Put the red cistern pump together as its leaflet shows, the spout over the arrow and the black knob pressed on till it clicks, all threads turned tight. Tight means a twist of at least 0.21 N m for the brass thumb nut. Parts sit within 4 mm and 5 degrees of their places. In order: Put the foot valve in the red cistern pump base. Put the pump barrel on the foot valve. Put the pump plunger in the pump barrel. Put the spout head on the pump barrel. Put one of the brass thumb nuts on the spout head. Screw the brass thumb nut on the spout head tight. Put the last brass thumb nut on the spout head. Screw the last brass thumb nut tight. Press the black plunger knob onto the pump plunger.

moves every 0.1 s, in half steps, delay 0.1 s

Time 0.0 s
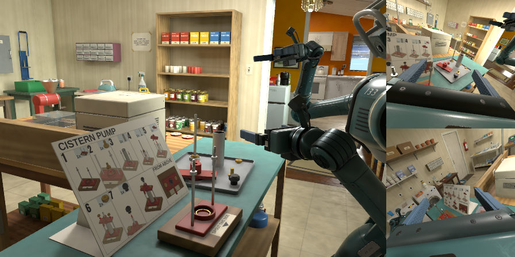C513 R558504526408511462465518592110e619562584 L540549435463507593593496537110e613597369

hold
B500499500
B501495501
B501490502
B502485503
B503481503
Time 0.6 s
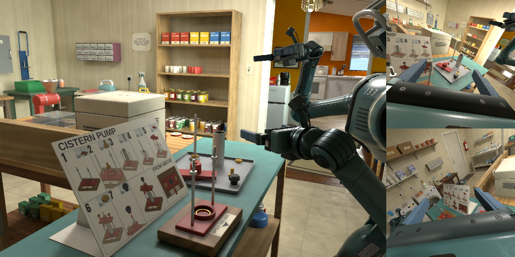C513 R558504527408511462465518592110e620562586 L541550436463507593593496537110e613597371

B504477504
B504473505
B504470506
B504467506
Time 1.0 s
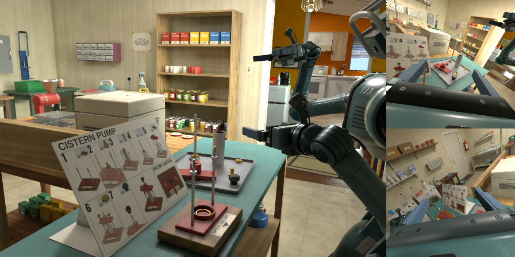C513 R559504536409511461463518591110e620562595 L543550444462507592592496539110e617597380

B505465507
B505463507
B506463507
B506463507
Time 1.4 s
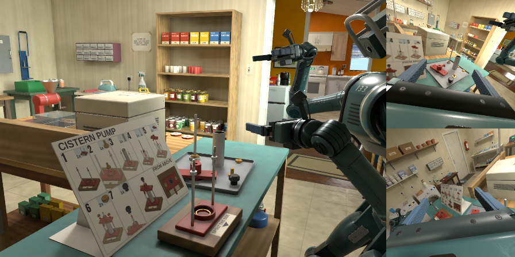C513 R562504548409511459462518591110e621562609 L547550457460507591591496540110e622597394

B505463507
B505464507
B505466507
B505468506
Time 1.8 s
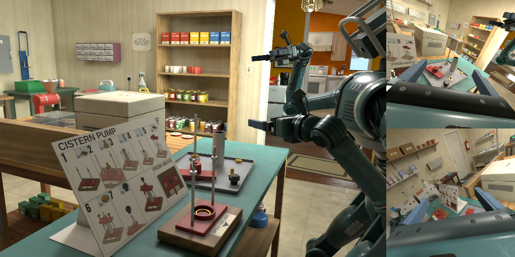C513 R564504562410511457460518590110e622562624 L551549471458507590591496542110e627597409

B504471505
B503474505
B503478504
B503482503
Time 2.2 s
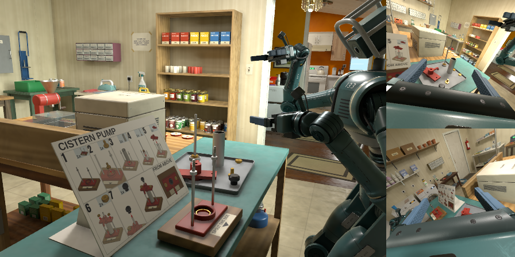C513 R565504573411511456458518589110e622562636 L554549482456507590590496544110e631597421

B502487503
B501492502
hold
hold
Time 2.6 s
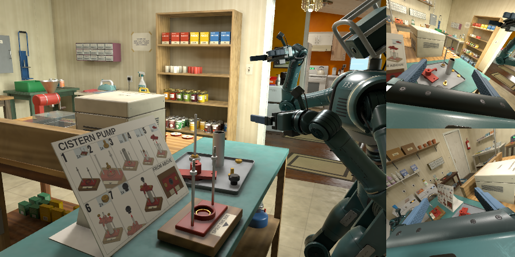C513 R566504579411511455457518589110e622562642 L555549487456507589589496545110e633597427

hold
hold
hold
L495512514496500498460
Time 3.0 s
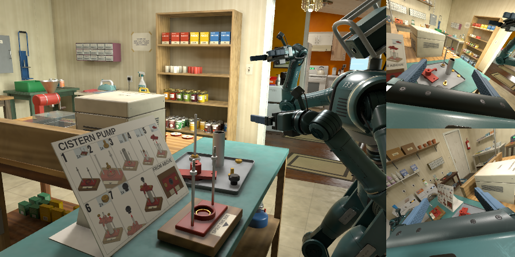C513 R566504578411511455457518589110e622562641 L555549486456507589589496545110e633597427

L488528531490498495460
L481546551481496491460
L478558566475496490460
L473568576471494488460
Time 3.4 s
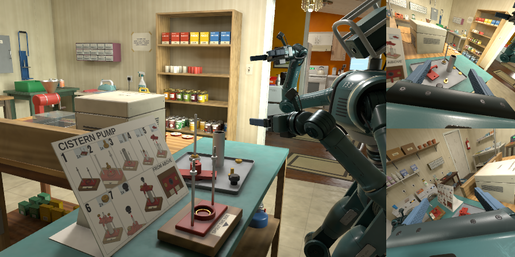C513 R566504578411511455458518589110e622562642 L553555493455515588589496546086e631595424

L471572580471494486500e438462478
L471574582471494486500e421468493
L471574580471494484500e411482516
L471574578471494484500e409502544
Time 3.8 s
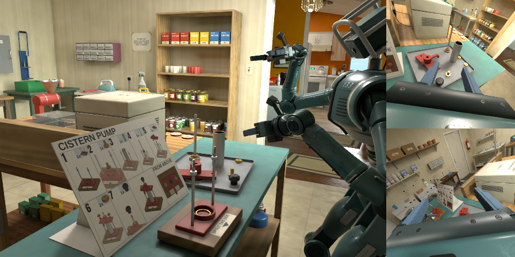C513 R566504578411511455458518589110e622562642 L548570510455537581587498549050e619588421

L473574578471494484500e412518568
L473578576471496484500e423526581
L475580572473496484500
L480580559479496487500
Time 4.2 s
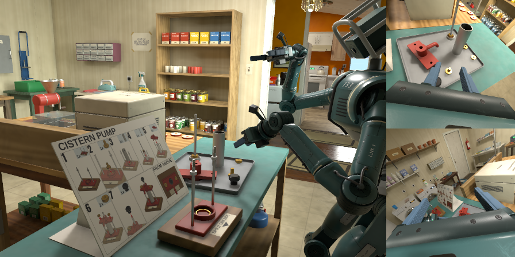C513 R566504578411511455458518589110e622562642 L542587527458559569585500552046e601590434

L487574545485496491500
L492556529489498493500
L495538514
L498518504
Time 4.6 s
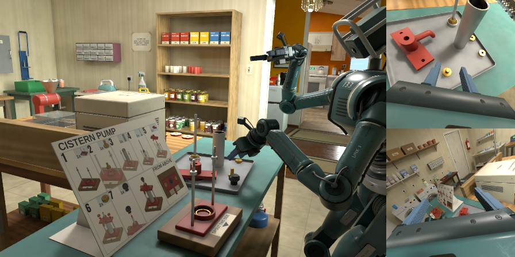C513 R566504578411511455458518589110e622562642 L539602538461570560584500554046e596595446

L500506500
hold
hold
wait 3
L493514509500498500478
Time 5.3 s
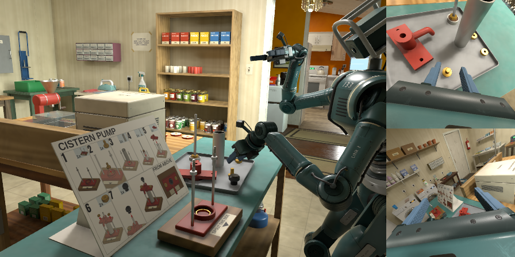C513 R566504578411511455457518589110e622562642 L539604538461570560584500554046e596595446

L487528513
L491540511
L496546502
L500542500
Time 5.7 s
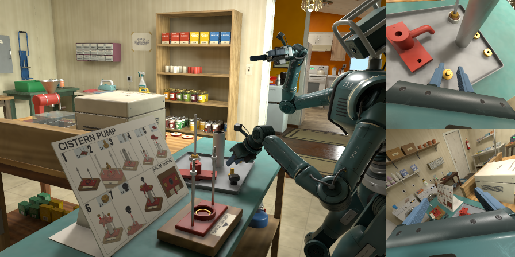C513 R566504579411511455458518589110e622562642 L537609540461571559584500555027e597597448

L500532500
L500518500
L500506498498500498476
L500498500
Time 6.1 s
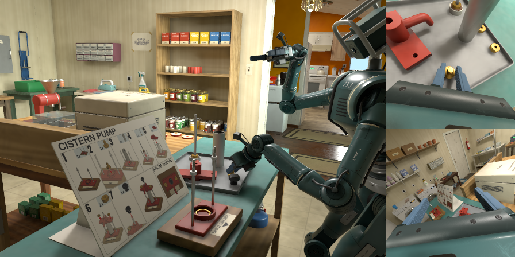C513 R566504578411511455457518589110e622562642 L537617540461571559584500555024e599598448

L500496500500500500500
hold
hold
hold
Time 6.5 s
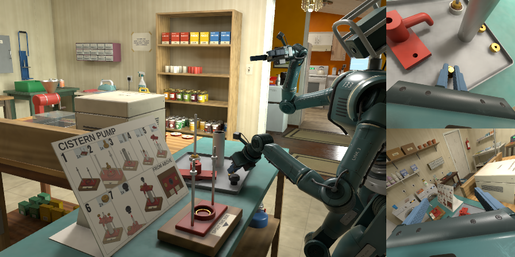C513 R566504578411511455457518589110e622562642 L537616540461571559584500555013e599598448

L500482500
L500464498
L499442488500498500500
L498430474500494500500
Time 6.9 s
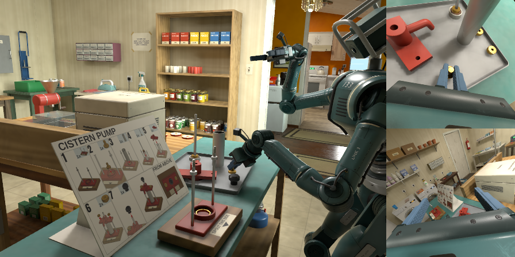C513 R566504579411511455457518589110e622562642 L537611540461571559583500555013e598597448

L496432446500488500500
L495444420500484500500
L492462404500482500500
L491478398500480500500e538476435
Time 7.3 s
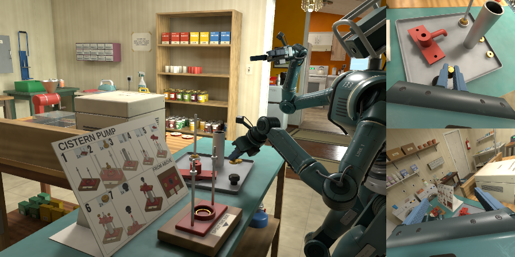C513 R566504578411511455457518589110e622562642 L536598526456571555578500563013e596592441

L489488396500480500500
L489492396500480500500
L489496394500480500500
L491498394500480500500
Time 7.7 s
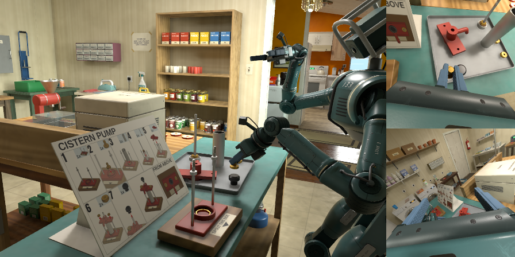C513 R566504578411511455457518589110e622562642 L533595504448571548567500574013e605586426

L489498394500480500500
L489500394500480500500e556476460
L487502395500480500500
L485504395498480500500
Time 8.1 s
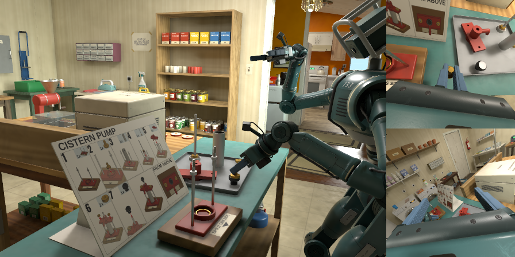C513 R566504579411511455457518589110e622562642 L530595481442571540556499583013e617578415

L481504395498480500500
L477504395500480500500
L465504398500478502500
L456504407500478500500
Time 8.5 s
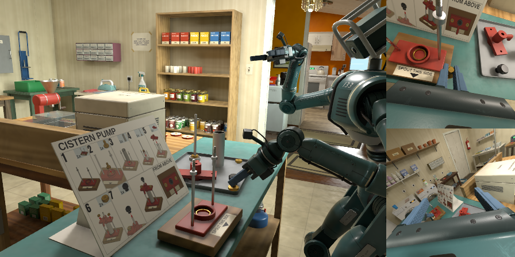C513 R566504578411511455457518589110e622562642 L525596458436571531543499590013e626578412

L451506421498482500500
L450504439498484500500
L459502459500488500500
L474500476500492502500
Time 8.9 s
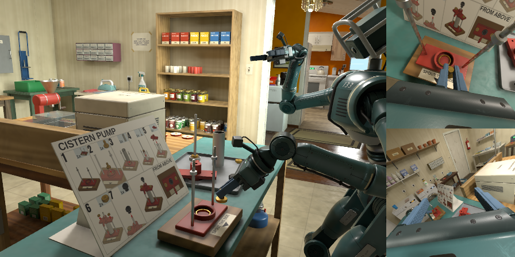C513 R566504578411511455457518589110e622562642 L515597443433571522531500595013e622576411

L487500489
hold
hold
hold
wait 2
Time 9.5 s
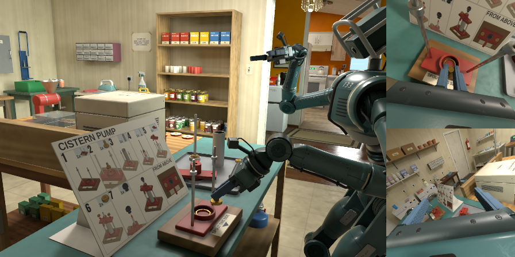C513 R566504578411511455457518589110e622562642 L512597441432570520529500596013e620575412

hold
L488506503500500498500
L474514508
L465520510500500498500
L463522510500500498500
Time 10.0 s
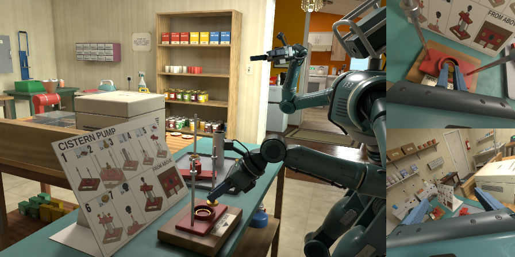C513 R566504578411511455458518589110e622562642 L509600442433571520529500596013e618575412

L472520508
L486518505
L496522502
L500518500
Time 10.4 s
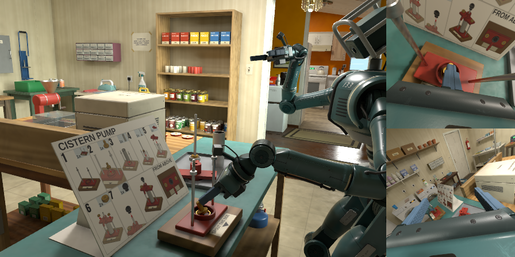C513 R566504579411511455457518589110e622562642 L503603444433571520529500596000e612575414

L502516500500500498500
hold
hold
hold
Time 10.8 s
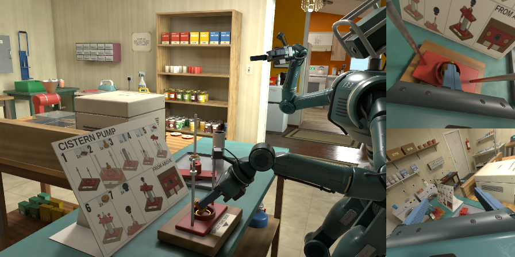C513 R566504578411511455457518589110e622562642 L504605444433572520529500596000e613576415

L500486500500500500540
L500472500500500500540
L500466500500500500540
L500474500500500500533
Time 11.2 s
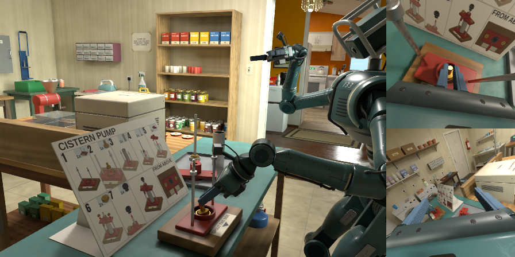C513 R566504578411511455457518589110e622562642 L504602444433572520529500596017e612575414

L500486500
hold
hold
hold
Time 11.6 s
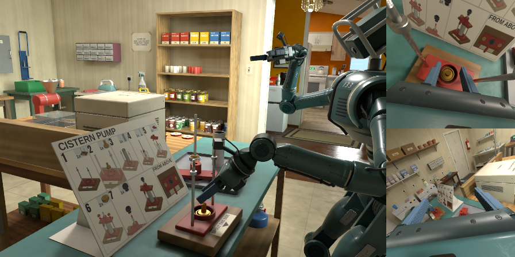C513 R566504578411511455457518589110e622562642 L504599444433572520529500596046e612574414

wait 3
L514492497
L532482492500500500530
L551470489
L564464492500502500500
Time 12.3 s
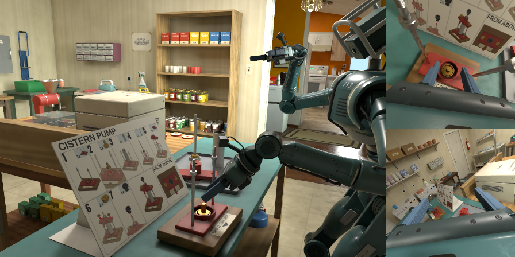C513 R566504578411511455457518589110e622562642 L508596442433572520529500596056e615573412

L568462522500506500500
L564464554500510502500
L549468581500512502500
L537474598500514502500
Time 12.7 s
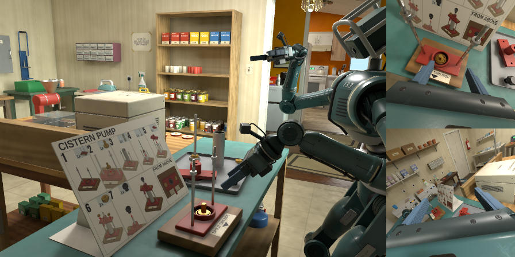C513 R566504578411511455457518589110e622562642 L522588449433571524533500594076e624574410

L525478607500516502500
L515478607502516502500
L507478608502516500500
L503478606500516500500e432468508
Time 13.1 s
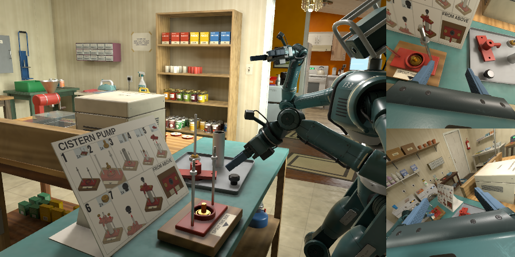C513 R566504578411511455458518589110e622562642 L527583471435570531544500590076e619570409

L501480602500516500500e430498527
L499480600502516500500e427526545
L497480602502516500500
L497480604500516500500
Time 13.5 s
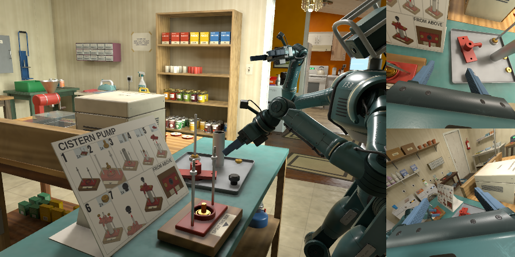C513 R566504578411511455458518589110e622562642 L528579493440570538554500584076e604569415

L497480606500516500500
L495480609500516500500
L495482609500518500500
L495484607502518500500
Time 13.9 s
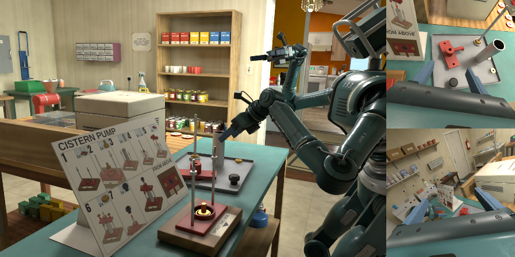C513 R566504578411511455458518589110e622562642 L528575516445570545563501577076e588576432

L495486607502516500500
L493486607500516500500
L493490609500516500500
L495492609500516500500
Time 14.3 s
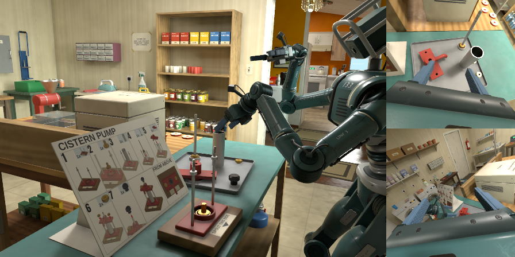C513 R566504578411511455458518589110e622562642 L527572540451570551573500569076e576576451

L495498609500516500500
L495504605500516500500
L494516593502516500500
L495526578502514500500
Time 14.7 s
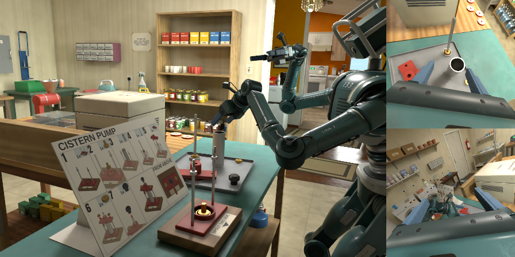C513 R566504579411511455458518589110e622562642 L526572563458571557580501559076e570574470

L497530552500508500500
L498526528500504500500e507514522
L499516510
hold
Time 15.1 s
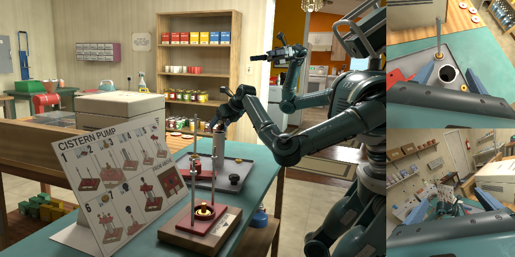C513 R566504579411511455457518589110e622562642 L526578573461571559584500555076e570575479

L500502500
hold
hold
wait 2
L498512500
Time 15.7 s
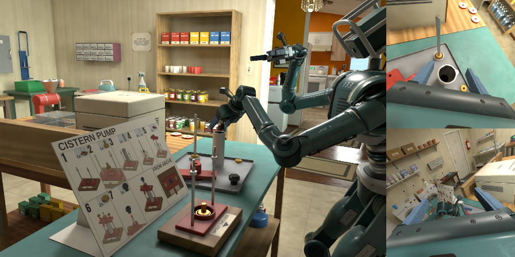C513 R566504578411511455457518589110e622562642 L526578573461571559584500555076e571575479

L494528500502500500487
L494538498
L496542498
L498544500
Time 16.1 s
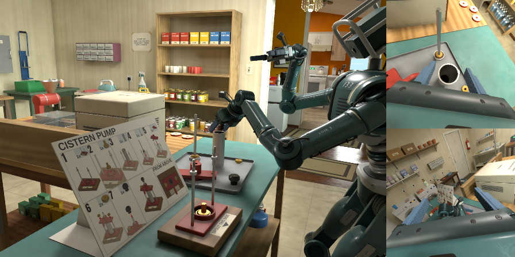C513 R566504578411511455457518589110e622562642 L525583573461570560584500555065e572578478

L498542500
L500536500
L500526500
hold
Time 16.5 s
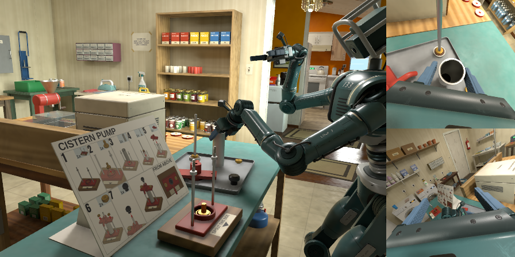C513 R566504578411511455457518589110e622562642 L525592573461570560584500555063e574581477

L500504500500500500478
L500498500
hold
hold
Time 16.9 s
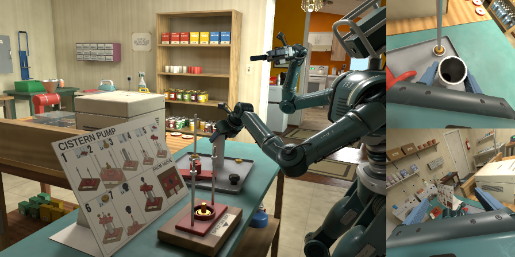C513 R566504578411511455457518589110e622562642 L525593573461570560584500555053e575582476

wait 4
L500496500
L500496500500500500500
L500496500
hold
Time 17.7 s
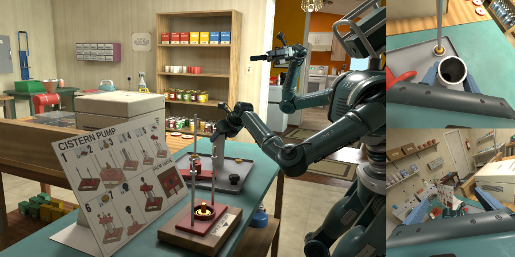C513 R566504578411511455457518589110e622562642 L525593573461570560584500555052e575582476

hold
L500480500
L500460498
L502438494
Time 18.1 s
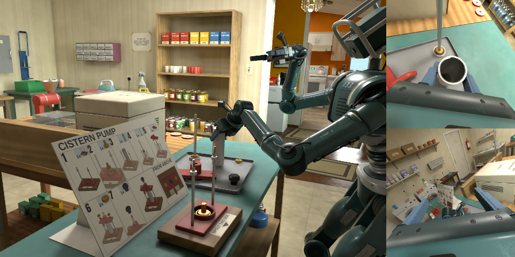C513 R565504578411511455457518589110e622562642 L525590573461571560584500555052e574581477

L503426484500498500500
L503428456500494500500
L503438424500490500500
L504458404500488500500
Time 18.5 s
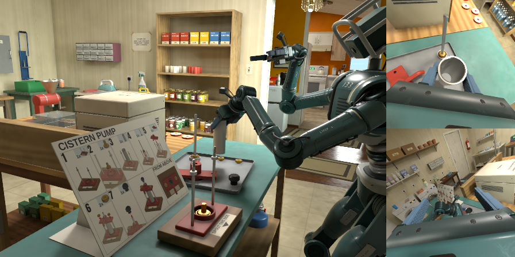C513 R566504579411511455457518589110e622562642 L525576567460571558582500557052e571575475

L503472396500488500500e513502427
L503484392500488500500
L505488391500488500500
L505492389498486500500
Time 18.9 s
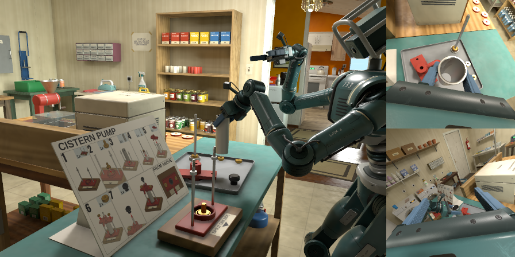C513 R566504579411511455457518589110e622562642 L525570544454570555576500564052e573575460

L507496389498486500500
L509498389500488500500
L509500389500488500500
L509502389500488500500
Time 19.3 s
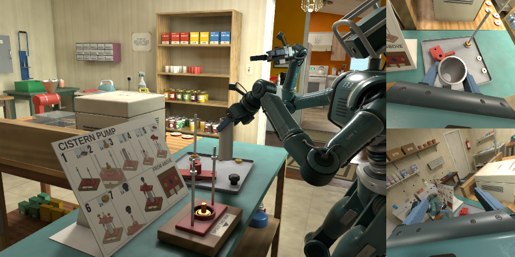C513 R566504579411511455457518589110e622562642 L526569520449570550570500571052e581574441

L509504391500488500500e567484417
L509506391498488500500
L509508391498488500500
L509506393500488500500e584460430
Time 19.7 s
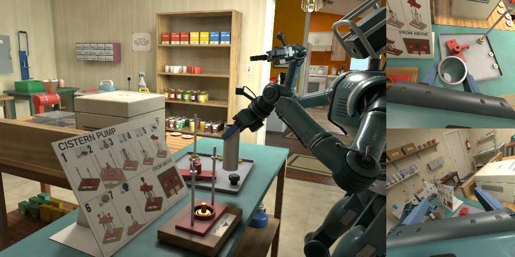C513 R566504578411511455457518589110e622562642 L527570497445571545563500578052e595570422

L509504397500490500500e579482451
L505502397498490500500e566508474
L501502394498488500500
L497500390500488500500
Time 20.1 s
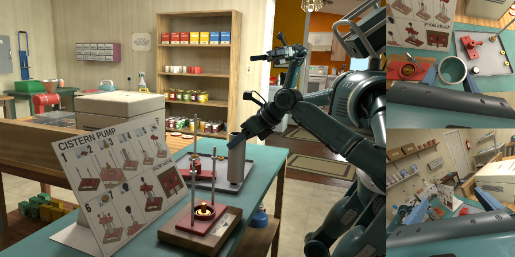C513 R566504578411511455457518589110e622562642 L528571474442571540557500582052e611566410

L491500390500488500500
L473498396500490500500
L454498403500490498500
L439498424500490500500
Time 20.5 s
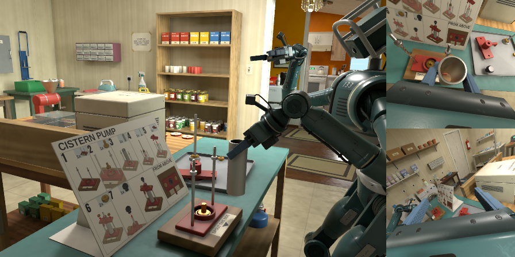C513 R566504578411511455457518589110e622562642 L524571451439571536551500586052e618572410

L434502448500490500500
L448502467
L465500480500496500500
L481500491
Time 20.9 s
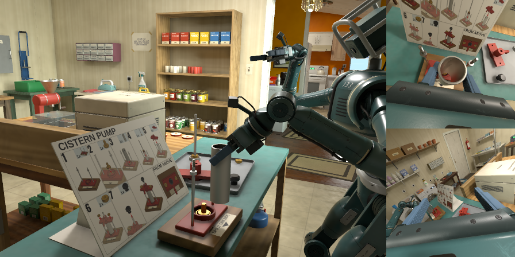C513 R565504578411511455458518589110e622562642 L512572441438571533546500589052e613564409

L494498496500498502500
L500498500
hold
hold
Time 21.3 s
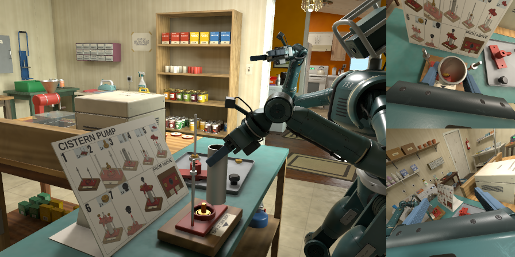C513 R566504578411511455457518589110e622562642 L510572440437570532545500589052e612563409

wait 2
L486502507
L473506514
L465514516
L463522516
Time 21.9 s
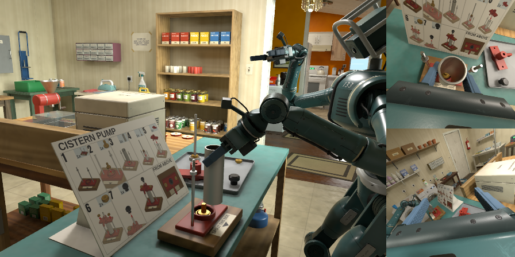C513 R566504578411511455458518589110e622562642 L507573442437571532545500589052e610561409

L475528512500500500500
L492534505
L500534500
L502530500
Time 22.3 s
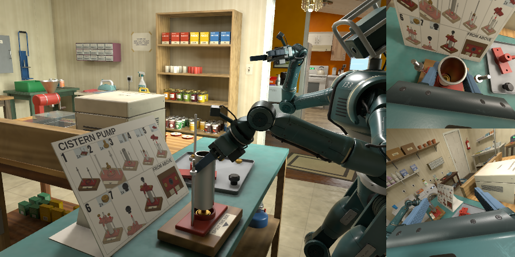C513 R565504578411511455458518589110e622562642 L502579445437571532545500589052e607562411

L500522500
L500516500
L502510500
hold
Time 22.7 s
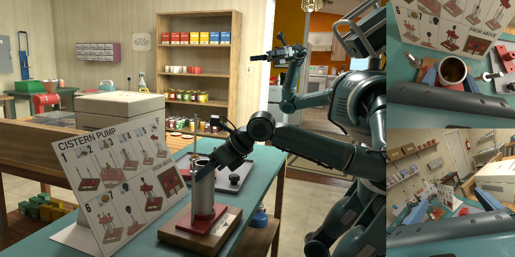C513 R566504578411511455457518589110e622562642 L502584445437571532545500589052e608564411

hold
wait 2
L500504500500500498514
L500502500
hold
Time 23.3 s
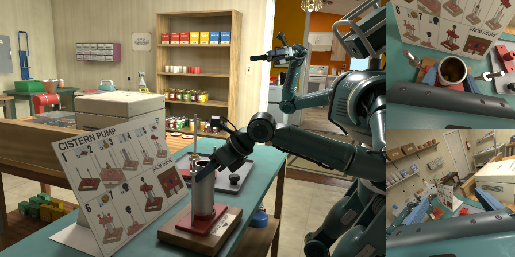C513 R566504579411511455457518589110e622562642 L502584445437570532545500589052e608564411

hold
hold
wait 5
L500502500
hold
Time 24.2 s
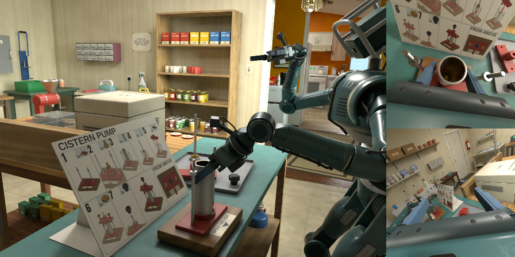C513 R566504578411511455457518589110e622562642 L502585445437571532545500589066e608564411

hold
hold
L508484497
L520468493
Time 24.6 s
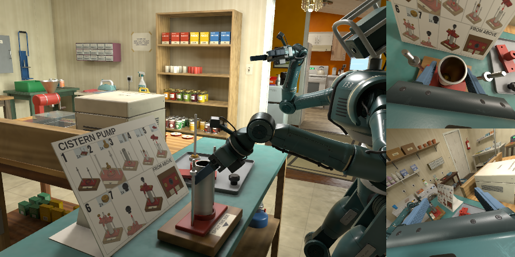C513 R566504578411511455457518589110e622562642 L502585444437571532545500589066e608564411

L541454481e531486482
L557450480500500502474e541508487
L562444500503502508500
L560440526507502512500
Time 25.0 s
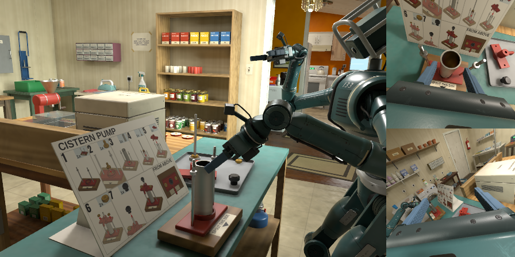C513 R566504578411511455457518589110e622562642 L512574441436570532545500589059e614563408

L538442560509502515500
L514448587509502517500
L499458600507504516500
L491466601505506512500
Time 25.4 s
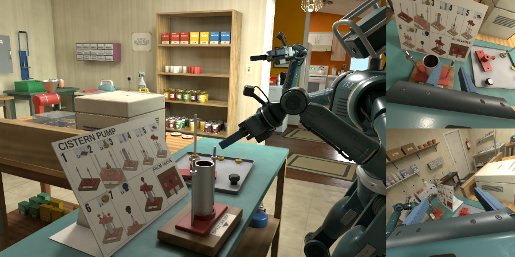C513 R566504578411511455457518589110e622562642 L519563455429560537546500589040e617568409

L490476587502508506500
L491484571502508502500
L490488563502508500500
L490492557500506498500e460466509
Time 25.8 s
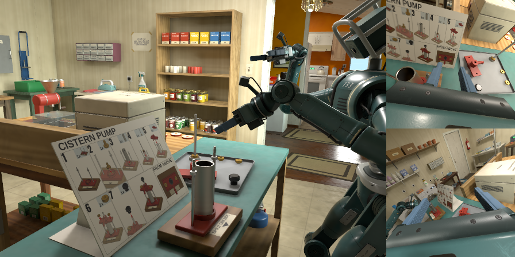C513 R566504578411511455458518589110e622562642 L517558473429556542551500586040e611558407

L490494557500506496500e444526532
L488494561500508496500e435552546
L486494567498508496500
L485494583498510496500
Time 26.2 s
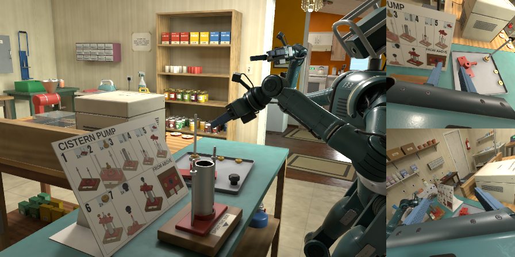C513 R565504578411511455458518589110e622562642 L515556486433559545555500583040e601559413

L482492599498512496500
L481492605496514494500e421508577
L481492607496514494500
L483494605498514496500
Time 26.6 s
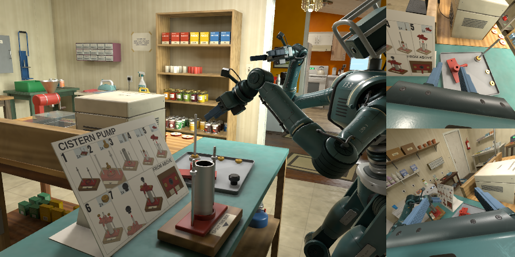C513 R565504579411511455458518589110e622562642 L511555507439563549563500578040e584564429

L483496605498514498500
L483494605498512498500
L485496607498512498500
L485496607500512498500
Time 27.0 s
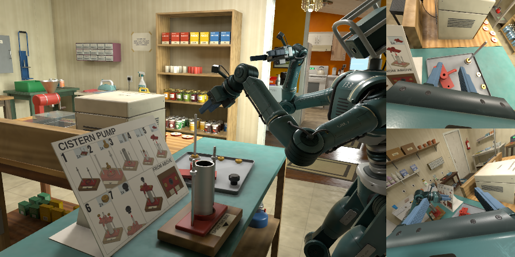C513 R566504578411511455458518589110e622562642 L508554531446565553570500571040e572563447

L485496607500512500500
L483498607500512500500
L483500605500510500500
L483500605502510500500
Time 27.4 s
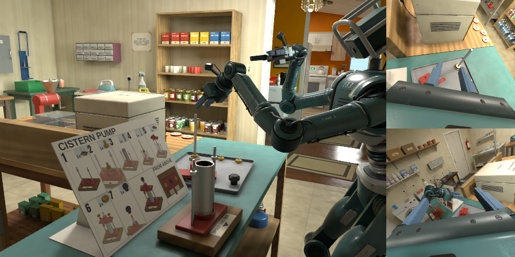C513 R566504578411511455458518589110e622562642 L506553554451566557576500565040e565559466

L483504605502510500500
L483510605500510500500
L483516601502510502500
L484526587504508502500
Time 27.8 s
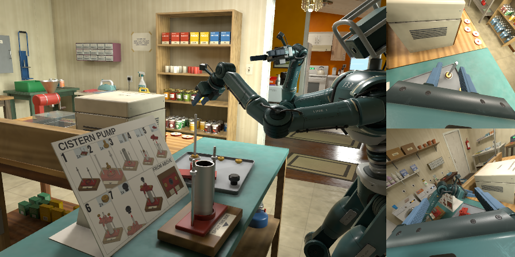C513 R566504578411511455458518589110e622562642 L503555577456566561581500558040e563554486

L486536567502506502500
L491534541502504502500
L495526522
L497516508
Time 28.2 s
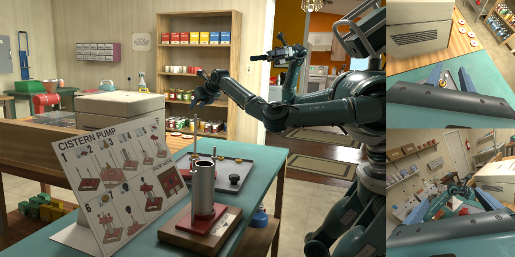C513 R566504579411511455458518589110e622562642 L501561590458565563584500555040e565552498

hold
L500500498
hold
hold
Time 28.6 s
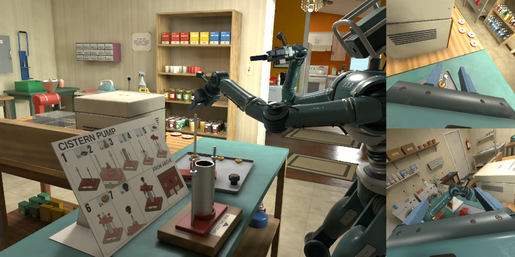C513 R566504578411511455457518589110e622562642 L501562591458565564584500555040e566552499

hold
hold
L496516496500500500482
L493534492
L493546492
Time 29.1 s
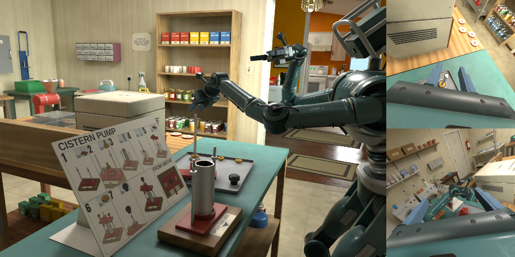C513 R566504579411511455457518589110e622562642 L500565590458565564584500555035e566553498

L496550496
L498552498
L500552500e510534497
L500542500
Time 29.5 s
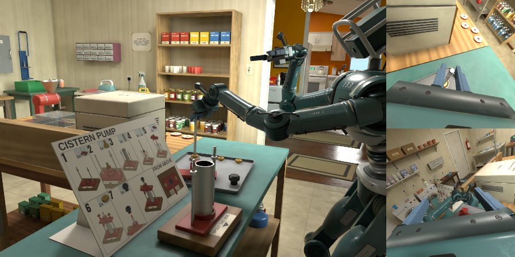C513 R566504579411511455457518589110e622562642 L499575589458565564584500555022e567559497

L500532500
L500516500
L500506500502500500478
L500498500
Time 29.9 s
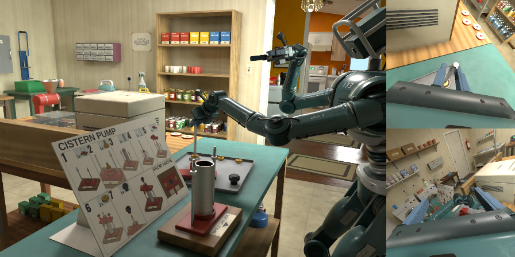C513 R566504578411511455457518589110e622562642 L500581589458565564584500555020e568563497

hold
hold
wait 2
L500480500
L500458500
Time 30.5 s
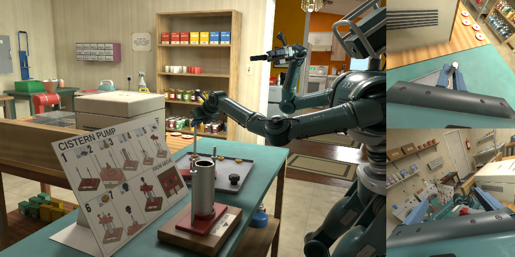C513 R566504578411511455457518589110e622562642 L500581589458564564584499555011e568563496

L502434496500500502500
L505424486500498502500
L505420460500490502500
L508426433500484500500
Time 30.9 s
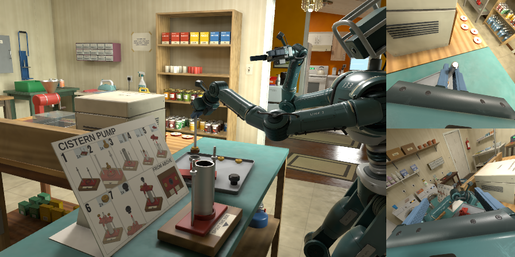C513 R566504579411511455457518589110e622562642 L500569588458564564583500555011e566558496

L510438413500480500500
L510450401500478502500
L511458397500476500500e499508430
L511464395500476500500
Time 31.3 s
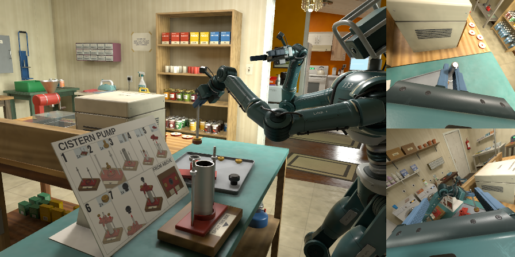C513 R566504579411511455457518589110e622562642 L501555571449564557575501566011e564556482

L513466395500476500500
L511468393500476500500
L511468391500476500500
L511470391500476500500
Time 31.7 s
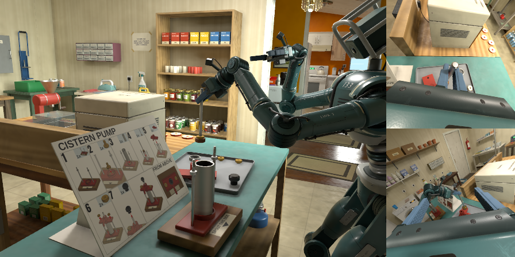C513 R566504578411511455457518589110e622562642 L503548548439564547562501579011e564556468

L511470391500476500500
L509472391500476500500
L509472391500476500500
L509472391500476500500
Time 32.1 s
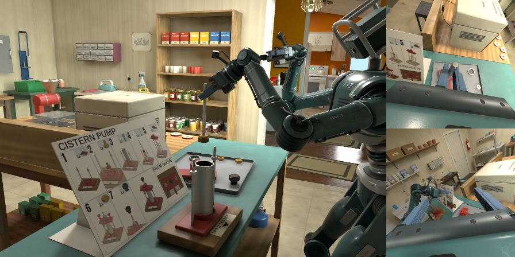C513 R566504578411511455457518589110e622562642 L505541525432564536547501588011e567555453

L505472391500476500500
L499472390500476500500
L489470391500476500500
L479470393500476500500e518486467
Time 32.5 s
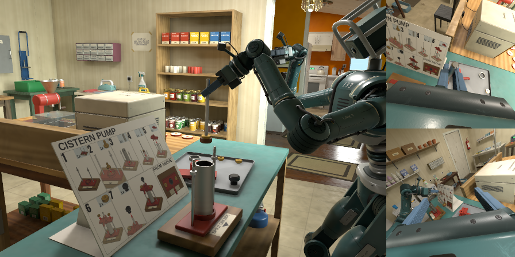C513 R566504578411511455457518589110e622562642 L505535501427564523531500595011e572552441

L473470394500474500500
L469472396500474500500
L473474394500472502500
L481478391500470502500
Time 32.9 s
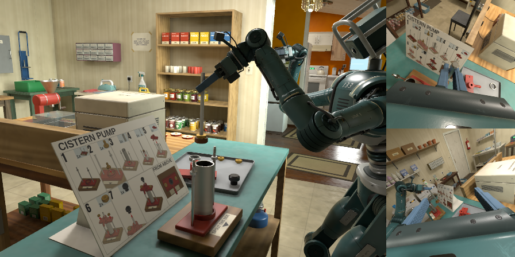C513 R566504578411511455457518589110e622562642 L499529478424564509513500599011e575548434

L501484392500470500500
L523492396500470500500
L542502413500472500500
L550508433500478500500
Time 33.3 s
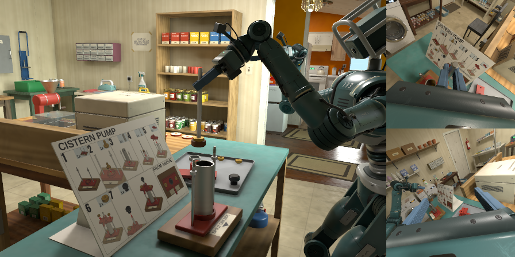C513 R565504578411511455457518589110e622562642 L498526455424564492490500600011e581545427

L541508455500486500500
L528506474500490500500
L513502489
L504500498
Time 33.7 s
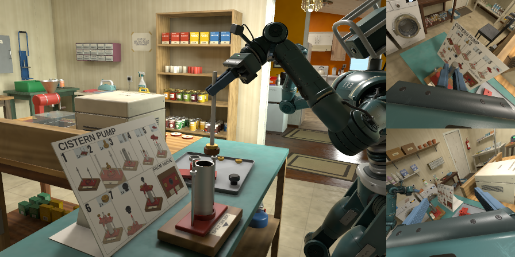C513 R566504578411511455457518589110e622562642 L506528444425564483478500598011e589546419

hold
hold
hold
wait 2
L488508497
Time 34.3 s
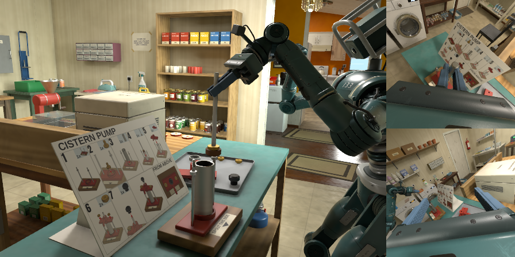C513 R566504578411511455457518589110e622562642 L507528444425564483477500597011e589546419

L476516494
L474522494
L482522495
L492520499
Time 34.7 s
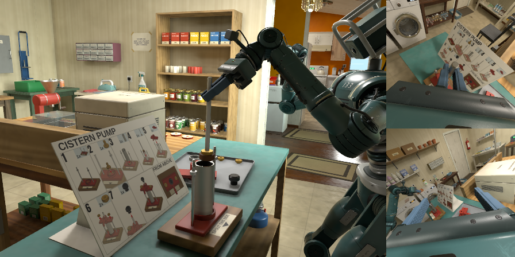C513 R565504578411511455457518589110e622562642 L502532443425564483477500597011e589547419

L498520500
L500530500
L500542500
L502554500
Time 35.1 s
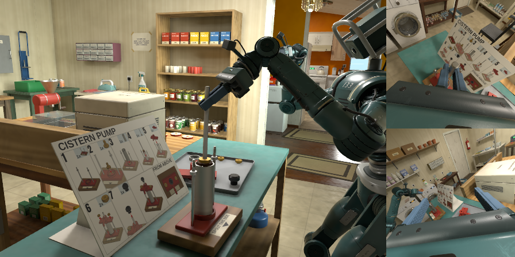C513 R566504579411511455457518589110e622562642 L501538442425564482477500597011e591548417

L502562500
L502566500
L502566500
L502560500
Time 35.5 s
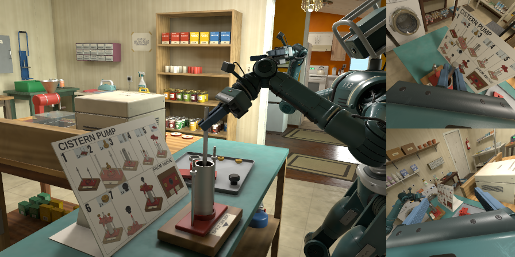C513 R566504578411511455457518589110e622562642 L502552442425564483477500597011e597550413

L500552500
L500540502
L502526500
L502512500
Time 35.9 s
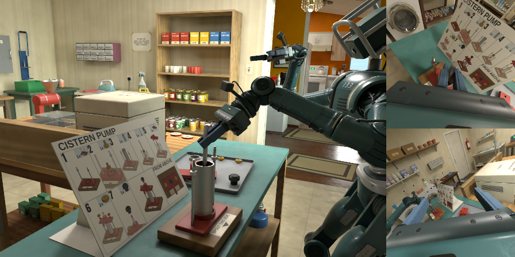C513 R565504578411511455457518589110e622562642 L502563443425564483477500597011e601550411

hold
hold
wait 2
L500500500500500500533
hold
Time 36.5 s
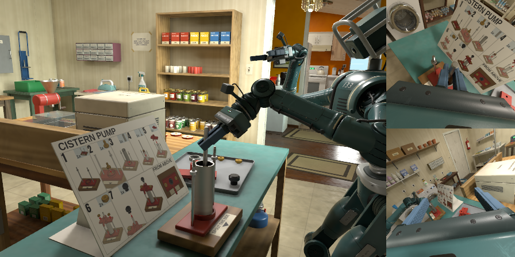C513 R566504578411511455457518589110e622562642 L502563442425564483477500597011e602550410

hold
hold
hold
hold
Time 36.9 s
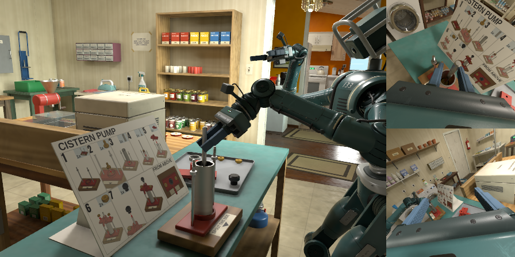C513 R566504578411511455457518589110e622562642 L502563442425564483477500597038e602550410

hold
hold
R500496500 L500494500
R500482500e500482500 L500482500e500488502
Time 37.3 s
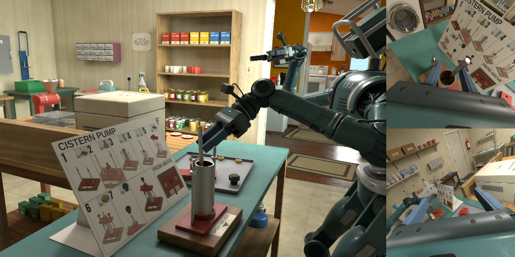C513 R566504578411511455457518589110e622562642 L502563442425564483477500597044e602550410

R500466500e502466500 L500466500e500468500
R500454500e500454500 L500454500e500456500
R500450500e496450500 L500448500e498458500
R500452500e496452500 L500452500e498462500
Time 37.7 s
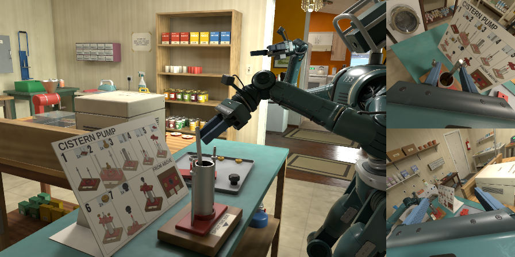C513 R566497578411511455457518589110e622555642 L502556442425564483477500597044e601545411

R500460500e500460500 L500460500e500462500
R500474500e506472500 L500474500e506460498
hold
R500500500
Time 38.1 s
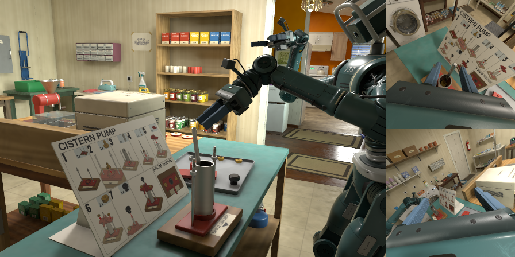C513 R566488578411511455457518589110e622547642 L502548442425564483477500597044e601536411

hold
hold
hold
L501484512500500500524
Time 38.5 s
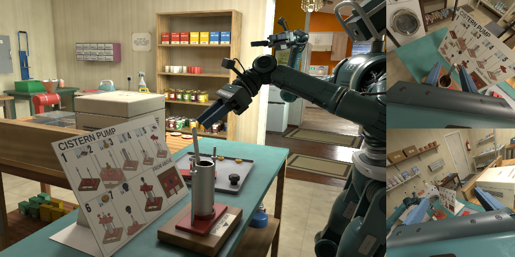C513 R565488578411511455457518589110e622547642 L502548442425564483477500597044e602535410

L498474530500498498500
L498470558502498496500
L499476578502500494500
L506504592503502490500
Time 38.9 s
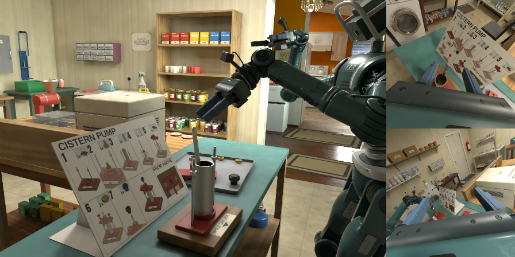C513 R566488578411511455458518589110e622547642 L502543449426565482477500597063e595539415

L510536598503504488500
L510560596503506488500
L512570591503506486500
L512576587503504484500
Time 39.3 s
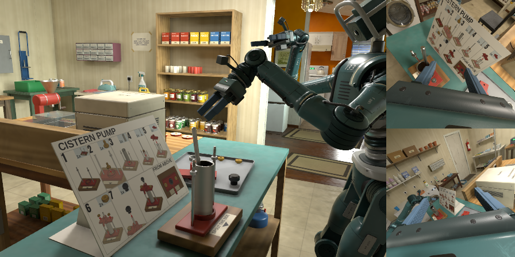C513 R566488578411511455458518589110e622547642 L504549469431571486479500598068e585545426

L510576586505500484500
L506574586505494484500e466514556
L498572586505488482500e460492557
L490566585507480482500e452480567
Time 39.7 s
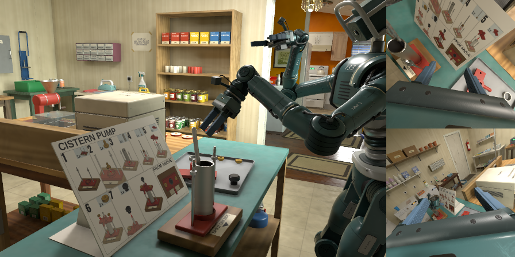C513 R566488578411511455458518589110e622546642 L507565488441579487479500598068e578551438

L484564585507472484500e451480579
L481554581507468486500e456480589
L481546575507466486500e464484593
L485540571507466487500e472488594
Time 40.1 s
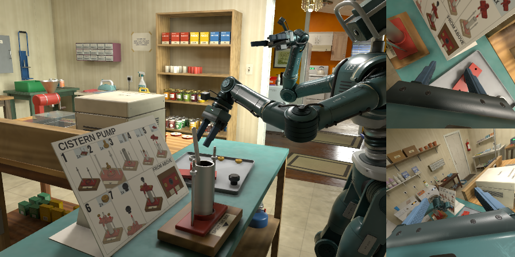C513 R565488578411511455458518589110e622546642 L504579506454587480460500592068e569547455

L488538567507466489500e480490592
L490536565509464491500e488490589
L494536563509464491500
L496540558508466493500
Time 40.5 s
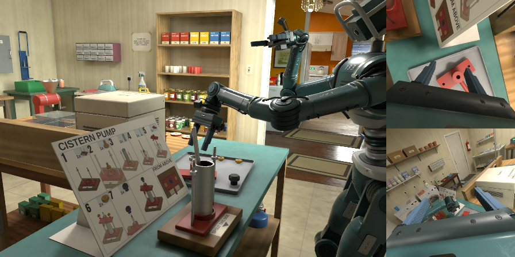C513 R565488578411511455458518589110e622546642 L501588521468591475438500578068e564544475

L497546552506468496500
L498542536504478496500
L499530520504488498500
L501516508502494500500
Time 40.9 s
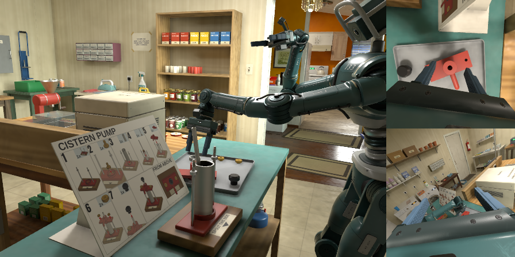C513 R565488579411511455458518589110e622546642 L501596532479594472422500562068e566544494

L500506502
hold
hold
hold
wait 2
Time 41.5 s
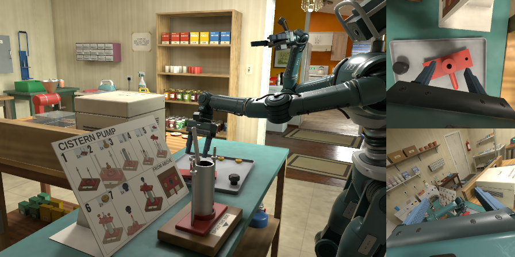C513 R566488578411511455457518589110e622547642 L501598533479594473420500560068e567544496

L498518496500500500486
L496536494
L498550496
L500550498
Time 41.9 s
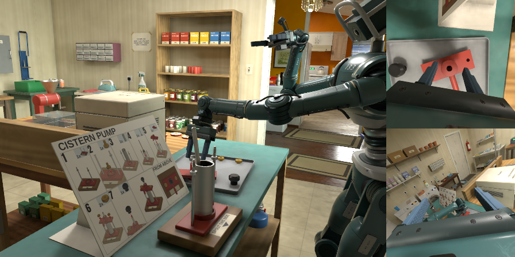C513 R566488578411511455457518589110e622547642 L501604532480594473420500560055e567545496

L500544500
L500534500
L500518502
L498504500502500500478
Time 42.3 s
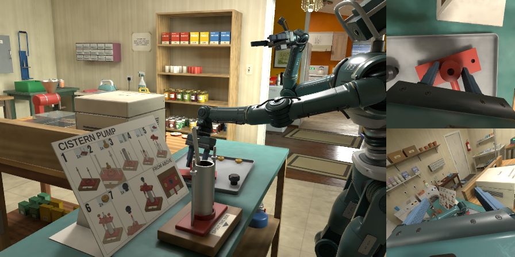C513 R566488579411511455458518589110e622546642 L501612532480594472420500560054e569548499

hold
hold
hold
hold
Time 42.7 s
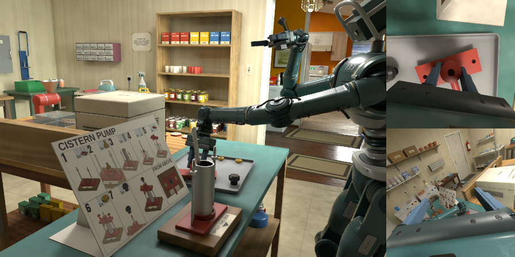C513 R566488578411511455457518589110e622546642 L501612532480594473420500560044e569548500

hold
L500480500
L500460500
L500430494500508502500
L505412486500516502500
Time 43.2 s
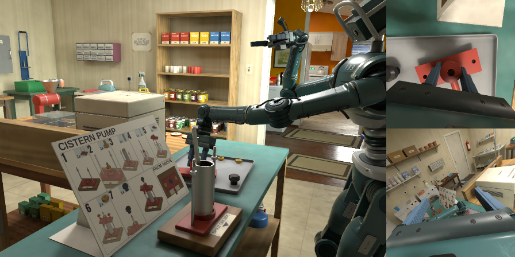C513 R565489579411511455458518589110e622547642 L501609532480594473420500560044e568548497

L510416471500526502500
L514428463500534500500
L515440461498536500500
L516444463500536500500
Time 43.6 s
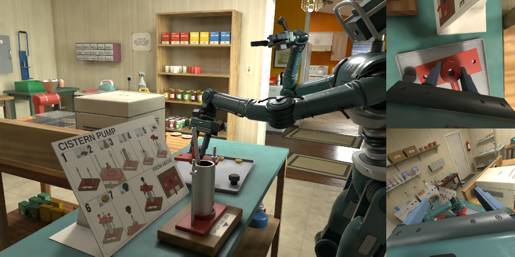C513 R565488578411511455457518589110e622547642 L502593526475594477432500574044e565545481

L518448463500536500500
L517450461500538500500
L517450461500538500500
L519448459500536500500
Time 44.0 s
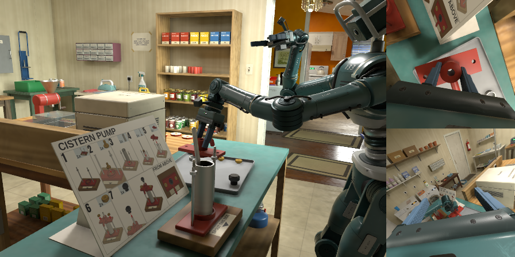C513 R565488578411511455457518589110e622547642 L506583518469594485455500589044e565543465

L521446459500536500500
L521446461500538500500
L519446461500538500500
L519444461500536500500
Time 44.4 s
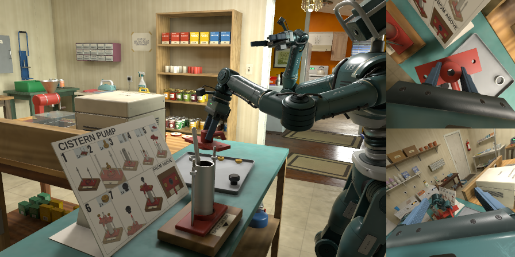C513 R565488578411511455457518589110e622547642 L509573509467594493482500598044e568540451

L517442459500536502500
L515442457500536502500
L511440455500536500500
L507438453500536500500
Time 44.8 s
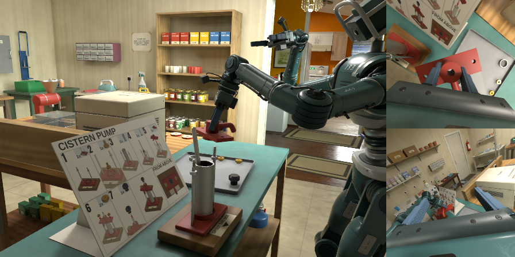C513 R565488578411511455457518589110e622547642 L513562500466594503509500600044e572535440

L503438450500536500500
L498438444500536500500
L494438438500536500500
L492436434500536502500
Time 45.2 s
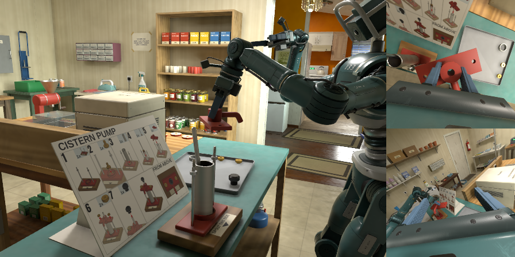C513 R565488578411511455457518589110e622547642 L513550489468594512536500593044e577530432

L491436430500538502500
L491440424500536500500
L494448412500534500500
L500458406500534500500
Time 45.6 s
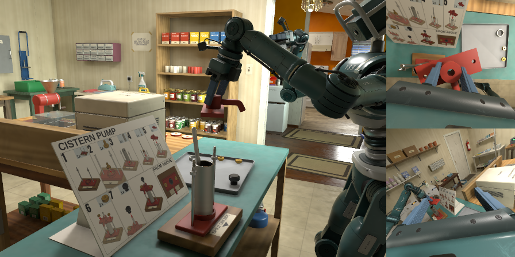C513 R565488578411511455457518589110e622547642 L510538474473594521560500580044e579525428

L509474399500532502500
L518488401498528502500
L522502410498524500500
L523510426500520500500
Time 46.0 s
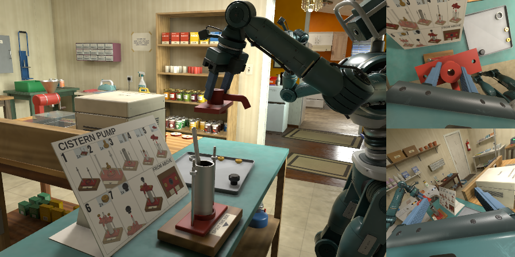C513 R565488578411511455457518589110e622547642 L511532453478594526577500563044e584522422

L519512447500514500500
L514508467500508500500
L507502488
hold
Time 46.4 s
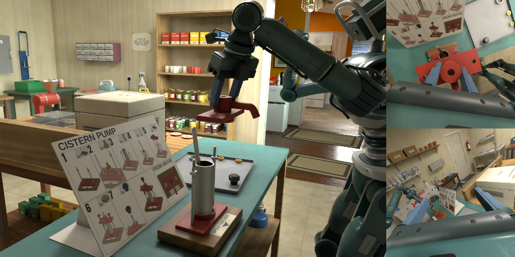C513 R565488578411511455457518589110e622547642 L514536440481594529584500554044e589523418

hold
L502494500
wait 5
L504494502
hold
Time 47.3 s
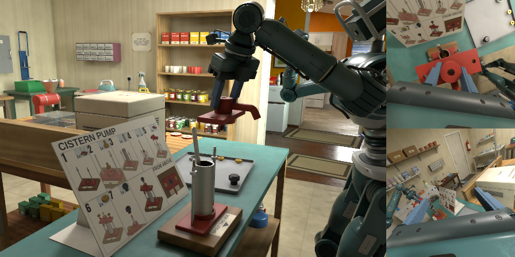C513 R565488578411511455457518589110e622546642 L514536440481594529584500554044e589523418

hold
hold
L488496505
L475496510
L459500515498500498500
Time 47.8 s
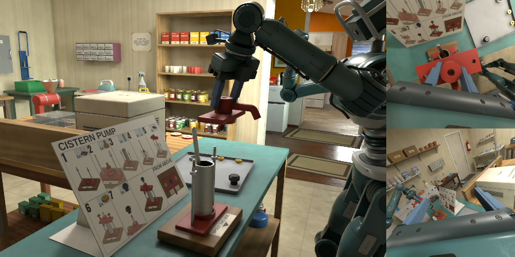C513 R565488578411511455457518589110e622547642 L514536440481594529584500554044e589523418

L449502515
L445502518
L447502516
L459504513500498500500
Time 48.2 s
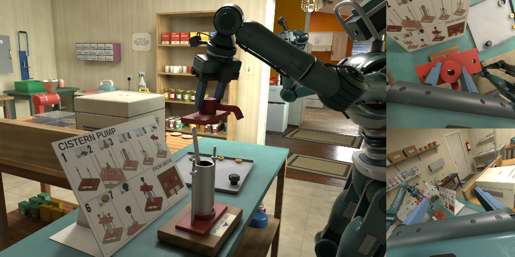C513 R565488578411511455458518589110e622546642 L503537443482594528584500554044e580521427

L472504508
L486506505
L496510502
L502512500
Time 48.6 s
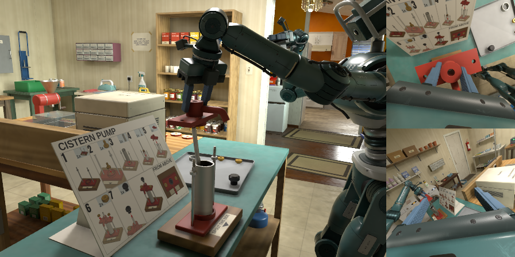C513 R565488578411511455458518589110e622546642 L496539446482594528584500555044e575519434

L504510500
L504508500
L502506500
L502506500
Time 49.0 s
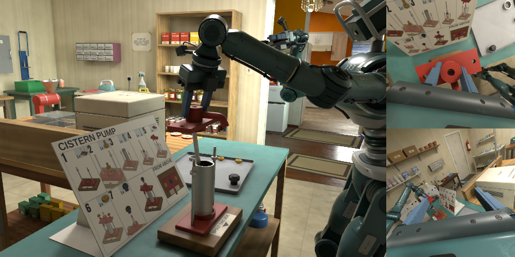C513 R565488578411511455457518589110e622546642 L497543446482594528584500555044e576521432

L504506500
L506504500
L506500500
hold
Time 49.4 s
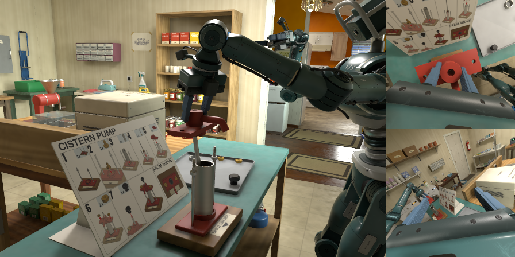C513 R565488578411511455457518589110e622547642 L497545445482594528584500555044e577522431

hold
hold
L508496499
L516498499
L520502497
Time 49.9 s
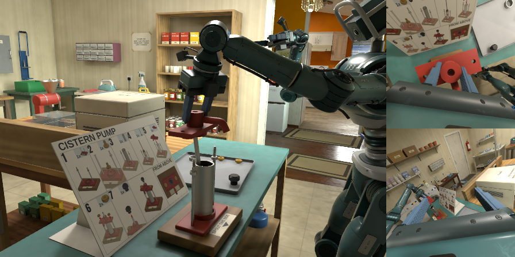C513 R565488578411511455457518589110e622547642 L497546445482594528584500555044e577523430

L522502497
L522504499
L522506499
L518512499
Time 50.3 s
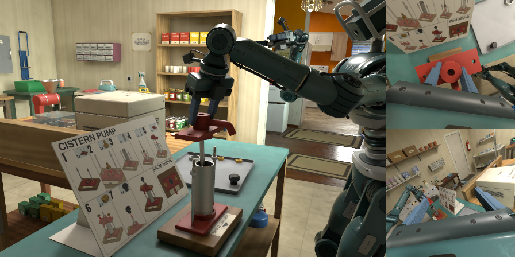C513 R565488578411511455457518589110e622547642 L502548445482594528584500555044e581525426

L514518499
L508522499
L504526500
L502526500
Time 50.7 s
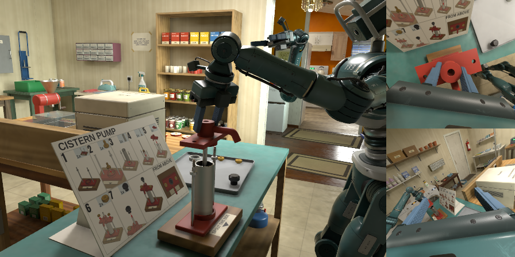C513 R565488578411511455457518589110e622547642 L504553444482594528584500555044e584528422

L502526500
L502524500
L502522500
L504518500
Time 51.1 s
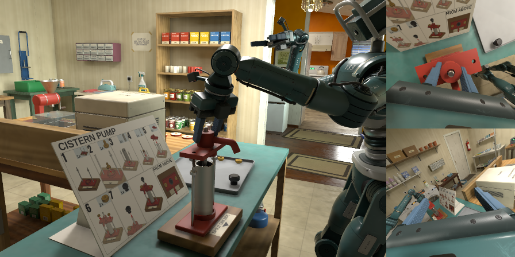C513 R565488578411511455457518589110e622547642 L504560444482594528584500555044e586530421

L502514498
hold
L502498500
L502494502
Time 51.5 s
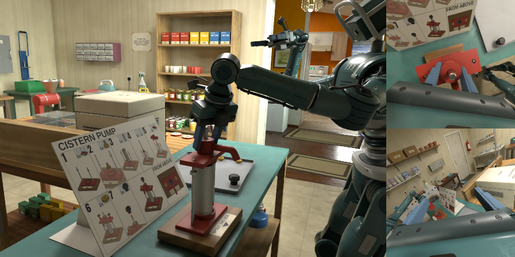C513 R565488578411511455457518589110e622547642 L504564444482594528584500555044e587531421

hold
hold
L500498502
L500502502
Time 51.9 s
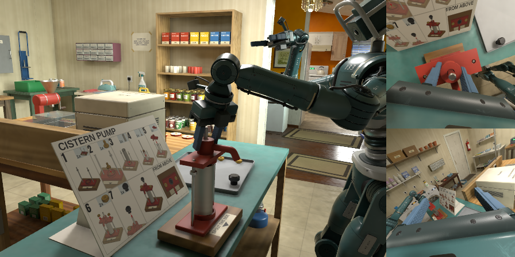C513 R565488578411511455457518589110e622547642 L504564444482594528584500555044e587531420

L500508502
L502512500
L502512500
L502508500
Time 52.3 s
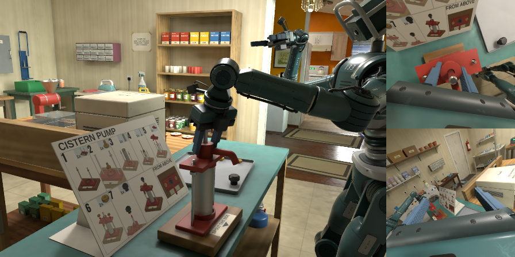C513 R565488578411511455457518589110e622547642 L504567445482594528584500555044e587532420

L502502500
hold
L502498500500500500500
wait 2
L502500500500500500516
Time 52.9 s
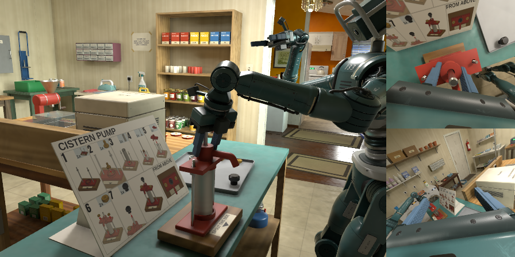C513 R565488578411511455457518589110e622547642 L504568445482594528584500555044e587533420

hold
hold
L500500500
hold
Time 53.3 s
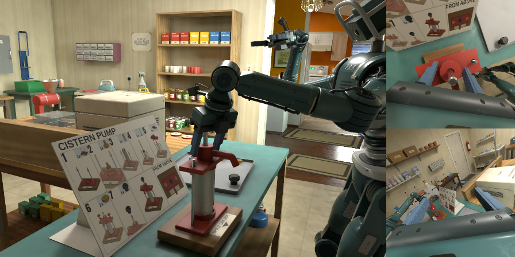C513 R565488578411511455457518589110e622547642 L504568445481594528584500555060e588533420

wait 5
L498502500
hold
hold
hold
L505484492
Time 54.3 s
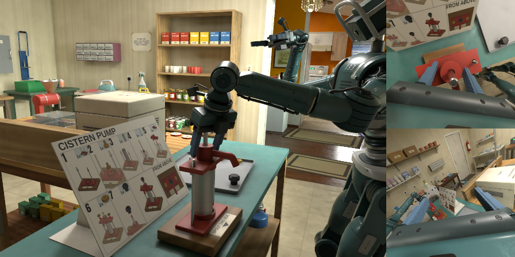C513 R566488578411511455457518589110e622547642 L504568445482594528584500555060e587533420

L515466481500500500486
L527452460
L535444450
L516428471500506500500
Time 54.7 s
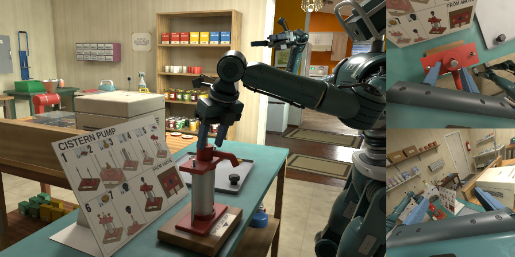C513 R565488579411511455457518589110e622547642 L508561438481594528584500555046e590530418

L491420509502512502500
L474434556504514502500
L470458588506514502500
L479486606506516504500
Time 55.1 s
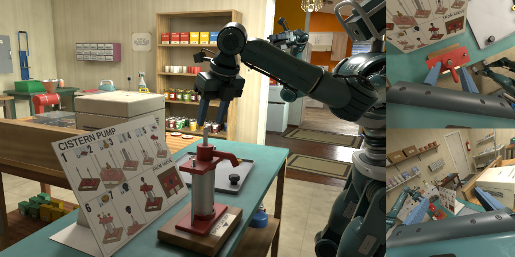C513 R565488579411511455458518589110e622547642 L506546444483593532588500548046e585526421

L491506611506514504500
L505522610506514504500
L513530609506514504500
L519536607506514502500
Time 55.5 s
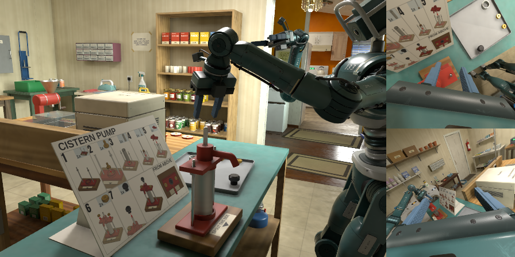C513 R565488578411511455457518589110e622546642 L506548467484591538593500538046e580528427

L521538605506514502500
L525540603508514501500
L527542602510514501500
L525544601510514503500
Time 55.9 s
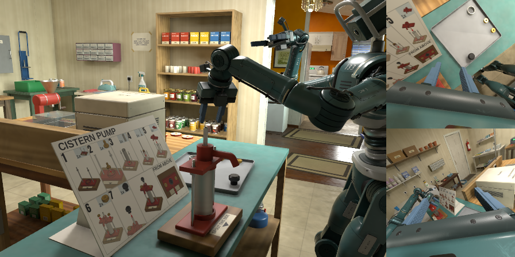C513 R566488578411511455457518589110e622546642 L511556490487589544596500528046e579534430

L523544601508514503500
L523544601508514501500
L521546603510514501500
L519548601510514501500
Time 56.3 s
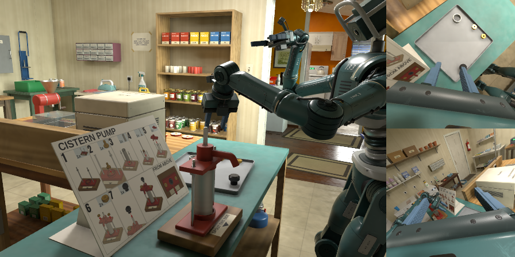C513 R566488578411511455458518589110e622546642 L517566512491586551598500518046e576541436

L519548601510516501500
L519546601510516501500
L519548601510516501500
L519548599510516501500
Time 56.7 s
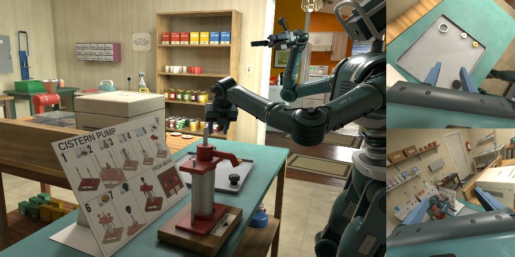C513 R566488578411511455458518589110e622546642 L522576534497582558600500506046e573548446

L521548599512518501500
L519548601514518501500
L519550601514518499500
L521552599514518499500
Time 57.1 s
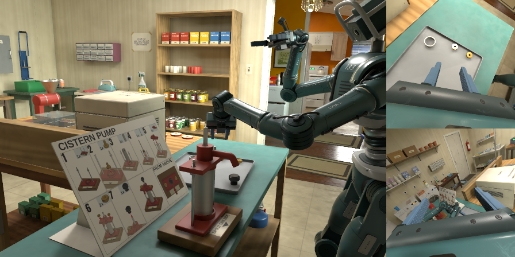C513 R566488578411511455458518589110e622546642 L526587555505576565600500493046e571555460

L518552597514518499500
L518556593514518499500
L518560589514518499500
L515564575512514497500
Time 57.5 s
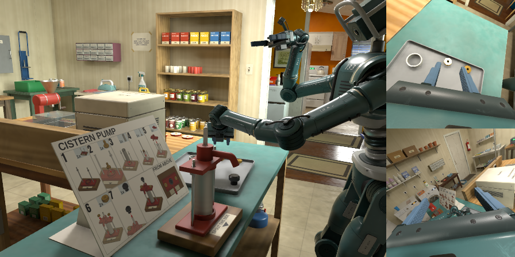C513 R566488578411511455458518589110e622546642 L531599576516569571598500479046e571561478

L510562557508510497500
L506550536504508500500
L503532520
L500516506502500500500
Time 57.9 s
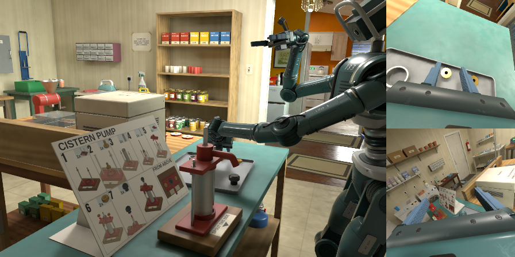C513 R565488579411511455458518589110e622546642 L534610587523565572596499471046e575563495

hold
L500500500500500500500
hold
L500500500
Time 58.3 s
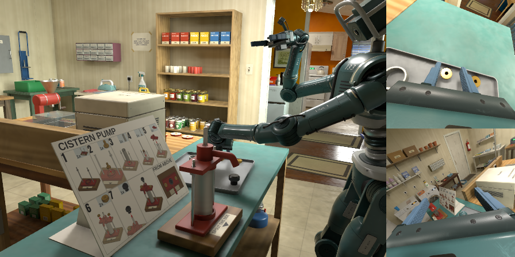C513 R566488578411511455457518589110e622546642 L534612587523565573596500471046e575563496

hold
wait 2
L492514501500500500494
L488528501502498502500
L490530501
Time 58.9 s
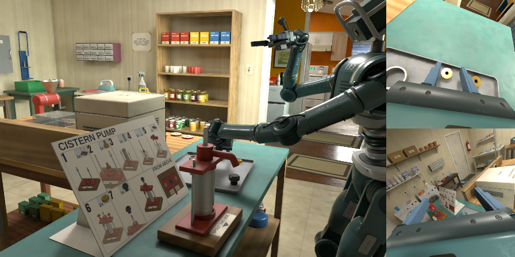C513 R566488578411511455457518589110e622547642 L533613587523565573596500471041e575562498

L498528500500500500500
L500514500
L500506500500500500478
L500500500
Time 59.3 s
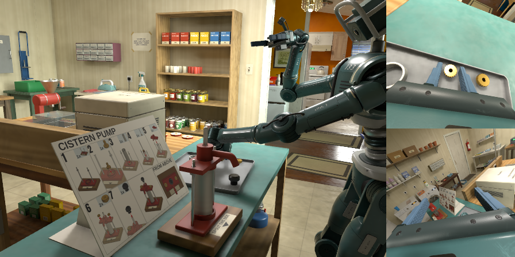C513 R566488578411511455458518589110e622546642 L532618588522564573596500471040e576562502

L500498500
L500498500
hold
hold
L500482500
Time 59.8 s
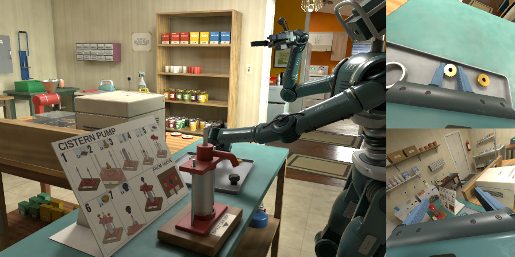C513 R566488578411511455457518589110e622546642 L532618588522564574596500471028e576562502

L500460498
L497438486500498500500
L496426470500494500500
L492424446500488500500
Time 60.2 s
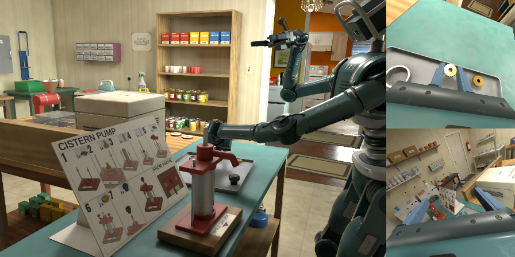C513 R566488579411511455457518589110e622547642 L532610587521564574596500472028e574562496

L491430426500482498500
L488438413500480498500e503506396
L486444409502478500500
L484450405502478500500
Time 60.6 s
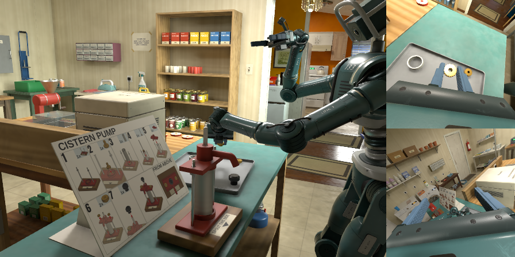C513 R566488578411511455457518589110e622547642 L529595572512565575599500484028e572563474

L484454403500478500500
L484456403500478500500
L482456403500478500500
L482456403500478498500
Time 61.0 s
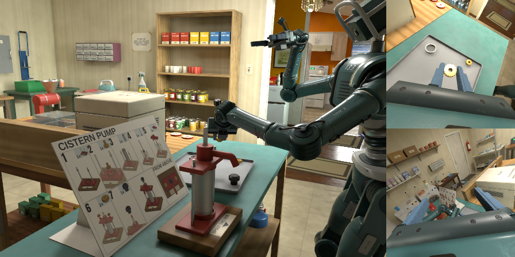C513 R565488578411511455457518589110e622547642 L525585551498564576600501502028e576561453

L480456403500480500500
L478454403500482500500
L478454405500484500500
L476454405500484500500
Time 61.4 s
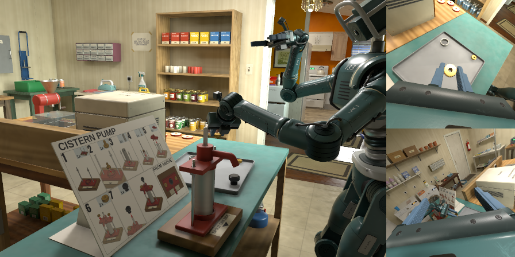C513 R566488578411511455457518589110e622547642 L520575530487564575599500517028e581555438

L472454406500484500500
L470454406500486500500
L466454408500488500500
L464454408500488500500
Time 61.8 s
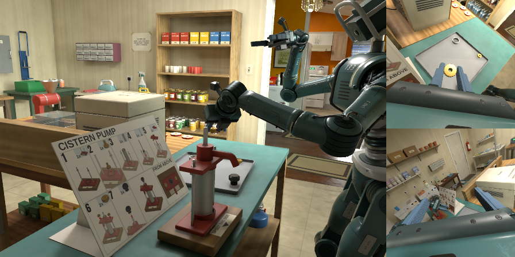C513 R566488578411511455457518589110e622547642 L514566510478564573596500528028e585549427

L462456408500486500500
L458456409500486500500
L456458409500486500500
L456460409500488500500
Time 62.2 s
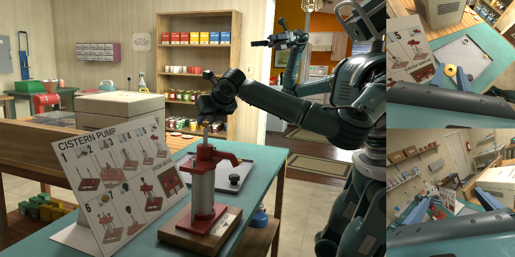C513 R566488578411511455457518589110e622547642 L505556490471564571593500538028e587543423

L458464407500488500500
L461470402500486500500
L463478400500486500500
L467484398500488502500
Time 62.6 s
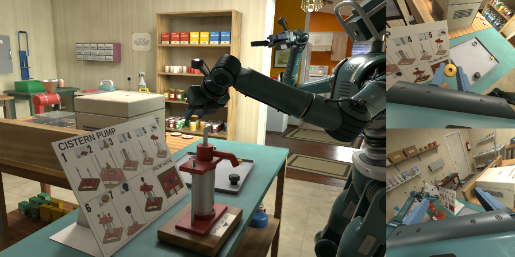C513 R565488578411511455457518589110e622547642 L495548470465564568589499546028e585538424

L471492398498488502500
L485504395498488500500
L499516396500490500500
L522532402500494500500
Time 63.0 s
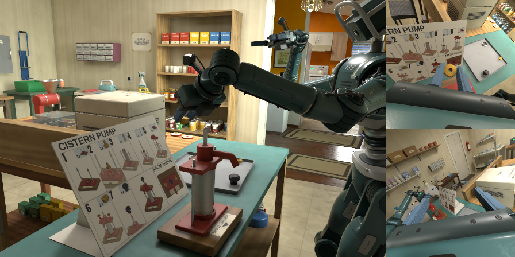C513 R565488579411511455457518589110e622547642 L489546448459564565584500554028e583533425

L539542415
L546546431
L545542447498502500500
L534532466
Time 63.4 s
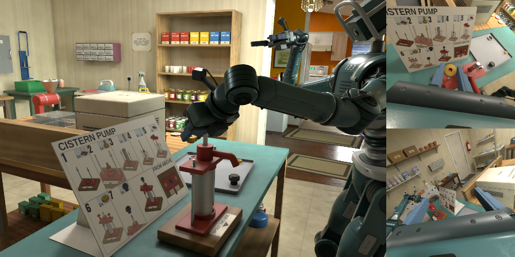C513 R566488578411511455457518589110e622547642 L496555429457564564583500556028e588534419

L523520480
L509510491
hold
L500500500
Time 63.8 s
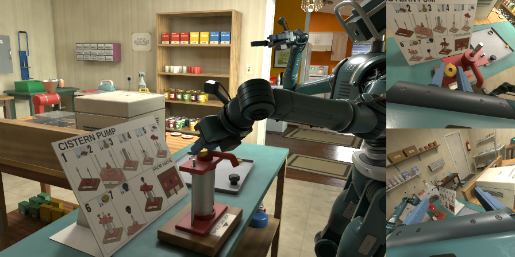C513 R566488578411511455457518589110e622547642 L501560423458564564583501555028e593535416

hold
hold
hold
hold
L491506515500502498500
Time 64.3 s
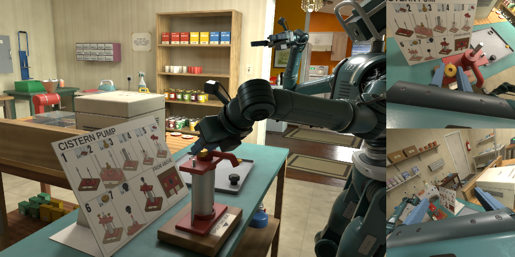C513 R566488578411511455457518589110e622547642 L501560423458565564583500555028e593535416

L480512529
L478516534
L484516525
L491518513
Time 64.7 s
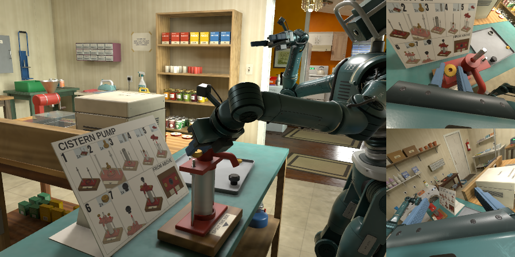C513 R565488579411511455458518589110e622547642 L497562429459565564584500554028e591536418

L496522504
L500524502
L500522500500498498500
L500512500
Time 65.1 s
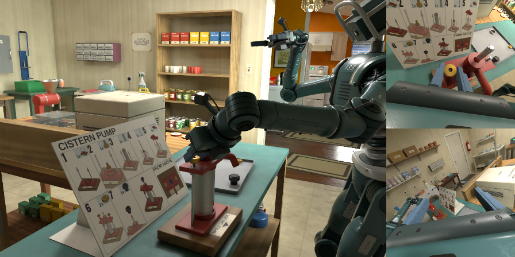C513 R565488578411511455457518589110e622547642 L497567430459565564584500554028e590538419

hold
R500500500
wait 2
L500506500491500493518
L502508500481500485500
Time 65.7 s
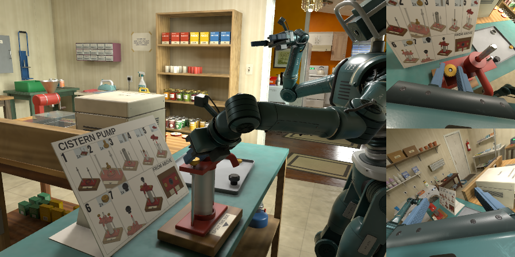C513 R566488579411511455457518589110e622547642 L497568430459566563583499555028e590539419

L500506500475502482500
L500504500471502480500
L502502500468500478500
L502502498468500478500
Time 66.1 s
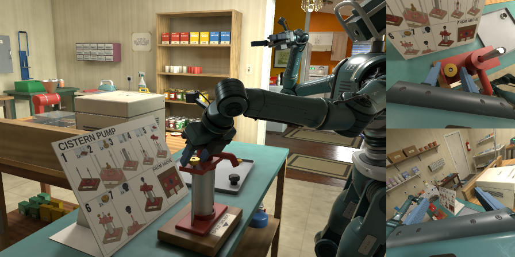C513 R566488579411511455458518589110e622546642 L497569430469582549584499554046e586535422

L502502498471500480500
L500502500471500480500
L502502498468500478500
L502500498468500478500
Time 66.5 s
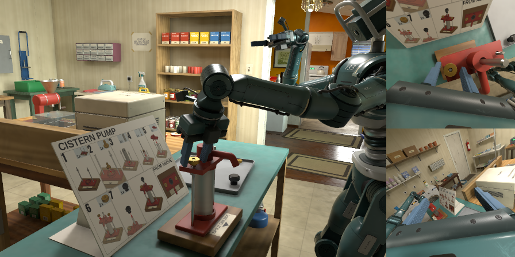C513 R566488578411511455458518589110e622546642 L497569429482594528584499555046e580531427

L502500498468500478500
L500498498471500480500
L500498498475500484500
L502498500481494487500
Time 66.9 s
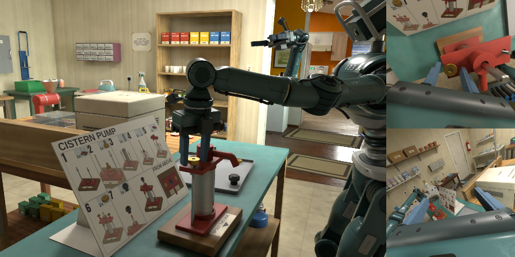C513 R566488579411511455458518589110e622546642 L497569429497600506584499555046e573526437

L502500500489456493500
L500500500498416496500
L500502498500398500500
L500500500498394500500
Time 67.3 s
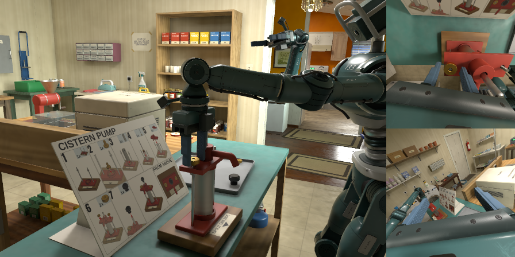C513 R566488578411511455457518589110e622546642 L498569429502600500554499584046e570524442

L500500500498392500500
L500500502500392500500
L500500500500394500500
L500500498500394500500
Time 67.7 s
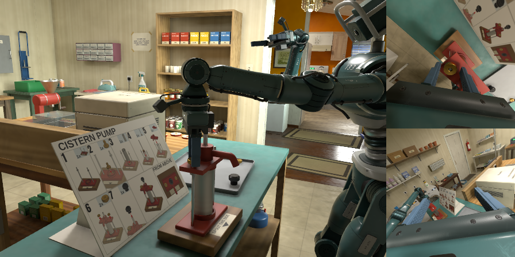C513 R566488579411511455457518589110e622546642 L498569429501600500478500598046e570525441

L500500500498394500500
L500500500498392498500
L500500500500392498500
L500500502500394500500
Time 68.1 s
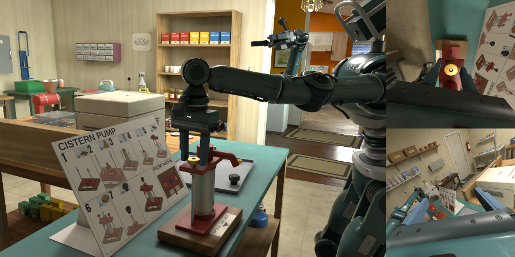C513 R566488578411511455457518589110e622546642 L498569429502600500415502552046e570525442

L500500500498394500500
L500500500498392500500
L500500500500392500500
L500500500500394500500
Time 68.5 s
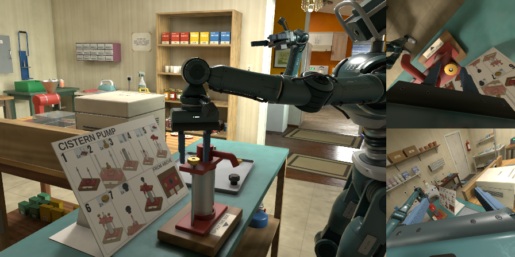C513 R566488578411511455457518589110e622546642 L497569429501600500403501476046e570525442

L500500500498394498500
L500500500498394498500
L500500500500392500500
L500502500500400500500e500508504
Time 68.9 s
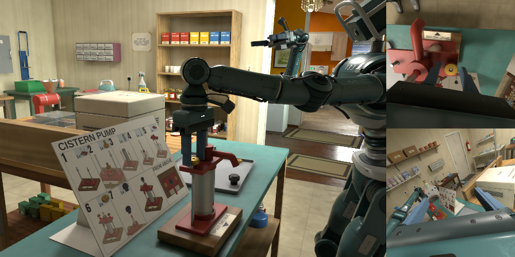C513 R566488579411511455457518589110e622546642 L497569429501600500449500414046e570525443

L500502500500438500500
L500500502500478500500
hold
hold
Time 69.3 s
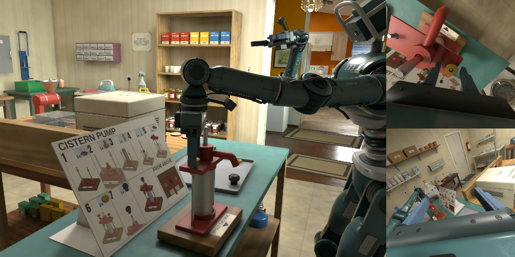C513 R566488579411511455458518589110e622546642 L497569429501600500485500401046e570526443

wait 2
L500496498500496500490
L500494498500500500478
L500494500500540500500
L500498500500586500500
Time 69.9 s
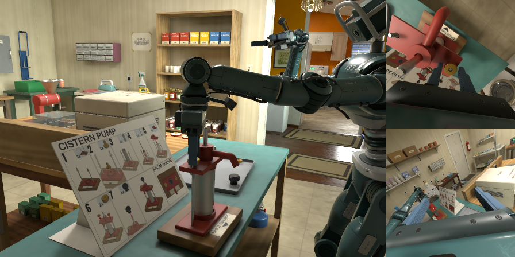C513 R566488578411511455457518589110e622546642 L497568428501600500485500401033e570526443

L500498500500606500500
L500498500502610500500
L500498500502612500494
L500498500502612502500
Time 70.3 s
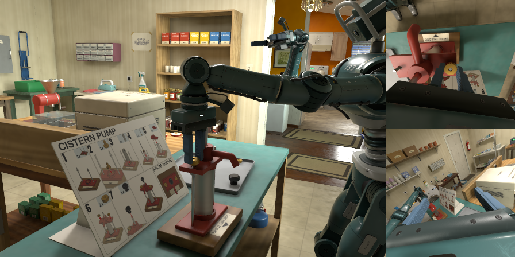C513 R566488578411511455457518589110e622547642 L497568428502600500424501435029e569525443

L500498500502612500500
L500498500500612500500
L500498502500612502500
L502500500502610502500
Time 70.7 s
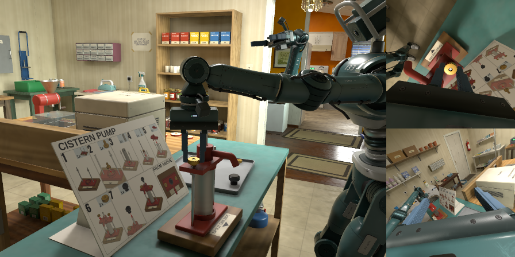C513 R566488578411511455457518589110e622546642 L497568428502600500401502512029e570524443

L502500500502610500500
L502500500502612500500
L502500502502612500500
L502500500502612500500
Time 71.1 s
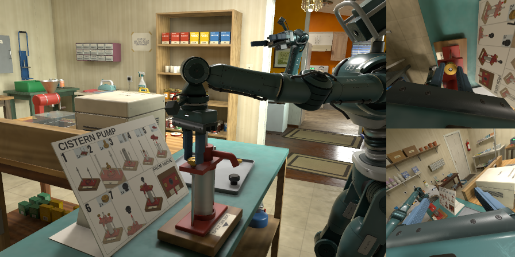C513 R566488579411511455457518589110e622546642 L497568428501600500442501581029e570524442

L502500500502612500500
L502498500502612500500
L502500500502610500500
L502500500502610500500
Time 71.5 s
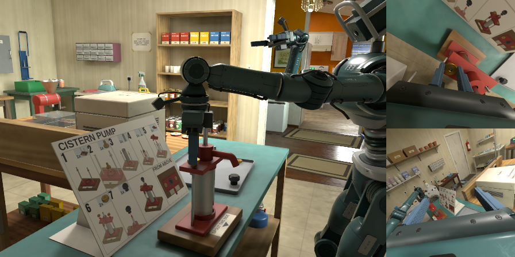C513 R566488579411511455457518589110e622547642 L497568429501600499521500598029e570523442

L502500500502612500500
L502500500502612500500
L502500500502612500500
L502500500502612500500
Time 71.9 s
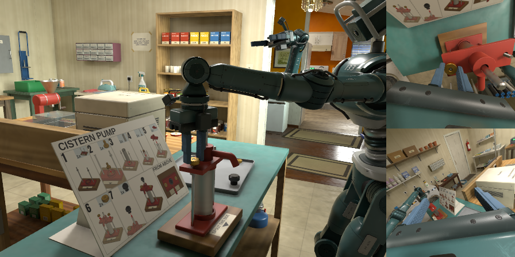C513 R566488579411511455457518589110e622547642 L497568429501600499586500551029e570523441

L502500500502610500500
L502500500500610500500
L502500500500612500500
L500500500500612500500
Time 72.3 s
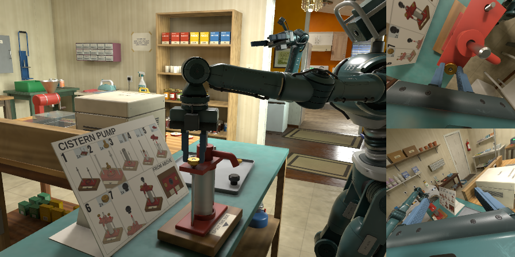C513 R566488579411511455457518589110e622547642 L497568429501600500596499472029e571523441

L500500500502612500500
L500500500502604500500
L500500500500566500500
L500500500500524500500
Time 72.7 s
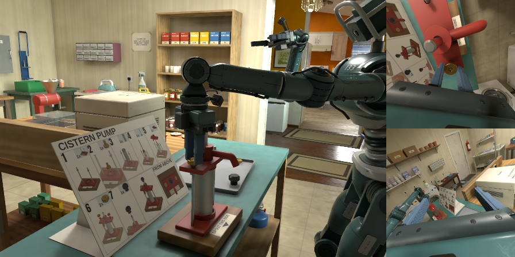C513 R566488579411511455457518589110e622546642 L497568429501600500545499411029e570522441

hold
hold
L500500500500454500510
L500500500500408500500
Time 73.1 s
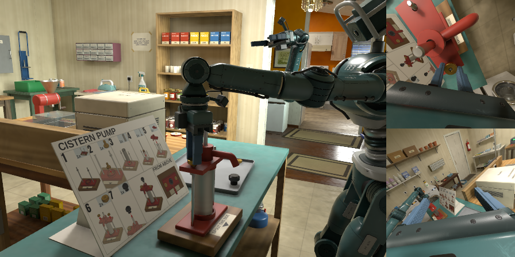C513 R566488579411511455457518589110e622547642 L497568429501600500536499407029e570522441

L500500500500388500500
L500500500498388500500
L500500500498388498500
L500500500500388498500
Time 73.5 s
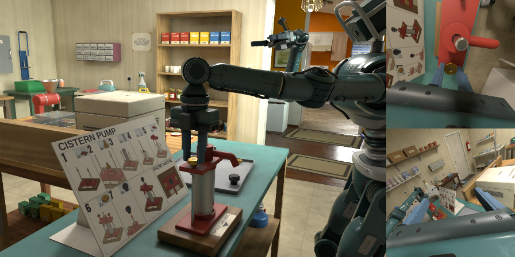C513 R566488578411511455457518589110e622546642 L497568429501600500590499456029e570523441

Re500500498 L500498500500388500500e498508502
L500498500498388500500
L500502500498388500500
L500502500498388500500
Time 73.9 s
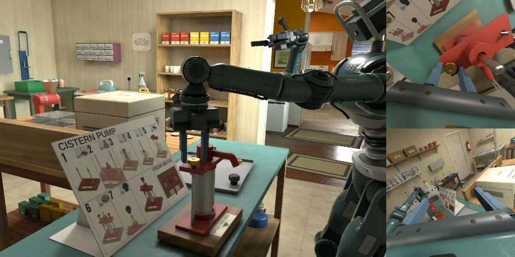C513 R566488578411511455457518589110e622547641 L497568428501600500593499537039e570523442

L500500500498388500500
L500500500500388500500
L500500500500388500500
L500500500500388498500
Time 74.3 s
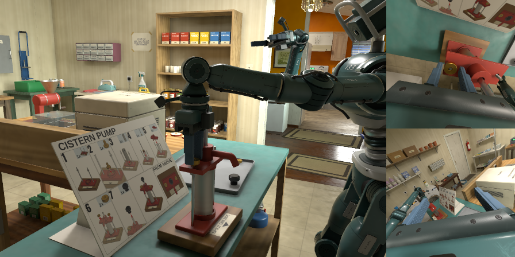C513 R566488578411511455457518589110e622547641 L497568429501600500535500594039e570524442

L500500500498388498500
L500500500498388500500
L500500500498388500500
L500500500500388500500
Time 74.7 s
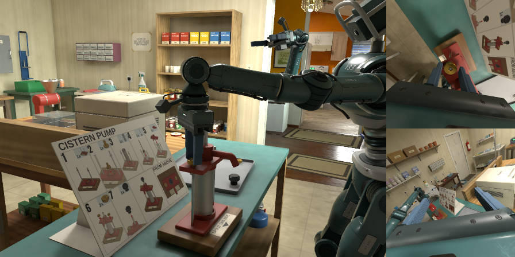C513 R566488579411511455457518589110e622547641 L497568429501600500455501589039e570524442

L500500500500388500500
L500500500498388500500
L500500500498388498500
L500500500500388498500
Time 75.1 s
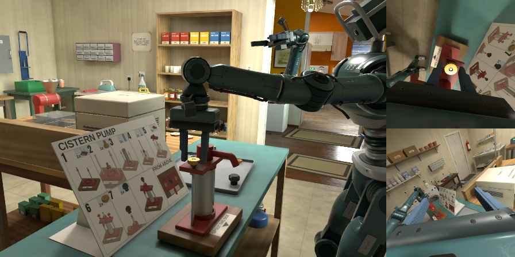C513 R566488578411511455457518589110e622547641 L497568428501600500404501526039e570525442

L500500500500388500500
L500500500498388500500
L500500500498388500500
L500500502500388500500
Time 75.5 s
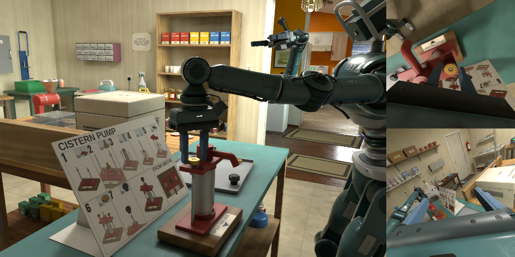C513 R566488578411511455457518589110e622547641 L497568428501600500416501446039e570525442

L502500500500388498500
L500500498500404498486
L500500500500482500500
L500500500500564500500
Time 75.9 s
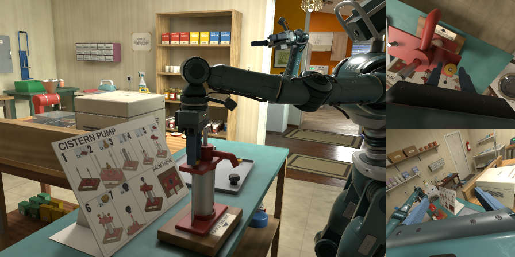C513 R566488578411511455457518589110e622547641 L497568428502600500479500402038e569525443

L500500500500604500500
L500500500500612500500
L500500500502612500495
L500500500502612500500
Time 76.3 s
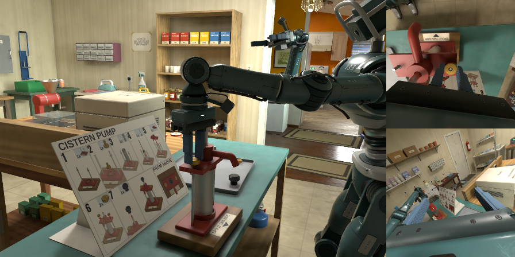C513 R566488578411511455457518589110e622547641 L497568428501600499426501433029e570524443

L500500500502612500500
L500500500502612500500
L502500500502612500500
Re500502500 L502500500502612500500e502508498
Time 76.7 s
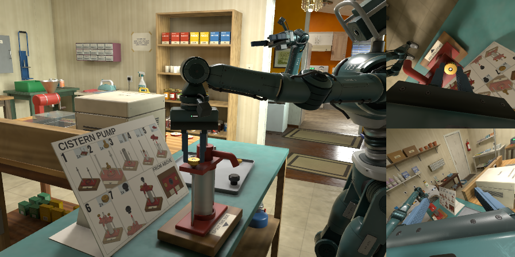C513 R566488578411511455457518589110e622547641 L497568428502600499400502509028e570524443

L502500500502612500500
L500500500502612500500
L500500500502612500500
L502500500502612502500
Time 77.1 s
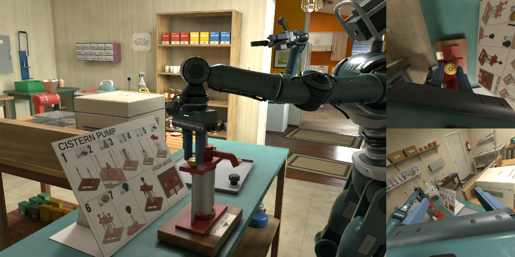C513 R566488579411511455457518589110e622547641 L497568428502600499440501580028e569524443

L502500500502612502500
L502500500502612500500
L502500500502612500500
L502500500502612500500
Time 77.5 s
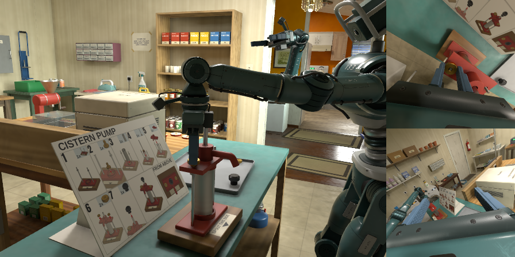C513 R566488578411511455457518589110e622547641 L497568429501600499519501598028e570524442

L502500500502612500500
L502502500502612498500
L502502500502612498500
L502502500502612500500
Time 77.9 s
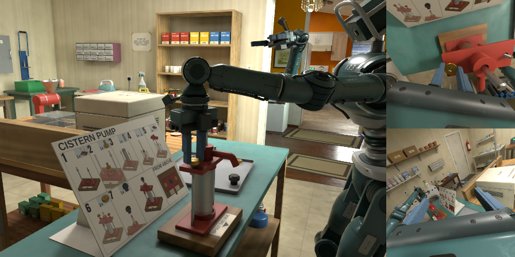C513 R566488578411511455457518589110e622547641 L497568429501600499585500552028e570524441

L502500500502612500500
L502502500502612500500
L500502500500612500500
L500502500500612500500
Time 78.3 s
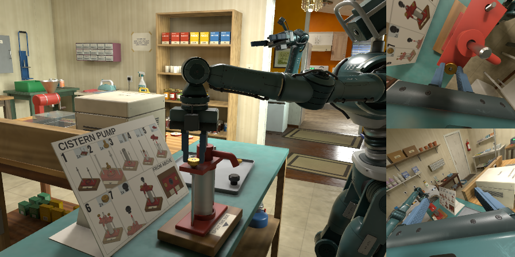C513 R566488579411511455457518589110e622547641 L497568429501600500596499472028e571523441

L500502500500612500500
L500502500500606500500
L500500500502566500500
L500500500500524500500
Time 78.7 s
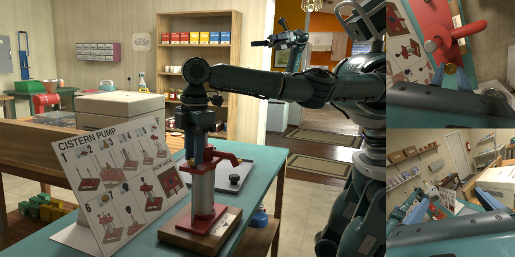C513 R566488579411511455457518589110e622547641 L497568429501600499546499411028e571523441

L500500500500504500500
hold
hold
L500500500500454500511
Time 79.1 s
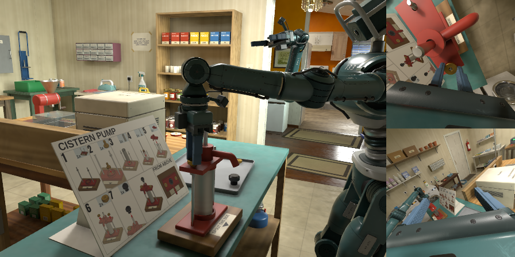C513 R566488578411511455457518589110e622547641 L497568429501600500536499407028e570523441

L500500500500408500500
L500500500500390498500
L500500500500388498500
L500500502498388500500
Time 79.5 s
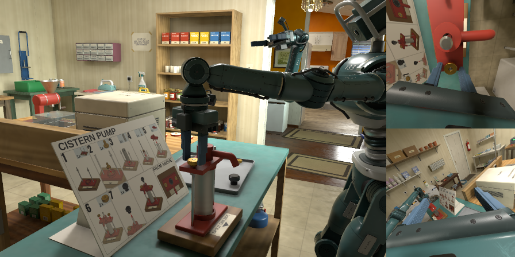C513 R566488578411511455457518589110e622547641 L497568428501600500578499438039e570522442

L500500500498388500500
L500500498498388500500
L500500500500388500500
L500500502500388500500
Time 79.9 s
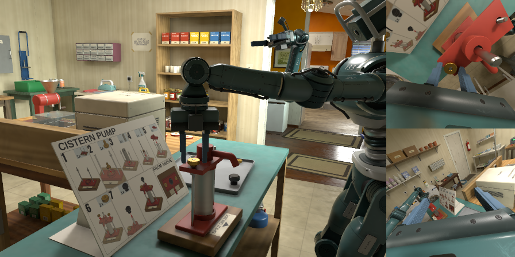C513 R566488578411511455457518589110e622547641 L497568428501600500599499517039e570523442

L500500500498388500500
L500500500498388500500
Re500502500 L500500500500388500500e498508504
L500500500500388500500
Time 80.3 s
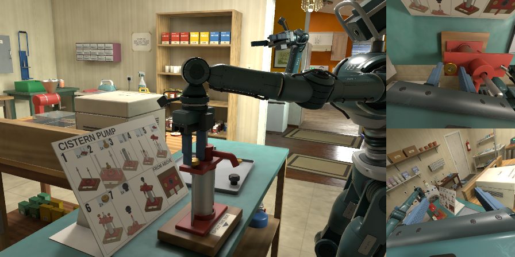C513 R566488578411511455457518589110e622547641 L497568429501600500554500584039e570523441

L500502500498388498500
L500500500498388498500
L500500500498388500500
L500500500498388500500
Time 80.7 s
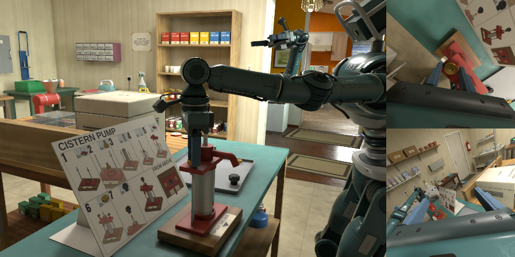C513 R566488578411511455457518589110e622547641 L497568429502600500474501597039e570524442

L500500500500388500500
L500500502500388500500
L500500500498388500500
L500500498498388500500
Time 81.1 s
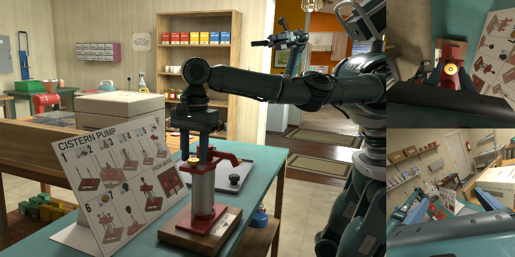C513 R566488578411511455457518589110e622547641 L497568429501600500411501546039e570525442

L500500500500388498500
L500500500500388498500
L500500502498390500500
L500500500498388500500
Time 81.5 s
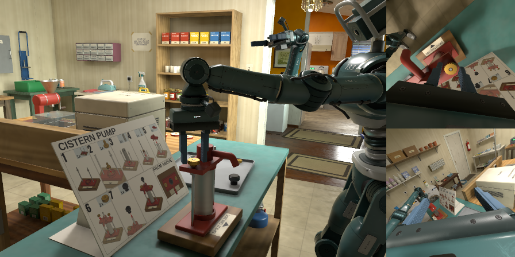C513 R566488578411511455457518589110e622547641 L497568429502600500406501465039e570524443

L502500498500388500500
L500500500500388500500
L500500500500404498485
L500500502500480500500
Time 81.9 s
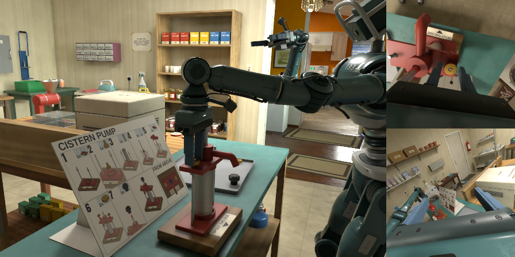C513 R566488578411511455457518589110e622547641 L498568428501600500463500407039e570525442

L500500500500564500500
L502502498500604500500
L500502500502612500500
L500502500502614500500
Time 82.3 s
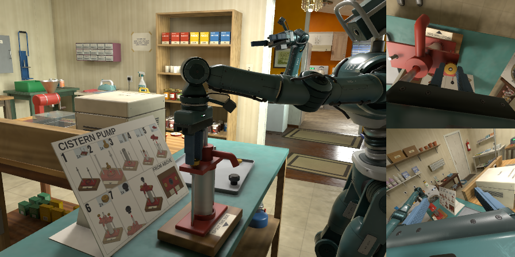C513 R566488579411511455457518589110e622547641 L497568429501600499442500419029e570525442

L500502500500612500494
L500502500500612500500
L500502500502612500500
L500502500502612500500
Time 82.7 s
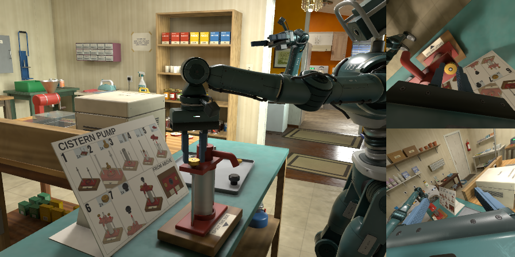C513 R566488578411511455457518589110e622547641 L497568428501600499401501489029e570524442

L502502500502612500500
L502502500502612500500
L502502500502612500500
L502502500502612502500
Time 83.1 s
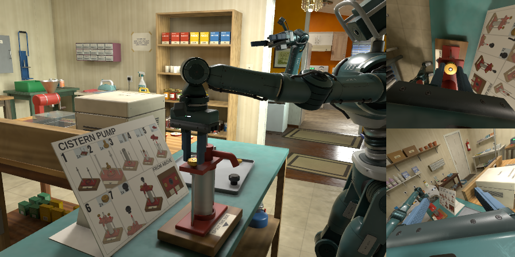C513 R566488579411511455457518589110e622547641 L497568428502600500425501566029e570524442

L502502500502612500500
L502502500502612500500
L502502500502612500500
Re500498500 L502502500502612500500e498506502
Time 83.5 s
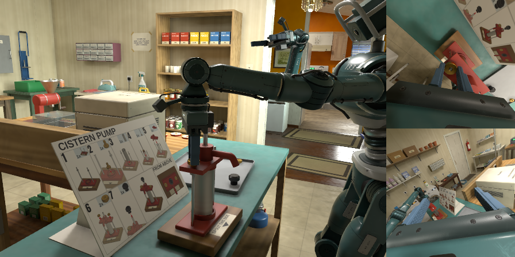C513 R566488579411511455457518589110e622547641 L497568428501600499498501600029e570523442

L502502500502612500500
L502502500502612500500
L502502500502612500500
L502502500502612498500
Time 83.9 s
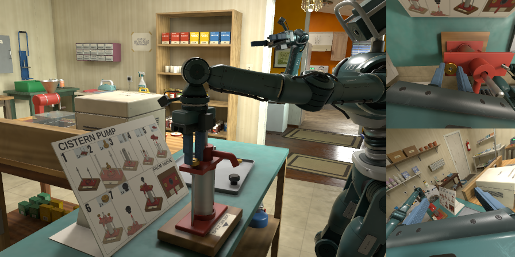C513 R566488579411511455457518589110e622547641 L497569429501600499573500569029e570524441

L502502500502612498500
L502502500502612500500
L502502500502612500500
L502502500500612500500
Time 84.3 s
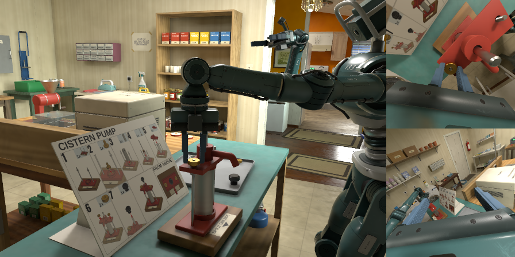C513 R566488579411511455457518589110e622547641 L497569429501600500600499493029e570524441

L500502500500612500500
L500502500502612500500
L500502500502606500500
L500502500500566500500
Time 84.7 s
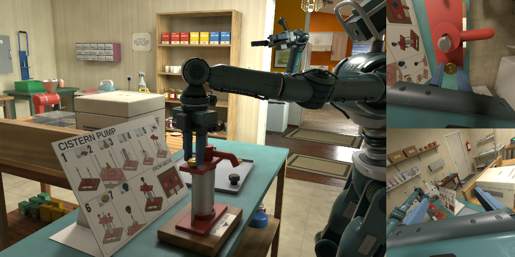C513 R566488579411511455457518589110e622547641 L497569429501600500562499421029e570523441

L500502500500524500500
hold
hold
L500502500500454500510
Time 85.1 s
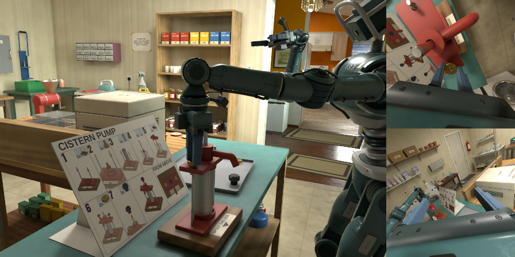C513 R566488579411511455457518589110e622547641 L497569429501600499536499407029e570523441

L500502500500408500500
L500502500500388498500
L500498500500386500500
L500498502498388500500
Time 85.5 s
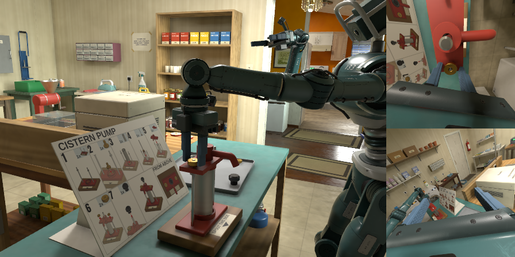C513 R566488578411511455457518589110e622547641 L497569428502600500579499438039e570523442

L502500500498388500500
L500500500500388500500
L500500498500388500500
L498500500498388500500
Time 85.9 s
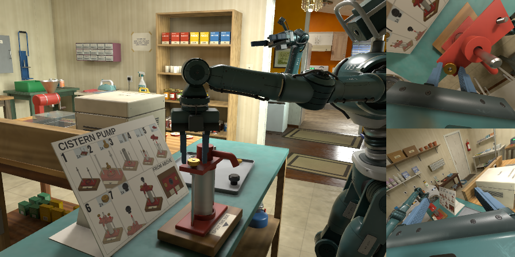C513 R566488578411511455457518589110e622547641 L498569428501600500599499517039e571524441

L500500500498388498500
L500500500500388500500
L500500500500388500500
L500500500498388500500
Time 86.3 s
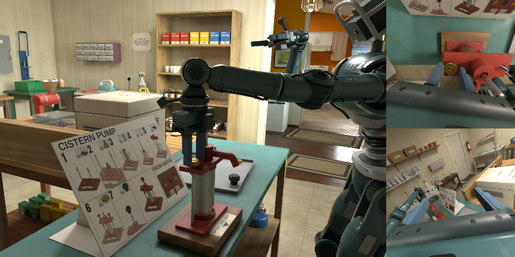C513 R566488579411511455457518589110e622547641 L497569429501600500554499584039e570523441

L500500500498388500500
L500500500498388500500
Re500502500 L500500500500388498500e497506508
L500500500500388500500
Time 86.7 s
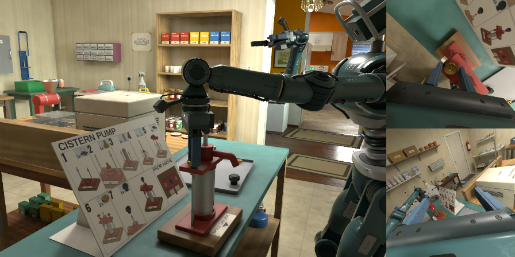C513 R566488579411511455457518589110e622547641 L498569428501600499474501597039e571524441

L500502500500388500500
L500500500498388498500
L500500500498388498500
L500500502498388500500
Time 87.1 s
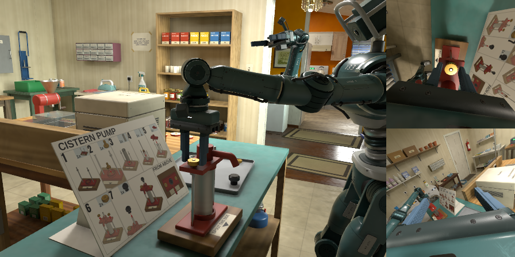C513 R566488578411511455457518589110e622547641 L498569428501600500411501545039e570525442

L500500500500388500500
L500500498500388500500
L500500500498390500500
L500500500498390498500
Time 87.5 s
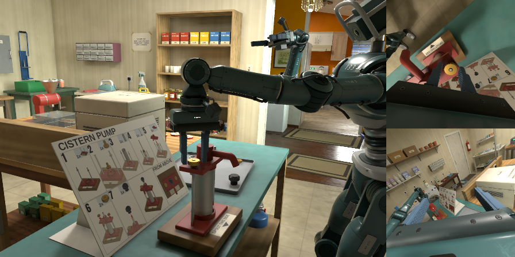C513 R566488578411511455457518589110e622547641 L497569428501600500406501465039e570525442

L500500500500388500500
L500500502500388500500
L502502500500402500486
L500500500500480500500
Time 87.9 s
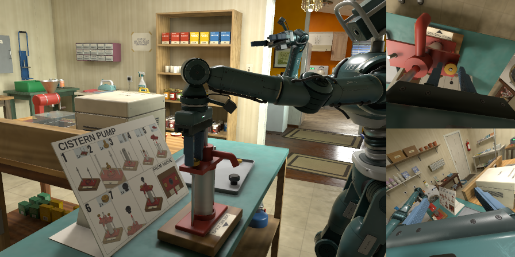C513 R566488579411511455457518589110e622547641 L498569428501600500463500407039e570526442

L500500498500564500500
L500498500500604500500
L500498500502612500500
L500498500502612500494
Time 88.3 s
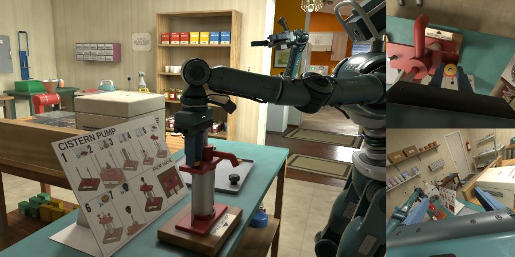C513 R566488578411511455457518589110e622547641 L497569428501600500442500419029e570525442

L500500502500612502500
L500500502502612502500
L500500502502612500500
L500500502500612500500
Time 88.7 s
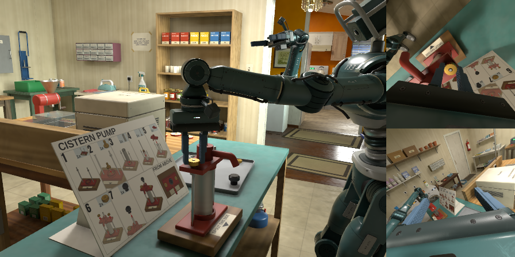C513 R565488578411511455457518589110e622547641 L497569428501600500401501489029e570525442

L502500502500614500500
L502500502502614500500
L502500502502612500500
L502500502502612500500
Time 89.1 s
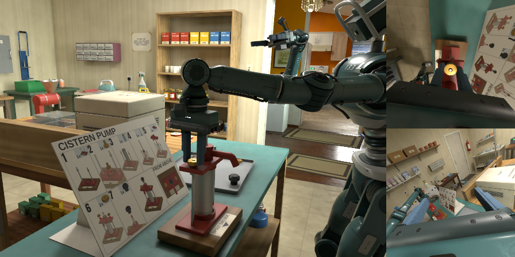C513 R565488578411511455457518589110e622547641 L497569428501600499425501566029e570524442

L502500502502612500500
L502500500502612500500
L502500500502612500500
L502500500502612500500
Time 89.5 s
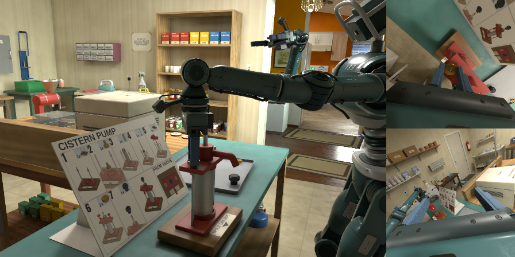C513 R566488578411511455457518589110e622547641 L497569429501600499498501600029e570524442

L502500500502612500500
L502500500502612500500
L502500500502612500500
L502500500502612500500
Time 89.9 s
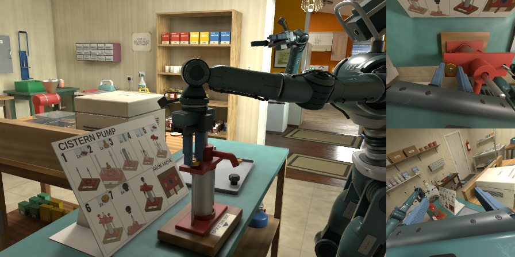C513 R566488579411511455457518589110e622547641 L497569429501600499573500569029e570524441

L502500498502612498500
L502500498500612498500
L502500498500612500500
L502500498502612500500
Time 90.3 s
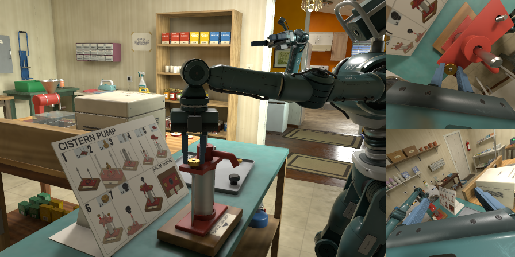C513 R566488579411511455457518589110e622547641 L497569429501600500600499492029e570523441

L500500498502612500500e496504502
L500500498500612500500
L500500500500604502500
L500500500500566502500
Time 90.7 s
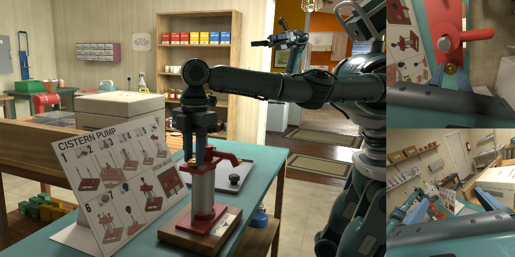C513 R566488579411511455457518589110e622547641 L497569429502600500561499421029e570523442

hold
hold
hold
L500500500500458500510
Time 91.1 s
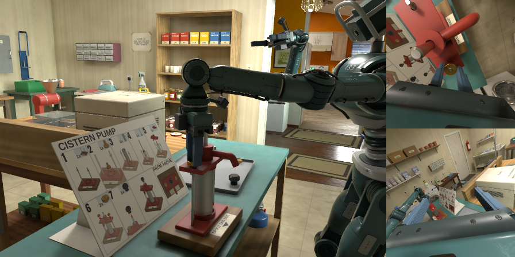C513 R566488579411511455457518589110e622547641 L497569429501600499536499407029e571524441

L500500500500414500500
L500500500500396500500
L500500500500396500500
L500500500500396500500
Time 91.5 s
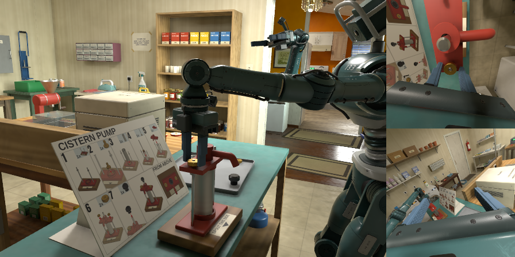C513 R566488578411511455457518589110e622547641 L498569428501600500576499435039e571524441

L500500500500394498500
L500500500500394498500
L498500500498396500500
L500500500498396500500
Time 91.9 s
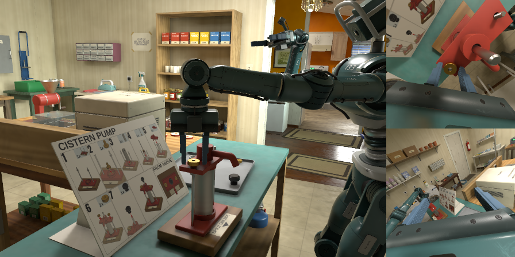C513 R566488578411511455457518589110e622547641 L498569429502600500600498508039e570523442

L500500500498396500500
L500500500498396500500
L500500500500396500500
L500500498500394500500
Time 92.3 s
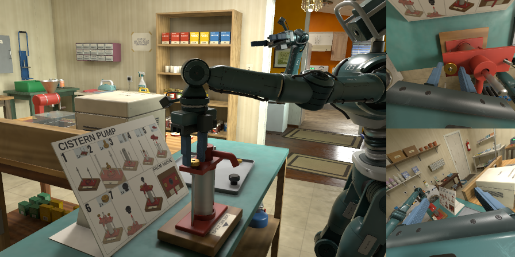C513 R566488578411511455457518589110e622547641 L497569429501600499566500576039e570524441

L500500498498394500500
L500500500498396500500
L500500500500396498500
L500500500500396498500
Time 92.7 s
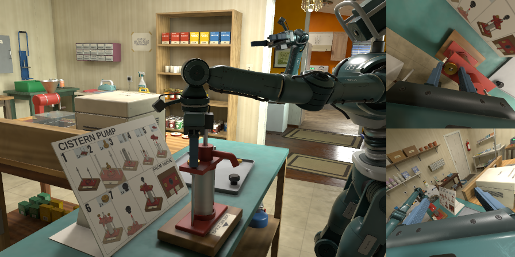C513 R566488579411511455457518589110e622547641 L497569428501600499493501600039e570524441

L500500502498396500500
L500500500498396500500
Re500500498 L500500500500396500500e498508504
L500500500500394500500
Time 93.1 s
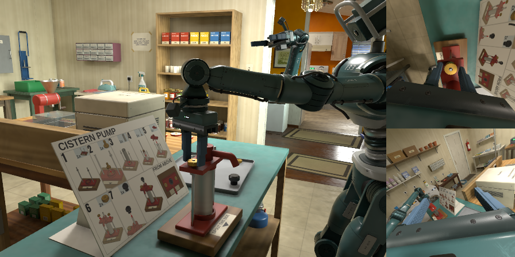C513 R566488578411511455457518589110e622547641 L497569428501600500425501567039e570524442

L500502502498394498500
L500500500498396498500
L500498500498396500500
L500500500498396500500
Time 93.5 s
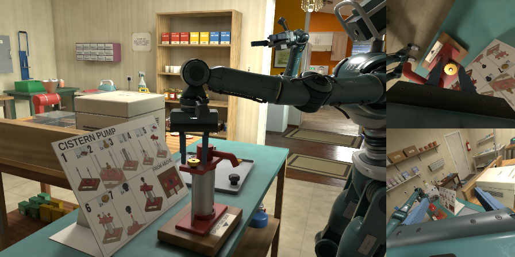C513 R566488578411511455457518589110e622547641 L497569429502600500400502495039e570525443

L500502500500396500500
L500500500500396500500
L500500500500410500481
L500500500500484500500
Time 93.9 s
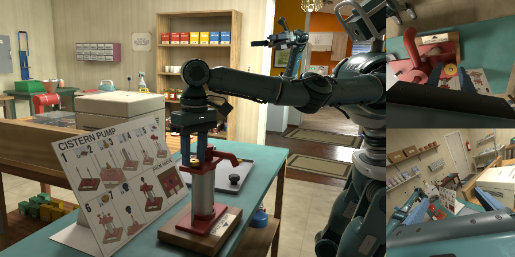C513 R566488578411511455457518589110e622547641 L497569429501600500432501426039e570526443

L500500500500564500500
L500500500500604500500
L500498500502612500500
L500498500502614500500
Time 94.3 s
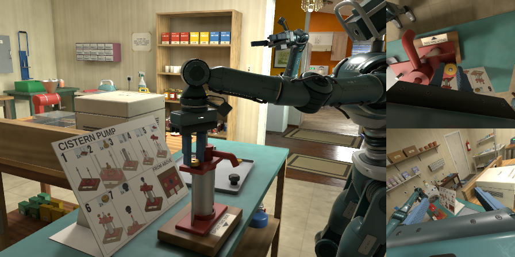C513 R566488578411511455457518589110e622547641 L497569428501600499416501446029e570525442

L500498500502614500500
L502498500502612500500
L502498500500612502500
L502498500502612502500
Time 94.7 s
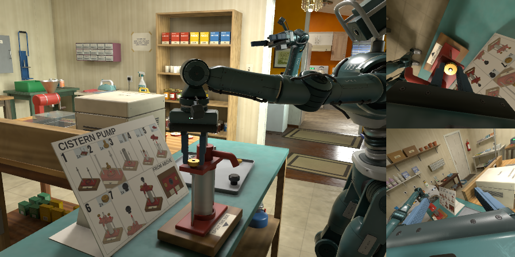C513 R566488578411511455457518589110e622547641 L497569428502600500404502526029e570525443

L502498500502612500500
L500498500502612500500
L500498500502612500500
L502498500502612502500
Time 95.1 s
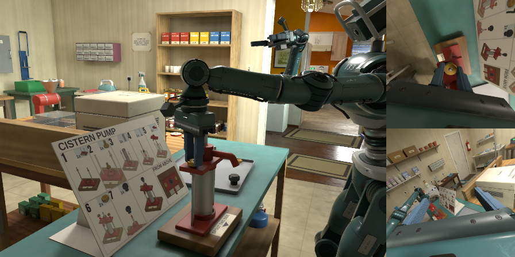C513 R566488579411511455457518589110e622547641 L497569428502600500455501589029e570524442

L502498500502612502500
L502498500502612500500
L502498500502612500500
L502498500502612500500
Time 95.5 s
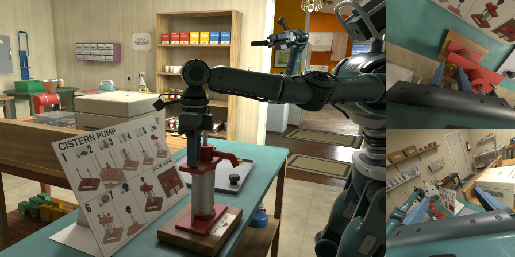C513 R566488578411511455457518589110e622547641 L497569429501600499535500594029e570524441

L502498500502612500500
L502498500502612500500
L502498500502614500500
L500498500502614500500
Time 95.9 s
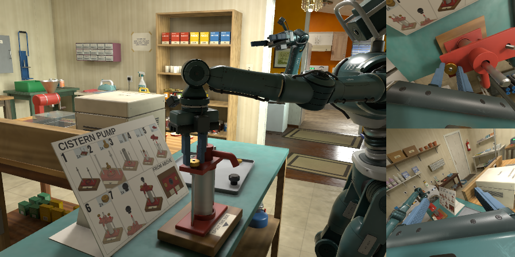C513 R566488578411511455457518589110e622547641 L497569428501600499593499537029e571524441

L500498502502614500500
L500498502500616500500
L502498502500616500500
L502498502500614498500
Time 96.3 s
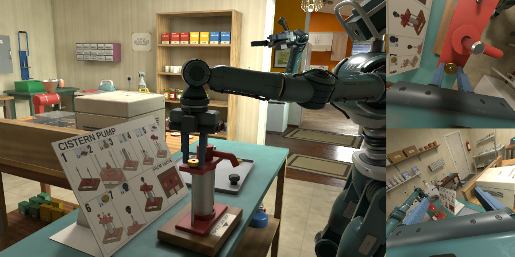C513 R566488578411511455457518589110e622547641 L497569428500600500590499456029e571523441

L502500502500608498500
L502500500500570500500
L500500500500526500500
hold
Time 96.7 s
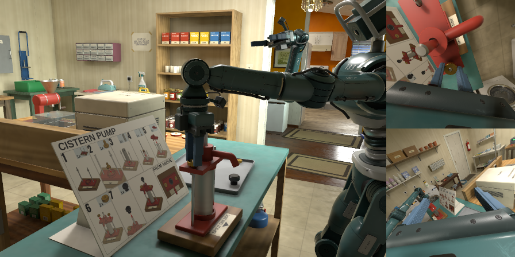C513 R566488579411511455457518589110e622547641 L497569429501600500542499409029e571523441

hold
L500498500500502500517
hold
hold
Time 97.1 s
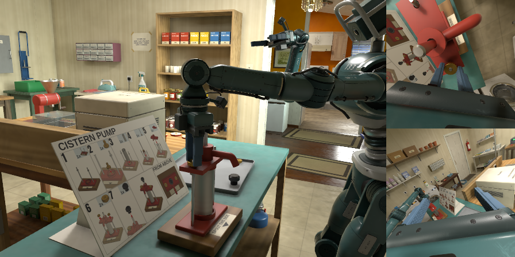C513 R566488578411511455457518589110e622547641 L497569429501600500540499408035e570523441

hold
hold
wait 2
L502480500
L498460502500500502500
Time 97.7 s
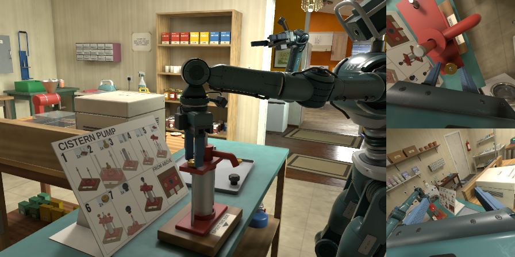C513 R566488578411511455457518589110e622547641 L497569429501600500539499408045e570522441

L489442521497502510500e507496489
L479438545493502518500e517504477
L469452570491500523500
L464474593491500519500
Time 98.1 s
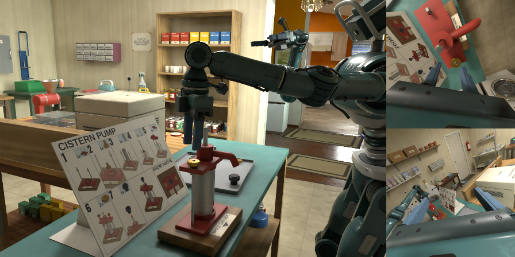C513 R566488578411511455457518589110e622547641 L495558433494600497538500408045e572521439

L477500606495498510500
L497514606498494504500
L523526601502492500500
L542532595504488496500
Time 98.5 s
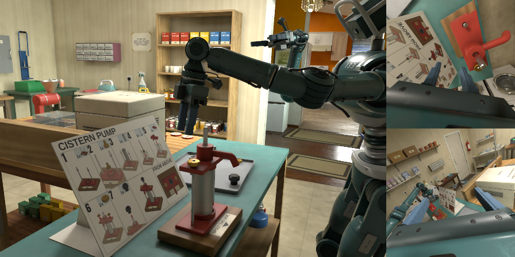C513 R565488579411511455458518589110e622547641 L491556455484599493540500409045e570523442

L554536593505486490500
L558536592507484486500
L558536594511484485500
L558536596513484483500
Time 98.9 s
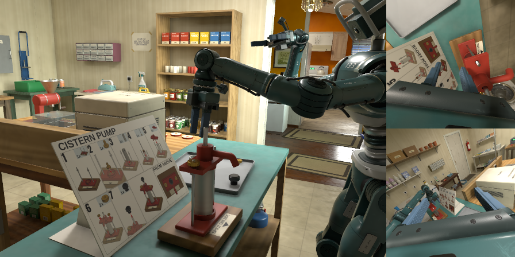C513 R566488578411511455457518589110e622547641 L502564475491599495549500413045e570530442

L554534597513484481500e489512521
L551534599513482481500e486508527
L547532601515482481500
L545532605517482481500
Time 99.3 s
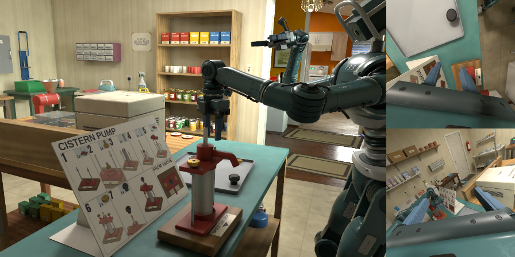C513 R566488578411511455457518589110e622547641 L515571496503600503560500420045e569534446

L545532603519482481500
L545532603519484481500
L543532603521484481500
L543532605521484483500
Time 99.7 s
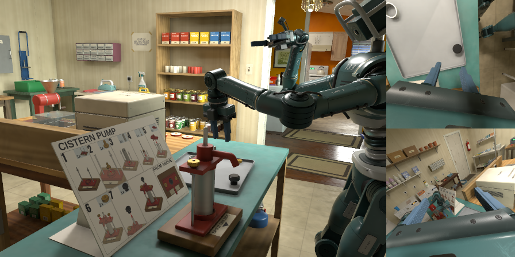C513 R566488578411511455457518589110e622547641 L525578518517597516570500429045e567540455

L545532603521484483500
L545532603523484482500
L543534603523484482500
L543538601523484484500
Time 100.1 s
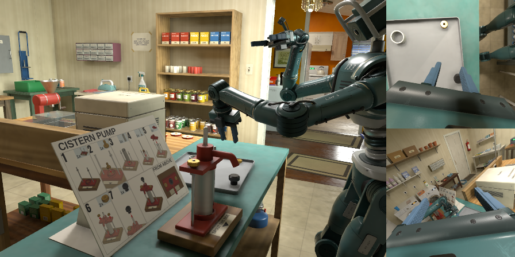C513 R566488578411511455457518589110e622547641 L535585540527590533578500438045e567548464

L543540599523484486500
L542544597521486489500
L540550594521488489500
L538556588519488489500
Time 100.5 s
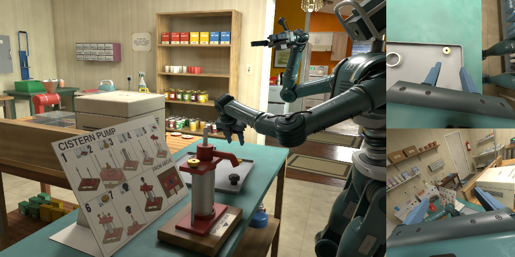C513 R566488578411511455457518589110e622547641 L545594562532580550585500447045e570558472

L531562570516490493500
L524564553512492495500
L514552531
L507536518504498500500
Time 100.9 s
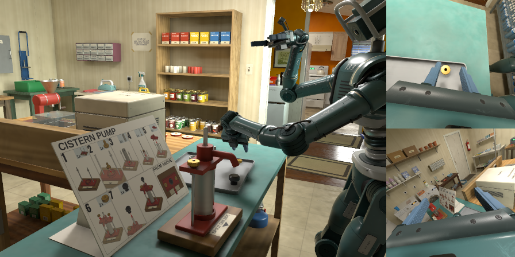C513 R566488579411511455458518589110e622547641 L553606577533572562588499453045e575567480

L503518508
hold
hold
L500500498
hold
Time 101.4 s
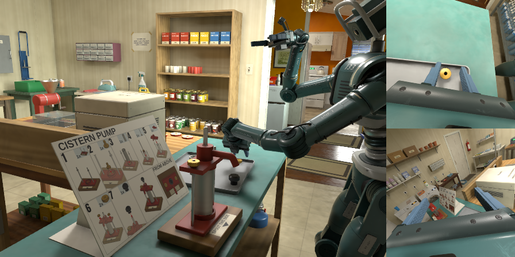C513 R566488578411511455457518589110e622547641 L554611580533570563589500454045e577569482

hold
hold
L492514501498498500494
L484528501
L486534503
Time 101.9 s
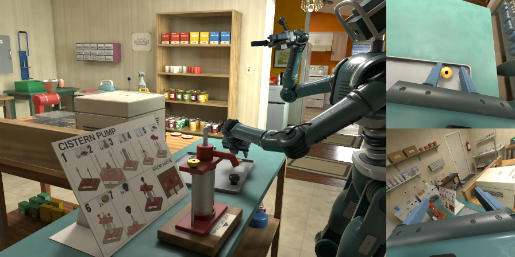C513 R566488578411511455457518589110e622547641 L553613580532571563589500455039e577569482

L494530502
L500518500
L502506500500500500478
hold
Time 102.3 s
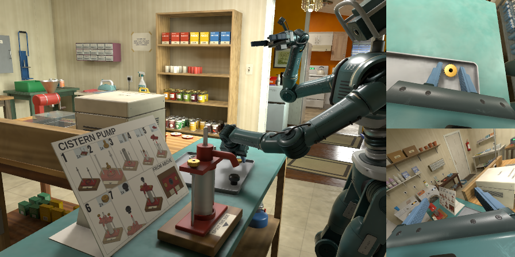C513 R566488578411511455457518589110e622547641 L552618580532571563589500455035e578570485

L500498500
hold
hold
hold
L500480500
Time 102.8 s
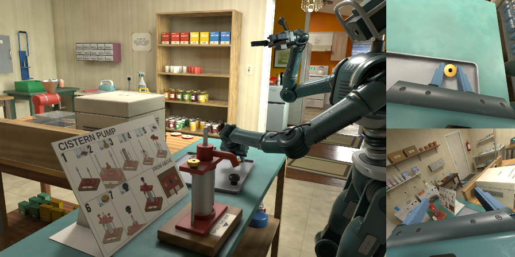C513 R566488578411511455457518589110e622547641 L552618580532571563589500455029e578570485

L500460498500498500500
L493438488500496500500e490490477
L486422477500492500500
L478412463500486500500
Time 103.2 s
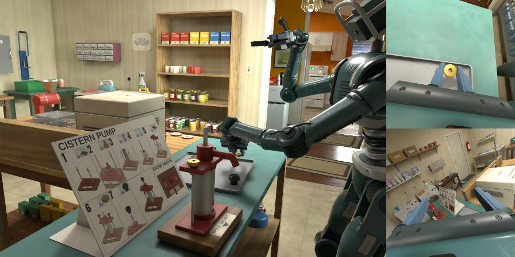C513 R566488579411511455457518589110e622547641 L551608578531571564590500457029e576568482

L473410450500482500500
L470414442502478500500
L466416438502476500500
L464420434500476500500
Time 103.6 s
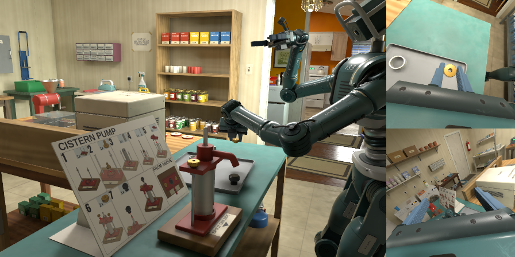C513 R566488578411511455457518589110e622547641 L544589568520571568596500471029e573563469

L463422432500476500500
L461426432500474500500
L459428431500472498500
L459430427500472498500
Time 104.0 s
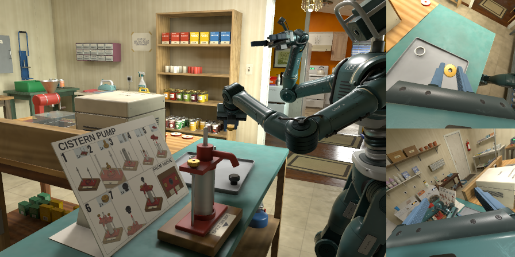C513 R566488578411511455457518589110e622547641 L536573553507571570599500490029e572557456

L461434420500472500500
L462438416500470500500
L464444414500468500500
L464454414500466500500
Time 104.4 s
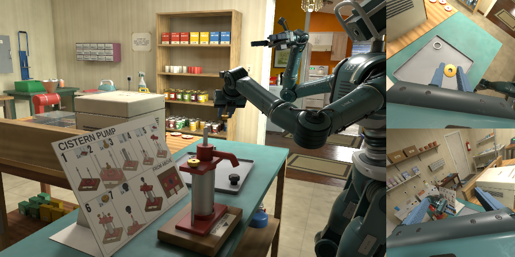C513 R566488578411511455457518589110e622547641 L527559536491571570599500512029e574549444

L464462414500464500500
L463472418500462500500
L459480425500462500500
L453490429500464500500
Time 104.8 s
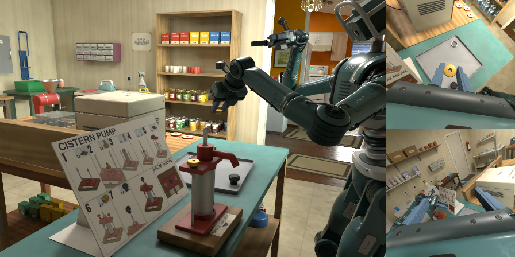C513 R566488578411511455457518589110e622547641 L518551518473571565592500539029e579544433

L449494429500464502500
L453502427500462502500
L461508420500462500500
L474512412500462500500
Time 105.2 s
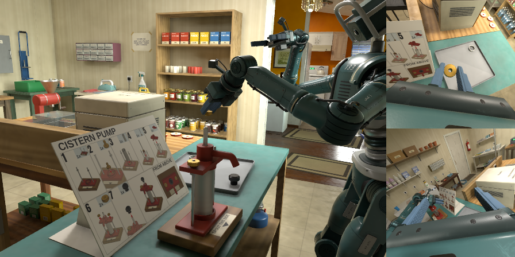C513 R566488579411511455457518589110e622547641 L508551502456571555578500563029e583542427

L490512402500464500500
L509516397500468500500
L525520396500472500500
L537522399500476500500
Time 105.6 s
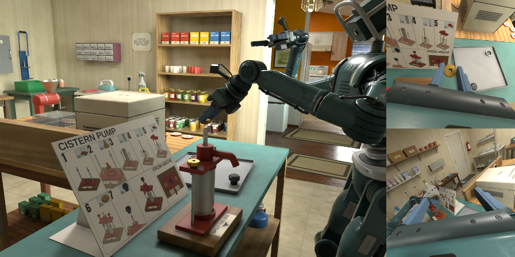C513 R566488578411511455457518589110e622547641 L506554481443570542559500580029e593538416

L542522405500482500500
L543522417500486500500
L539520429498488498500
L529514450498492498500
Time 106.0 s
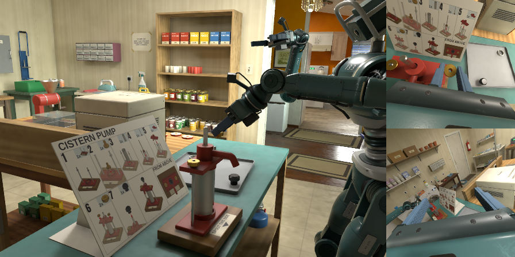C513 R566488578411511455457518589110e622547641 L515559461438570534548500588029e612523405

L518510469500494500500
L509506483
hold
hold
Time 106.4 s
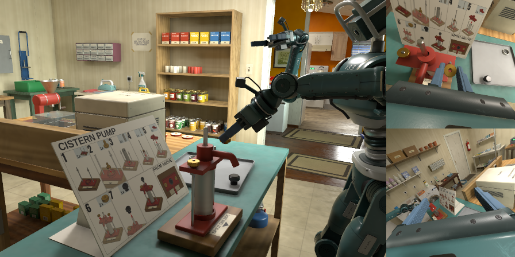C513 R566488578411511455457518589110e622547641 L518561455437571532545500589029e619514403

hold
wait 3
L485502509500500498500
L469506516
L465510516500500498500
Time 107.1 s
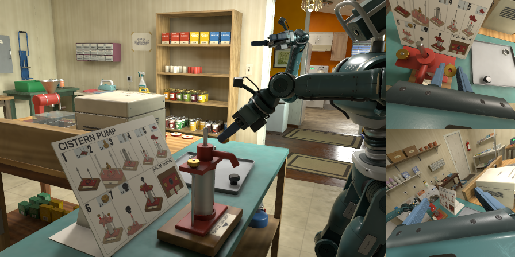C513 R566488578411511455457518589110e622547641 L516561456437571532545500589029e618515403

L471512512
L484516507
L496518502500500500500
L500522500
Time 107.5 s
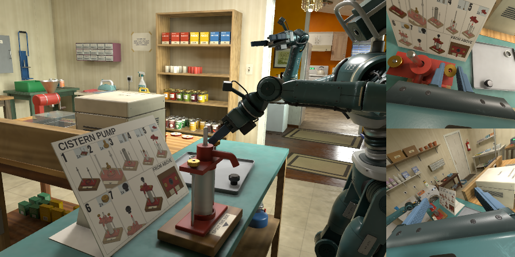C513 R566488578411511455457518589110e622547641 L511564459438572532545500589029e611524405

L500524500
L500516500
hold
hold
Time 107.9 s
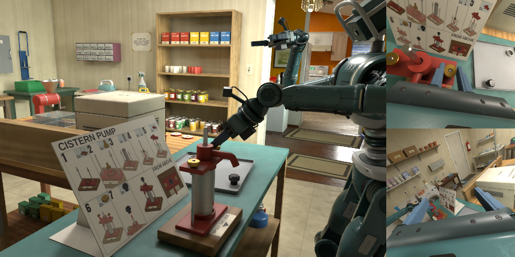C513 R566488578411511455457518589110e622547641 L511568459438572532545500589029e611524405

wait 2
L500504502495500490517
L500506500491500481500
L500506500488500475500
L500502498486500471500
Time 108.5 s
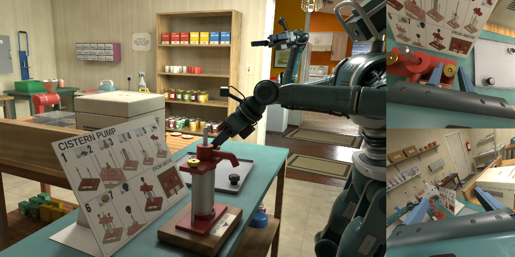C513 R566488579411511455457518589110e622547641 L511568459443577529545500589040e609528406

L502502498486500469500
L502502500486500469500
L502502500486500471500
L502500498484500471500
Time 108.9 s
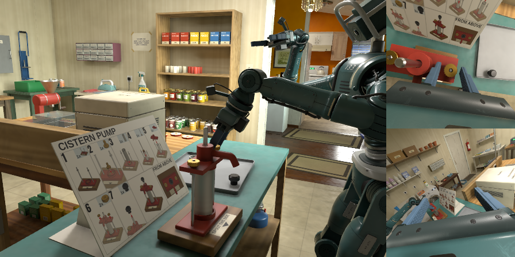C513 R566488578411511455458518589110e622547641 L511569459461590521545499589046e598536413

L504500498484500469500
L504500500486500469500
L504500500486500469500
L504500500486500471500
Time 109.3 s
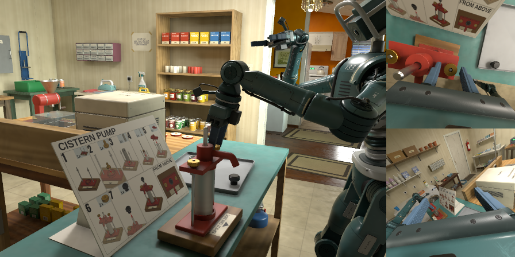C513 R566488579411511455458518589110e622547641 L512569458482598510545499589046e586539422

L502500500488500477500
L502500500491492483500e479484521
L502498498495454490500e490474505
L500498498498412498500
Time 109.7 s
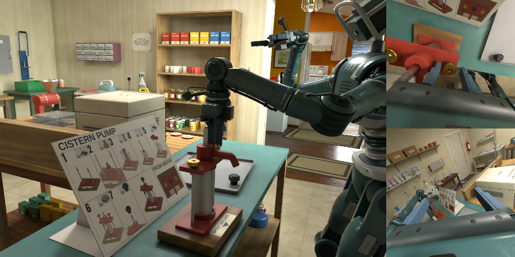C513 R566488579411511455458518589110e622547641 L513569458500600501543499590046e579536430

L500500500500394500500
L500502502500390500500e502492496
L498500500500390500500
L500498498498390500500
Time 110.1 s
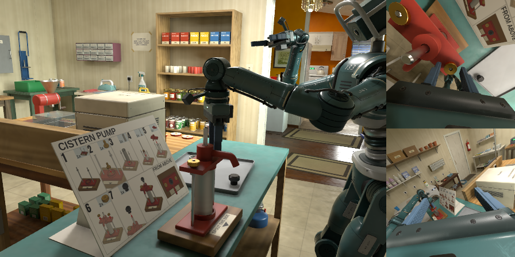C513 R566488578411511455457518589110e622547641 L513569458501600500473500596046e579534430

L500500500498390498500
L500502502500388500500
L500502500500388500500
L500500498500390500500e502492496
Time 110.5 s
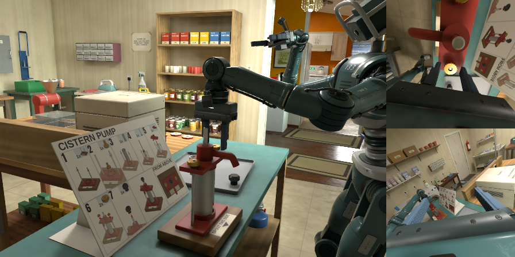C513 R566488579411511455457518589110e622547641 L512568458501600500411501546046e579535430

L500498500500390500500
L500498500498390498500
L500502502500390498500
L500502500500396500500
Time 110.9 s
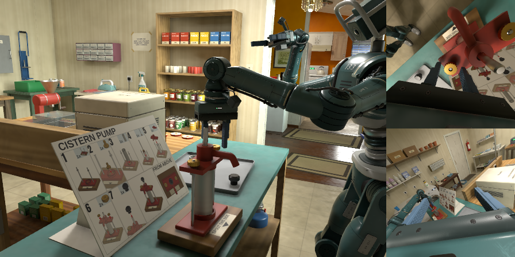C513 R566488578411511455457518589110e622547641 L513568458501600500406501466046e579534430

L500500498498434500500
Le498494500
hold
L500500500502500500500
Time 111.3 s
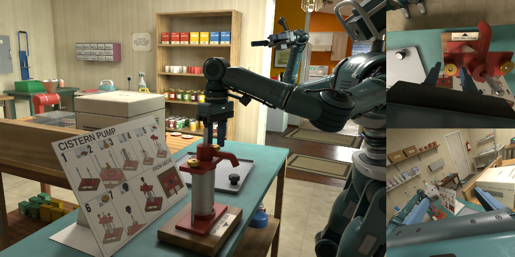C513 R566488578411511455457518589110e622547641 L513568458501600500433500425046e579534430

L502500500
L502500500500500500500
L500500500
hold
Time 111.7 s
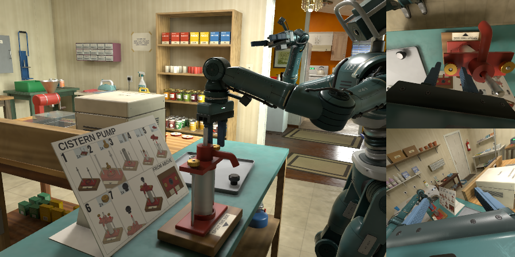C513 R566488578411511455457518589110e622547641 L513568458501600500433501425046e579534430

L500500500500500500490
L500498500500496500500
L500496500500500500484
L500498500500542500500
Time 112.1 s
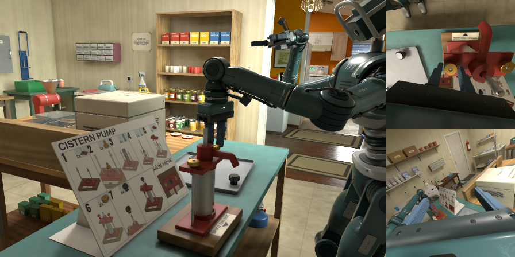C513 R566488578411511455457518589110e622547641 L513568458501600500434501425036e579534430

L500500500500586500500
L500500500502608500500
L500500500502612500495
L500500500500612502500
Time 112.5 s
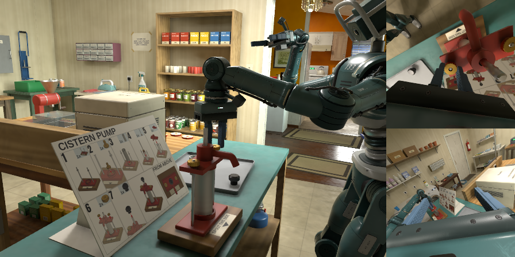C513 R566488578411511455457518589110e622547641 L513568458501600500406501467029e579533430

L500500500500612502500
L500500500502612500500
L500500500502612500500
L502500500500612500500
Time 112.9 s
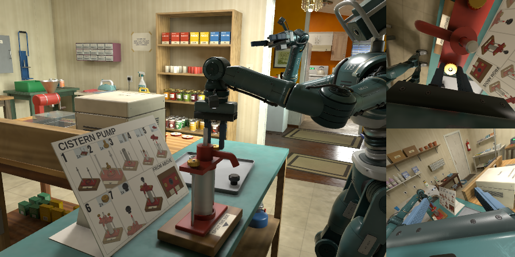C513 R566488578411511455457518589110e622547641 L512568458501600500412501548029e579532429

L502500500500612500500
L502500500502612500500
L502500500502612500500
L502500500502612500500
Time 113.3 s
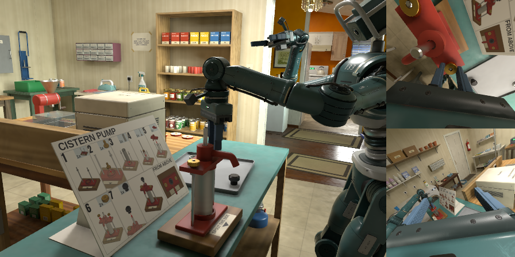C513 R566488579411511455457518589110e622547641 L512568458501600500476500597029e579531429

L502500500502612500500
L502500500502612500500
L500500500502612500500
L500500500502612500500
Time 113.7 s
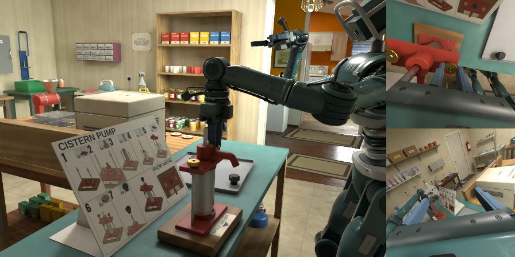C513 R566488579411511455457518589110e622547641 L512568458501600499556500583028e579531429

L502500500502612500500
L502500500502612500500
L502500500502612500500
L502500500502612500500
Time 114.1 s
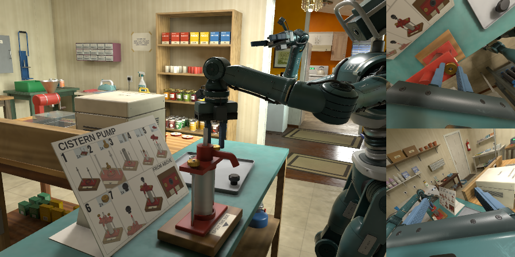C513 R566488578411511455457518589110e622547641 L512568458501600500599499515028e579530428

L500500500502612498500
L500500500500612498500
L500500500500612500500
L500500500500612500500
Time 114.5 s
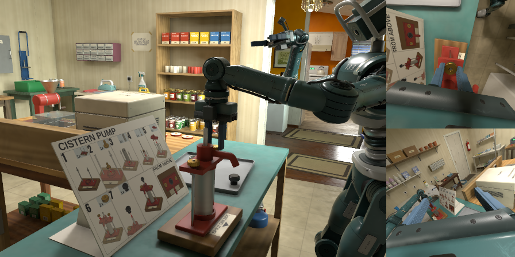C513 R566488579411511455457518589110e622547641 L512568458501600500578499437028e579529428

L502500500502612500500
L500500500502612500500
L500500500502606500500
L500500500502566500500
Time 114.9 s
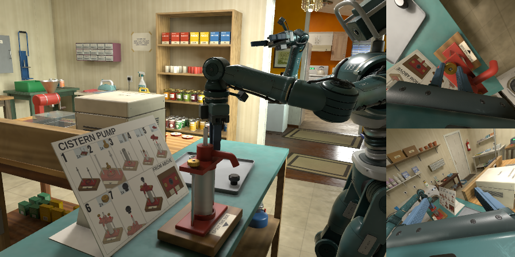C513 R566488579411511455457518589110e622547641 L513568458501600500506500400028e579529428

L500500500500524500500
hold
hold
L500500500500454500511
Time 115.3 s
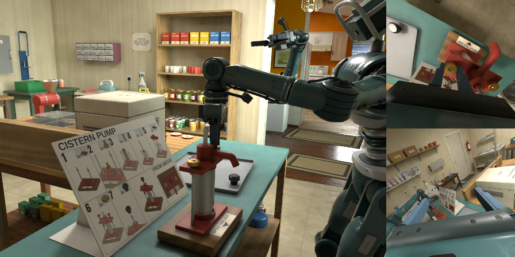C513 R566488578411511455457518589110e622547641 L513568458502600500476500403028e579529428

L500500500500408500500
L500500500500390500500
L500500500498388500500
L500500500498388500500
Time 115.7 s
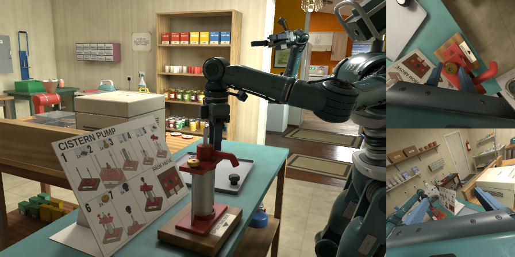C513 R566488578411511455457518589110e622547641 L513568458501600500529500404039e579529428

L500500500500388500500
L502500500500388500500
L502500500500388498500
L500500500500388498500e500498500
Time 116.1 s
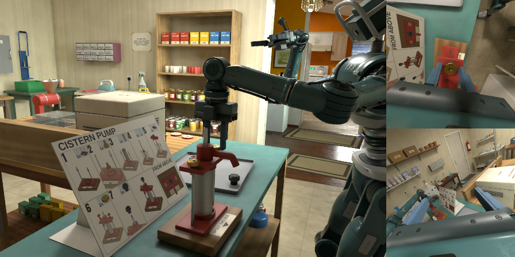C513 R566488578411511455457518589110e622547641 L513568458501600500590499457039e579530428

L498500500498388500500
L500500498498388500500
L500500500500388500500
L500500500500388500500
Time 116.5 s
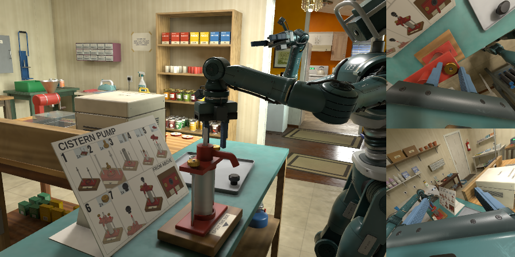C513 R566488579411511455457518589110e622547641 L513568458501600500592499538039e579530428

L500500500498388500500
L500500500498388498500
L500500500500388498500
L500500500500388500500
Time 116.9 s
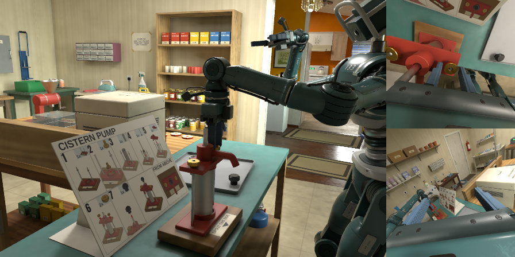C513 R566488578411511455457518589110e622547641 L513568458501600500534500594039e579531429

L500500500498388500500
L500500500498388500500
L500500500498388500500
L500500500500388498500
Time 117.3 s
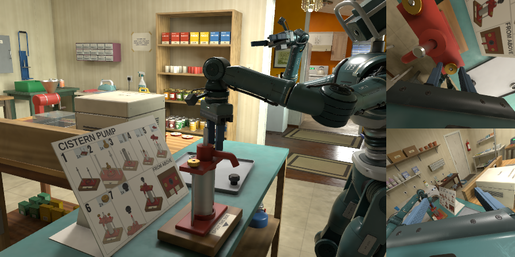C513 R566488578411511455457518589110e622547641 L513568458501600500453500588039e579532429

L500500500500388498500
L500500500498388500500
L500500500498388500500
L500500502500390500500
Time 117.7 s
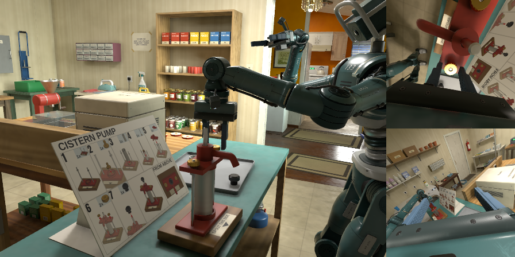C513 R566488578411511455457518589110e622547641 L513568458501600500403501524039e579533429

L500500500500390500500
L500500500500388498500
L500500500500402498485
L500502500500480500500
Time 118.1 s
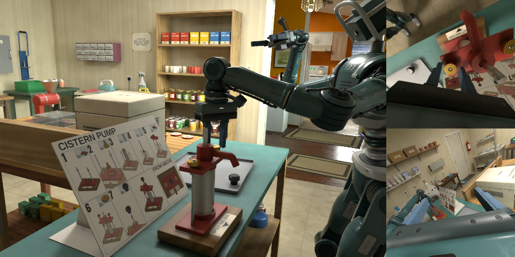C513 R566488578411511455457518589110e622547641 L513568458501600500416501445039e579534430

L500500500500564500500
L500500500500604500500
L500500500500612502500
L500500500502612502495
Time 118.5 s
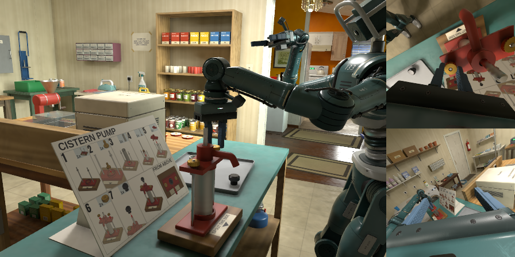C513 R566488578411511455457518589110e622547641 L513568458501600500406501467029e579534430

L500500500502612500500
L500500500500612500500
L500500500500612502500
L502500500502612502500
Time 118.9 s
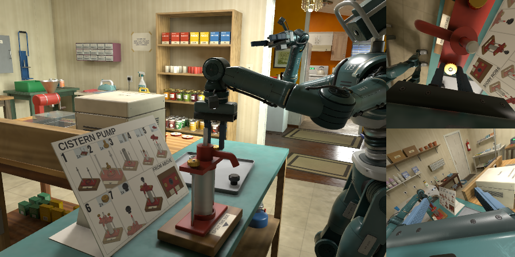C513 R566488579411511455457518589110e622547641 L512568458501600500412501547028e579533429

L502500500502612500500
L502500500502612500500
L500500500502612500500
L500500500502612500500
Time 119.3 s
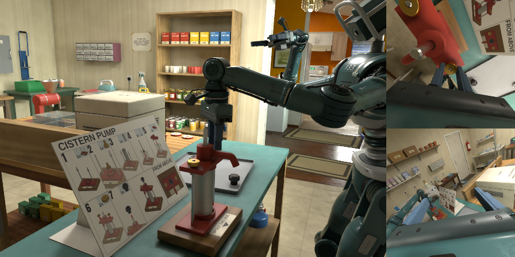C513 R566488578411511455457518589110e622547641 L512568458501600500476500597028e579532429

L502500500502612500500
L502500500502612500500
L502500500502612500500
L502500500502612500500
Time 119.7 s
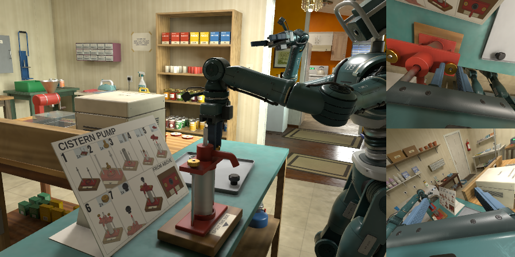C513 R566488579411511455457518589110e622547641 L512569458501600500555500583028e579531429

L502500500502612500500
L502500500502612500500
L500500500502614500500
L500500500500614500500
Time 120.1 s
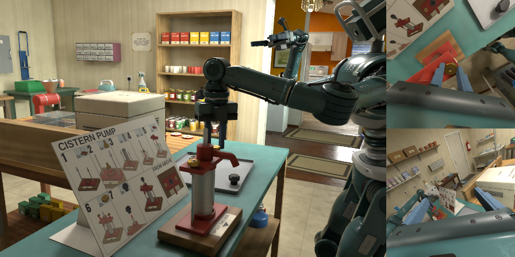C513 R566488578411511455457518589110e622547641 L512569458501600500599499515028e579530428

L500500500500612500500
L502500500500612500500
L502500500502612500500
L500500500502612500500
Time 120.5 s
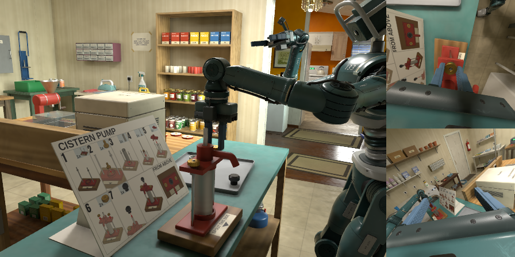C513 R566488579411511455457518589110e622547641 L513569458501600500577499437028e579530428

L500500500502612500500
L500500500502612500500
L500500500502604500500
L500500500502566500500
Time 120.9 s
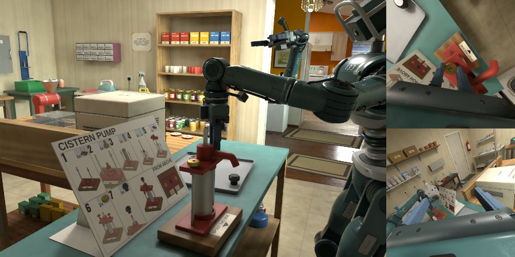C513 R566488579411511455457518589110e622547641 L513569458501600500505500400028e579529428

hold
L500500500500504500500
hold
L500500500500492500511
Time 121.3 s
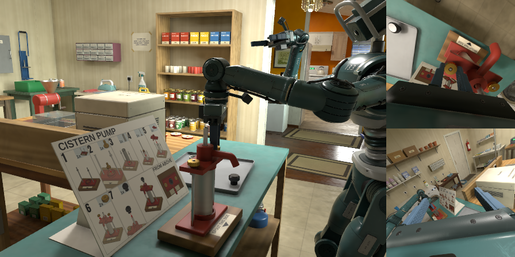C513 R566488578411511455457518589110e622547641 L513569458501600500476500403028e579529428

L500500500500454500500e502494498
L500500500500412500500
L500500500500392500500
L502500500500388500500
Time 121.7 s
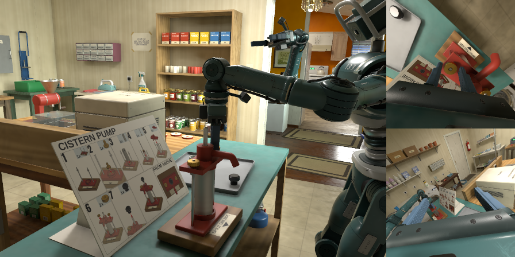C513 R566488578411511455457518589110e622547641 L512569458501600500509500400039e579528428

L500500500498388500500
L500500500498388500500
L500500500500388500500
L500500500500388500500
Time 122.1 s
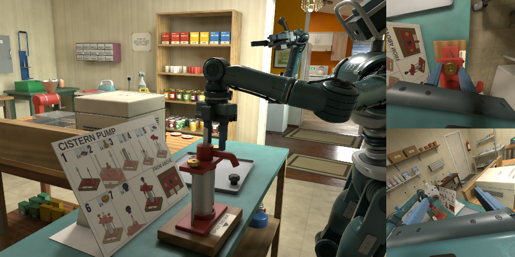C513 R566488578411511455457518589110e622547641 L513569458501600500580499440039e580529428

L500500500500388498500
L500500500500388498500
L500500500498388500500
L500500500498388500500
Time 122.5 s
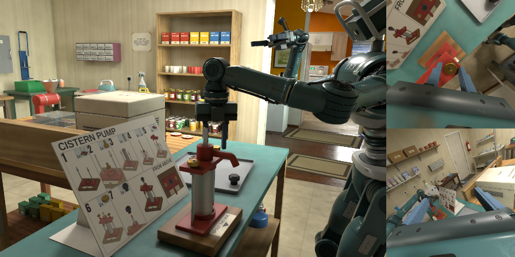C513 R566488579411511455457518589110e622547641 L513569458502600500598498519039e579530428

L500500500500390500500
L500500500500388500500
L500500500498388500500
L500500500498388500500
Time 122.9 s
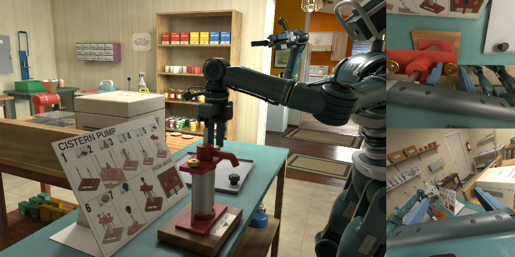C513 R566488578411511455457518589110e622547641 L513569458501600500553499585039e579531428

L500500500500388500500
L500500500500388498500
L500500500500388498500
L500500500498388500500
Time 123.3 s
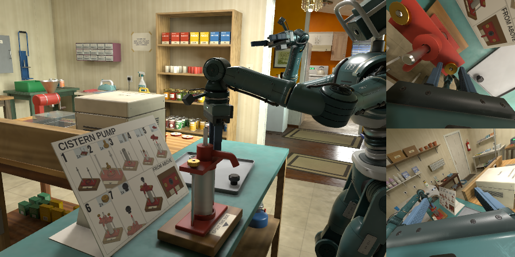C513 R566488578411511455457518589110e622547641 L513569458501600500472500596039e579532429

L500500500498388500500
L500500500500388500500
L500500500500388498500
L500500500498390498500
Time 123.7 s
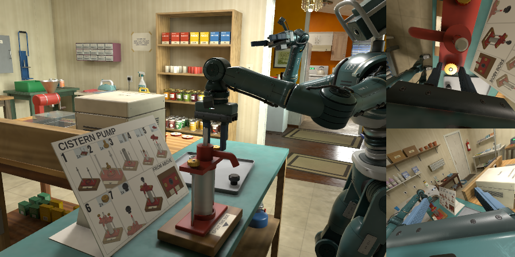C513 R566488578411511455457518589110e622547641 L513569458501600500410501544039e579533429

L500500500498388500500e502498498
L500500500500388500500
L500500500500388500500
L500500500500404498485
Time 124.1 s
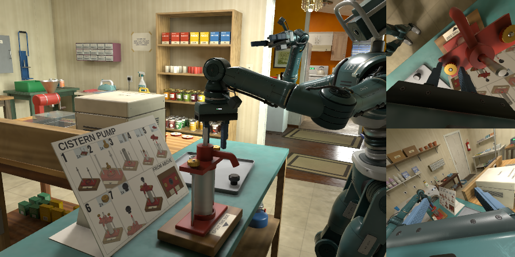C513 R566488579411511455457518589110e622547641 L513569458501600500407501463039e579533429

L500500500500480500500
L500500500500564500500
L500502500500604500500
L500502500500612500500
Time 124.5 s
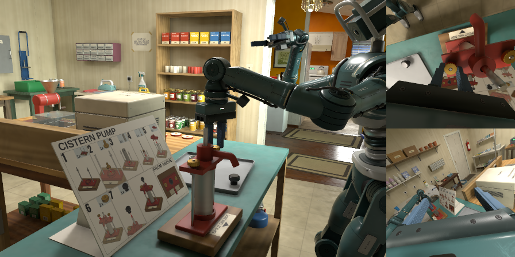C513 R566488579411511455457518589110e622547641 L513569458501600500414501448029e579534429

L500502500502612500495
L500502500502612500500
L500502500500612500500
L502502500500612502500
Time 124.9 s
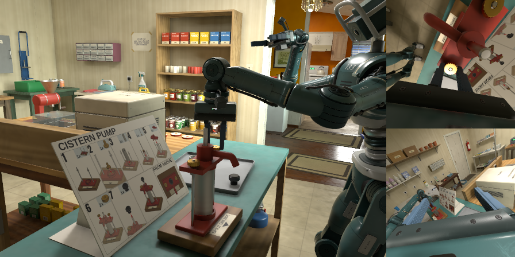C513 R566488578411511455457518589110e622547641 L512569458501600500404501528029e579532429

L502502500502612502500
L502502500502612500500
L502502500502612500500
L502502500500612500500
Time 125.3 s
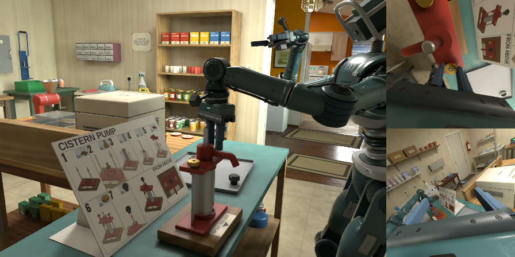C513 R566488578411511455457518589110e622547641 L512569458501600500456500590029e579532429

L502502500500612500500
L502502500502612500500
L502502500502612500500
L502502500500612500500
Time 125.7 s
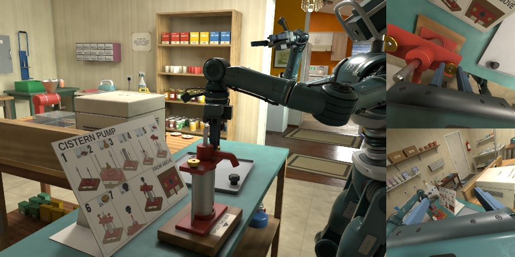C513 R566488579411511455457518589110e622547641 L512569458501600500537500593029e579531428

L502502500500614500500
L502502500500614500500
L502502500500612500500
L502502500500612500500
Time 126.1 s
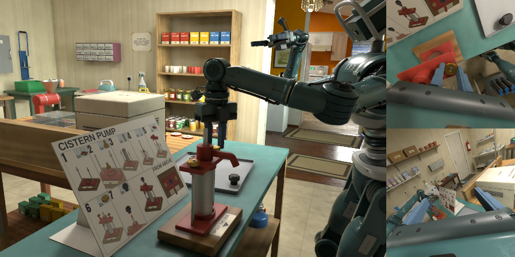C513 R566488579411511455457518589110e622547641 L512569458501600500594499535029e580530428

L502502500500612500500
L500502500502612500500
L500502500502612500500
L500502500500612500500
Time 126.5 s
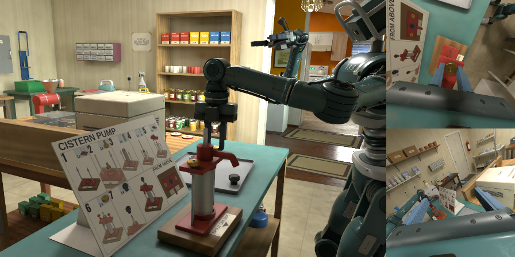C513 R566488579411511455457518589110e622547641 L513569458501600500589499454029e580530428

L500502500500612500500
L500502500500612500500
L500502500502612500500
L500502500502604500500
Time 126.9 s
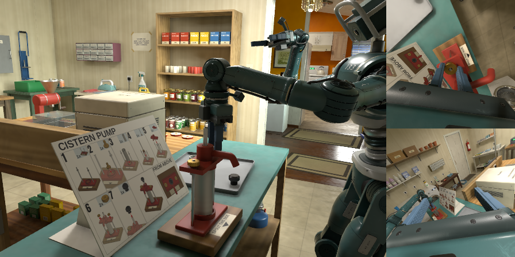C513 R566488579411511455457518589110e622547641 L513569458501600500526500403029e579529428

L500500500500566500500
L500500500500526500500
hold
hold
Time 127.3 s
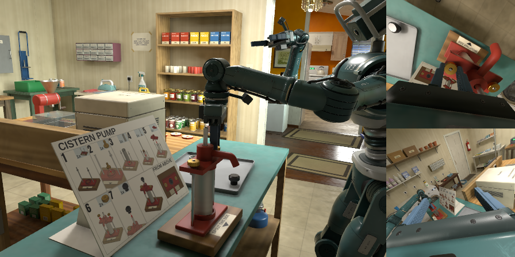C513 R566488578411511455457518589110e622547641 L513569458501600500476500403029e579529428

L500500500500452500510
L500500500500406500500
L500500500500390500500
L500500500498388500500
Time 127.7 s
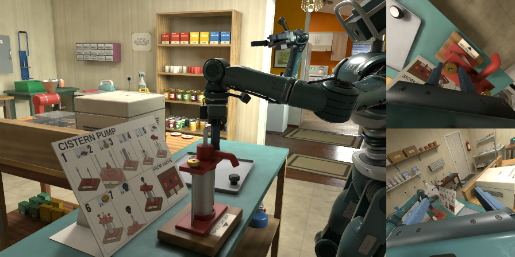C513 R566488578411511455457518589110e622547641 L513569458501600500509500400039e580529428

L500500500498388500500
L500500500500388500500
L500500500500388500500
L500500500500388498500e500496500
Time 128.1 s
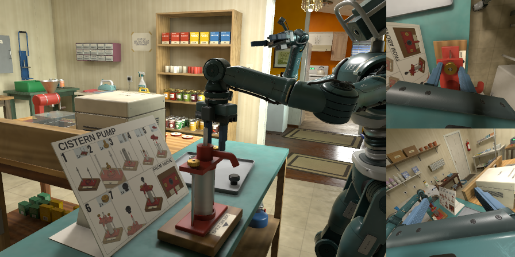C513 R566488579411511455457518589110e622547641 L513569458501600500580499440039e580530428

L500500500500388498500
L500500500498388500500
L500500500498388500500
L500500500500388500500
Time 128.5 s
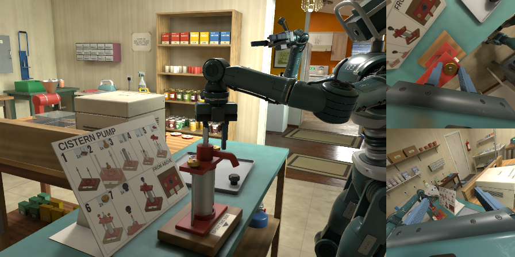C513 R566488579411511455457518589110e622547641 L513569458501600500598499519039e579530428

L500500500500388500500
L500502500498388500500
L500500500498388500500
L500500500500388500500
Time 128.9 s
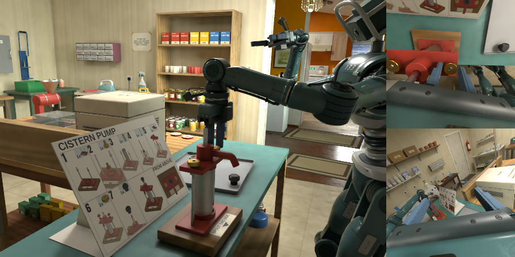C513 R566488578411511455457518589110e622547641 L513569458501600500552500585039e579531428

L500500500500388500500
L500500500500388498500
L500500500500390498500
L500500500498388500500
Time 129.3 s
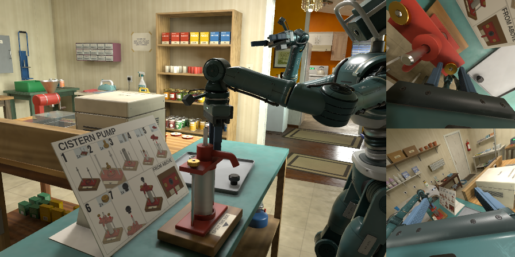C513 R566488578411511455457518589110e622547641 L513569458501600500472500596039e579532429

L500500500498388500500
L500500500500388500500
L500500500500388498500
L500500500498388498500
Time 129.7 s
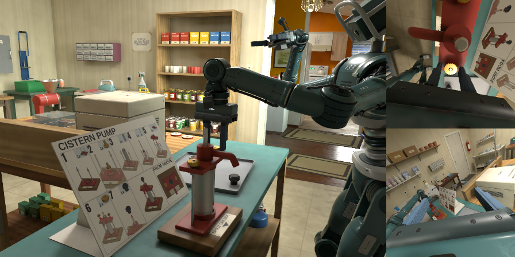C513 R566488578411511455457518589110e622547641 L513569458501600500410500544039e579533429

L500500500498388498500
L500500500500388500500
L500500500500388500500
L500500500498404500486
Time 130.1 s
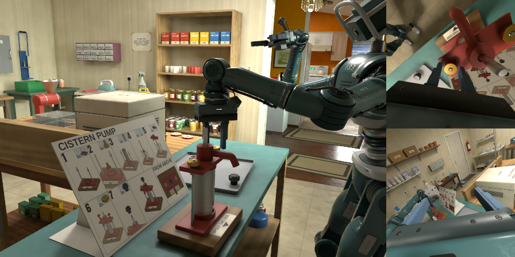C513 R566488579411511455457518589110e622547641 L513569458501600500407501463039e579534430

L500500500500480500500
L500500500500564500500
L502500500500604500500
L500500500502612500500
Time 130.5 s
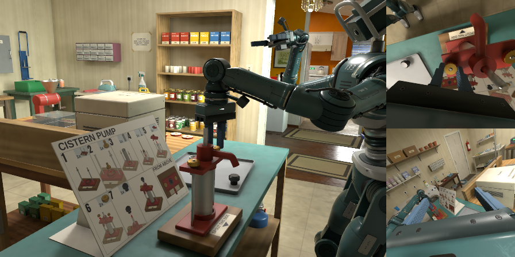C513 R566488579411511455457518589110e622547641 L512569458501600500415501448029e579534430

L500500500502612500494
L500500500500612500500
L500500500500612500500
L500500500502612502500
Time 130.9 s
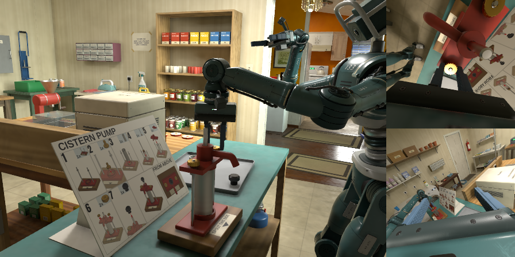C513 R566488579411511455457518589110e622547641 L513569458501600500404501528029e579533429

L500500500502612502500
L500500500502612500500
L500500500502612500500
L500500500502612502500
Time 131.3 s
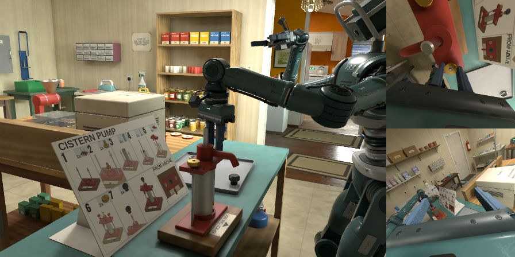C513 R566488578411511455457518589110e622547641 L513569458502600500456501590029e579532429

L500500500502614502500
L500500500502614500500
L500500500502612500500
L500500500502612500500
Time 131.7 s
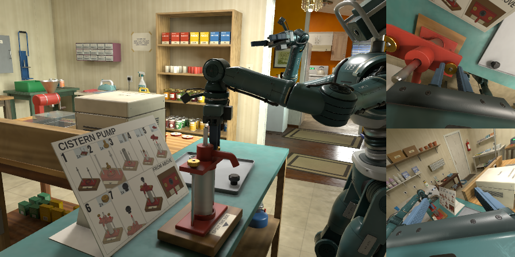C513 R566488578411511455457518589110e622547641 L513569458501600499538500593029e579531429

L500500500502612500500
L500500500502612500500
L502500500502612500500
L502500500502612500500
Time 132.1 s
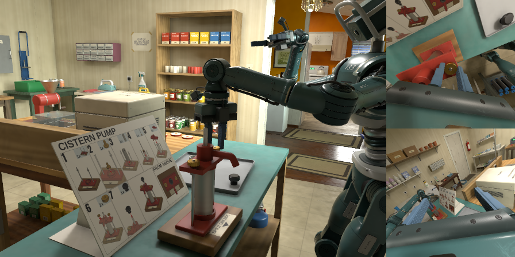C513 R566488578411511455457518589110e622547641 L512569458501600500594499535029e579531428

L500500500502612500500
L500500500500612500500
L500500500500612500500
L500500500500612500500
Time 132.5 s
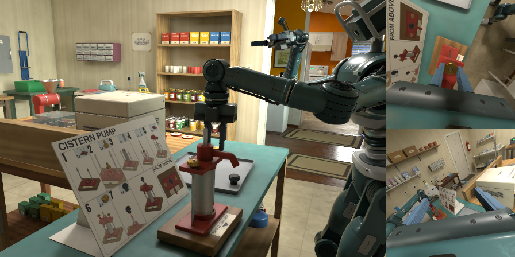C513 R566488579411511455457518589110e622547641 L512569458501600500589499454029e579530428

L502500500502612500500
L502502500502612500500
L502500500502612500500
L500500500502604500500
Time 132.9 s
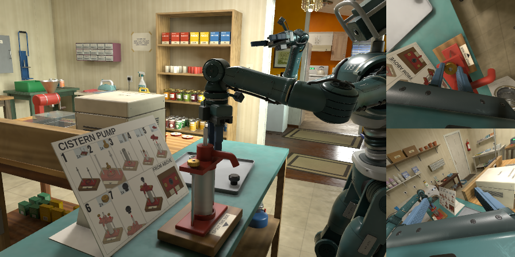C513 R566488579411511455457518589110e622547641 L512569458501600500526500403029e580529428

L500500500502566500500
L500500500500524500500
L502500500500504500500
hold
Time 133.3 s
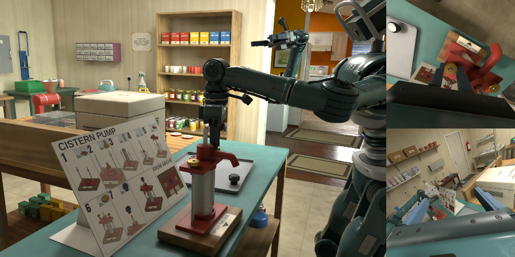C513 R566488579411511455457518589110e622547641 L512569458501600500476500403029e579529428

hold
L500500500500454500510
L500500500500408500500
L500500500500392500500e502496498
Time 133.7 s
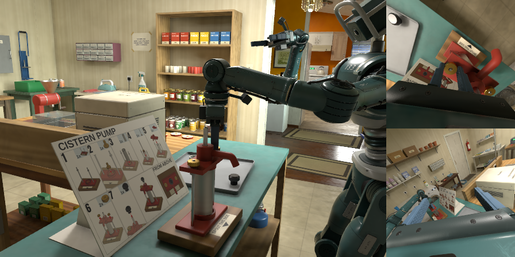C513 R566488578411511455457518589110e622547641 L513569458501600500499500400035e580529428

L500500500500392498500
L500500500500390498500
L502502500498390500500
L500500500498390500500
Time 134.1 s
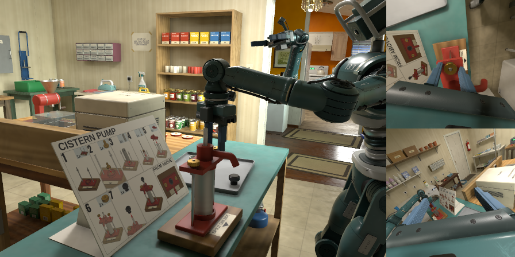C513 R566488578411511455457518589110e622547641 L513569458501600500572499430039e580529428

L500500500500390500500
L500500500500390500500
L500500500498390500500
L500500500498390500500
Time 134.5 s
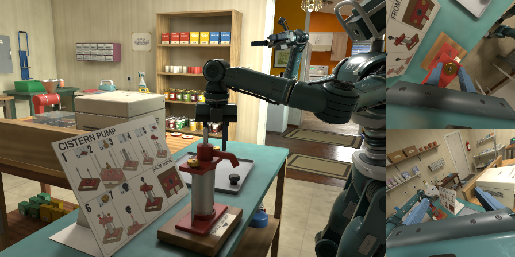C513 R566488578411511455457518589110e622547641 L513569458501600500600499505039e580530428

L500500500500390500500
L500500500500390500500
L500500500500390498500
L500500500500390498500
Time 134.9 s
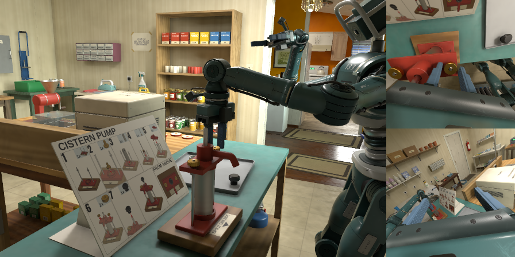C513 R566488578411511455457518589110e622547641 L513569458501600500565499576039e580531428

L500500500498390500500
L500500500498390500500
L500500500500390500500
L500500500500390500500
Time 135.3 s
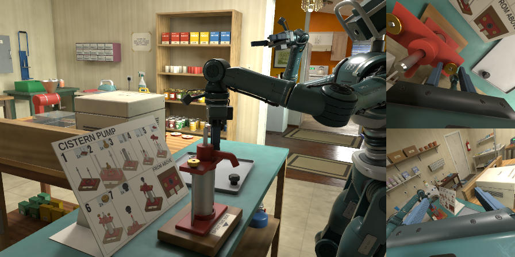C513 R566488578411511455457518589110e622547641 L513569458501600500489500599039e579532429

L500500500498390500500
L500500500498390498500
L500500500500404498481
L500500500500480500500
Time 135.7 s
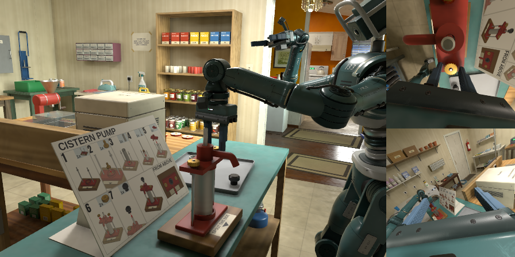C513 R566488579411511455457518589110e622547641 L513569458501600500420501560039e579533429

L500500500500562500500
L502500500500602500500
L500500500502610500500
L500500500502610500500
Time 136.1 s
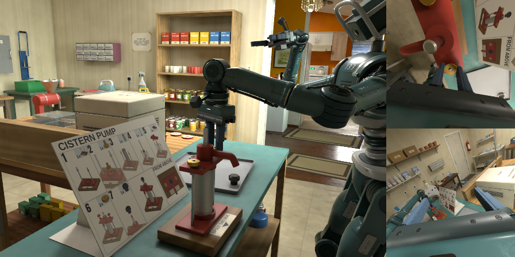C513 R566488579411511455457518589110e622547641 L512569458501600500452501588028e579532429

L500500500502610500500
L502500500502608502500
L502500500502608502500
L502500500502610500500
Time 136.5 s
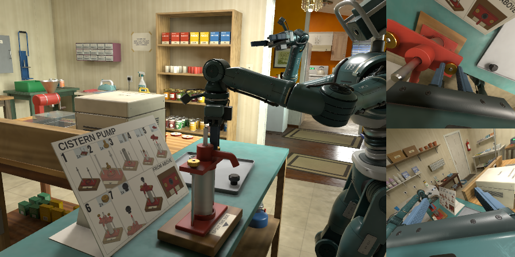C513 R566488579411511455457518589110e622547641 L512569458501600500531500595028e579532429

L502500500502610500500
L502500500502610500500
L502500500502610500500
L502500500500608498500
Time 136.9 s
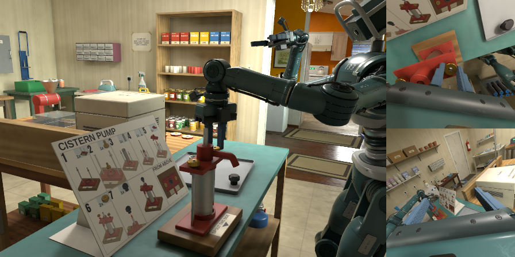C513 R566488579411511455457518589110e622547641 L512569458501600500591499543028e580531428

L500500500500608500500
L500500500500610500500
L502500500502612500500
L502500500502612500500
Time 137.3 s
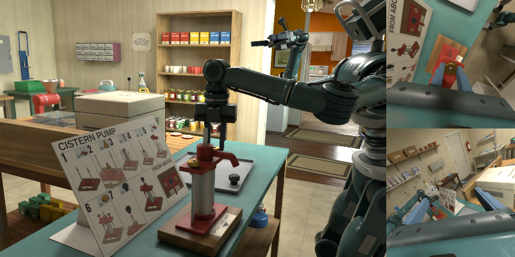C513 R566488579411511455457518589110e622547641 L512569458501600500594499465029e580530428

L502500500500612500500
L502500500500612500500
L502500500500612500500
L500500500500612500500
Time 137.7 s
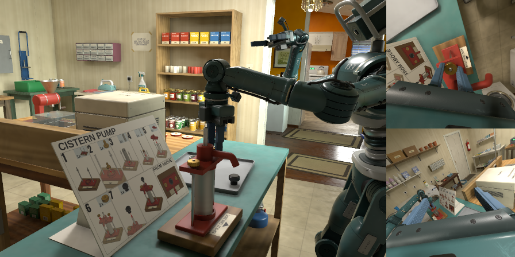C513 R566488579411511455457518589110e622547641 L513569458501600500539500408029e580530428

L500500500502604500500
L500500500500568500500
L500500500500528500500
hold
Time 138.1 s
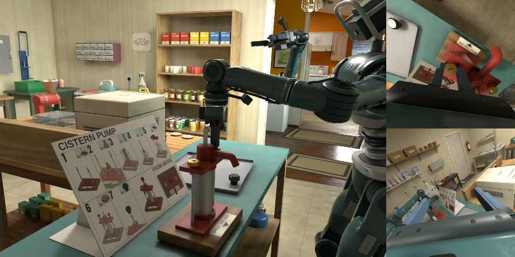C513 R566488578411511455457518589110e622547641 L513569458501600500481500402029e580529428

hold
L500498500500500500518
hold
L500498500
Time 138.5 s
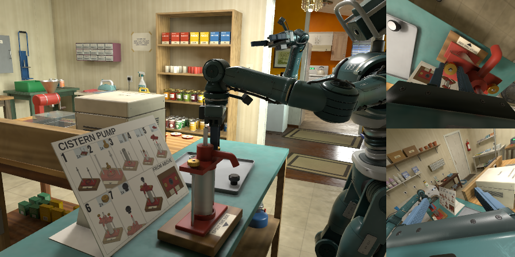C513 R566488578411511455457518589110e622547641 L513569458501600500479500402036e580529428

hold
hold
L500498500500492500500
L500498500500454500500
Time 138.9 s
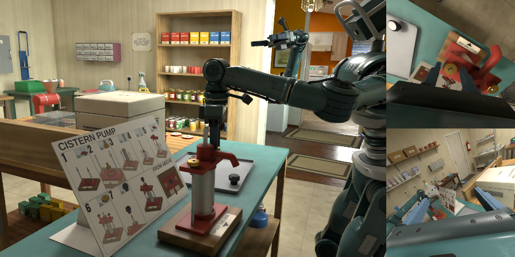C513 R566488578411511455457518589110e622547641 L513569458501600500480500402046e580529428

L500496500500412500500
L500496500500392500500
L500496500498388500500e498494500
L500496500498388500500
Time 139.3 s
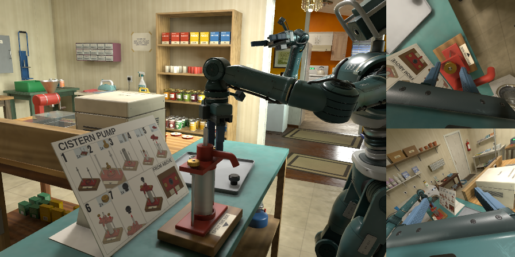C513 R566488578411511455457518589110e622547641 L513568458501600500542500409046e580529428

L500496500500396500500
L500498500500436500500
L500500500500476500500
L500500500
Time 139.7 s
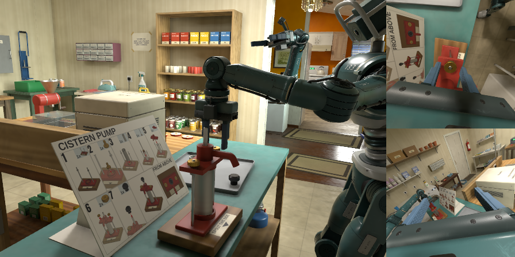C513 R566488578411511455457518589110e622547641 L513568458501600500586499449046e579529428

hold
L500496500
L500482500
L500468504502498500514
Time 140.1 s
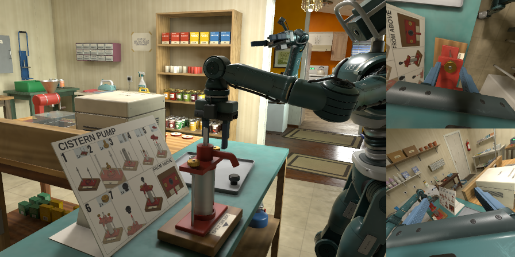C513 R566488578411511455457518589110e622547641 L513567458501600500586499450046e579529428

L505468522506490498500
L511478541512480495500
L514500555516472493500
L514520561518468493500
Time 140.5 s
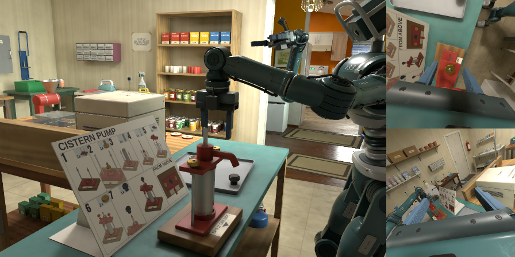C513 R566488579411511455457518589110e622547641 L514561464503600506591500459060e578527429

L514534563518468495500
L514536565516468497500
L516538567516466497500
L517540569516466499500
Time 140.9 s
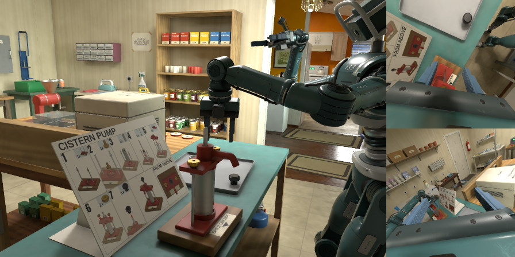C513 R566488578411511455457518589110e622547641 L518568478504598519598500482060e579531429

L516540565516466499500
L516540565516468501500
L516540563516468501500
L516540563516466503500
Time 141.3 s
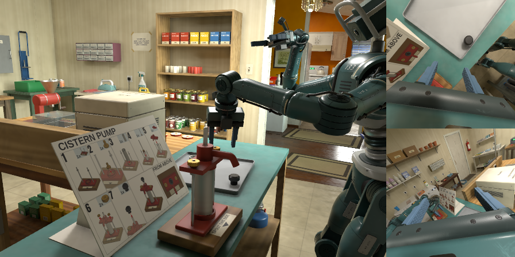C513 R566488578411511455457518589110e622547641 L522577492498595530600500507060e580537428

L516538559516466503500
L518538557516468505500
L518536555518470507500
L517536551518470507500
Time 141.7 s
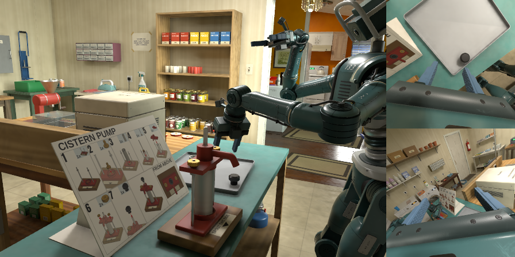C513 R566488578411511455457518589110e622547641 L526586505487591540595500531060e583542427

L519536545519470509500
L521536543519470511500
L521536539521470513500
L520538535521472513500
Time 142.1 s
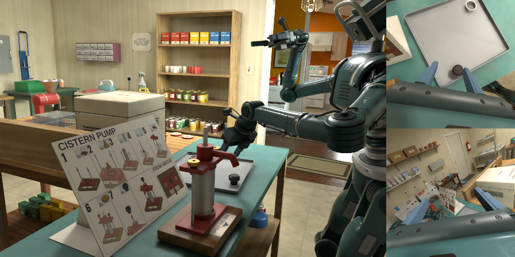C513 R566488578411511455457518589110e622547641 L530593515471583547586501552060e586546425

L520544527519474513500
L520548523517478513500
L515542517513484511500
L509530509507490508500
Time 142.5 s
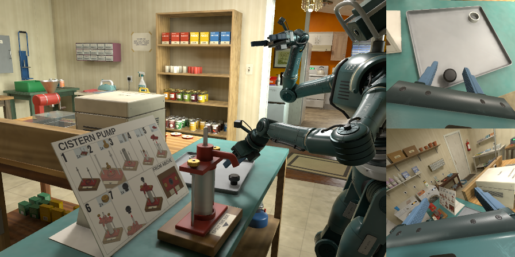C513 R566488578411511455457518589110e622547641 L535603520455573551575500566060e591554424

L504514504502496504500
hold
hold
hold
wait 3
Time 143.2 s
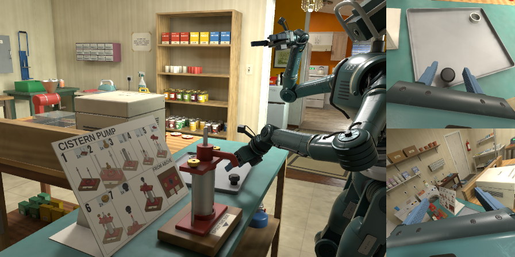C513 R566488578411511455457518589110e622547641 L536606521452571552573500568060e593557425

L500516498
L500530496500500500491
L502540498e504510504
L502542498e504510504
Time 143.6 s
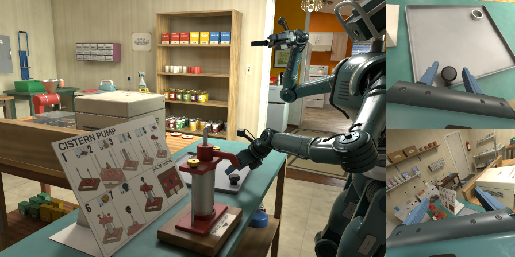C513 R566488578411511455457518589110e622547641 L536610521452571552573500568052e594558425

L502538500e504514506
L500528500e504512504
L500514500e502506502
L500504500500500500478
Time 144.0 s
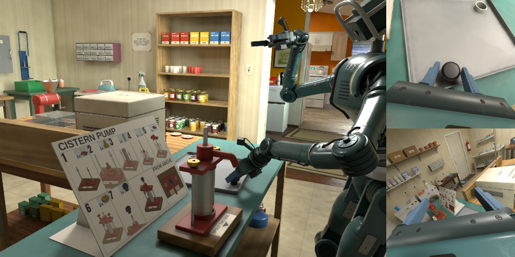C513 R566488578411511455457518589110e622547641 L536617521452571552573500568051e595561426

L500498500
hold
hold
hold
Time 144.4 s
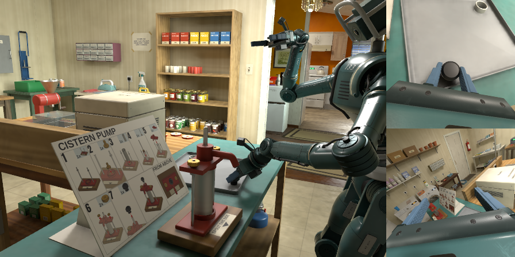C513 R566488578411511455457518589110e622547641 L536617521452571552573500568040e595561426

hold
L500482500
L500462498500498500500
L493438492500494500500
L487422485500488500500
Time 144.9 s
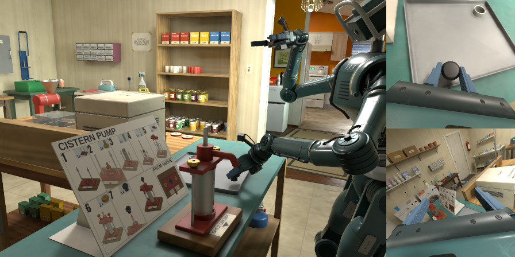C513 R566488578411511455457518589110e622547641 L536611520451571551572500569040e594559425

L478418471500478500500
L471420458500470500500e497468484
L467428450502464500500e497468484
L466436446500464500500
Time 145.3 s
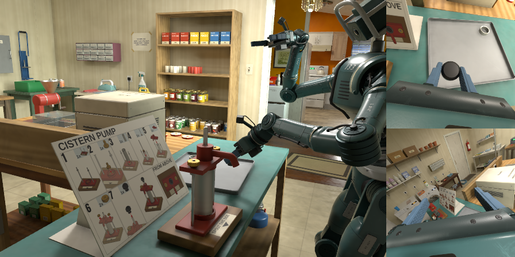C513 R566488578411511455457518589110e622547641 L530594513443571542559500581040e594553422

L468442446500464500500
L470442446500464500500
L470446444500462500500
L472448444500462500500
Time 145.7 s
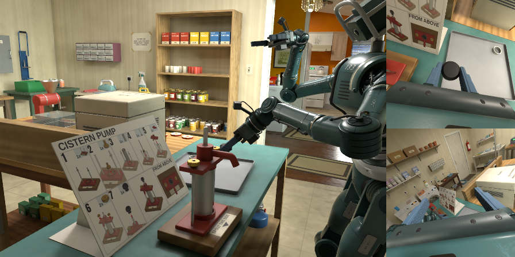C513 R566488578411511455457518589110e622547641 L523581501434571525535499594040e593548420

L474450444500464500500
L474450444500464500500
L476452443500464500500
L478452443498464500500
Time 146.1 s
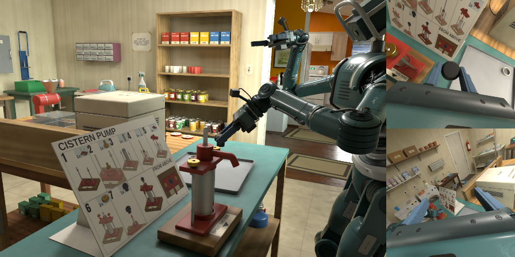C513 R566488578411511455457518589110e622547641 L517570489430571506508499600040e591545420

L480452441498464500500
L482452435500462500500
L485452429500462500500
L489448425500464500500
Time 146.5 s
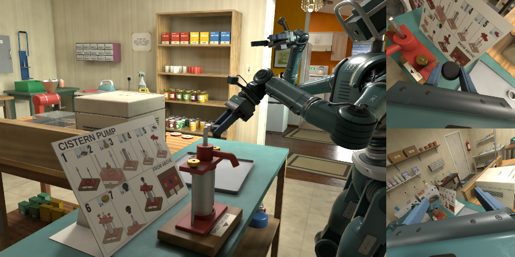C513 R566488579411511455457518589110e622547641 L513560476431571487481499598040e589543422

L495444418500464500500
L502444414500464500500
L509450419500470500500
L511456431498476500500
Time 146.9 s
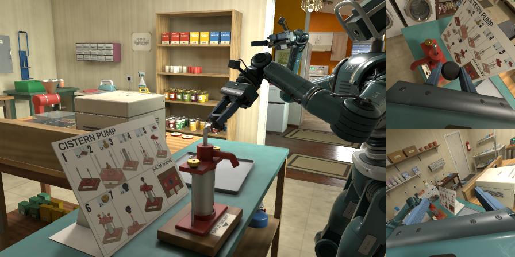C513 R566488578411511455457518589110e622547641 L512548458437571469456499590040e589539420

L511468449498482500500
L508480469500488500500
L503492486500494500500
hold
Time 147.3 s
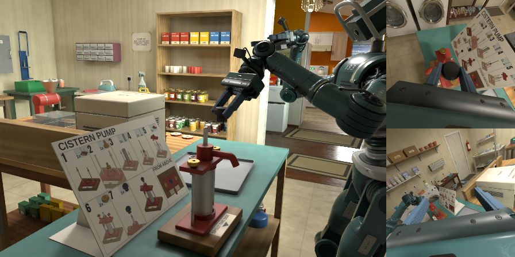C513 R566488578411511455457518589110e622547641 L514542449441571462445500584040e591535418

L500500500
hold
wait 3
L485500491
L471500482
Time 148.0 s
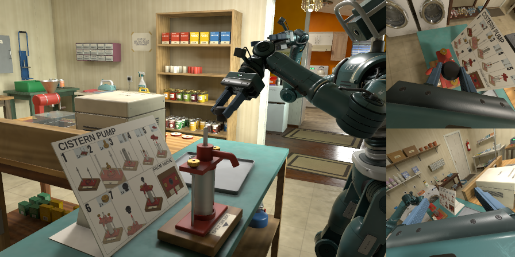C513 R566488578411511455457518589110e622547641 L513542448441571462445500584040e591535418

L460502475
L458504473498500500500
L469506480
L481510489
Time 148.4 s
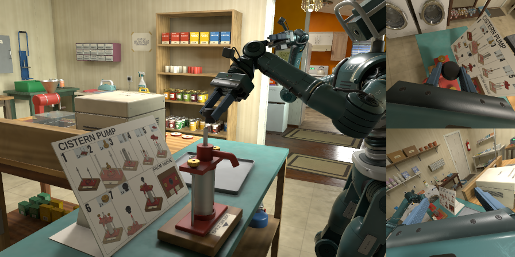C513 R566488578411511455457518589110e622547641 L505543443441571461445501584040e589535419

L492516495
L498520498
L500520500
L500518500
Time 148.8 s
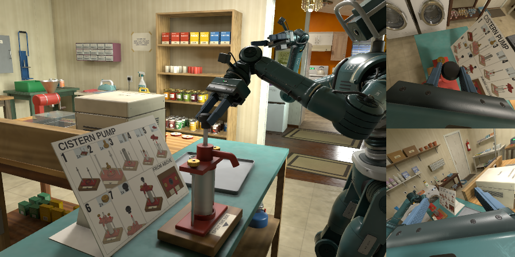C513 R566488578411511455457518589110e622547641 L503546442441571461445501584040e589536419

L500512500
hold
L500500500
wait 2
L500506500
L500514500
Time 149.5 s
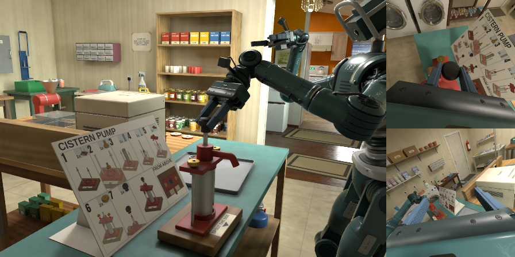C513 R566488578411511455457518589110e622547641 L503549442441571461445501584040e590537419

L500516500
L500520500
hold
hold
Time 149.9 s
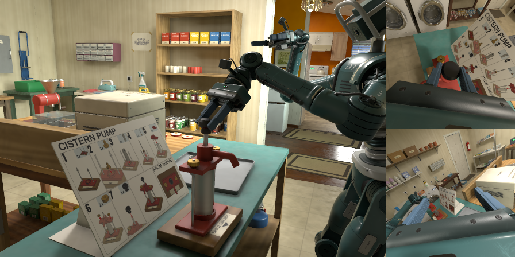C513 R566488579411511455457518589110e622547641 L503549442440570461445500584040e590537419

L498506500
L498492500
L498476500
L500462500
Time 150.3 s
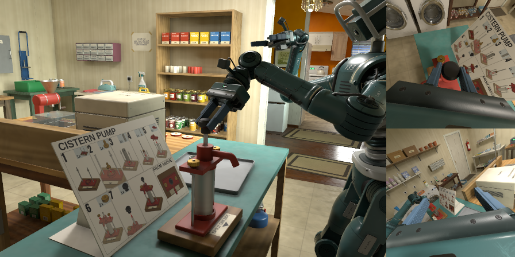C513 R565488578411511455458518589110e622547641 L503549442441571461445501584040e590537419

L502464500
L500474500500500500500
L500484500
hold
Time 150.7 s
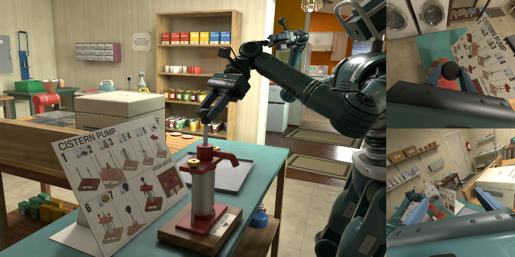C513 R566488578411511455457518589110e622547641 L503542442441571461445501584040e588536420

hold
hold
L502516502
L502532502
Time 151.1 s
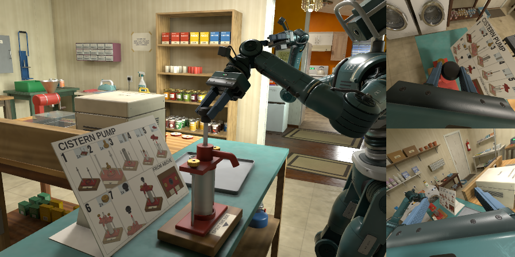C513 R566488578411511455457518589110e622547641 L503542442441571461445501584040e588535420

L500536500
L500528500
L500516500
hold
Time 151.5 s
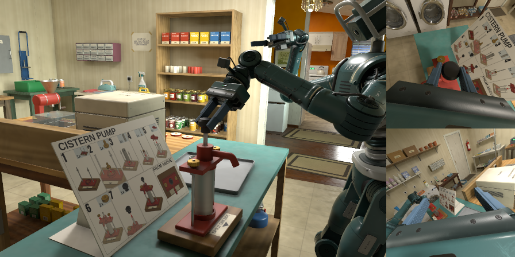C513 R566488578411511455457518589110e622547641 L503549442441571461445501584040e590537419

hold
L500500500500500500516
hold
hold
hold
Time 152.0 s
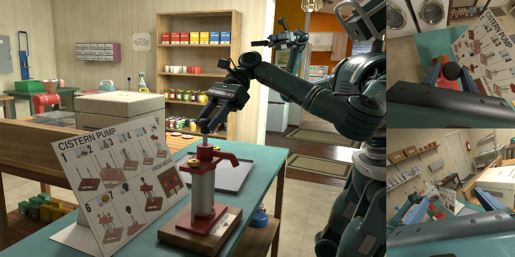C513 R566488578411511455457518589110e622547641 L503549442441571461445501584052e590537419

hold
L502496502
L506486506
L515472511
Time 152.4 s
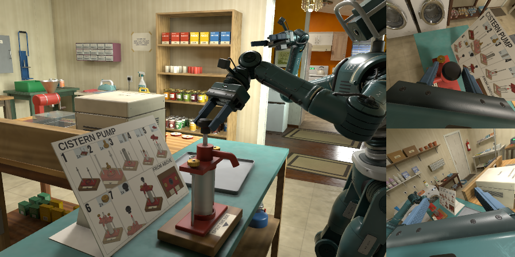C513 R566488578411511455457518589110e622547641 L503549442441571461445501584056e590537419

L532460522
L548454533
L561450542e498472496
L567450546e498460496
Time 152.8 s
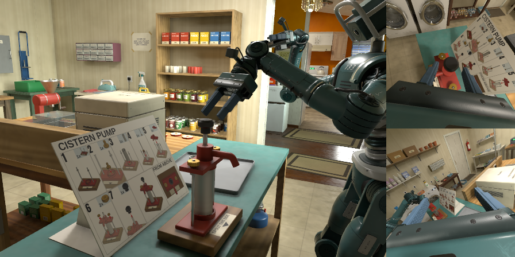C513 R566488578411511455457518589110e622547641 L510541447441571461445501584056e589535419

L563454540e498460496
Re504496506 L552462535e496462500
L536472526e496464500
L521482517e500468496
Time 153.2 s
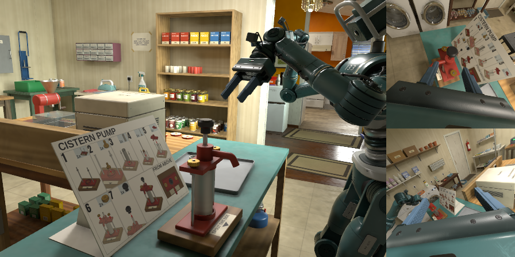C513 R566488578411511455457518589110e622547641 L523531455441570461445501584056e589527418

L512494505e502484498
L504498502e500496498
Le500498500
hold
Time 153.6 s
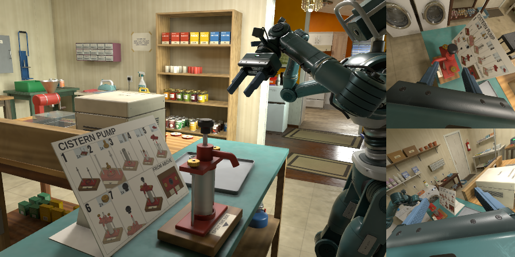C513 R566488578411511455457518589110e622546642 L526529457441571461445501584056e589523418

hold
hold
hold
hold
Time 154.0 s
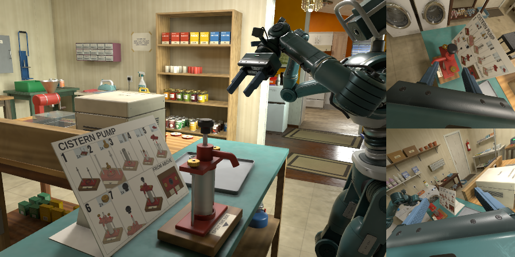C513 R566488578411511455457518589110e622546642 L526529457441571461445501584056e589523418

hold
hold
hold
hold
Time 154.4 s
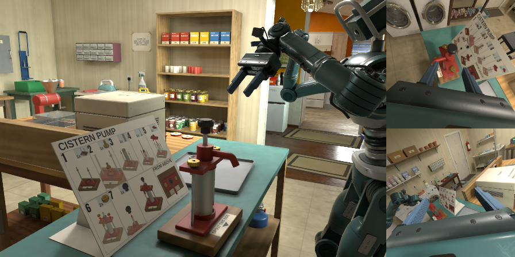C513 R566488579411511455457518589110e622546642 L526529457441571461445501584056e589523418

done
